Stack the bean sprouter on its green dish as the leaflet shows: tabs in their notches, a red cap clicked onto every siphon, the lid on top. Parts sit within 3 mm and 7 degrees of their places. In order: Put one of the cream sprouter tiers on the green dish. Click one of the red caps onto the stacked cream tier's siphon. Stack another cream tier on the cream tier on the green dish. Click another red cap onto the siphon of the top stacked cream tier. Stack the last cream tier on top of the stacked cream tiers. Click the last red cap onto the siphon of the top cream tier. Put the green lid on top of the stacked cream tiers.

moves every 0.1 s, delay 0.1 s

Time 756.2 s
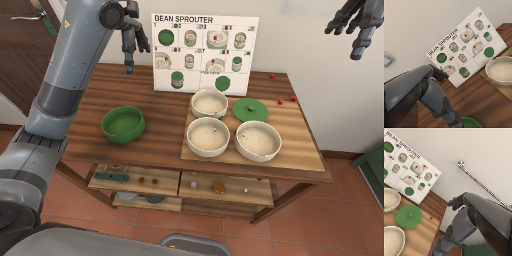C552 R582543346501600500515500599096t517487622i529606624m506607625r482607621e620554266 L460566367500600500484499401096t517513622i529394623m506393625r482393621e411585304 E509552

hold
R500497500 L500497500
R500490500e500491500 L500490500e500491500
R500482500e500482500 L500482500e500482500
R500476499e500478500 L500476499e500478500
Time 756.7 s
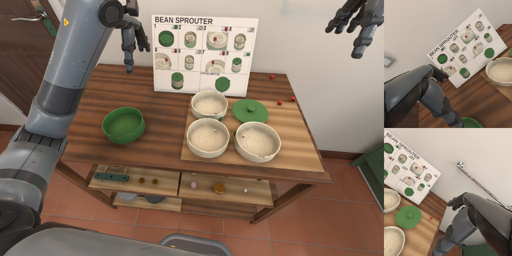C552 R582542346501600500515500599096t517487622i529606624m506607625r482607621e620554267 L460566367500600499484499401096t517513622i529394623m506393625r482393621e411584304 E509552

R500475499e500477501 L500475499e500477501
R500477500e500478501 L500477500e500478501
R500482500e500481500 L500482500e500481499
R500488500e501485497 L500489500e499486497
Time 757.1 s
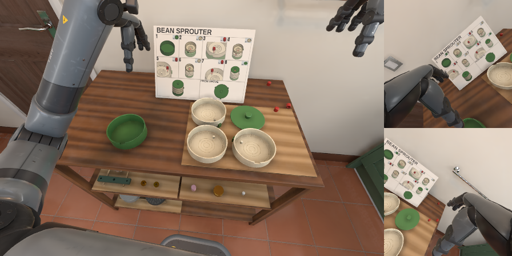C552 R582542346501600500515500599096t517487622i529606624m506607625r482607621e620554267 L460565367500600499484499401096t517513622i529394623m506393625r482393621e411584304 E509552

L500496500
hold
hold
hold
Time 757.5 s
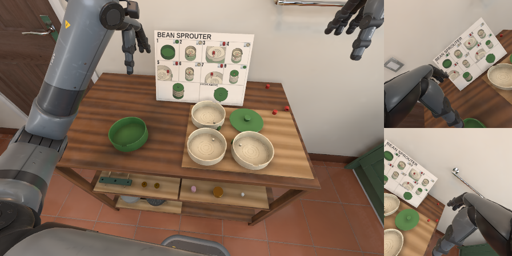C552 R582543345501600500515500599096t517487622i529606624m506607625r482607621e620554266 L460566367500600499484499401096t517513622i529394623m506393625r482393621e411585304 E509552

hold
B500500501
B500500505
B500500512
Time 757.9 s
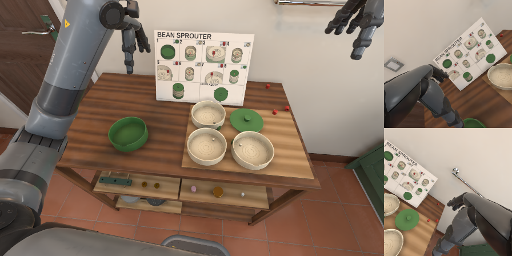C552 R582543346501600500515500599096t517487622i529606624m506607625r482607621e620554266 L460566367500600500484499401096t517513622i529394623m506393625r482393621e411585304 E509552

B500500520
B500500526
R498500500 L498500500 B500500532
R498500500 L498500499 B500500537
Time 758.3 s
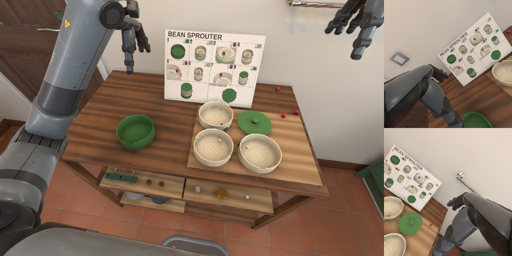C552 R582543346500600500515500599096t517487622i529606624m506607625r482607621e620554266 L460566367500600499484499401096t517513622i529394623m506393625r482393621e411585304 E509552

B500500543
B500500548
B500500553
B500500558
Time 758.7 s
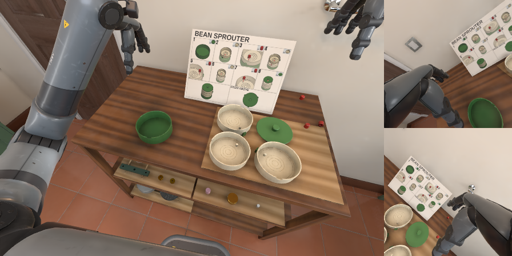C552 R582543346501600500515500599096t517487622i529606624m506607625r482607621e620554266 L459566367500600499484499401096t517513622i529394623m506393625r482393621e410585303 E509552

R499499500 B500500562
B500500567
R499500500 L499500500 B500500570
B500500574
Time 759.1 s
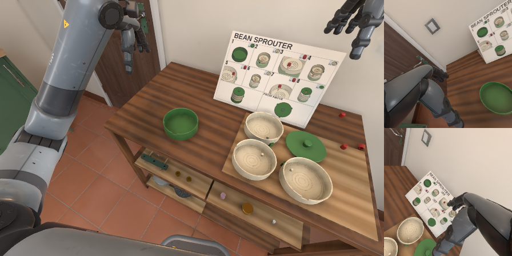C552 R581543346500600500515500599096t517487622i529606623m506607625r482607621e620554267 L459566367500600499484499401096t517513622i529394623m506393625r482393621e410585303 E509552

L499499499 B500500577
L499499499 B500500580
B500500582
B500500583
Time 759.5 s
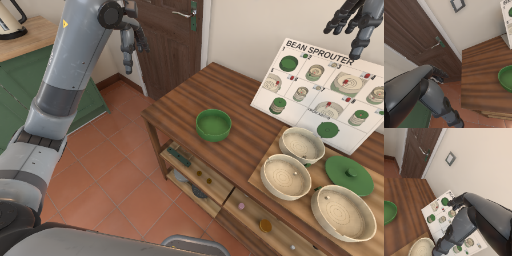C552 R581543346501600500515500599096t517487622i529606624m506607625r482607621e620554267 L459566367500600499484499401096t517513622i529394623m506393625r482393621e410585303 E509552

B500500584
B500500584
B500500585
R499499500 B500500584
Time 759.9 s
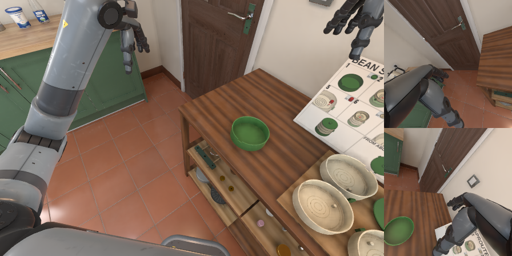C552 R581543346501600500515500599096t517487622i529606623m506607625r482607621e620554267 L459566367500600499484499401096t517513622i529394623m506393625r482393621e410585303 E509552

B500500583
B500500582
B500500580
B500500577
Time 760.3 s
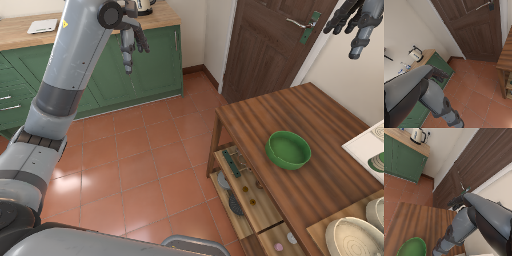C552 R581543346501600500515500599096t517487622i529606623m506607625r482607621e620554267 L459566367500600499484499401096t517513622i529394623m506393625r482393621e410585303 E509552

R501500499 B500500573
B500500570
B500500566
B500500562
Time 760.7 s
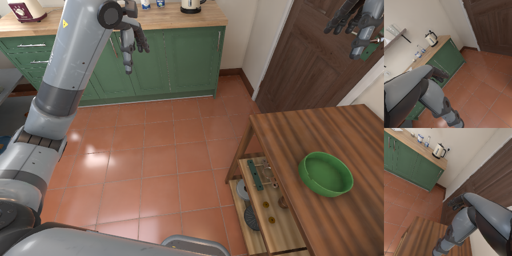C552 R581543346501600500515500599096t517487622i529606623m506607625r482607621e620554267 L459566367500600499484499401096t517513622i529394623m506393625r482393621e410585303 E509552

B500500556
L501500500 B500500551
B500500546
R501500499 B500500541
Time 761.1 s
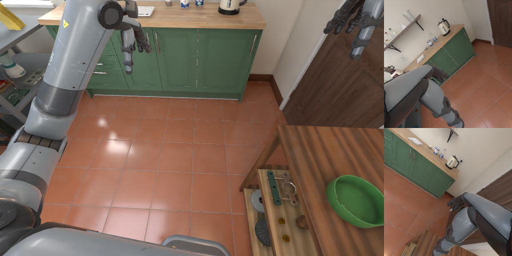C552 R581543346501600500515500599096t517487622i529606623m506607625r482607621e620554267 L459566367500600499484499401096t517513622i529394623m506393625r482393621e411585303 E509552

B500500535
B500500529
B500500523
B500500516
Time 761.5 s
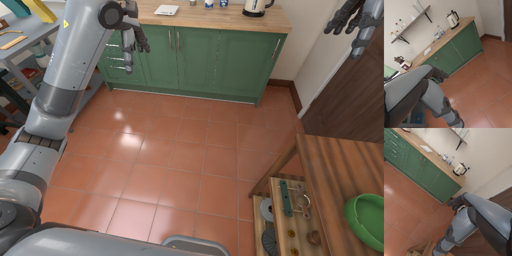C552 R582543346501600500515500599096t517487622i529606623m506607625r482607621e620554267 L459566367500600499484500401096t517513622i529394623m506393625r482393621e411585303 E509552

R502500499 L502500500 B500500510
hold
B495500494
B486500481
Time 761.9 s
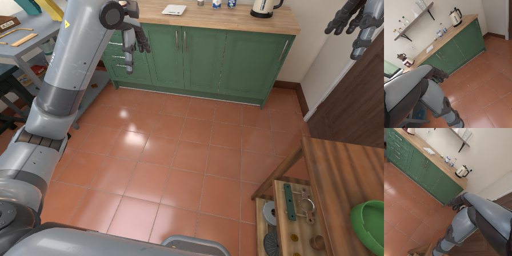C552 R582543345501600500515500599096t517487622i529606623m506607625r482607621e620554266 L460567367500600499484499401096t517513622i529394623m506393625r482393621e411585303 E509552

B476501467
R501497494 L501496495 B468502454
L502497496 B460502445
R502499497 L502499498 B453503439
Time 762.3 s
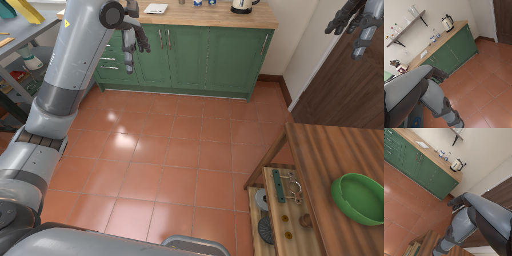C552 R582543345501600500515500599096t517487622i529606623m506607625r482607621e620554266 L460566367500600499484499401096t517513622i529394623m506393625r482393621e411585303 E509552

B448503433
B445504428
L500499498 B444504427
R500499498 B444504427
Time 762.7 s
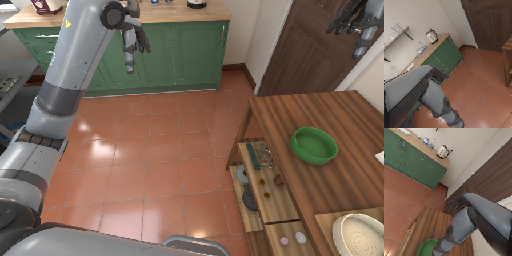C552 R582543345501600500515500599096t517487622i529606623m506607625r482607621e619554273 L460566367500600499484499401096t517513622i529394623m506393625r482393621e409585304 E509552

B447504431
R498500501 L498500501 B450503435
B456503444
B462502452
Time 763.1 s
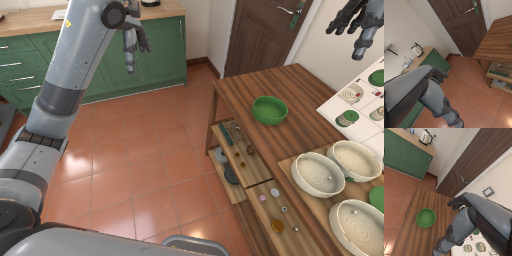C552 R582543345500600500515500599096t517487622i529606623m506607625r482607621e620554266 L460566367500600500484500401096t517513622i529394623m506393625r482393621e411585304 E509552

R498500502 L498501501 B470501463
B479501475
L498502502 B490501486
R498501504 L498502503 B499501492
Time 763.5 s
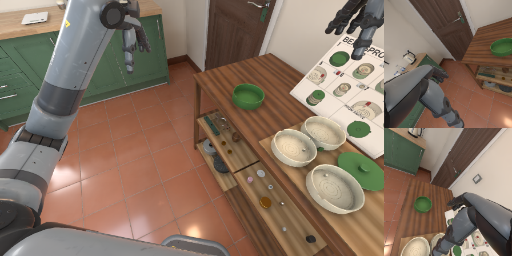C552 R582542345500600501515499599096t517487622i529606623m506607625r482607621e620554267 L460566367500600500484500401096t517513622i529394623m506393625r482393621e411585305 E509552

B506500486
B512500470
R503501500 L502500501 B518500453
L504500501 B522499441
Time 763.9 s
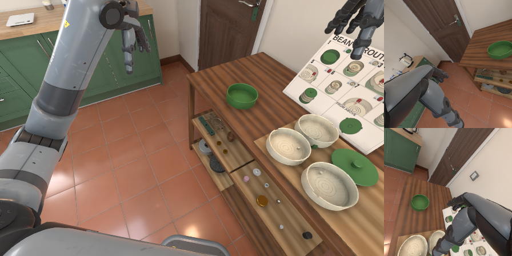C552 R582542345501600500515500599096t517487622i529606623m506607625r482607621e621554266 L460566367500600500484500401096t517513622i529394623m506393625r482393621e411585304 E509552

L504500501 B526499431
B528498427
R501500500 B529498425
L500500500 B529498425
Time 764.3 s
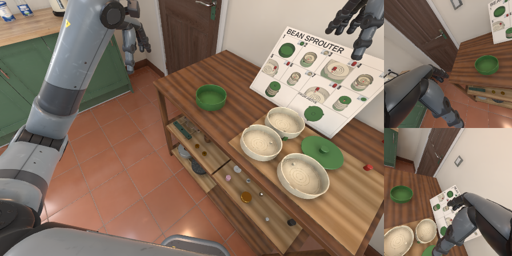C552 R582543345501600500515500599096t517487622i529606623m506607625r482607621e621554266 L460566367500600499484499401096t517513622i529394623m506393625r482393621e411585304 E509552

B528498431
B525498438
R499500500 B520499449
R498499499 B515499463
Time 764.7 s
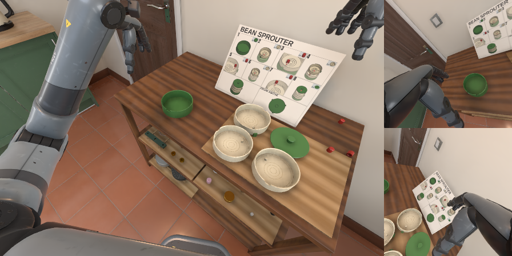C552 R582543345500600500515500599096t517487622i529606623m506607625r482607621e620554265 L460566367500600499484499401096t517513622i529394623m506393625r482393621e410585303 E509552

R497498498 L498499497 B509499478
L497499498
R497499499 L497499498
hold
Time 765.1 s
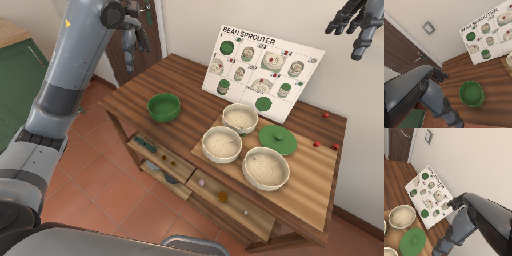C552 R582543345500600500515500599096t517487622i529606623m506607625r482607621e620554266 L460566367500600499484499401096t517513622i529394623m506393625r482393621e411585304 E509552

hold
hold
hold
hold
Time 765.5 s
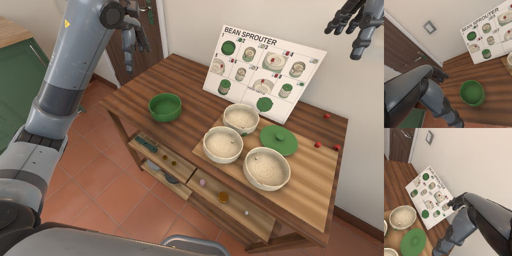C552 R582543345501600500515500599096t517487622i529606623m506607625r482607621e620554266 L460566367500600499484499401096t517513622i529394623m506393625r482393621e410585304 E509552

hold
B500500500 E496500
E477500
E449500
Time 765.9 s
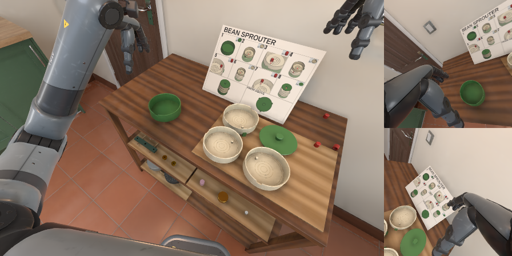C552 R579543348501600500513500599096t517487622i529606623m506607625r482607621e619554270 L456566366500600499486499401096t517513622i529394623m506393625r482393621e409585301 E508552

E425500
E421500
E439500
hold
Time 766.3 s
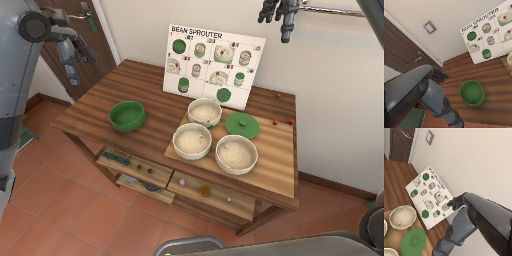C552 R540543366501600500482500598096t517487622i529606623m506607625r482607621e602554304 L418566346500600499517499401096t517513622i529394623m506393625r482393621e392585271 E490552

hold
hold
hold
hold
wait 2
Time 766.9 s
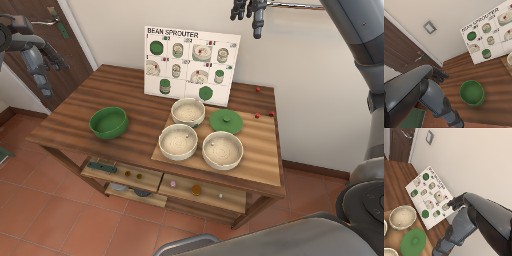C552 R533543368501600500477500597096t517487622i529606623m506607625r482607621e598554309 L412566342500600499522499402096t517513622i529394623m506393625r482393621e390585265 E487552

hold
Lr501511502
Lr504542495
Lr505563468
Lr504552450
Lr501525456
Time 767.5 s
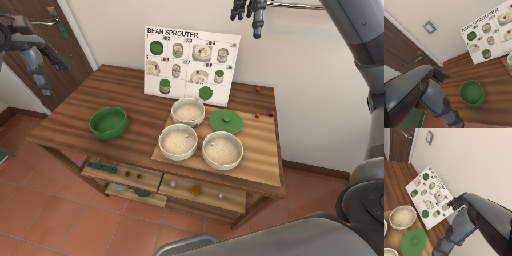C552 R533543368501600500477500597096t517487622i529606623m506607625r482607621e598554309 L412566342500600499522499402096t517513622i529394623m506393625r487456593e390585265 E487552

hold
Lr500501493
Lr500499495
hold
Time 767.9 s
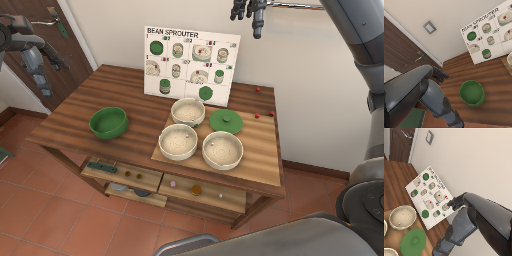C552 R533543368501600500477500597096t517487622i529606623m506607625r482607621e598554309 L412566342500600499522499402096t517513622i529394623m506393625r487461570e390585265 E487552

Rr501490501
Rr504458495
Rr505437468
Rr504448448
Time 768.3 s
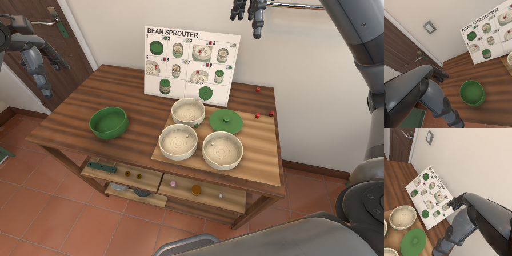C552 R533543368501600500477500597096t517487622i529606623m506607625r486564614e598554309 L412566342500600499522499402096t517513622i529394623m506393625r487460567e390585265 E487552

Rr501476454
Rr500496476
Rr500500492
Lm500501500
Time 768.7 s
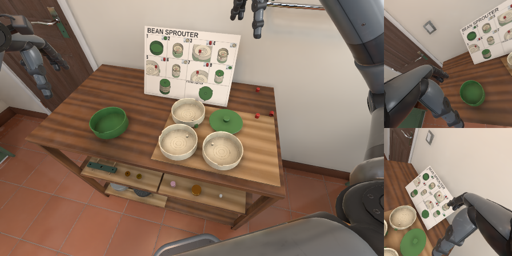C552 R533543368501600500477500597096t517487622i529606623m506607625r487540568e598554309 L412566342500600499522499402096t517513622i529394623m506393625r487460567e390585265 E487552

R504508500t500506502i499494501m500494500e508499492 L507504498501503500500t500494502i499506501m500506500e496500494
R510520501500499500500t500511502i499489501m500488500e519499482 L519509496502508499500t500489502i499511501m500512500e490498486
R518533502t500512502i499489501m500488500e524507475 L533516493503513498500t500488502i499511501m500512500e485496478
R524545503500498500500t500512500i499488500m500488500 L545522491504517498500t500488500i499512500m500512500e487500477
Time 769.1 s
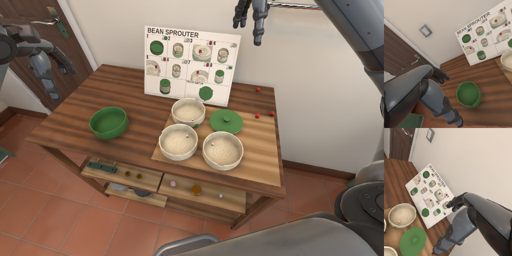C552 R537551369501600500476500597083t517497624i528595625m506597625r487540567e605555303 L420570340501600502511502401082t517503624i528404625m506404625r487460567e387584259 E487552

R527554504500498500500t500510499i499488500m500488500 L552527489505520498500t500491499i499512500m500512500e497511482
R529557505500498500500t500509499i499489500m500488500e518531468 L555529489505522497500t500491499i499511500m500512500e506520487
R529557504500498500500t500511500i499489500m500488500e513533469 L555529489505522496500t500489500i499511500m500512500e515528492
R528557504500498500500t500513500i499488500m500488500 L554529490505522497500t500487500i499512500m500512500e517528494
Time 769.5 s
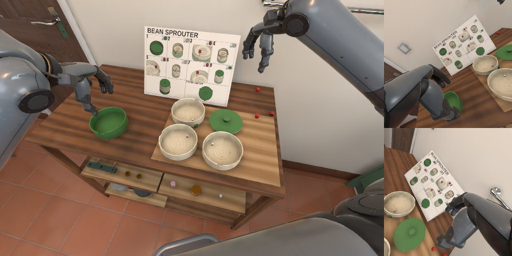C552 R549575371500600500472500596056t517509623i527582625m506582625r487540567e613568289 L444582336507599508480510403056t517491623i527418625m506418625r487460567e388591254 E487552

R528556504500498500500t500512500i499488500m500488500 L554529489505522497500t500488500i499512500m500512500
R528556504500498500500t500510500i499495500m500495500 L554528489505522497500t500490500i499507500m500511500
R528556503500498499500t500502500i500496500m500496500 L554528489505522497500t500491500i499506500m500505500
R529557504500498499500t500502500m500498500 L554528489505522497500t500499499i500503499m500502499
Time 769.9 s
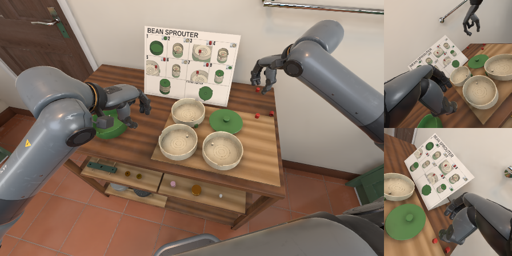C552 R562600373500600500469500595034t517521624i526572625m506572625r487540567e616577276 L468595331514598513449518416031t517478624i526430625m506431625r487460567e394600252 E487552

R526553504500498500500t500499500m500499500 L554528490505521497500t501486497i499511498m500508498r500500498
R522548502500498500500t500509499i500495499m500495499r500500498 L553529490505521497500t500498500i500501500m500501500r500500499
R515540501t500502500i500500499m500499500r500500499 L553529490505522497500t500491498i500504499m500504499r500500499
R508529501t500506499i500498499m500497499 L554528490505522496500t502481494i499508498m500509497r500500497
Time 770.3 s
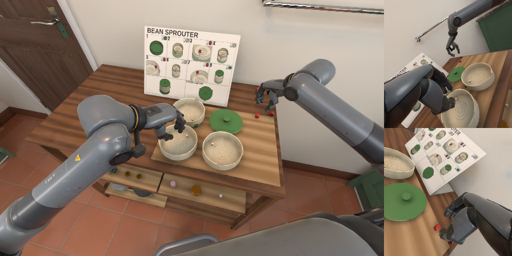C552 R571621374500600500467500594026t517525623i525567624m506568624r487540566e616584270 L492607327522597514426526438019t517471622i525435624m506435624r487460566e401605254 E487552

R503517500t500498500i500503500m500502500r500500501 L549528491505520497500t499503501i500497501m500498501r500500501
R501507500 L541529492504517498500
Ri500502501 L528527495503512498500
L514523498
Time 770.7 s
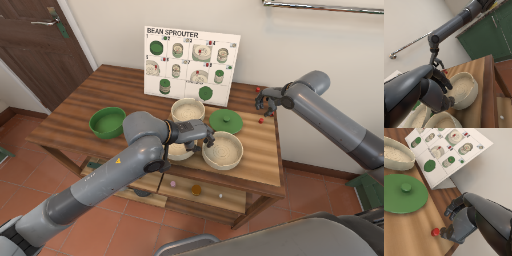C552 R572626374500600500467500594029t517524623i526570624m506570624r487540567e615585269 L511619323529595513414532461022t516472623i525433625m506433625r487460567e407608257 E487552

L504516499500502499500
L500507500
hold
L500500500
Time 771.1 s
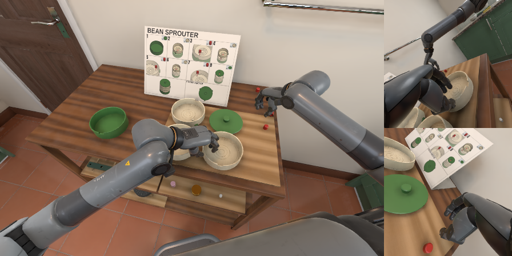C552 R572626374500600500467500594030t517524623i526570625m506570624r487540567e615585269 L512623323530595513413533462024t516474623i525432625m506433625r487460567e408609257 E487552

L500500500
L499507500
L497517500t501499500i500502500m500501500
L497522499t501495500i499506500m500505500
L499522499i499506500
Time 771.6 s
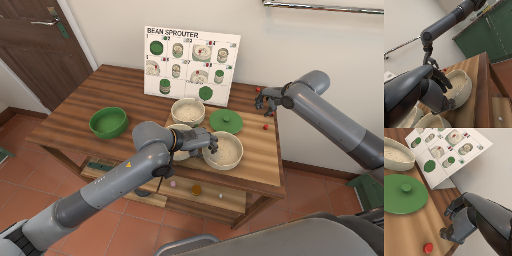C552 R572626374500600500467500594030t517524623i526570625m506570624r487540567e615585269 L511628323530595513413533462023t517473623i525433625m506433625r487460567e408610254 E487552

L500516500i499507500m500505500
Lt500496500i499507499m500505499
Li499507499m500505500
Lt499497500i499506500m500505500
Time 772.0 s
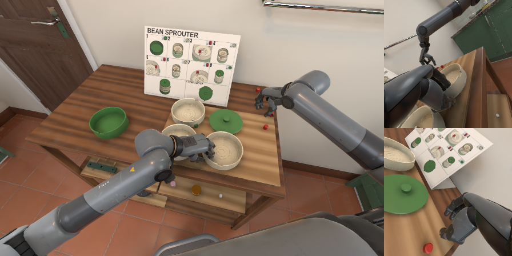C552 R572626374500600500467500594030t517524623i526570625m506570624r487540567e615585269 L511633323530595513413533462010t517468623i524442625m506440624r487460567e408610253 E487552

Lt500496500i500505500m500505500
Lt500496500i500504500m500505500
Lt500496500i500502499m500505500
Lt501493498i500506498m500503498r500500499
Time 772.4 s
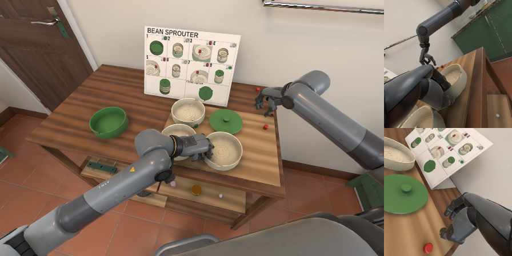C552 R572626374500600500467500594030t517524623i526570625m506570624r487540567e615585269 L511633323530595513413533462002t517465624i524446625m506446625r487460567e408610253 E487552

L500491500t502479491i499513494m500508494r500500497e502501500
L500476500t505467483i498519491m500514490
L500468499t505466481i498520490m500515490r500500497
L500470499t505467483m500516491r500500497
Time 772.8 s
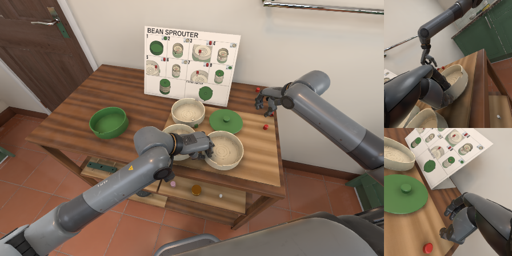C552 R572626374500600500467500594030t517524623i526570625m506570624r487540567e615585269 L511626323530595513413533462000t517462623i524448624m506447623r487460564e408609255 E487552

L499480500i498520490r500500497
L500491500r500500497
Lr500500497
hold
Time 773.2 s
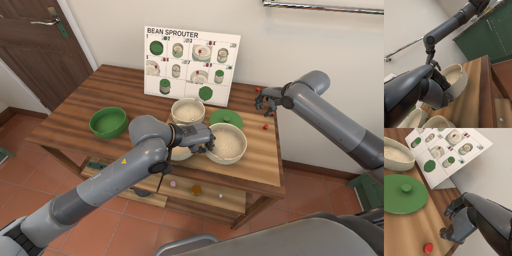C552 R572626374500600500467500594030t517524623i526570625m506570624r487540567e615585269 L511620323530595513413532462000t516461622i524448624m506447624r487460560e408608257 E487552

Lt506467483r500499497
R502498493 L495500502501496500500
R506494482 L487499505501490500500
R509491472 L479498508500483499500r500499499
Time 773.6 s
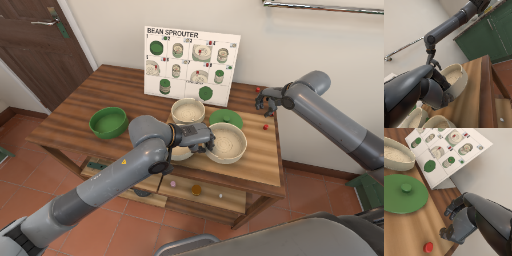C552 R573625372500600500467500594030t517524623i526570625m506570624r487540567e617584265 L510620323529595515415532458000t516461622i524448624m506447624r487459557e407609254 E487552

R511491466 L473498510500478499500
R510498471 L469498511501475499500
R506509483 L468498513501474500500
R502511493 L469498514500473500500
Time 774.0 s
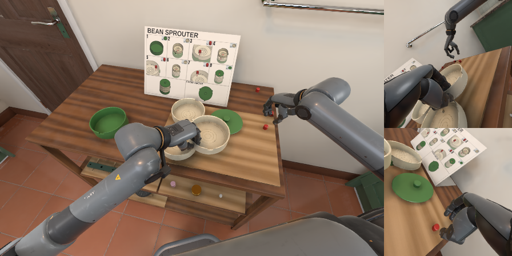C552 R577624360500600501467499594030t517524623i526570625m506570624r487540567e619583253 L497619329524594524434534433000t516461622i524448624m506447624r486458557e410615244 E487552

R501506499 L469499514500473499500
R500502500 L468498513501474499500
L468498513501474500500
L469498513501473500500
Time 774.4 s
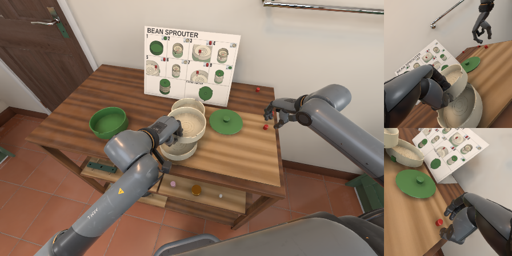C552 R577626359500600500467500594030t517524623i526570625m506570624r487540567e619583253 L483618335514594531466534412000t516461622i524448624m506447624r486458556e417620236 E487552

L470498513501473500500
L469498514500474500500
L469498514500474500500
L469498514501474500500
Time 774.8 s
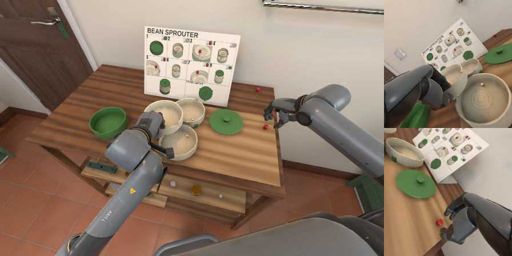C552 R577626359500600500467500594030t517524623i526570625m506570624r487540567e619583253 L468617341502594534503534406000t516461622i524448624m506447624r486458556e425623236 E487552

L469498514501473500500
L469498514500473500500e509499520
L469498515500474500500e499494526
L469498515500474500500e496492528
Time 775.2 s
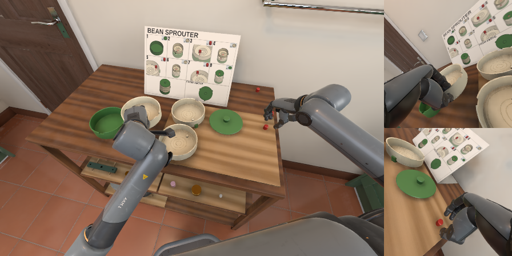C552 R577626359500600500467500594030t517524623i526570625m506570624r487540567e619583253 L454617347489594532540534415000t516461622i524448624m506447624r486458556e429622244 E487552

L469497515500474500500e497490529
L469497515501474500500e496488531
L469497515501474500500e496486531
L470498514500475500500e502487528
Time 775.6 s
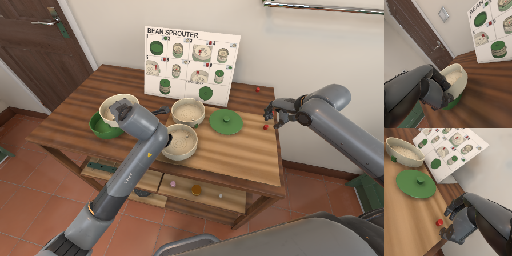C552 R577626359500600500467500594030t517524623i526570625m506570624r487540567e619583253 L440616353478594526570534437000t516461622i524448624m506447624r486458556e428617257 E487552

L473499513500477500500
L479504510500483500500
L487511506500490500500
L493511502500495500500
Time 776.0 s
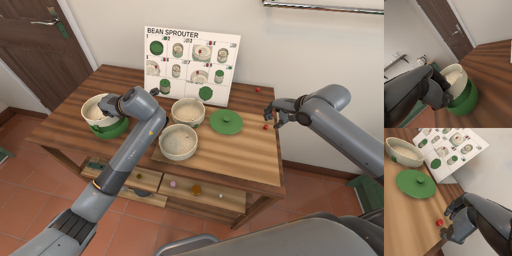C552 R577626359500600500467500594030t517524623i526570625m506570624r487540567e619583252 L429618358472594517586533461000t516461622i524448625m506447624r486458556e431614264 E487552

L498505500
hold
L501500500500500501500
hold
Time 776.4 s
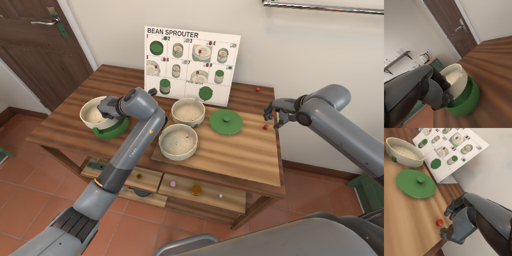C552 R577626359500600500467500594030t517524623i526570625m506570624r487540567e619583253 L428620359471594517587533464000t516461622i524448625m506447624r486458556e431614264 E487552

hold
R498506502 L500503501
R494517506i500499500 L501510502499502501500
R495523506t500505501i499493500m500495501 L502513502
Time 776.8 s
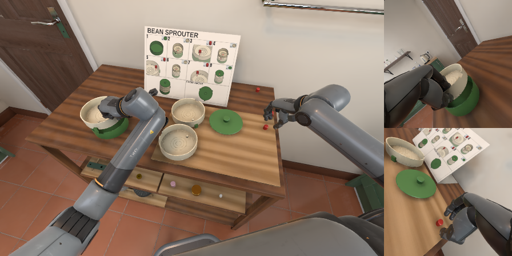C552 R577627359500600500467500594030t517524623i526570625m506570624r487540567e619584253 L428620359471594517587533464000t516461622i524448624m506447624r486458556e431614264 E487552

R498523503t500511501i499489500m500489501 L501511501499501500500
R499516500501499500500t500505499i500497499m500498499 L500509500t507468483i498521490r500499500
R500507499t502519494i499490497m500491496r500500498 L500508500
Rt500503500i500497500m500496500r500501500 L500506500
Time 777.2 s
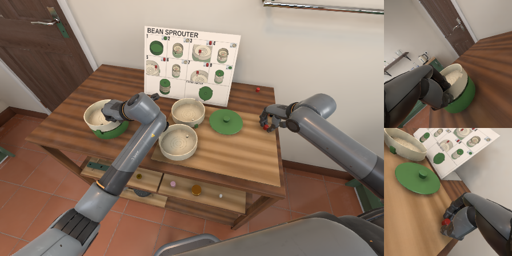C552 R575636361500600500466500594015t517531623i525563624m506564624r487540567e617587254 L428626359471594515586533462000t517461622i524448625m506447624r486457556e431615263 E487552

Rt501509498i500494499m500494499r500500499
Rt502521492i499489496m500489496r500500498
Rt504533484i499484493m500485492r500500497 L500501500
Rt503528486i499486494m500487493r500500497
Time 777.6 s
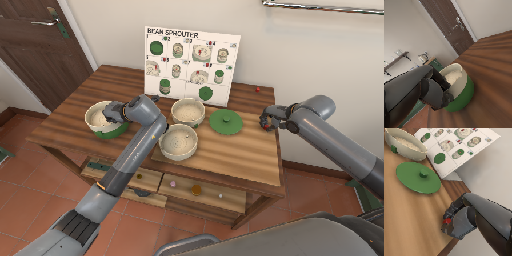C552 R576637361500600500466500594007t517536622i525559624m506560624r487540565e617588254 L429627360471594516586533462000t517461622i524448625m506447624r486457556e431615263 E487552

Rt503527487m500486493r500500497
Rt503525489i499486495r500500497
Rt503524490i499486495m500486494r500500497
Rt503522490i499487495m500487494r500500497
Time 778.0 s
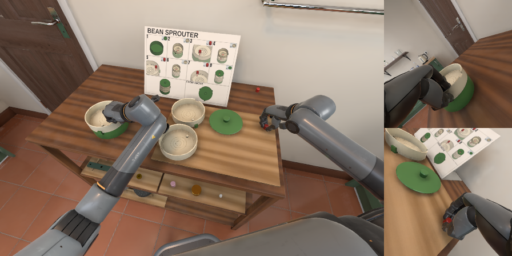C552 R576637361500600500466500594006t517537622i525559624m506560624r487540561e617588254 L429627360471594516586533462000t517461622i524448625m506447624r486457556e431615263 E487552

Rt502520492i499489496m500489495
Rt502517494i499490497m500490496r500501498 Lt506469485m500515492
R499492500t501515494i499491497m500491496 Lt503484494i499510496m500507496
R497478500t501515495r500501499 L500500499500501500500t500501500i500499500m500501500
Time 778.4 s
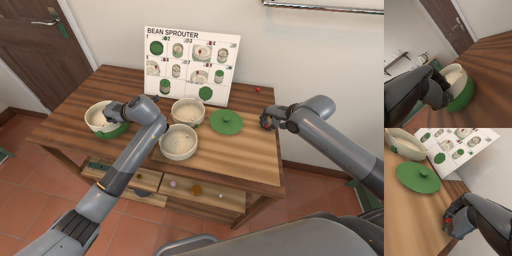C552 R576636361500600500466500594007t517536622i525559624m506560624r487541558e617587254 L429627360471594516586533462000t517461622i524448625m506447624r486457556e431615263 E487552

R483472500500497500500t501514495i499492497m500492496r500501499 Lm500499500
R463473500500493500500r500501499 L499500500t500501500i500499500m500499500
R447480499499491500500m500492497r500501499 Lt500501499i500499499m500498499
R440489499499489500500t502516494 Lt500503499i500497499m500497499
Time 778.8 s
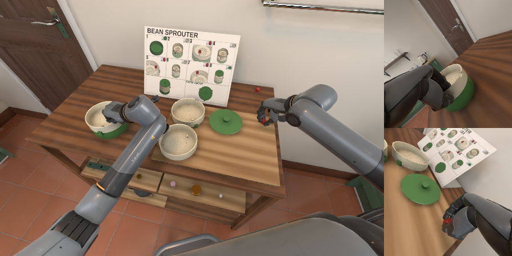C552 R564625361500600500460500591007t517536623i525559624m506560624r486542557e617585261 L429627359471594516586533461002t517464623i524445625m506445624r486457556e431615262 E487552

R438494499500489500500t502518493i499491497m500491496 L500491500t500510500i501488499m500490500r500502504
R438495498500489500500 L500478500t500509501i501489500m500493501r500501505
R438495497500488501500 L491471500500504500500t500507501m500493501r500501505
R437495498500488501500m500490496 L476470500500511500500t500504501i500496501m500495501r500501505e476497496
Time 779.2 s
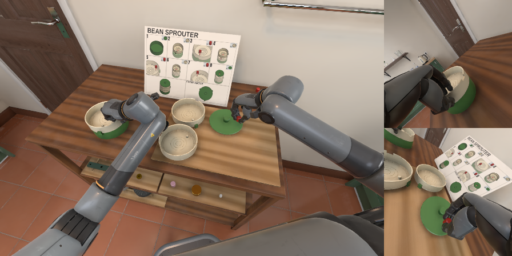C552 R537622359501600500445501583007t517536622i525559624m506560624r486543556e610589276 L428621359471594516585533460019t517472623i525435624m506437624r487458560e430614264 E487552

R436495498500489501500 L461478499499517500500t500501500i500498500m500496500r500501505e463499484
R435495498500489501500 L451489499499522501500r500501504e459499473
R437495498501488500500 L448495500500524501500e459498466
R438495498501488500500 L449497500500524500500e461494466
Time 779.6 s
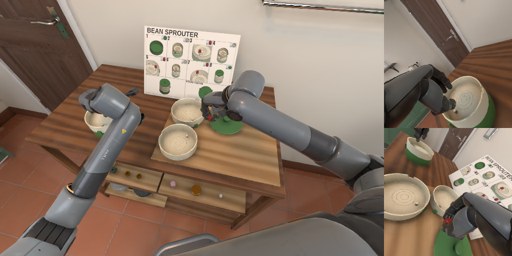C552 R509620358500600500431501572007t517536622i525559624m506560624r486543556e596594293 L411613360476594523571533437024t517474623i525433624m506433624r487459566e413613253 E487552

R439495498500489501500t502516494 L449498500500524500500
R438494498500489501500 L447498499500525500500
R437495497500489501500 L450498499500524500500
R437495497500489501500 L454498499500521500500
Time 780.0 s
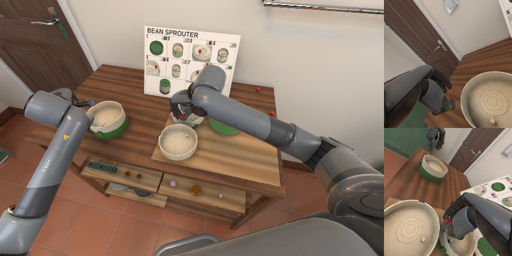C552 R482618357501600500419501559007t517536622i525559624m506560624r486543556e576595307 L388612360485595529543532416024t517474623i525433624m506433624r487460566e397607241 E487552

R438495498500488501500 L463499499500516500500
R438495499500488501500i499492497m500491496 L473499498500512500500
R438495498500489501500t501515495 L484499499501507500500
R438494498501489501500
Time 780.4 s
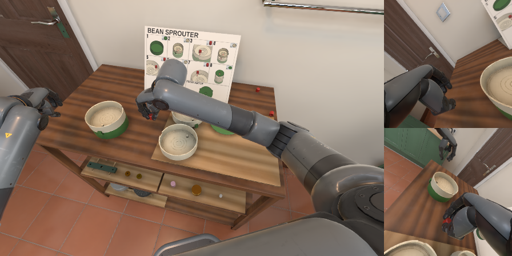C552 R454616356501600499410501543007t518536622i525559624m506560624r486543556e553590315 L374611359492595531523532408024t517474623i525433624m506433624r487460566e390600237 E487552

R438494498501489501500
R438494499500489502500
R441496499500490501500
R447497499501491501500
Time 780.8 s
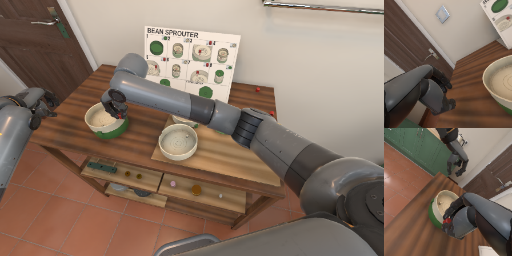C552 R426614355501600499404501527007t517536623i525559624m506560624r486543556e528580317 L374611359492594532522533408024t517474623i525433624m506433624r487460566e390601236 E487552

R462503499501493502500
R480511500
R492511501500499501500
R499506502t501514495i500493498m500492496
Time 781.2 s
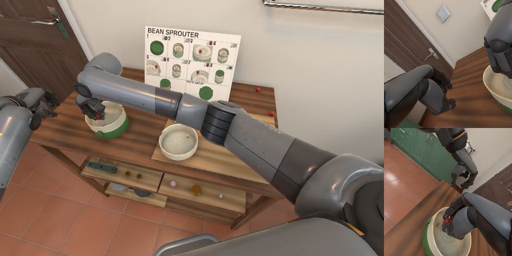C552 R412616355501600500402501519007t517536623i525559624m506560624r486543556e516575313 L374611359492594532522533408024t517474623i525433624m506433624r487460566e390601237 E487552

L500500500
hold
hold
R500505499500500501500
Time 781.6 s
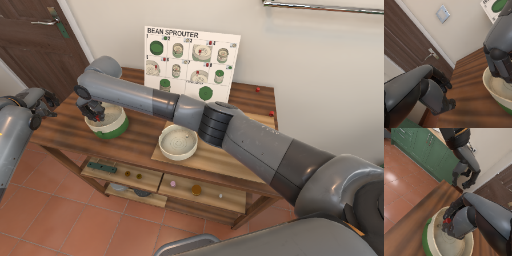C552 R412617355500600500402500518007t517536623i525559624m506560624r486543556e516576313 L374611359492594532522533408024t517474623i525433624m506433624r487460566e390601237 E487552

R499512497
R499516496
R500515498
R500513500
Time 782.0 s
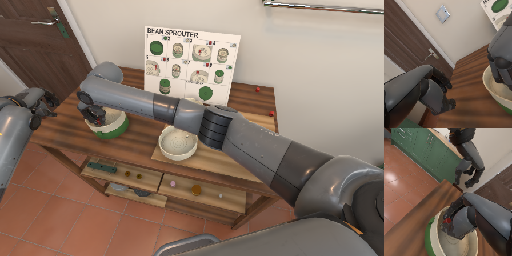C552 R411622354500600500402500518007t517536623i525559624m506560624r486543556e516579312 L374611359492594532522533408024t517474623i525433624m506433624r487460566e390601237 E487552

R500511500
R500511500
R500511500e501499501
R501508500
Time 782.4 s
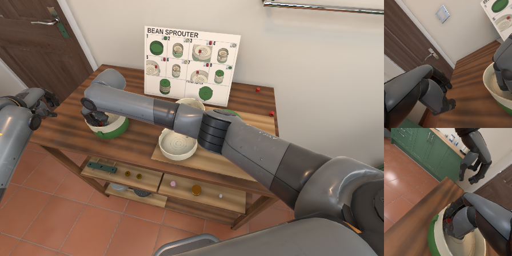C552 R411627354499600500402499518007t517535623i525558624m506560624r486543556e515579311 L374611359492594532522533408024t517474623i525433624m506433624r487460566e390601237 E487552

hold
Rt501516494i499492497m500491496
hold
Rt501517494
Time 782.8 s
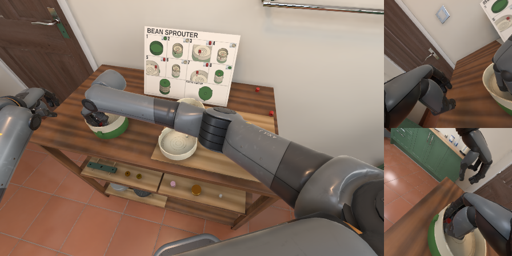C552 R411627354499600501402499518007t517535622i525558624m506560624r486543556e515579312 L373611360492594532522533408024t517474623i525433624m506433624r487460566e390601237 E487552

R501505500m500490496
R501499501t501518494
R501496501
Rm500490495
Rt501516494
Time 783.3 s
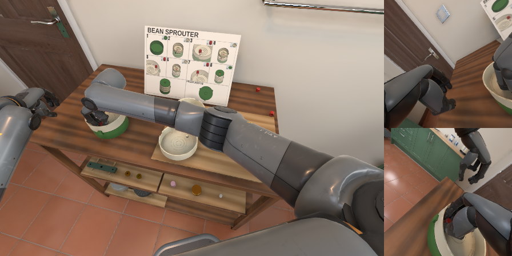C552 R412626354500600500402500518007t517536623i525559624m506560624r486543556e516578312 L374611359492594532522533408024t517474623i525433624m506433624r487460566e390600236 E487552

Rt501515495i500493498m500491496
Rt501513496i500494498m500492496
Rt501512496
R500500500t500506498i500497499m500496498
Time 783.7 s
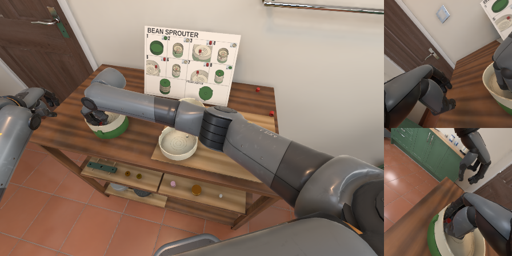C552 R412626354500600500402500518008t517535623i525559624m506560624r486543556e516578312 L374611359492594532522533408024t517474623i525433624m506433624r487460566e390600237 E487552

R500502500t500501500i500500499m500501500
Rt500499500i500501500
R500501499t500499500i500502500m500502500
Rt500498499i500502500m500502500
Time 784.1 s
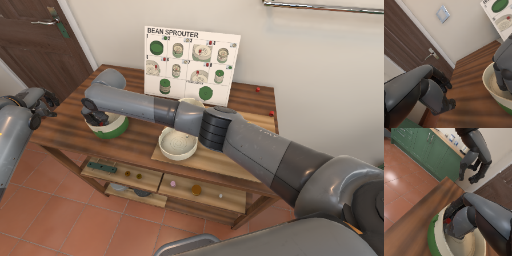C552 R411626354500600500402500518011t517533623i525560624m506562624r486543556e516578312 L374611359492594532522533408024t517474623i525433624m506433624r487460566e390600237 E487552

Rt500497500i500503500m500503500
Ri500503500m500503500
Ri500502500m500502500
R501491501m500500501r500499503
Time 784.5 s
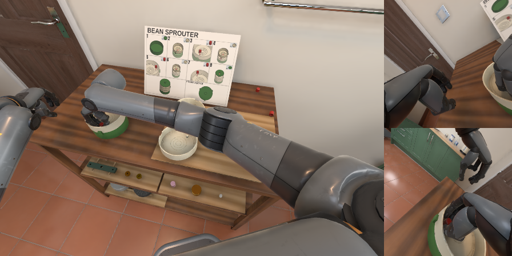C552 R411626354500600500402500518016t517531623i525563624m506565624r486543556e516578312 L374611359492594532522533408024t517474623i525433624m506433624r487460566e390601237 E487552

R502476501t500499500i500501500m500499500
R515469504500504500500t500494500i501506500m500504500r500499505
R535470509500510500500t500493500r500499505
R552480514500514500500m500505500r500499505 L510499501500504500500
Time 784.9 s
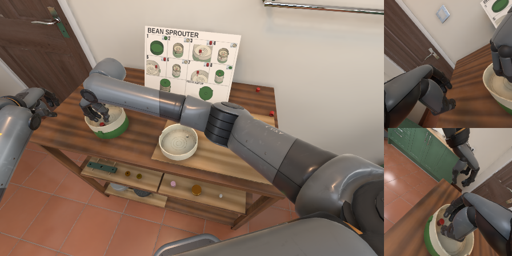C552 R419615356500600501403499526025t517526623i525568624m506568624r487541561e525578316 L374611359492594532522533408024t517474623i525433624m506433624r487460566e390601237 E487552

R561492516499516500500r500499504e556515509 L525499503500508500500
R565499517499517499500r500499503 L540499505500513500500
R565501516499516499500 L554500506499518500500
R565501515499517499500 L561501506500521500500
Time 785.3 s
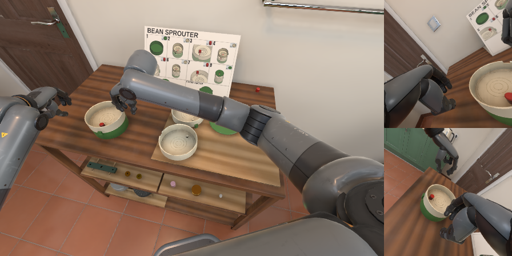C552 R446613363499600500413499548029t517524623i526570624m506570624r487540566e549586318 L390611361499595533504533406024t517474623i525433624m506433624r487460566e390600238 E487552

R566500516500517499500r500500501 L564502505500522500500
R566500517500517499500 L565502505500522500500
R565501517499517500500 L565503505500522500500
R564501517499517500500 L564504504500521500500
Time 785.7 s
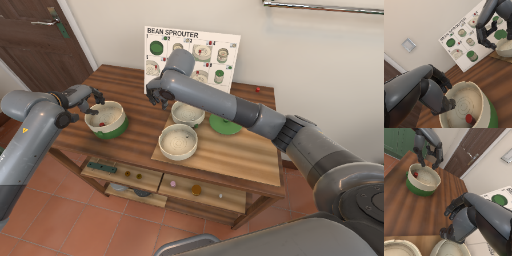C552 R475612371499600501428499570030t517524623i526570624m506570624r487540567e570590313 L419612364509595531473533410024t517474623i525433624m506433624r487460566e391600243 E487552

R564500518499517499500 L564504504500521499500
R564500519500516499500 L565504504500521499500
R564501520500516499500e534494484 L565505504500521500500
R563502520499517499500e531492485 L564506505500521500500
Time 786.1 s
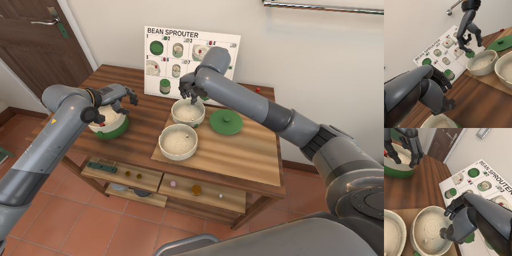C552 R503613379499600501448499585030t517524623i526570624m506570624r487540567e586589306 L448614365518595527445533423024t517474623i525433624m506433624r487460566e395600254 E487552

R562501521500517500500 L563506505499521500500
R562502523500517500500 L560507505499520499500
R561503524500517499500 L555508505500518499500
R560505526500517499500 L540512504500513500500
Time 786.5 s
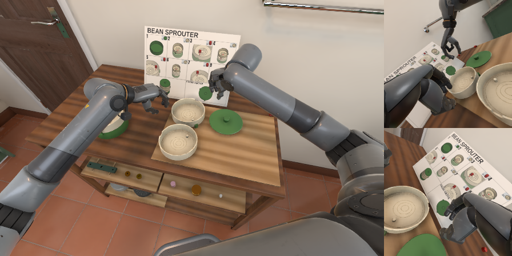C552 R530613389499600500472500596030t517524623i526570624m506570624r487540567e596586299 L475618367526595520425532443024t517474623i525433624m506433624r487460566e404598268 E487552

R559506528500517499500 L521517502500507500500
R558506530500517499500 L508515500
R557507531500517499500
R555509533501518500500
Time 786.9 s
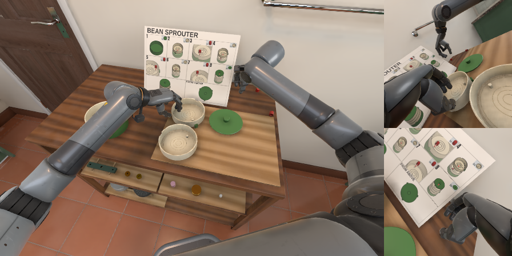C552 R556616403500600499498501600030t517524623i526570624m506570624r487540567e598584299 L481623368527595518421532447024t517474623i525433624m506433624r487460566e408599271 E487552

R554511536501518500500
R548513537500516499500
R541515534500514499500
R529517525501511499500
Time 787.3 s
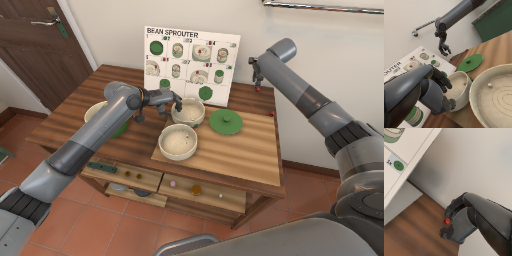C552 R578622419499600499523501597030t517524623i526570624m506570624r487540567e591582306 L481623368527595518421532447024t517474623i525433624m506433624r487460566e408599270 E487552

R514519513502506499500
R505515506
R501507502
L500500500
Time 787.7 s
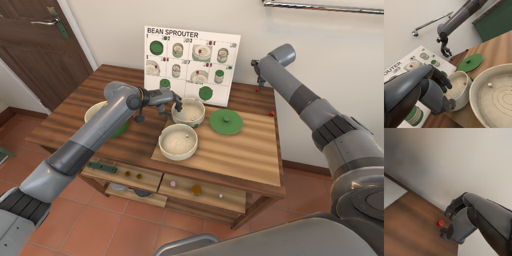C552 R582628423499600500528500596030t517524623i526570624m506570624r487540567e587583309 L481623368527595518421532447024t517474623i525433624m506433624r487460566e408599270 E487552

hold
hold
L500507500
L500518500500501500500
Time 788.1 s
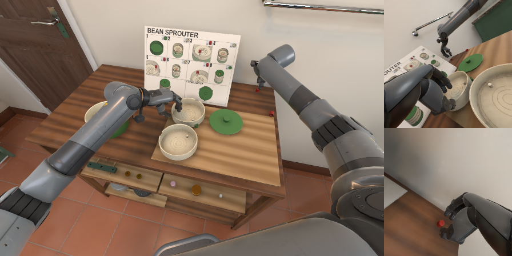C552 R582628423500600501528500596030t517524623i526570624m506570624r487540567e587583309 L481624368527595518421532447024t517474623i525433624m506433624r487460566e408599270 E487552

L500525500t500496500i500504500m500505500
L500525500
L499516500i500504500m500505500
L499506500t500497500i500504500m500505500
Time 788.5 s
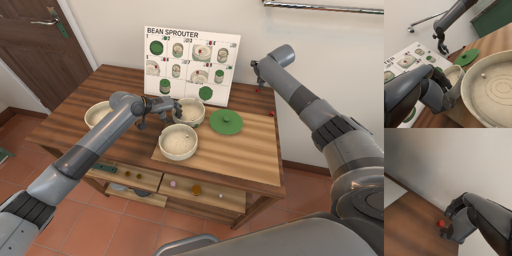C552 R582628422500600501528500596030t517524623i526570624m506570624r487540567e587583308 L481634368527595518421532448017t517470623i525436624m506437624r487460566e409601269 E487552

L500501500i500504500m500505500
Lt500498501i500504500m500505500
Lt500497501i500504500m500505500
Lt500497500i500504500m500505500
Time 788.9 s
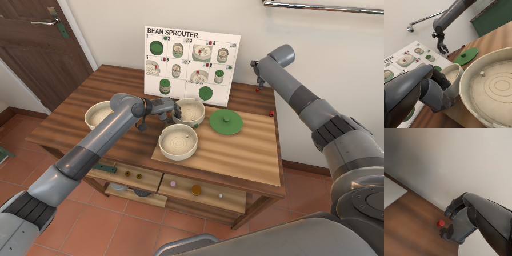C552 R582628423500600501528500596030t517524623i526570624m506570624r487540567e587583309 L481634368527595518421532448009t517468624i525441624m506443625r487460566e410601269 E487552

Lt500495500i500505500m500505500
Lt500494500i500505500m500502500
L500490500i500505500m500499500
L500475500t501492497i500503498m500505497
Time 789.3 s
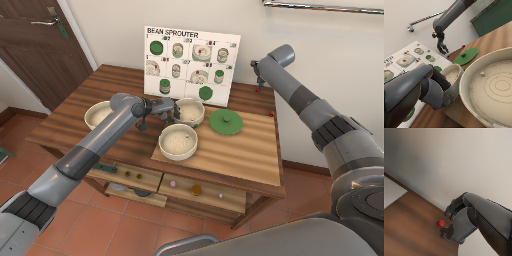C552 R582628423500600501528500596030t517524623i526570624m506570624r487540567e587583309 L481632368527595518421532448002t517464624i524445625m506445625r487460566e409601269 E487552

L500468500t503479491i499510495m500513493r500500498
L500470499t505467482i499517491m500519489r500500497
L500480499t505466482i499517492m500519489
L500491500t505466482i499518491r500500497
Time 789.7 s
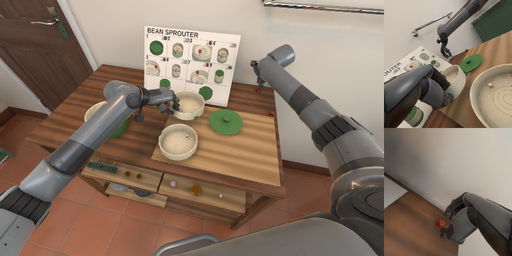C552 R582628423500600501528500596030t517524623i526570624m506570624r487540567e587583309 L481621368527595518421532448000t517461623i524446624m506448624r487460564e407598271 E487552

Lm500518489r500500497
hold
Lr500500497
L494498498501496499500
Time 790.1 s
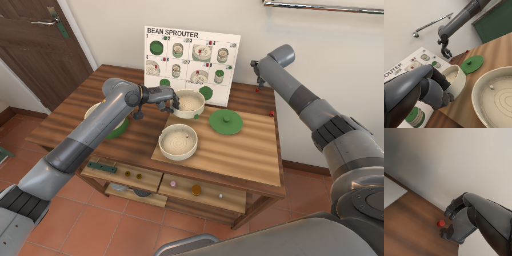C552 R582628423500600501528500596030t517524623i526570624m506570624r487540567e587583309 L481620368527595518421532448000t517461623i524446624m506448624r487460560e407598271 E487552

L485496497501490500500
L476493495500483500500r500499498
L470491493500478500500
L467490491501475500500
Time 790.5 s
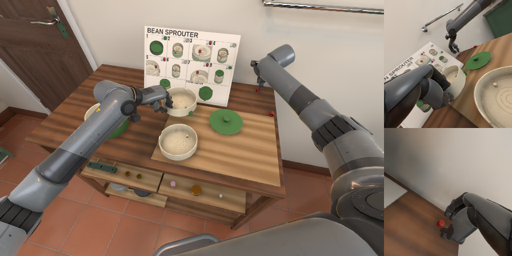C552 R582628422500600500528500596030t517524623i526570624m506570624r487540567e587583309 L471618366522595524436532431000t517461623i524446624m506448624r487459558e403601263 E487552

L467489491501474500500r500499499
L467490491501474501500
L467490491501474501500
L468490490501474500500
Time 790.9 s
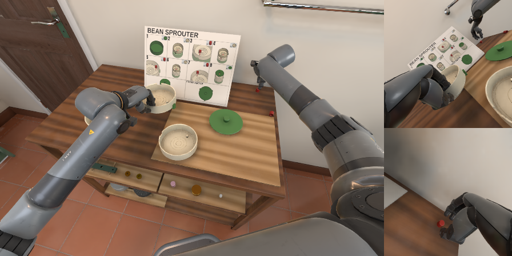C552 R582628423500600501528500596030t517524623i526570624m506570624r487540567e587583309 L456613362510594531467533412000t517461623i524446624m506448624r487458557e403608252 E487552

L468491490501474500500
L469492490501474501500
L469492490501474501500
L468494490500474501500
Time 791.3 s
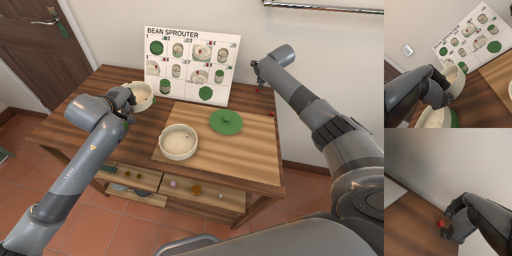C552 R582628423500600501528500596030t517524623i526570624m506570624r487540567e587583309 L441609358497594534504535406000t517461623i524446624m506448624r487458557e408612247 E487552

L467496489500473501500
L469497490501475501500
L471499491501477501500
L477505493500482501500
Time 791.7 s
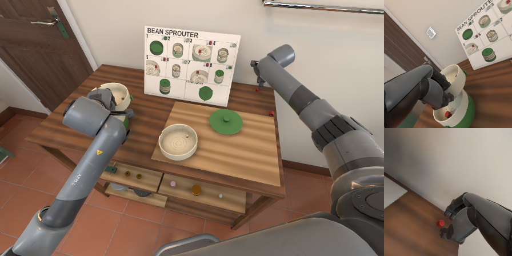C552 R582628423500600501528500596030t517524623i526570624m506570624r487540567e587583309 L427608354484593532538536415000t517461623i524446624m506448624r487458557e411615246 E487552

L486513495500489501500
L493513498500495500500
L498506499
hold
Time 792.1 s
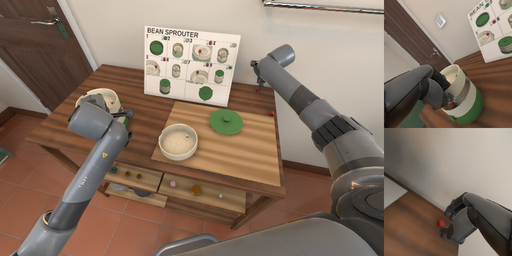C552 R582628423500600501528500596030t517524623i526570624m506570624r487540567e587583309 L423612352481593530547535419000t517461623i524446624m506448624r487458557e413616244 E487552

L501500500500500501500
hold
hold
L501503500499498500500t504467483m500517490r500499499
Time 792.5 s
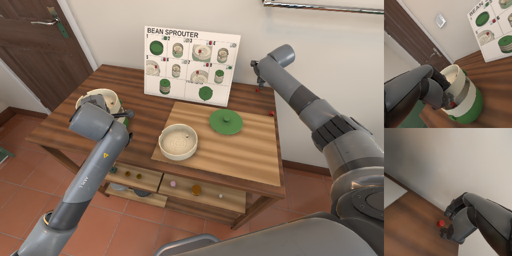C552 R582628423500600501528500596030t517524623i526570624m506570624r487540567e587583309 L423612352480593530547536419000t517461623i524446624m506448624r487458557e413616244 E487552

L503507499497496499500
L503506499
L502502500499499500500
hold
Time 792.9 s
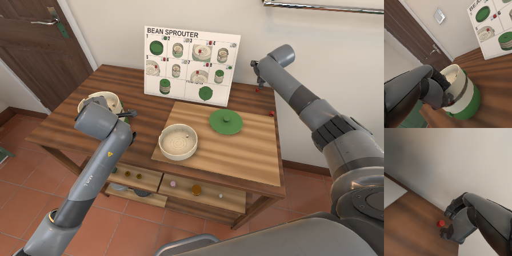C552 R582628422500600501528500596030t517524623i526570624m506570624r487540567e587583308 L424614352480594526550533420000t517461623i524446624m506448624r486457556e414617245 E487552

hold
R500501500
R501510504 L500503500501499499500
R501519508t500502500i500499500m500497500 L499507500
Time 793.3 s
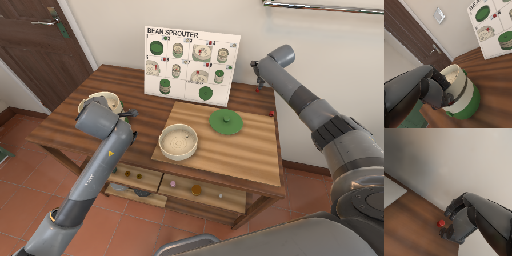C552 R582630423500600500528500596030t517524623i526570624m506570624r487540567e586583309 L424615352481594527551533420000t517461623i524446624m506448624r486457556e415617245 E487552

R501523506t500507500i499493500m500492500 L499508500
R500521502t500506500i499494500m500495500 L500507500
R500512500t501509498i500496499m500496498r500500499 L500504499
Rt500499500i500499500m500498500r500501500
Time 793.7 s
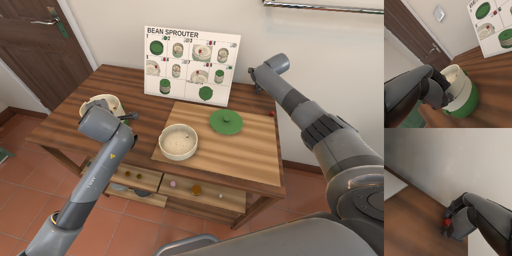C552 R582638425500600500528500596017t517530623i525564624m506564624r487540567e582585311 L424618352481595527551533420000t517461623i524446624m506448624r486457556e415617243 E487552

Rt500502501i500497501m500496501
Ri500498501m500497501r500500501
Rt500502501i500496500m500497500
Rt500505499i500497499m500497499
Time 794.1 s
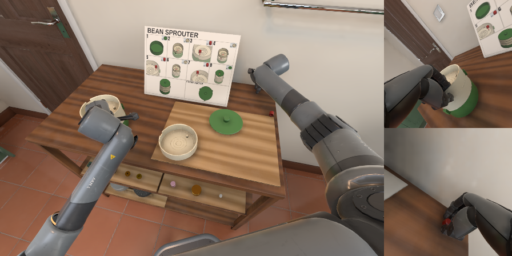C552 R582638425500600501528499596013t517532624i525562625m506561625r487540567e582585311 L424618352481594527551533420000t517461623i524446624m506448624r486457556e415617243 E487552

Rt502518494i499491497m500490496r500500497
Rt503529487i499486495m500486493
Rt503526488r500500497
Rt502522491i499489496m500487494r500500497
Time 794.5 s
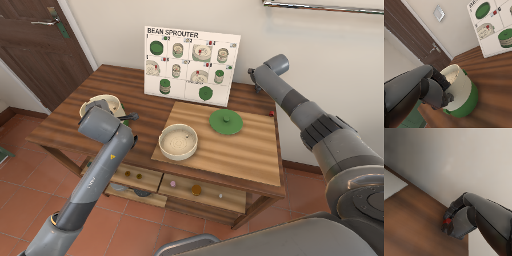C552 R582638425500600501528500596007t518536622i525559624m506560624r487540564e582585311 L424618352481594527551533420000t517461623i524446624m506448624r486457556e415617243 E487552

Rt501514496i499493498m500490496r500500497
Rt501513496r500500497
R500498499t500512496i500494498m500491496r500500497
R499486499t500511496m500492497e508494499 L500500500500501500500
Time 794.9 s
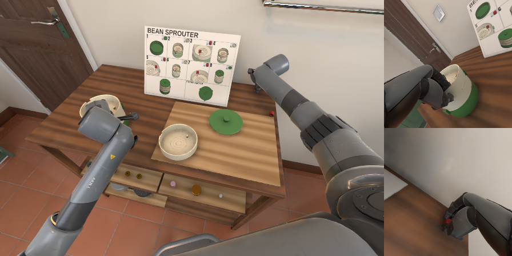C552 R582638425500600500528500596008t517534623i525559624m506560625r487540561e582585311 L424618352481594527551533420000t517461623i524446624m506448624r486457556e415617243 E487552

R495471496500499500500t500509497i500496498m500494497r500501497 L500500500500502500500t503475488i499514494m500514492
R481463484500496500500i500496499m500493497 L499499499t501491497i500505498m500505498
R467465472499493500500t501511497r500501498 L499498499t500501500i500499500m500499500
R457470466499491500500t501515495i500494498m500491496r500501499 Lt500501500i500499500m500499500
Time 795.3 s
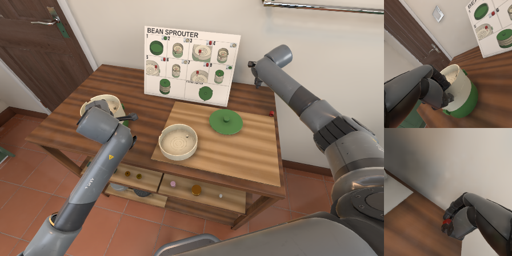C552 R574624418500600501522499597009t517534623i525559624m506560625r487541558e591583306 L424618352482595527550532419000t517463623i524445624m506447625r486457556e414617243 E487552

R450477464499489500500t501517494i499492497m500490495r500501499 Lt500501500i500498500m500498500
R445482465499489500500r500501499 Lt500501500i500498500m500498500
R443484468499489501500i500494498m500490496e503502496 L500498500t500505500i501494500m500493500r500501502
R441486471499488501500 L499487499t500510500i501490500m500489500r500502505e496497505
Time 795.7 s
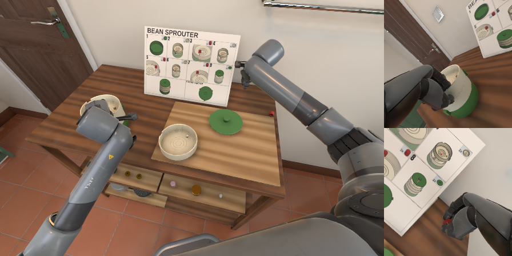C552 R551615403500600501507499600008t517534623i524558624m506559624r486543556e596585301 L424617352481595527550533420006t517465623i525442624m506443625r486457556e414617243 E487552

R439487473499488500500 L496476498500501500500t500503500i500497500m500496500r500503506e493495508
R437489476499489500500 L482471493500505500500t500505500i500495500m500494500r500502507
R437490479499489500500t501515495 L467472488500509499500t500503500i500497500m500496500r500501505
R435491480499488501500 L454481484500512499500r500500504
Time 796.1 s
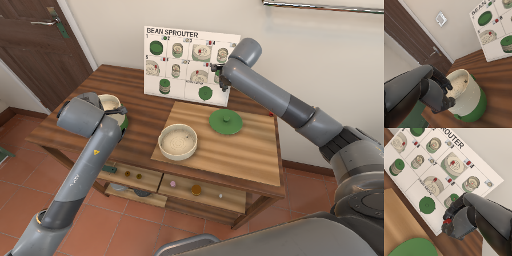C552 R524610392500600500489500599008t517534623i525558624m506560625r486543556e589587305 L416606349484595528544533416020t517472623i525435624m506435625r487460564e408614242 E487552

R434492481500489501500t501513496i500495498m500491496 L448491481500514499500
R435494483500489500500t501509498i500497499m500493497 L451496482500514499500m500499500
R436495485500489500500e466498518 L458496485501511500500i500499500
R436496486500490501500t501512497i500496499m500492497e464496517 L469497489501508500500
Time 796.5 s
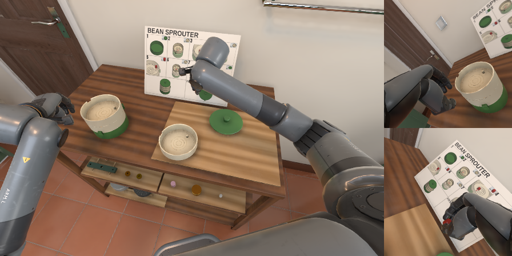C552 R496607384501600500473500596009t517534623i525558624m506560625r486543556e575588312 L395603342491595531527533409024t517473623i525433624m506433625r487460566e399610228 E487552

R435496487500490501500t501510497i500497499m500493497 L479498492500506500500
R435496487500490500500i500496499 L489500496
R434496487500490500500
R435496488500490501500t500510497
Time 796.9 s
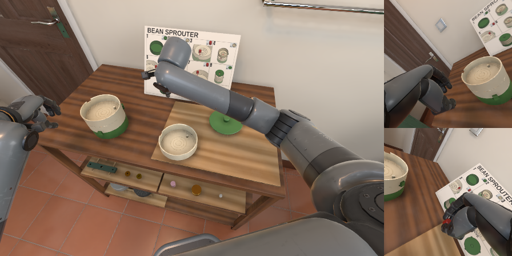C552 R467606378501600500458500591009t517534623i525559624m506560625r486543556e556585318 L389602340492595532522533408024t517474623i525432624m506433625r487460566e397608224 E487552

R436496488500490501500
R435496488500491501500e452484503
R436496488501491501500t500508497i500497499e452481500
R440495488501491501500m500494497
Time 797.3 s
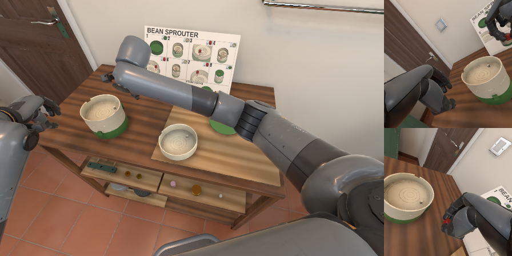C552 R438604372501600500445501584009t517534623i525558624m506560625r486543556e534579319 L390603340492595532522533408024t517474623i525432624m506433625r487460566e397609224 E487552

R448497489500492501500t500508498i500498499
R465506493500495501500t500510497i500497499m500493497 L500499500
R483513497501498501500t501514495i500495498m500491496 L500499500
R495510500t501515495i500494498
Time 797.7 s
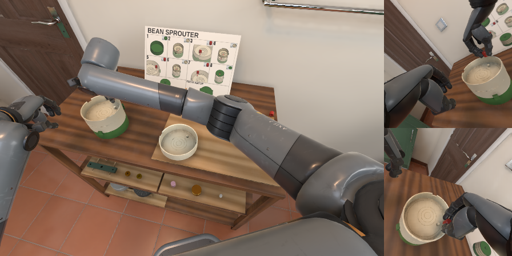C552 R422606369501600500439501579008t517534623i525558624m506560625r486543556e520574316 L390603340492595532522533408024t517474623i525432624m506433625r487460566e397609224 E487552

R500504501t501512496i500495498
R501501501500500501500t500510497i500497499m500492497
R500500500
R500501500t500511496i500496499
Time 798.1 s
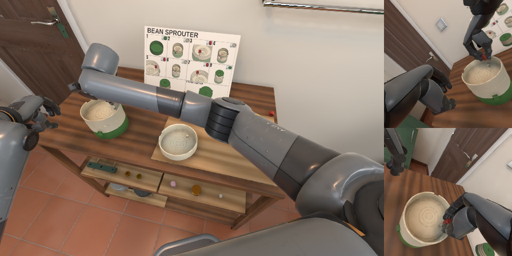C552 R421607369500600500439500579008t517534623i525558624m506560625r486543556e520575316 L389603340492595532522533408024t517474623i525432624m506433625r487460566e397609224 E487552

R499508503500499500500t500511497m500492496
R498516505500498500500
R498518504
R499517502
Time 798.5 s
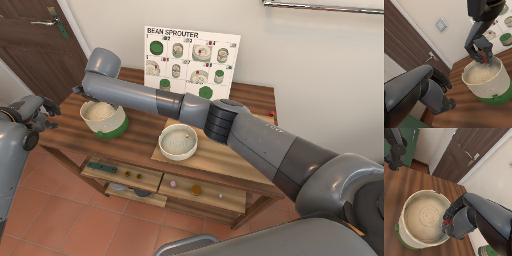C552 R421613370500600500437500578008t517534623i524558624m506559624r486543556e519576315 L389603340492595532522533408024t517474623i525432624m506433625r487460566e397609224 E487552

R500514500t500510497i500497499m500493497
R501511499i500498499
R501511500
R500510500t500509497
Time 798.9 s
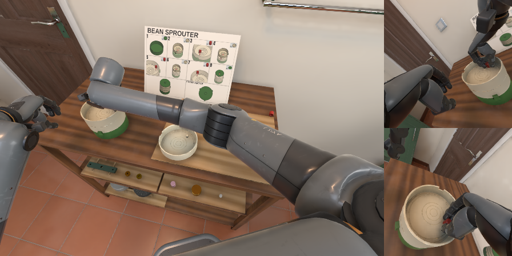C552 R420618371500600500437499578009t517534623i525558624m506559624r486543556e519578314 L389602340492595532522533408024t517474623i525432624m506433625r487460566e397609224 E487552

R501510500t501511497
Rt501513496i500495499m500491496
Rt502518494i499492498m500488495
Rt502519493i499492497m500487494
R500508501t502518494
R500503501t502517494i500494498m500489495
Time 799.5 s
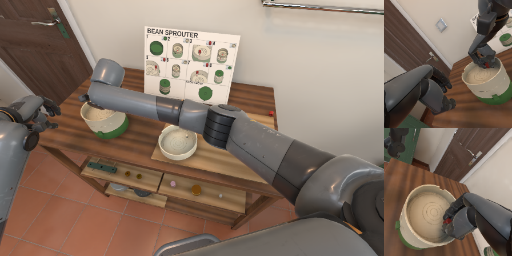C552 R420618371499600500437499578007t517535623i524557624m506560624r486543556e518578314 L389602340492594532522533408024t517474623i525432624m506433625r487460566e397609225 E487552

R501497500t502516495m500488495
R501496500
Rt501513496i500496499m500490496
Rt500509497i500498499m500493497
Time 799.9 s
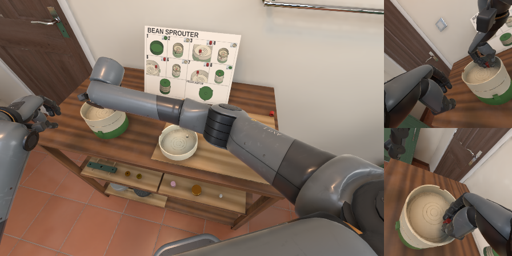C552 R421617370500600500437500578007t517534623i524557624m506559625r486543556e519578314 L390603340492595532522533408024t517474623i525432624m506433625r487460566e397608224 E487552

Rt500507498i500499500
Rm500494497
Rt500505499i500499500m500495498
R500501500t500502500m500498500
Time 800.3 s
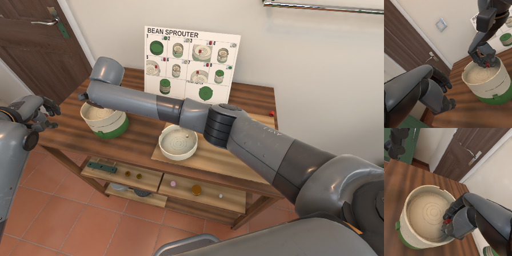C552 R421617370500600500437500578009t517534623i525558625m506560625r486543556e519578314 L389603340492595532522533408024t517474623i525432624m506433625r487460566e397608224 E487552

R500502499t500500499i500500499m500501500
R500502499t500499500i500501500m500501500
Ri500502500m500502500
Rt500498500i500503500m500503500
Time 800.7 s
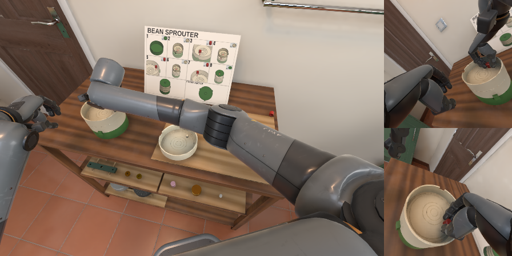C552 R421618370500600500437500578012t517532623i525560624m506562625r486543556e519578314 L389603340492595532522533408024t517474623i525432624m506433625r487460566e397609224 E487552

Rt500497500i500504500m500503500
hold
R500498500
R501485500
R506472501t500498500i500503500m500503500r500499503e507490508 L502500500500501500500
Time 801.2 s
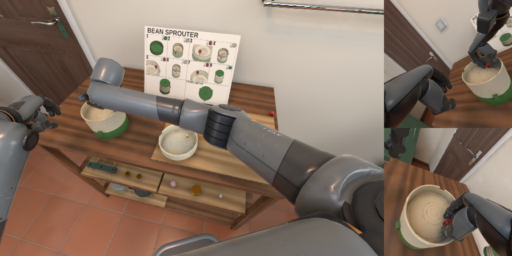C552 R421617370500600500437500578018t517529623i525563624m506564625r486543556e519577314 L389603340492595532522533408024t517474623i525432624m506433625r487460566e397609224 E487552

R524471502t500495500i501506500m500506500r500498506e525496513 L513502498500506500500
R544477503500499500500t500495500r500497507 L527505496500512500500
R559490504499498500500i500504500r500499506 L542507495500518500500
R565502504499498500500r500500504 L553509493500522500500
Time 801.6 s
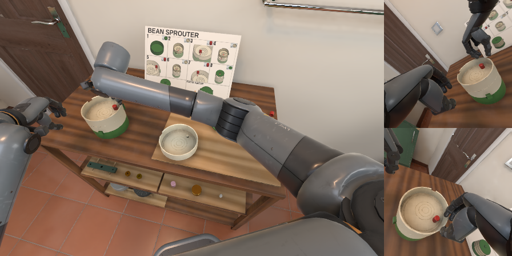C552 R434605371499600501436499577028t517525623i525569624m506570625r487540563e536580319 L398604339497595533510533406024t517474623i525432624m506432625r487460566e398609221 E487552

R566508504499498499500r500500503 L556511492500524500500
R565508504499498499500r500500502e558512495 L557511492500525500500
R566508504499498499500 L558511493500525500500
R567509504499498499500 L558511493500525500500
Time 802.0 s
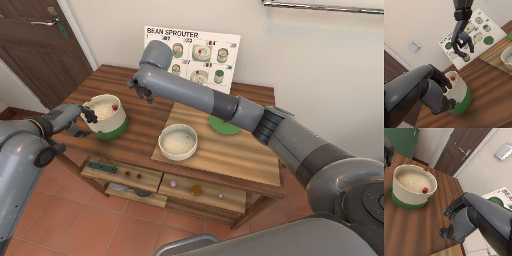C552 R462608373499600500434499575029t517524623i526570624m506570625r487540566e561586317 L423609336508594532476533409024t517474623i525432624m506432625r487460566e397608219 E487552

R567509504499498500500 L559511493500526500500
R566508504500498500500 L558511493499526500500
R565508504500498499500 L557510493499525499500
R565508504499498499500 L556511493500524499500
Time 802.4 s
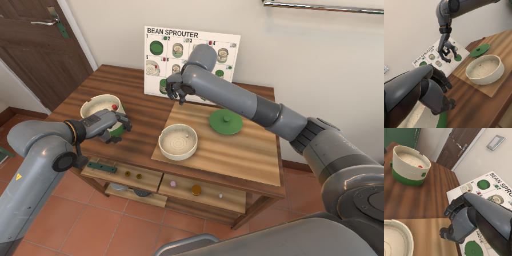C552 R491612375499600501432499573029t517524623i526570624m506570625r487540567e584588308 L449614332519595526443532424024t517474623i525432624m506432625r487460566e395606226 E487552

R566508504 L552512494500523499500
R566507504500498500500 L545513495500519500500
R566507504500498500500 L529516497500513500500
R565507504499498500500 L513517499500506499500
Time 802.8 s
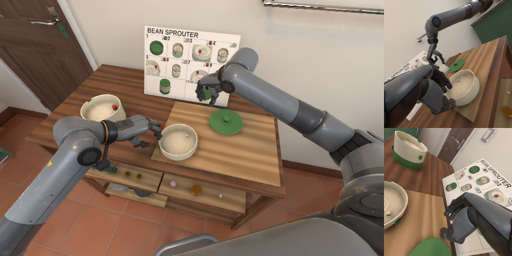C552 R520615377499600501430499571029t517524623i526570624m506570625r487540567e602584295 L470619329526595519423532445024t517474623i525432624m506432625r487460566e396607235 E487552

R564507504 L504512499
R564507504500499499500
R565507504500498499500
R566507504
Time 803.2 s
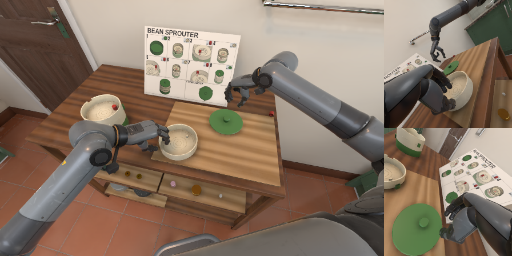C552 R549618379500600500428500569029t517524623i526570624m506570625r487540567e613577284 L472623329528594518422533448024t517474623i525432624m506432625r487460566e397608235 E487552

R565507504500498500500
R563507504
R558508503500499499500
R550510502500499499500
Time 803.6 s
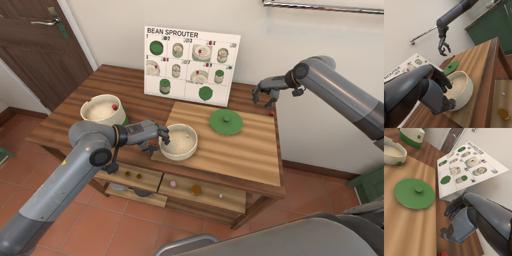C552 R577621381499600501426499567029t517524623i526570624m506570625r487540567e616574279 L472623329528594518422533447024t517474623i525432624m506432625r487460566e397608235 E487552

R533515502499499499500
R515518501
R504512500
R501504500
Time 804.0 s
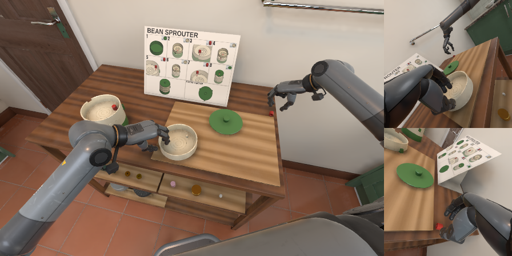C552 R589628381500600500425500566029t517524623i526570624m506570625r487540567e615576279 L472623329528594518422533447024t517474623i525432624m506432625r487460566e397608234 E487552

hold
L500500500
L500502500
L500511500
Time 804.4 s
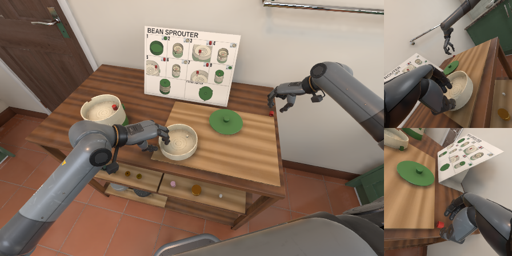C552 R590628381500600500425500566029t517524623i526570624m506570625r487540567e615576279 L472623329528594518422533447024t517474623i525432624m506432625r487460566e397608235 E487552

L500520500500501501500t500498500i500502500m500503499
L500523500t500496500i500504500m500506499
L500520501500500500500m500505500e506506495
L500512500t500497500i500504500m500504500
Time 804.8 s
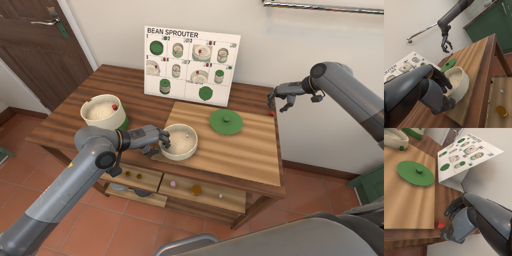C552 R589628381500600500425500566029t517524623i526570624m506570625r487540567e615576279 L472632329527595518421532448019t517471623i525435624m506436624r487460566e399610233 E487552

Lt500497500i500504500m500504500
R500500499 Lt500497500i500504500m500505500
Lt500497500i500504500
R500500500 Lt500497500i500504500m500504500
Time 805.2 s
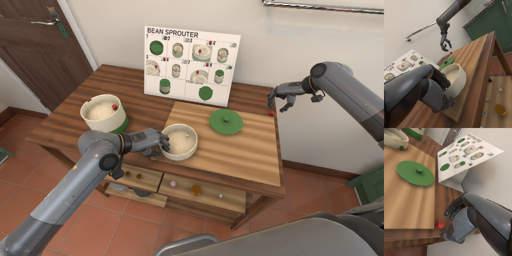C552 R589628381500600500425500566029t517524623i526570624m506570625r487540567e615576279 L472634329527595518421533448010t517468623i525439624m506442624r487460566e399610232 E487552

Lt500497500i500504500m500505500
Lt500497500i500504500m500505500
L500497500t500497500i500505500m500505500
L500484500t500496500i500505500m500499500
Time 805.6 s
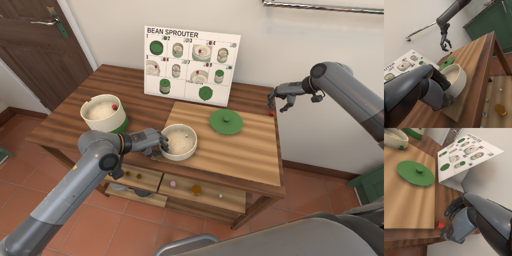C552 R590628381500600500425500566029t517524623i526570624m506570625r487540567e615576279 L472633329527595518421533448003t517465623i524444625m506446625r487460566e399610232 E487552

L500471500t500494498i500502499m500503498
L500469500t502480492i499508496m500510494r500500498
L500473500t504468484i499515492m500517490r500500497
L500484499t505466482i499518491m500520488
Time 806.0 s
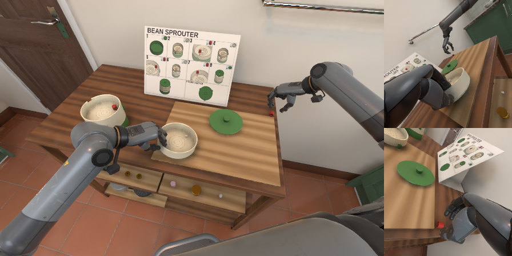C552 R590628381500600500425500566029t517524623i526570624m506570625r487540567e615576279 L472622329527595518421532448000t517462623i524446624m506446625r487460565e397608236 E487552

Lm500518490r500500497
Lr500500497
hold
L499499501500499500500m500518489r500500497
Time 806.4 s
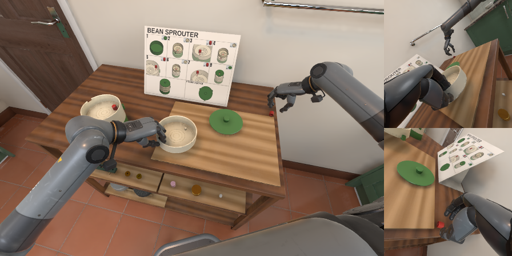C552 R590628381500600500425500566029t517524623i526570624m506570625r487540567e615576279 L472620329527595518421532448000t517461622i524446624m506448624r487460561e397607236 E487552

L493494504500494500500
L485487508501489500500
L478482512501483500500r500499498
L474479515501478500500
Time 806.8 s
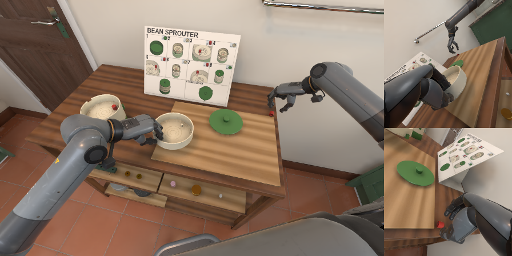C552 R589628381500600500425500566029t517524623i526570624m506570625r487540567e615576279 L467616332524595521428532439000t517461622i524446624m506448624r487460559e397607235 E487552

L473479516502475500500e510508497
L473480516502475500500r500499499e512510500
L475482515502475500500e512509504
L476484514502475500500e513508507
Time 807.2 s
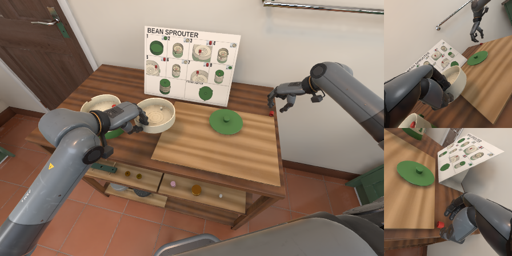C552 R589628381500600500425500566029t517524623i526570624m506570625r487540567e615576279 L455607339515594530455534417000t517461622i524446624m506448624r487458557e401611235 E487552

L477486513502475500500e514508509
L479488512502475501500e515507512
L480490511502475501500
L481492511502475500500
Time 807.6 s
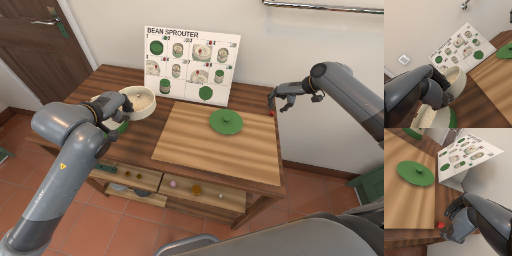C552 R590628381500600500425500566029t517524623i526570624m506570625r487540567e616576279 L445601345502594535488535407000t517461622i524446624m506448624r487458557e407614240 E487552

L482493511502475500500
L483494510501475500500
L484496510502475500500
L485497509502475500500
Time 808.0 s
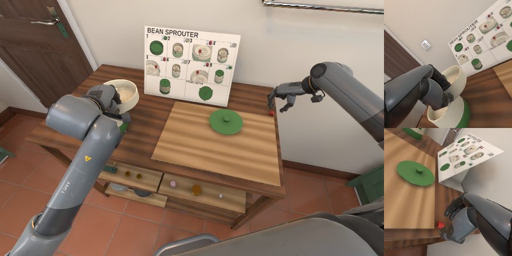C552 R590628381500600500425500566029t517524623i526570624m506570625r487540567e615576279 L436599350489593536524537410000t517461622i524446624m506448624r487458557e414616247 E487552

L485498509502475500500
L486499509502475500500
L487501508502477500500
L490503507501480500500e509496516
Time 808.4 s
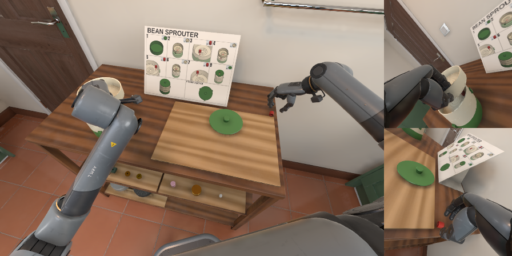C552 R590628381500600500425500566029t517524623i526570624m506570625r487540567e615576279 L429598354477592532555539426000t517461622i524446624m506448624r487458557e420615256 E487552

L493510504501487500500e504498508
L496514502501493500500e502501499
L498510500
hold
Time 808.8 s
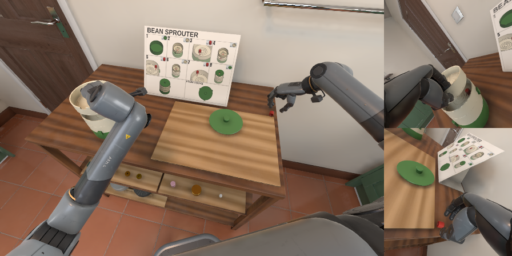C552 R590628381500600500425500566029t517524623i526570624m506570625r487540567e615576279 L426603355473592529567540438000t517461622i524446624m506448624r487458557e422615257 E487552

hold
hold
L501505499498502500500
L502509499497503500500
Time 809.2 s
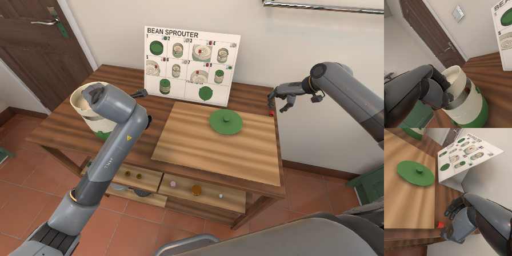C552 R590628381500600500425500566029t517524623i526570624m506570625r487540567e615576279 L426603355473592529567539437000t517461622i524446624m506448624r487458557e421615257 E487552

L501507499
hold
hold
hold
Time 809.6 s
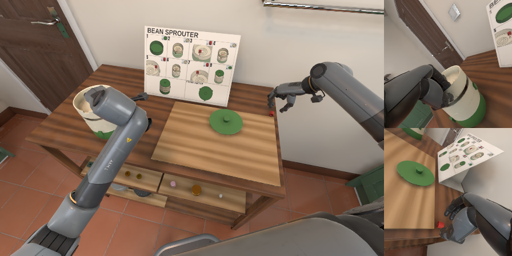C552 R590628381500600500425500566029t517524623i526570624m506570625r487540567e615576279 L427606355473593527566538435000t517461622i524446624m506448624r487458557e421615256 E487552

L501503500
L501507500500499500500
L501508500
L501507500
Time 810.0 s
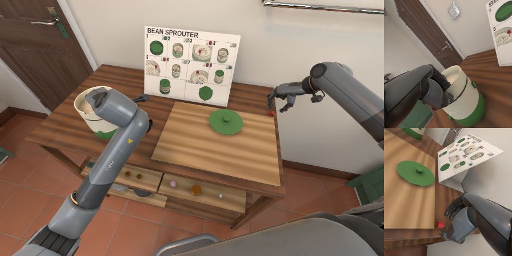C552 R590628381500600500425500566029t517524623i526570624m506570625r487540567e615576279 L427608355473593526566538435000t517461622i524446624m506448624r487458557e422616255 E487552

L500504500
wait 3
L499500500t504476489i499514494m500514492r500499499
Lt501491497i500505498m500505497r500499500
L499499500t500501500i500499500m500499500r500501500
Lt500501500i500499500m500499500r500501501
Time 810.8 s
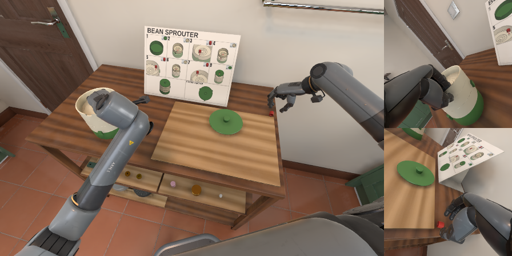C552 R589628381500600500425500566029t517524623i526570624m506570625r487540567e615576279 L427609355473593527566538435000t517462623i524445624m506447625r486457557e422616255 E487552

Lt500501500i500498500m500498500
Lt500502500i500498500
L500497500t500505500i501494500m500493500r500500501
L501486500499501500500t500511500i501491500m500489500r500501505
L503475501498503499500t500504501i500497500m500495500r500501505
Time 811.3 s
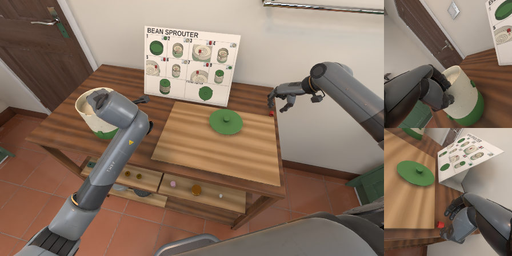C552 R590628381500600500425500566029t517524623i526570624m506570625r487540567e615576279 L427608355473593526566538435009t517466623i525440624m506442625r487458558e422616256 E487552

L508472502495510497500t500506501i501495500m500494500r500501506
L513474504491517496500t500506501i501494501m500493500r500501505
L515480505490521496500t500505500i501493500e498489517
L515488506490522495500m500496500r500500502e497490515
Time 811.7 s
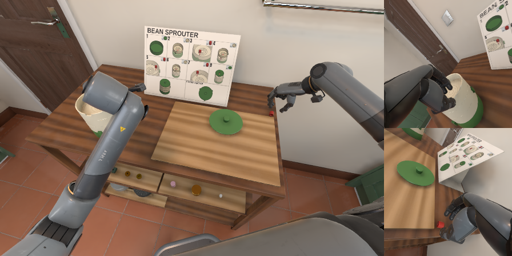C552 R589628381500600500425500566029t517524623i526570624m506570625r487540567e615576279 L431597356482596521554528421025t517475624i525433625m506432625r487460565e422612264 E487552

L515492505489522495500
L515494505489521495500
L514495506490520495500
L513496505491518495500
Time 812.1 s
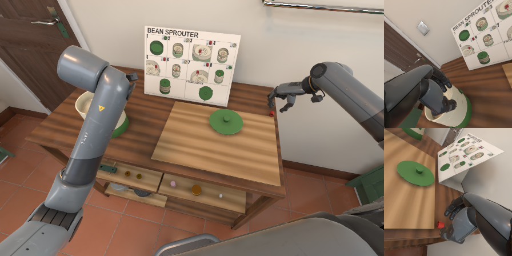C552 R590628381500600500425500566029t517524623i526570624m506570625r487540567e615576279 L438593359494599509526511404029t517476624i526430624m506430625r487460566e423607270 E487552

L511497504493515496500
L508498503495511498500
hold
L501499500499501499500
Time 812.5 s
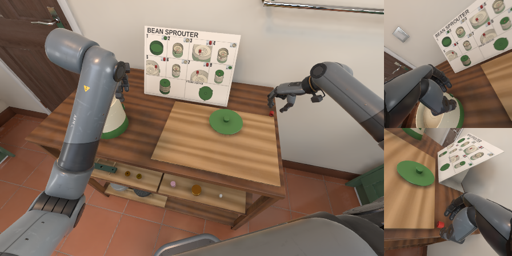C552 R590628381500600500425500566029t517524623i526570624m506570625r487540567e615576279 L443592360499600500506500400029t517476623i526430624m506430625r487460566e424605274 E487552

hold
hold
hold
Rt500496501i501506502m500496497
Rt500485502i502517503m500483486
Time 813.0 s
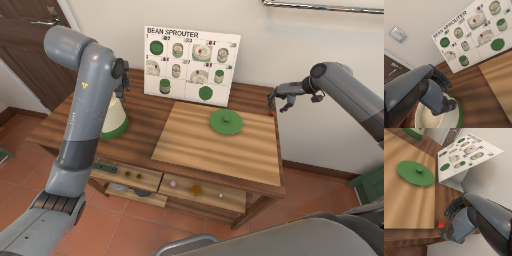C552 R590628381500600500425500566030t517523624i526571625m506569624r487540567e615576279 L443592360500600500506500400029t517476623i526430624m506430625r487460566e424605274 E487552

Rt500473501i503528501m500476470
Rt500470498i503528497m500479461
Rt500477496m500492469
Rm500499482
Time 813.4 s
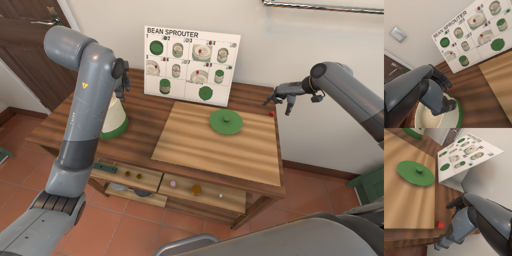C552 R590628381500600500425500566063t517493623i528600625m506544584r487540567e615576279 L443592360500600500506500400029t517476623i526430624m506430625r487460566e424605274 E487552

Rm500500491
hold
hold
hold
R500502502496498502500t500510502i500499500
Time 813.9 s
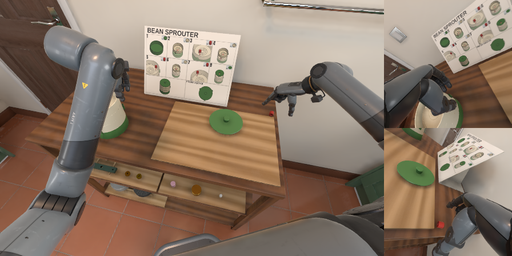C552 R590628381500600500425500566068t517487622i528600625m506544575r487540567e615576279 L443592360500600500506500400029t517476623i526430624m506430625r487460566e424605274 E487552

R500505504492497504500t500515502i499494500
R500506506490496505500t500517501i499491499
R500506505489495505500t500513501i499493499
R499506505489496505500t500512500i499493499
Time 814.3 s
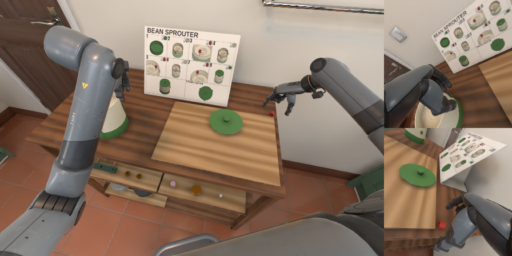C552 R589630383494599487422503562048t517503624i528592625m506544575r487540567e609578289 L443592360500600500506500400029t517476623i526430624m506430625r487460566e424605274 E487552

R500506505489496505500t500514500i499490500
R500506504490496505500t500514500i499489500
R499507503492497504500i499489500
R500510502494498502500t500501500i499492500
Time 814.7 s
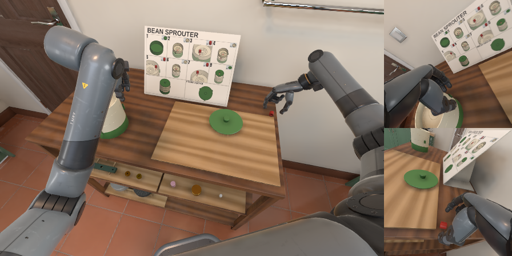C552 R589633384488595471418506556027t517518624i527580625m506544575r487540567e600577302 L443592360500600500506500400029t517476623i526430624m506430625r487460566e424605274 E487552

R500512501496498501500t500505499i499491499m500500499r500500499
R499512501t500497500i500498500r500500501
R500511500t500500499i500497500r500500501
R501507500t501514497i499484496m500500498r500500498
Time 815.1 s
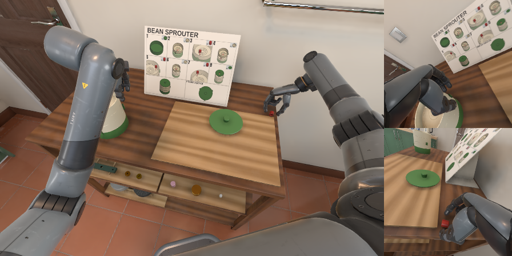C552 R589638385487593466416508554021t517521623i526573625m506544574r487540567e594577307 L443592360500600500506500400029t517476623i526430624m506430625r487460566e424605274 E487552

Rt500502500i500499500m500500501r500500499
Rt500508499i499491498m500500499r500500499
R500502500t499493502i501508502m500500501r500500501
Rt499492502i501508502
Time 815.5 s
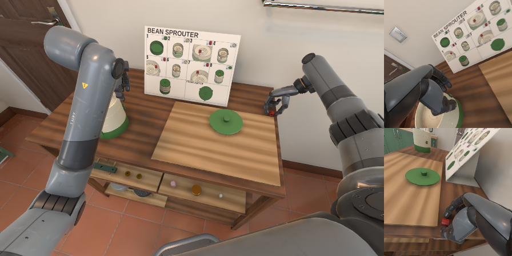C552 R589639385487593467416508554010t518527622i525564623m506544574r487540566e594577307 L443592360500600500506500400029t517476623i526430624m506430625r487460566e424605274 E487552

R500503501t499491501i501510502
R501505502t499501500i500502501
Rt500507500i500498501
hold
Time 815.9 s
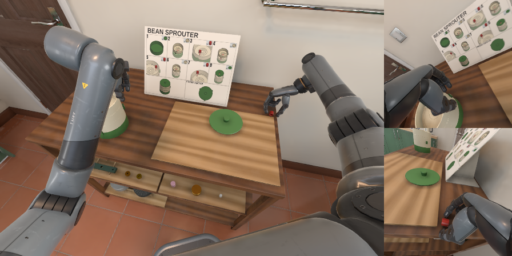C552 R589639386486593467416507554017t517521624i525567624m506544574r487540566e593577309 L443592360500600500506500400029t517476623i526430624m506430625r487460566e424605275 E487552

Rt500502500i499497501
Ri499495500
Ri499494500
Ri499493499
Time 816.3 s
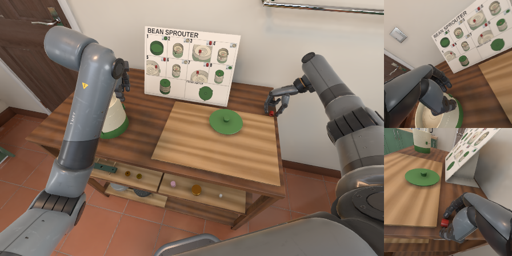C552 R589638386486593467416507554014t517523624i525564625m506544574r487540566e593577309 L443592360500600500506500400029t517476623i526430624m506430625r487460566e424605275 E487552

Ri499493499
Ri499493499
hold
R503502499i499496500
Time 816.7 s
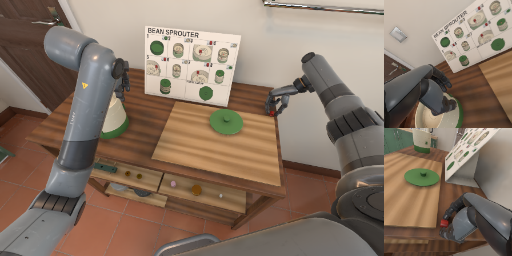C552 R589639386487593467416507554009t518524624i524557625m506544574r487540566e592577309 L443592360500600500506500400029t517476623i526430624m506430625r487460566e424605274 E487552

R502500500i499495500
hold
Rt500505499i500498499
Rt501510498i500495497m500500499r500500499
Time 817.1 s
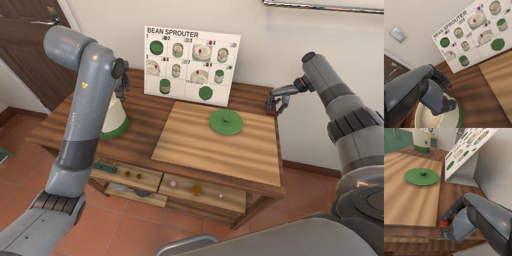C552 R589638386487593467416508554009t517523624i524553625m506544574r487540566e592577308 L443592360500600500506500400029t517476623i526430624m506430625r487460566e424605274 E487552

Rt501512498i499494497m500500497r500500497
Rt501507499i500496498
Rt501504500i500496499m500500497r500500497
Rm500500497r500500497
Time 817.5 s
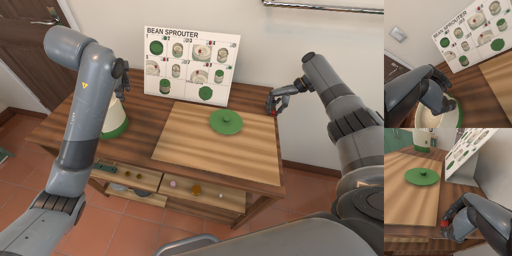C552 R589638386487593467416508554006t516526624i524555625m506544572r487540564e593577308 L443592360500600500506500400029t517476623i526430624m506430625r487460566e424605274 E487552

Rm500500497r500501498
R500498500t501504499r500501498
R500489499
R500480499
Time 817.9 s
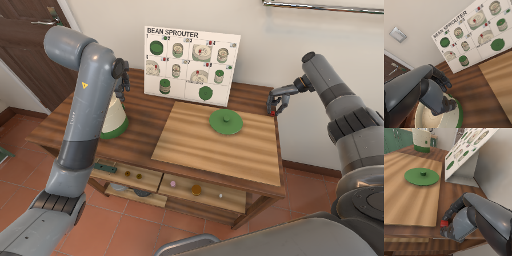C552 R589638385487593466416508554007t517526624i524555625m506544569r487541561e594576307 L443592360500600500506500400029t517476623i526430624m506430625r487460566e424605274 E487552

R497474500501500500500
R492474499503500500500
R479479495507498500500e524501476
R464484492511497499500
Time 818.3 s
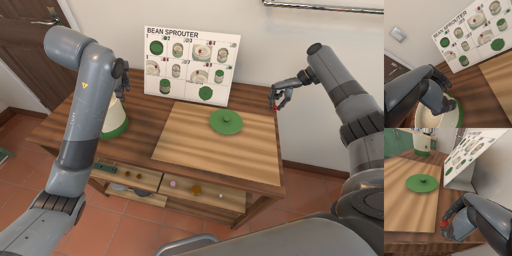C552 R587627385488595470416506554007t517526624i524555625m506544569r487541561e602576300 L443592360500600499506499400029t517476623i526430624m506430625r487460566e424605274 E487552

R450488488514497498500
R441491486517496498500t501506499i499494498m500500499
R438494486518495498500i499493497m500500498r500500499
R438495487519496498500t501507499i499492497m500500497r500501498
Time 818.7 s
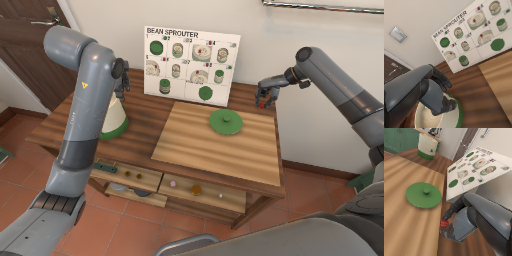C552 R564623380493599492413498550006t516526624i524554625m506544568r487541560e610579287 L443592360500600500506499400029t517476623i526430624m506430625r487460566e424605274 E487552

R438497487519496497500i499494497
R439498486519496496500t502508498i500493497r500501498
R437499486519495496500t502509498i499492497m500501498
R437501486519495496500t502509498i499491497r500500498
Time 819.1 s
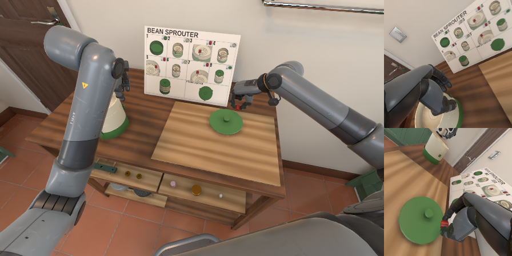C552 R537621375498598520410490542006t516527624i524554624m506544565r487542558e610584284 L443592360500600500506500400029t517476623i526430624m506430625r487460566e424605274 E487552

R438503486520496496500
R438505485521497495500
R439506485520497494500r500501500
R439508485520497494500
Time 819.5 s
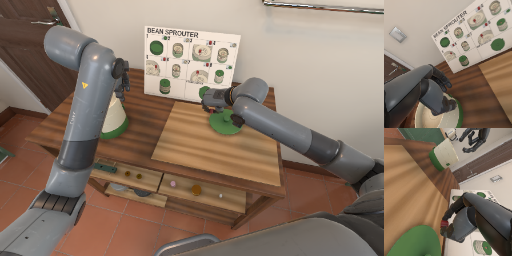C552 R510622370503588548407485533006t516527624i524554625m506545564r486542557e598599285 L443592360500600500506500400029t517476623i526430624m506430625r487460566e424605274 E487552

R446511486519497494500
R455513488516498495500
R472516492510499497500
R487518496505499498500
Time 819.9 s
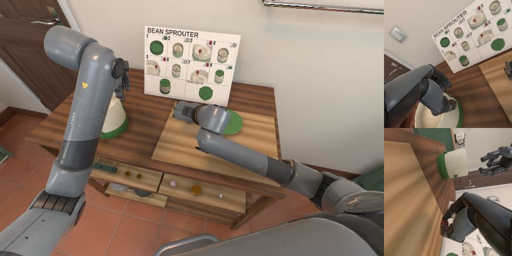C552 R489626365507573568405484527006t516527624i524554625m506545564r486543557e583611283 L443592360500600500506500400029t517476623i526430624m506430625r487460566e424605274 E487552

R497513499t502507499i499492497m500500499
Rt502504499i500495498m500499500r500499500
Ri500496498m500499502r500499502
Rm500499503
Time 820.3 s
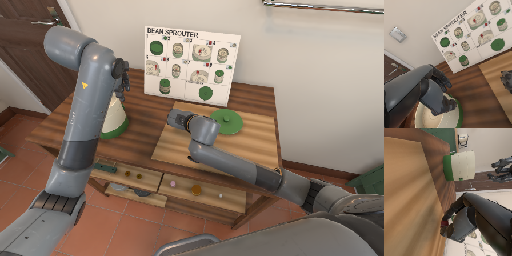C552 R487631364508571570405485526007t517526624i524554625m506545564r486543557e582612281 L443592360500600500506500400029t517476623i526430624m506430625r487460566e424605274 E487552

Rm500500503r500499503
Rm500500503
hold
hold
hold
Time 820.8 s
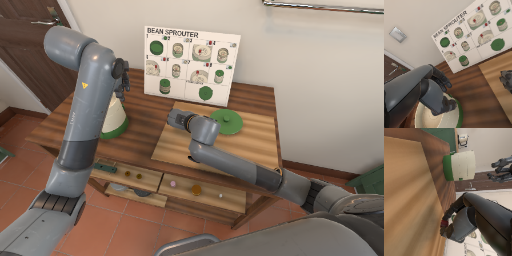C552 R487631364508571570405485526007t517526623i524555625m506544568r487541560e582612281 L443592360500600500506500400029t517476623i526430624m506430625r487460566e424605274 E487552

R501506500
R501512501
R500511500
R500508499
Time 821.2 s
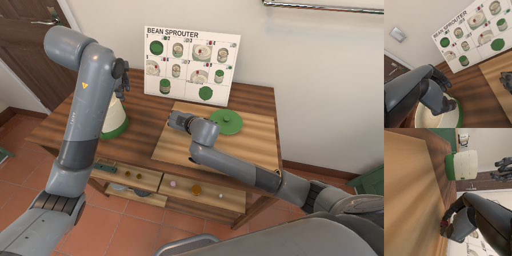C552 R487634365508571570405485526007t517526623i524555625m506544568r487541560e582613280 L443592360500600500506500400029t517476623i526430624m506430625r487460566e424605274 E487552

R500505499
R500503498
Rt501505499
hold
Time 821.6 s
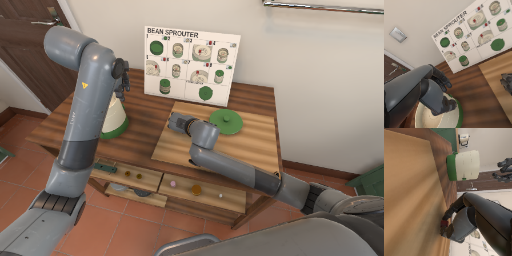C552 R487635364508571570405485526007t517526623i524554624m506544568r487541560e582614279 L443592360500600500506500400029t517476623i526430624m506430625r487460566e424605274 E487552

Rt500501500i500499500
Rt500499500i500501500
Rt500498500i500502500
Rt500498500i500502500
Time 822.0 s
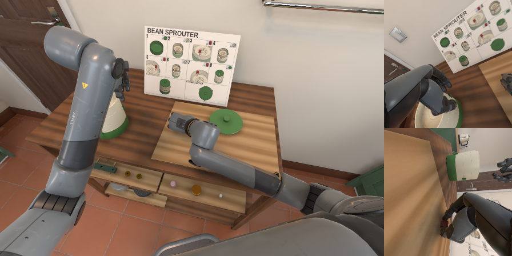C552 R487635364508571570405484526009t517524624i524555624m506544568r487541560e582614279 L443592360500600500506500400029t517476623i526430624m506430625r487460566e424605274 E487552

Rt500498500i500503500
Rt501495500i501509501m500500501r500500501
Rt501488500i502521500m500500504r500499504
Rt501484500i502526500m500500505r500499505
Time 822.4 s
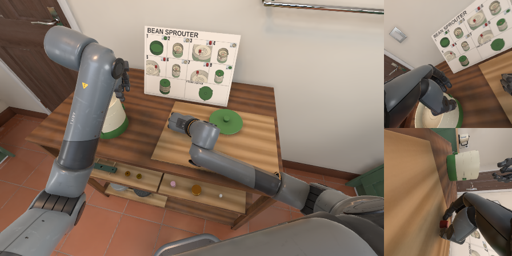C552 R487635364508571570405485526017t516521623i525564625m506544570r487541561e582614279 L443592360500600500506500400029t517476623i526430624m506430625r487460566e424605274 E487552

Rt502484499i502518499
Rt502488499i500504500m500500503r500500503
Rt503491500i500496501
Rt503494500
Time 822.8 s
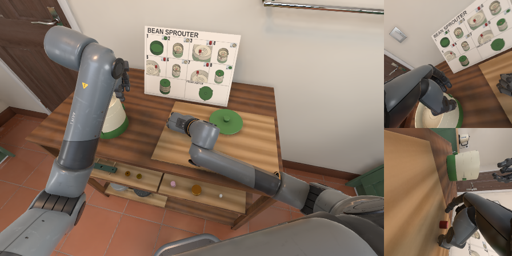C552 R487635364508571570405485526037t515508623i526579625m506544574r487540566e582613279 L443592360500600500506500400029t517476623i526430624m506430625r487460566e424605274 E487552

Rt503496500
Rt503498501i500499500
Rt504499501
Rt504500501
Rt504501501
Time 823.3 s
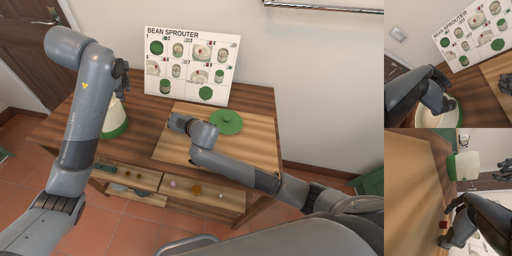C552 R487635364508571570405485526035t516508624i526576625m506544574r487541566e582613280 L443592360500600500506500400029t517476623i526430624m506430625r487460566e424605274 E487552

hold
Rt504502500
Rt504502500
Rt505503500
hold
Rt505503500
Rt505504500
hold
R499503500500500501500t505505500
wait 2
Rt505505500
hold
Rt505505500
hold
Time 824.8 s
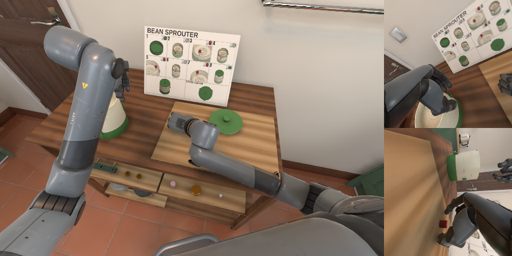C552 R487635364508570571405485526032t517511624i526576625m506544574r487541566e582613279 L443592360500600500506500400029t517476623i526430624m506430625r487460566e424605274 E487552

Rt505505501
Rt505505501
hold
R500503501t505505500
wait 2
R499493499t504504500
R499481496
R503471491499503502500t499500500
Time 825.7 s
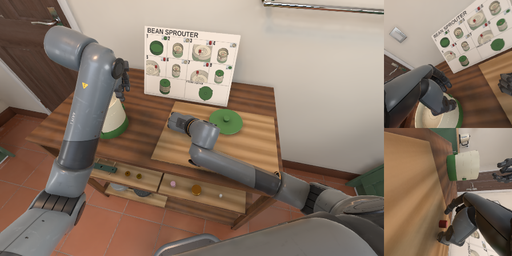C552 R487633363508571570405485526028t520515624i526576625m506544574r487541566e582613280 L443592360500600500506500400029t517476623i526430624m506430625r487460566e424605274 E487552

R509470487496506503500t497499500
R521478492492510505500t496500500
R533488501488515508500t498501500
R538494505486518509500
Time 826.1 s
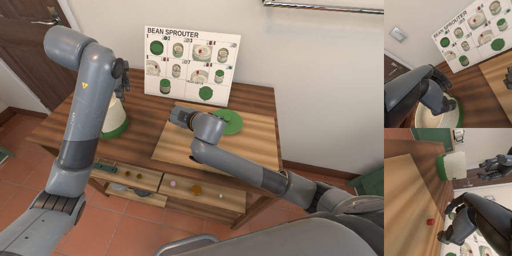C552 R494622360511577563409482538028t517515624i526576625m506544575r487541566e586612278 L443592360500600500506500400029t517476623i526430624m506430625r487460566e424605274 E487552

R539495506486518509500 L502502500
R540495506486518509500 L511507500
R540495506486518508500 L522513500e505504497
R540495506486519508500 L535521501500498501500e500503496
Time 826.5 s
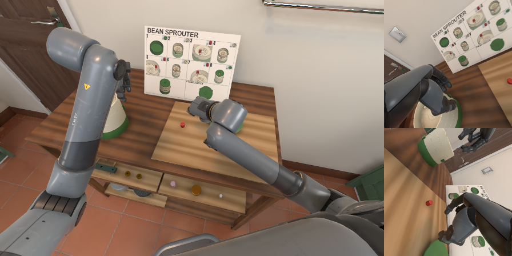C552 R512621361513590541426481565027t517516624i526576625m506544575r487541566e588612273 L446594360500600500506500400029t517476623i526430624m506430625r487460566e425606273 E487552

R540496506486519509500 L545527502e502503497
R540496506486518509500 L549530501500498500500e503501500
R540496506486518508500 L550531501501498499500e507501502
R537497506487516507500 L551530501501498499500e506497506
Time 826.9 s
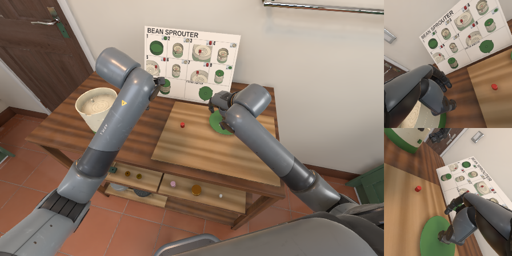C552 R529619363508598517450489586027t517516624i526576625m506544575r487541566e589613272 L466606360499600500510500400029t517476623i526430624m506430625r487460566e427606273 E487552

R531498505489514507500 L550530501500498500500e503492511
R522503503493510505500 L542529501500498500500e506493510
R514508502496506502500 L534527501e505493508
R506506501498503501500 L521524500e501496504
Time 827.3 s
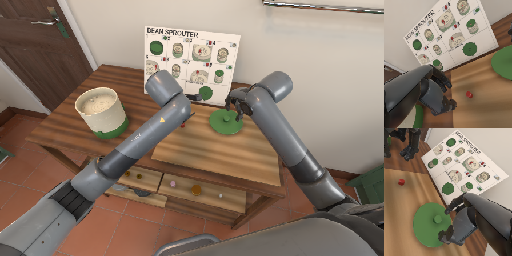C552 R541620364500600501467499594027t517516624i526576625m506544575r487541566e589613271 L486619361499600500512500401029t517476623i526430624m506430625r487460566e429603278 E487552

R501502500 L508520500500499499500e500501499
L501511500
L500503500
hold
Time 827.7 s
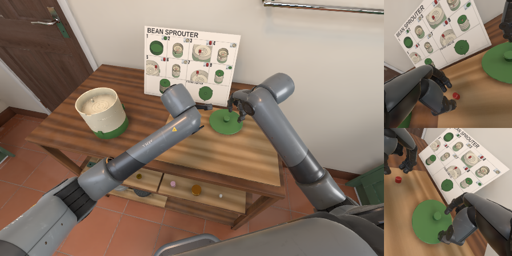C552 R542621365499600500469500595027t517516624i526576625m506544575r487541566e589613271 L490627361500600500513500401029t517476623i526430624m506430625r487460566e429603277 E487552

hold
Ri500502500m500500501
Rt499493501i501509502m500501512
Rt499483500i501516501m500515534
Rt500476499i502524499m500544546
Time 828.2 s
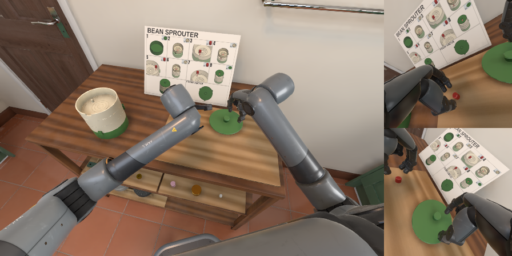C552 R542621365500600500469500595034t517512625i527582626m506544582r487541566e589613271 L490627361500600500513500401029t517476623i526430624m506430625r487460566e429603277 E487552

Rt500478497i502521497m500558536
Rm500546516
Rm500525501
Rm500510499
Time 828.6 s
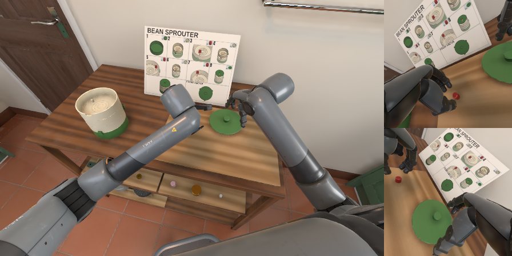C552 R542621365500600500469500595096t516489622i529605624m506600625r487541566e589613271 L490627361500600500513500401029t517476623i526430624m506430625r487460566e429603277 E487552

hold
hold
hold
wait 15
L499511504
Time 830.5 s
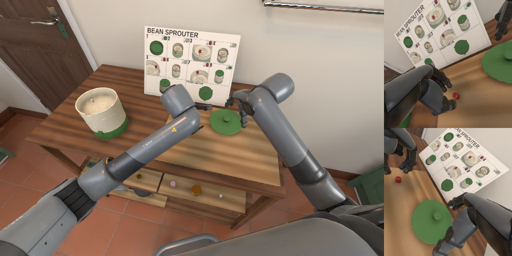C552 R542621365500600500469500595096t516487622i529606624m506607625r487541566e589613271 L490626361500600500513500401029t517476623i526430624m506430625r487460566e429603277 E487552

L499522507t500496500i500502500m500503500
L499525505t500494500i499507500m500509500
L500522502i499511500m500510500
L500513500t500496500i500504500m500506500
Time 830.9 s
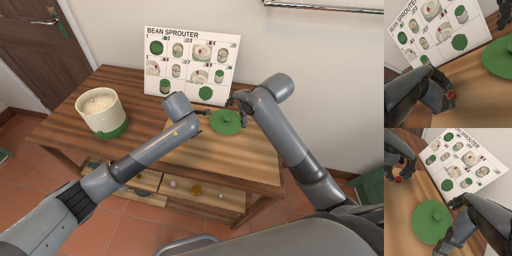C552 R542621365500600500469500595096t516487622i529606624m506607625r487541566e589613271 L490636363500600499513499401018t517471624i525436625m506437625r487460566e430605276 E487552

Lt500496500i500505500m500504500
hold
Lt500496500
Lt501488496i500505498m500507497r500500499
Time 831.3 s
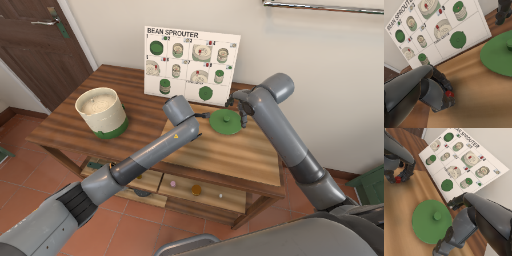C552 R542621365500600500469500595096t516487622i529606624m506607625r487541566e589613271 L490637363500600500513500401012t517469624i525439625m506441625r487460566e430605276 E487552

Lt503476490i499511495m500512493r500500497
Lt503475489i499512495m500513493
L500498500t502480492m500512495r500500497
L500487500t501479492i499513496m500512495r500500497
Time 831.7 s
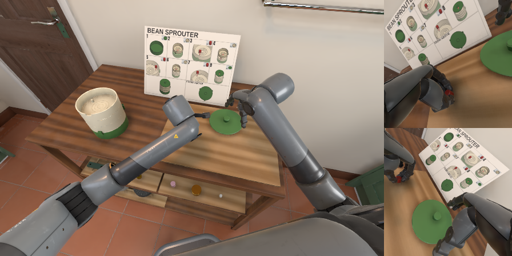C552 R542621365500600500469500595096t516487622i529606624m506607625r487541566e589613271 L490637363500600500513500401006t518464622i525440624m506442624r487460563e430605276 E487552

L500476500
L500474500t501480492i499511496r500500497
L500478500t501484495i499509497m500509496r500500497
L501488500t500487496i499507498m500508497
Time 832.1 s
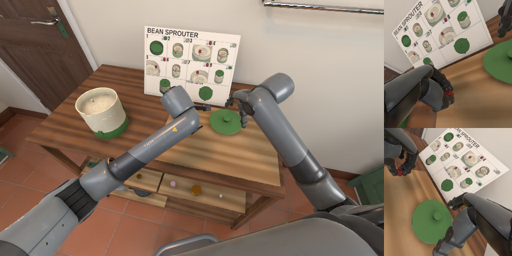C552 R542621365500600500469499595096t516487622i529606624m506607625r487541566e589613271 L490627363500600500513500401007t517465623i525441624m506442624r487460560e430603278 E487552

L501496500t500489497i500506498m500507497r500499498
Lt500491497i500505498m500506497r500499498
Lt500493498i500504499m500505498
Lt500494498i500503499m500504498r500499499
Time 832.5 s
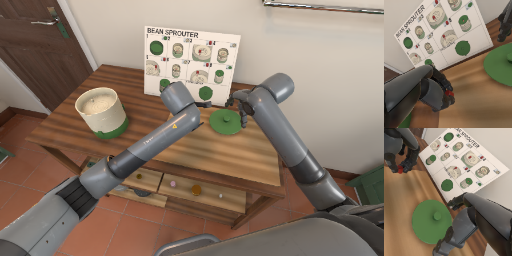C552 R542621365500600500469500595096t516487622i529606624m506607625r487541566e589613271 L490626363500600500513500401008t517466623i525441624m506442625r487459557e430603278 E487552

Lt500493498
Lr500498499
Lt500492498i500504499
Lt500490497i500505498m500505497
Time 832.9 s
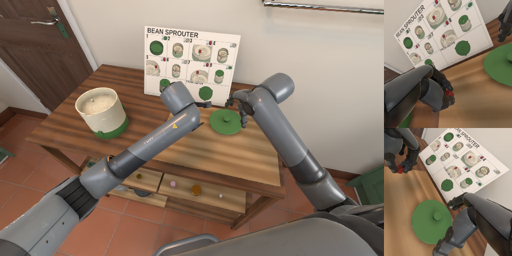C552 R542621365500600500469500595096t516487622i529606624m506607625r487541566e589613271 L490626363500600500513500401008t517467623i525441624m506442625r486457556e430603278 E487552

hold
hold
Lt501489497m500506498
Lt501487496i500506498m500507497
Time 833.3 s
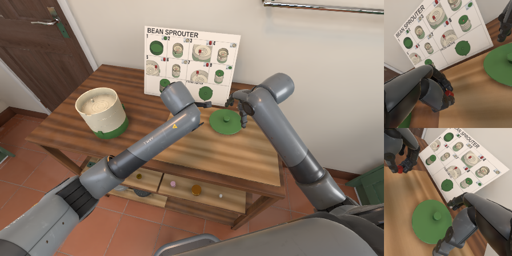C552 R542621365500600500469500595096t516487622i529606624m506607625r487541566e589613271 L490626363500600500513500401008t517466623i525441624m506442624r486457556e430603278 E487552

L498499500500501500500t501484495i499507498m500508497
L488493501500504500500t501485495
L475486504500508500500t501486495e477494498
L460478506500512500500t501487496e466490496
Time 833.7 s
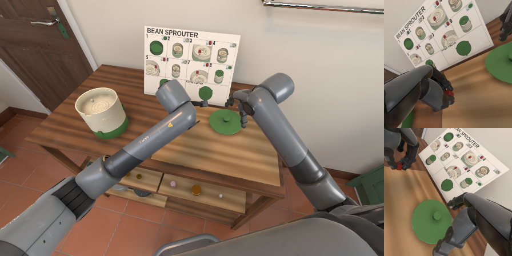C552 R542621365499600500469499595096t516487622i529606624m506607625r487541566e588613271 L485623364500600500507500400007t517465623i525440624m506442625r486457556e425602278 E487552

L448471507500515500500t500489497i500507498m500507497
L444468507500517500500t500490497i500506498
L443467507500517500500t500490497m500506497
L442469507500517500500t500491497i500504498m500505497
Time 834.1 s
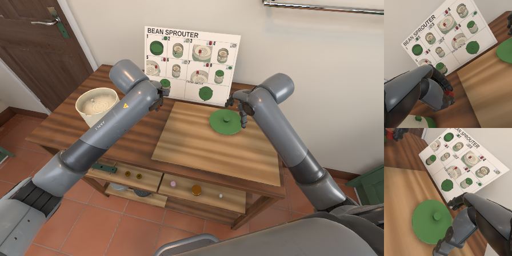C552 R542621365500600500469499595096t516487622i529606624m506607625r487541566e589613271 L461610367500600500482500402008t517466623i525441624m506442625r486457556e409596274 E487552

L441471507500518500500t500492498i500504499m500504498
L439473506499518500500t500493498
L438476505499518500500t500489497i500505499m500506498
L437482504500518500500
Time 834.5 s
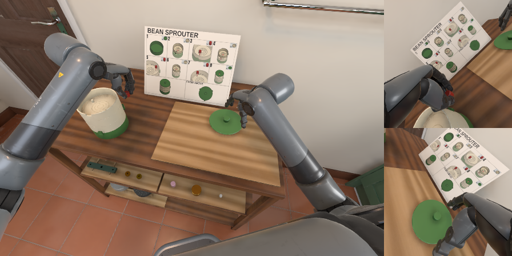C552 R542621365500600500469499595096t516487622i529606624m506607625r487541566e589613271 L434598370500600500456500410008t517466623i525441624m506442624r486457556e397586272 E487552

L436487504500518500500t500490497
L440495503500517500500t500492498m500505498
L447502502500515500500t500494498i500503499m500504498
L464511501500510500500t500495498
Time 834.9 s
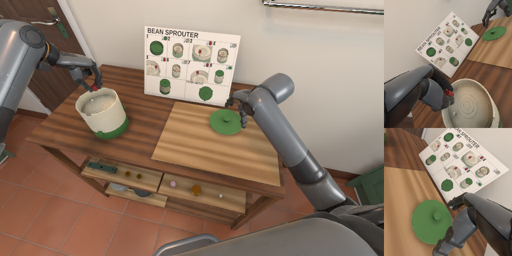C552 R542621365500600500469499595096t516487622i529606624m506607625r487541566e589613271 L408596371500600500435501424008t517466623i525441625m506442625r486457556e392578272 E487552

L481516500500506501500t500496498i500502499
L493512500t500495498r500501501
Lt501491498i500504499m500505498
Lt501485496i500506498m500507497
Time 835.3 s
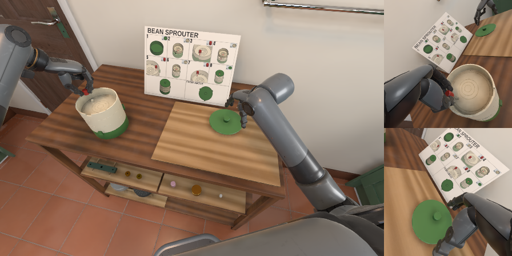C552 R542621365500600500469500595096t516487622i529606624m506607625r487541566e589613271 L402600371500600500431500428009t517467623i525441624m506442624r486457557e392578272 E487552

Lt501486496
Lt501488496
Lt501490497i500505498m500506497
Lt501491497
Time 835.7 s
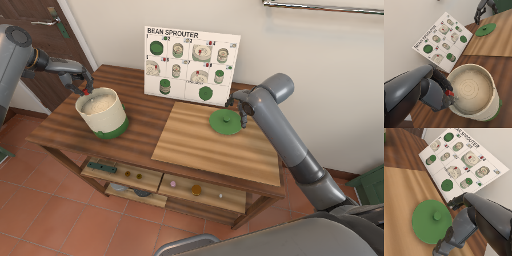C552 R542621365500600500469500595096t516487622i529606624m506607625r487541566e589613271 L403600371500600500431500428008t517466623i525441624m506442624r486458557e392578272 E487552

Lm500506498
Lr500499499
L501504500t500490497
L502512501
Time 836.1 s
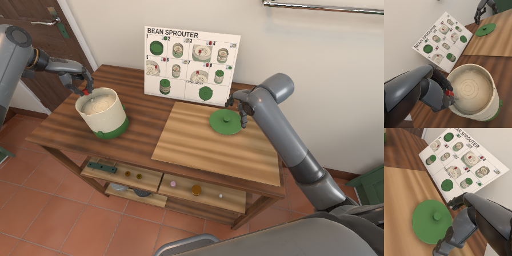C552 R542621365500600500469500595096t516487622i529606624m506607625r487541566e589613271 L403601371500600500431500427008t517466623i525441624m506442625r486457556e392578272 E487552

L502518502500501500500
L501517502
L501514501
L500512500
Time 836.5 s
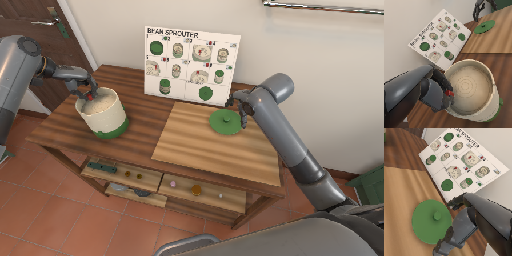C552 R542621365500600500469500595096t516487622i529606624m506607625r487541566e589613271 L403608372500600500430500428008t517466623i525441624m506442625r486457556e393581271 E487552

L500511500
L500511500
L500509500
Lt501488496i500506498m500507496
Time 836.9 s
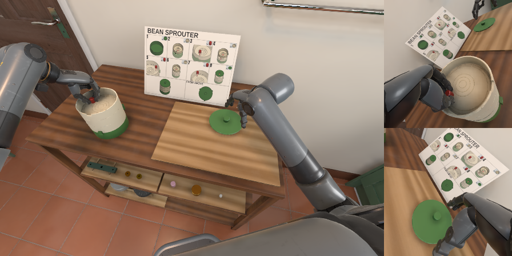C552 R542621365500600501469499595096t516487622i529606624m506607625r487541566e588613271 L403611373500600501431500428007t517466623i525441624m506442625r486457556e393582272 E487552

Lt501487496
hold
Lt502484495i499508498m500508497
Lt502482494i499508497m500509496
hold
Lt501485495i500507498m500508497
Lt501486495i500506498
hold
Lt501486496m500507497
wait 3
Lt501487496i500505498
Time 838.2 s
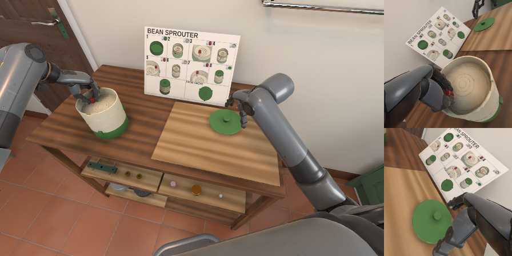C552 R542621365500600501469499595096t516487622i529606624m506607625r487541566e588613271 L403611373499600501431500428007t517466623i525441624m506443624r486457556e393582272 E487552

Lt501488496
hold
Lt501487496
Lt502485495i500507498m500508496
L499506499t502483495i499508498m500509496
L499500499
L499496499t502485495i500507498m500508496
Lt501488496i500505498m500507497
Lt500495498i500502499m500503498r500500499
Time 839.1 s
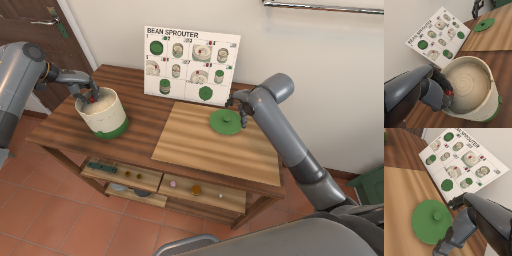C552 R542621365500600500469500595096t516487622i529606624m506607625r487541566e589613271 L403610372500600500431500428007t517466623i525441624m506443624r486457556e393582271 E487552

hold
L500499500t500494498i500503499m500504498r500501500
Lt501489497i500505499m500506498
Lt502482494i499509497m500509496r500500501
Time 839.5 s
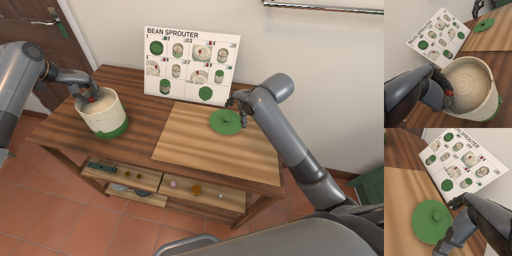C552 R542621365500600500469500595096t516487622i529606624m506607625r487541566e589613271 L403610372500600500431500428008t517467623i525441624m506442624r486457556e393582271 E487552

Lt502481494m500510496
Lt501483494
Lt501485495i499508497m500509496
Lt501487496i500507498m500508497
Lt501489496i500506498m500507497
Lt500490497i500505498m500506497
Lt500491498i500504499m500505498
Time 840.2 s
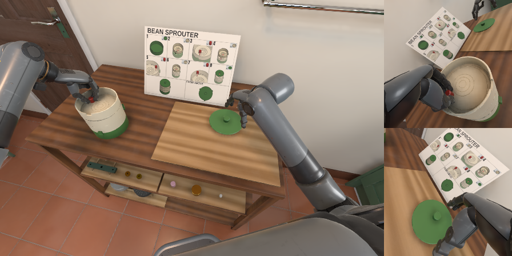C552 R542621365500600500469500595096t516487622i529606624m506607625r487541566e589613271 L403610372500600500431500428007t517466623i525441624m506443625r486457556e393582271 E487552

hold
R499500500t500507502i500495501m500498500 Lt500492498
R491498505t500514502i499489501m500493500 L500501500t500497499i500502499m500502499
R481496510500499499500t500517502i499486501m500488500 L500503500t500500499i500500499m500500499
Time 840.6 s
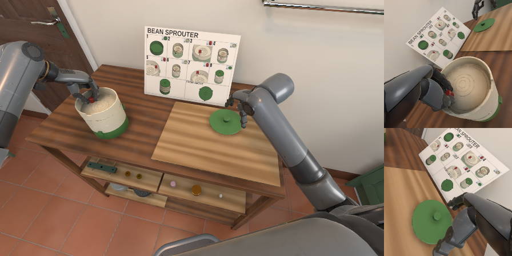C552 R541621365500600500469500595096t516491623i529602624m506606624r487541566e588613272 L403610372500600500431500428008t517466624i525441625m506442625r486457556e393582271 E487552

R481502510500498499500t500513500i499488500m500488500 Lt500501500i500499500m500499500
R487512507t500510500i499489500m500488500 Lt500501500i500498500m500498500
R494511503t500511500i499489500m500488500 Lt500502500i500497500m500497500
Ri499489500m500488500 Lt500503500i500497500m500496500
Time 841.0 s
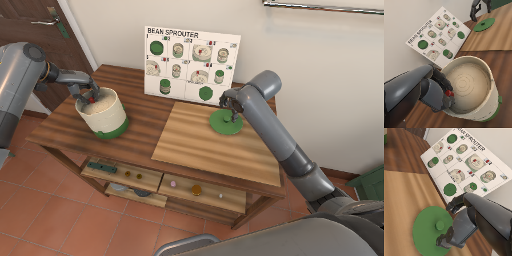C552 R535624369501600500467500594064t516508624i527586625m506591624r487541566e585613276 L403611372500600500431500428012t517468623i525439624m506441625r486457556e393582271 E487552

R500500500i500495500m500488500 Lt500503500i500497500
Rt500503500i500495500m500495500 Lt500501500i500499500m500496500r500501502
Rm500495500 L500490500r500502504
Rt500502500 L499478500500499500500
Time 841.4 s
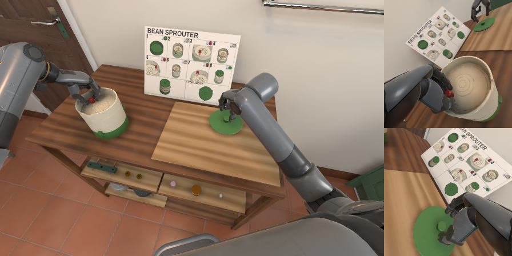C552 R534624369500600500467500594047t517515624i526578625m506579625r487541566e585613276 L403611372500600500431500428018t517471623i525436624m506436624r486458557e393581271 E487552

Rt501505499i500497499m500496499 L488469499500495500500i500499500r500501505
Rt500501500i500499500m500499500 L474466498500489500500t500501500r500501505
Rt500501500 L461473498500483500500r500501505
Rt500499500i500501500 L452486498500480499500
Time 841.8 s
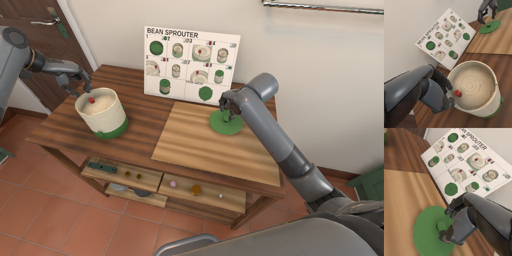C552 R534624369500600500467500594041t517518624i526575625m506576624r487541566e585613276 L395597372499600500440500420019t517471623i525435624m506435624r487460564e389576270 E487552

L452495498500480499500r500500502
L458496499500482500500
L468497499500486501500r500500501
L478497499500491501500
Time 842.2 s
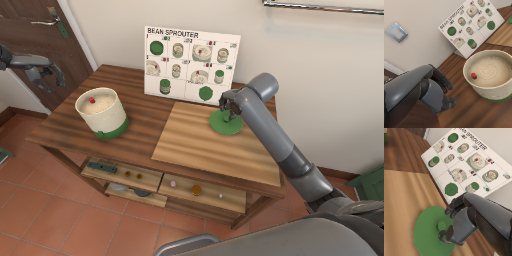C552 R534624369500600500467500594042t517517624i526576624m506576625r487541566e585613276 L376594371500600500465500406019t517471623i525435624m506435624r487460566e387573268 E487552

L488499499500495500500
hold
L500500500
hold
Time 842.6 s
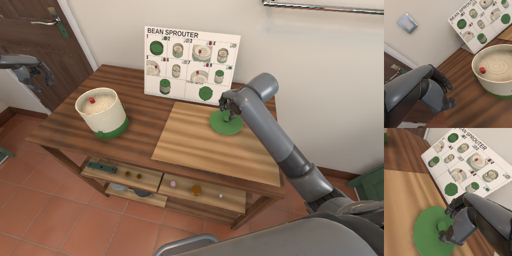C552 R534624369500600500467500594042t517517624i526576624m506576625r487541566e585613276 L371594370500600500471500404019t517471623i525435624m506435624r487460566e387573268 E487552

hold
hold
R502510501
R503520501500499500500t500503500i500498500m500497500
R502523500t500509500i499492500m500492500
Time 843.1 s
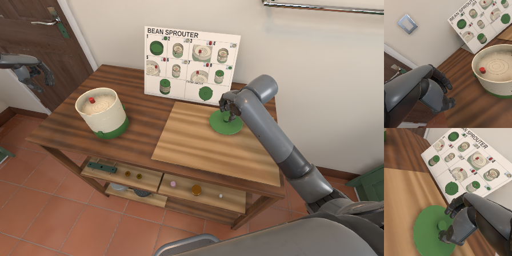C552 R535628369500600500466500594041t517518624i526575624m506576625r487541566e585614274 L371594371500600500471500404019t517471623i525435624m506435624r487460566e387573268 E487552

R501519500t500512500i499489500m500488500
R500511500t500511500i499489500m500488500
R500504500t500503499i500499499m500498499
Rt501514496i500494498m500494497r500500498
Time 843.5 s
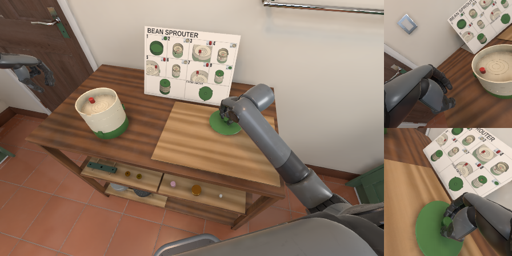C552 R535633369500600500466500594021t517528624i525565624m506565625r487541566e585615272 L371594371500600500471500404019t517471623i525435624m506435624r487460566e387573268 E487552

Rt503528489i499488496m500488494r500500497
Rt504534485i499483495m500483493
Rr500500497
Rt504532486i499482494m500483493r500500497
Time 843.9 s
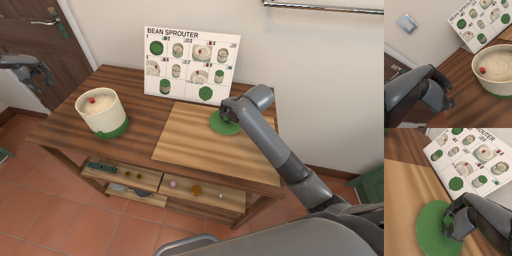C552 R535633369500600500466500594016t517532622i525565624m506564624r487541563e585615272 L371594371500600500471500404019t517471623i525435624m506435624r487460566e386573268 E487552

R500497500
R500484500r500500497
R500471500t505532485m500483492
R500468500
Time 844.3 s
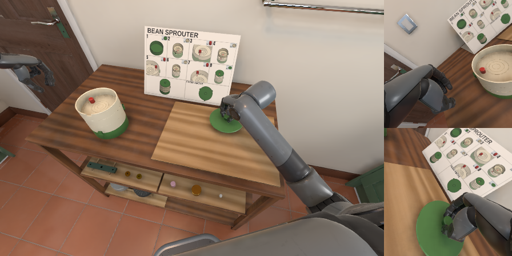C552 R535627369500600500466500594016t516532622i525565624m506564624r487541560e585614274 L371594371500600500471500404019t517471623i525435624m506435624r487460566e386573268 E487552

R500472500r500501498
R500484500
hold
Rr500501498
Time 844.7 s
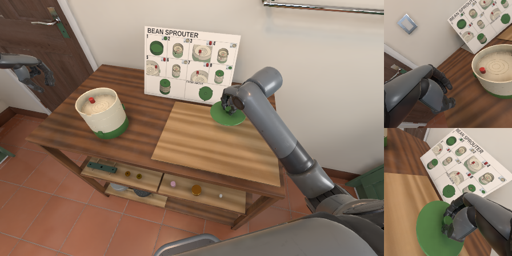C552 R535620369500600500466500594016t516532622i525565624m506564624r487542558e585612278 L371594371500600500471500404019t517471623i525435624m506435624r487460566e387573268 E487552

hold
R498499500
R487496500500499500500
R474492500500498501500
R459487500500496501500
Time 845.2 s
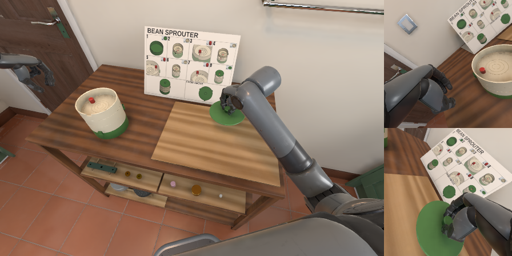C552 R531618369500600500465500594016t516532622i525565624m506564624r486542556e583612281 L371594371500600500471500404019t517471623i525435624m506435624r487460566e386573268 E487552

R447484499500495500500
R442482500500494500500
R440481500500494501500
R441482500501494501500
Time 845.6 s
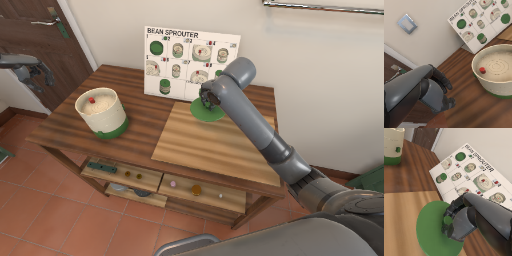C552 R508611369500600500458500591016t516532622i525565624m506564624r486542556e571610293 L371594371500600500471500404019t517471623i525435624m506435624r487460566e387573268 E487552

R442482500501495501500
R441482500501495501500
R441482500501494501500
R441483500500494501500
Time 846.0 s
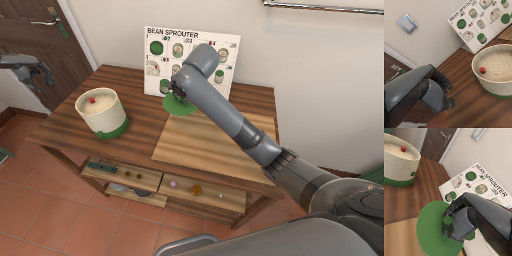C552 R482604369499600501451499587016t516532622i525565624m506564624r486542556e554604304 L371594371500600500471500404019t517471623i525435624m506435624r487460566e386573268 E487552

R441484500500494501500
R441484500501494501500e466473520
R440484500501494501500e474465523
R441485500501494501500e475459522
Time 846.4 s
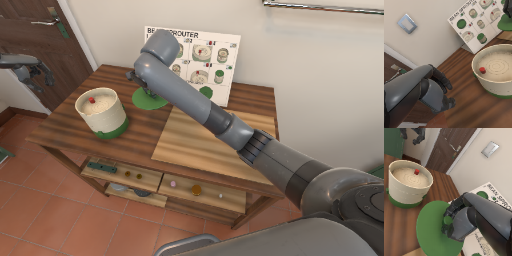C552 R456596369499600501443499582016t516532622i525565624m506564624r486542556e539591314 L371594371500600500471500404019t517471623i525435624m506435624r487460566e387573268 E487552

R441486500501494501500t506532486i498481493e474453520
R441487499501494502500e473448517
R442487500501495502500e470447509
R447489500501495502500e462459498
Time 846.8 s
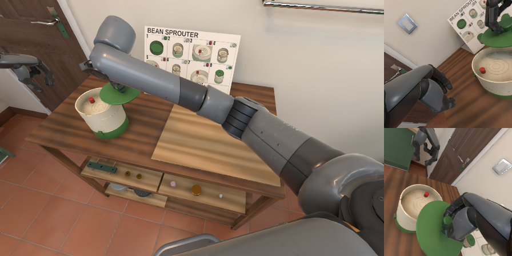C552 R429591368499600502435498576016t517532622i525565624m506564624r486542556e525568320 L371594371500600500471500404019t517471623i525435624m506435624r487460566e387573268 E487552

R455494499501496502500e462476488
R469504499500497502500
R485511500
R495509501501499501500
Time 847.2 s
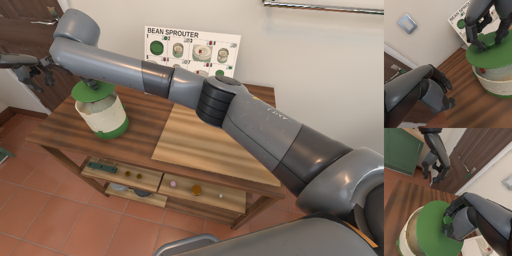C552 R412591368498600502432498573016t517532622i525565624m506564624r486542556e513562316 L371594371500600500471500404019t517471623i525435624m506435624r487460566e387573268 E487552

hold
R501501500500500501500
hold
R501501499
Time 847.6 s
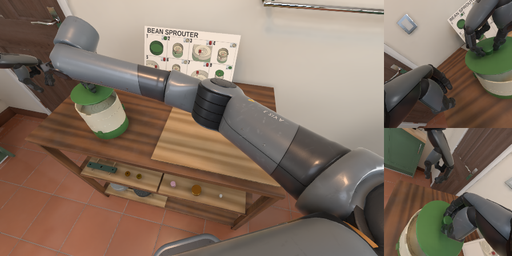C552 R411592368497600502431496572016t517532622i525565624m506564624r486542556e512562315 L371594371500600500471500404019t517471623i525435624m506435624r487460566e387573268 E487552

R501505496
R502509492
R502511491
R502510493
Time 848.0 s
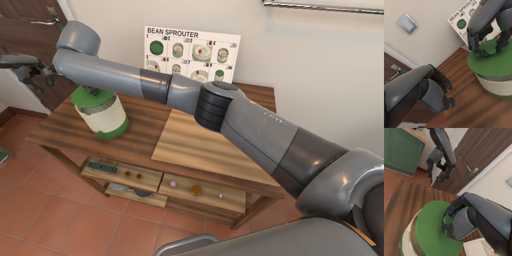C552 R412595366497600503431496572016t517532622i525565624m506564624r486542556e515566316 L371594371500600500471500404019t517471623i525435624m506435624r487460566e387573268 E487552

R501509497500500499500
R500508499
R500509500
R500508500
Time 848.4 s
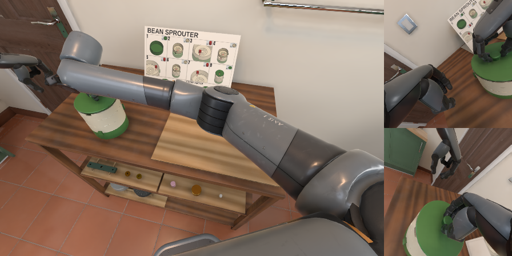C552 R412599365498600503431497572016t517532622i525565624m506564624r486542556e515568315 L371594371500600500471500404019t517471623i525435624m506435624r487460566e387573268 E487552

R500504499
hold
hold
hold
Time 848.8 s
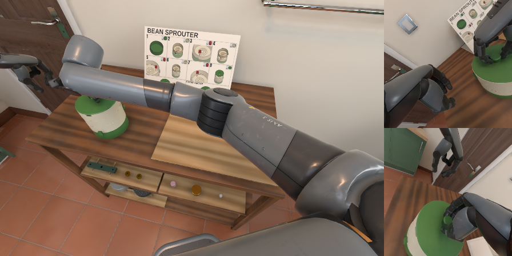C552 R412600365498600502431497572016t517532622i525565624m506564624r486542556e515568315 L371594371500600500471500404019t517471623i525435624m506435624r487460566e386573268 E487552

R500502501
R499502501t503524491i499485495m500487495
R499501501t501509498i500495499m500496499
R500500501t500499500i500501500m500501500
Rt500499500i500501500m500501500
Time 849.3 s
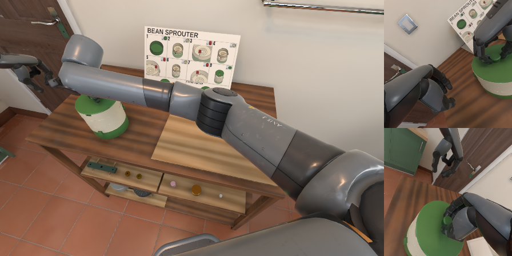C552 R412600365498600502431497572018t517530623i525566624m506565624r486542556e514568315 L371594371500600500471500404019t517471623i525435624m506435624r487460566e387573268 E487552

Rt500499500i500502500m500502500
Rt500498500i500502500m500502500
R500499500t500493500i501506500m500506500r500499502
R500488500t500489500i501508500m500508500r500499505
R501476499t500490500i501506500m500506500r500499505
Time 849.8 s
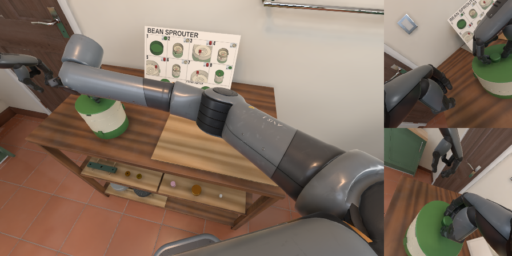C552 R412598365498600502431497572031t517524623i526572625m506571624r487541558e514567315 L371594371500600500471500404019t517471623i525435624m506435624r487460566e387573268 E487552

R510466492t500495501i500502500r500499506
R520462484t500499501r500499505e522494513
R533472476r500499505e536499517
R540486469t500501500e542509514
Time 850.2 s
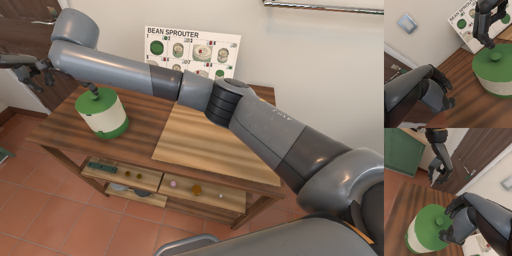C552 R420584358497600503431496572039t517519624i526574625m506574624r487540565e524565321 L371594371500600500471500404019t517471623i525435624m506435624r487460566e387573268 E487552

R539494469e538515508
R534495473e530511505
R525497479e521509502
R517498486e513505501
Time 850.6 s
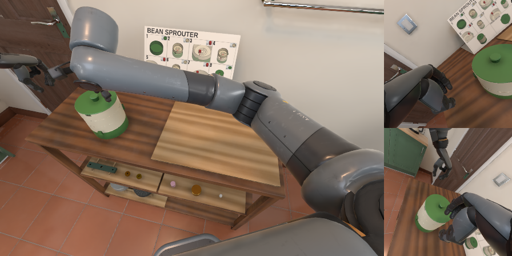C552 R435582347497600503431495572038t517519624i526574625m506574624r487540567e538571323 L371594371500600500471500404019t517471623i525435624m506435624r487460566e386573268 E487552

R509499493
hold
hold
R500500500
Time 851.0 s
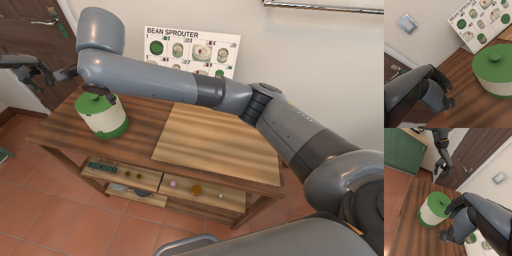C552 R437582345498600503431496573038t517519624i526574625m506574624r487540567e540571323 L371594371500600500471500404019t517471623i525435624m506435624r487460566e387573268 E487552

hold
hold
hold
hold
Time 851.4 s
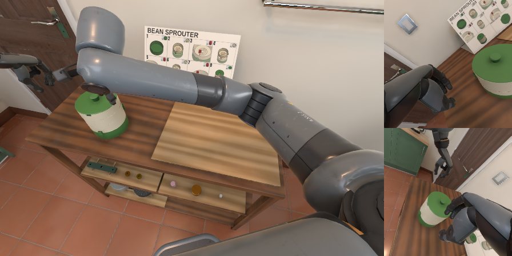C552 R438582345498600503431497573038t517519624i526574625m506574624r487540567e540571323 L371594371500600500471500404019t517471623i525435624m506435624r487460566e387573268 E487552

hold
hold
hold
hold
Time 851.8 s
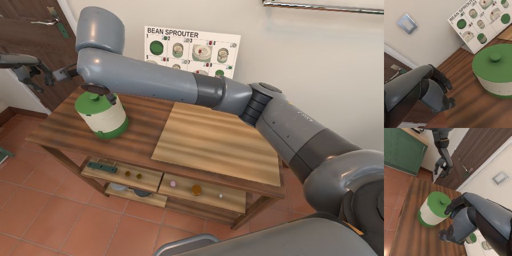C552 R438582345498600503431497573038t517519624i526574625m506574624r487540567e540571323 L371594371500600500471500404019t517471623i525435624m506435624r487460566e387573268 E487552

done
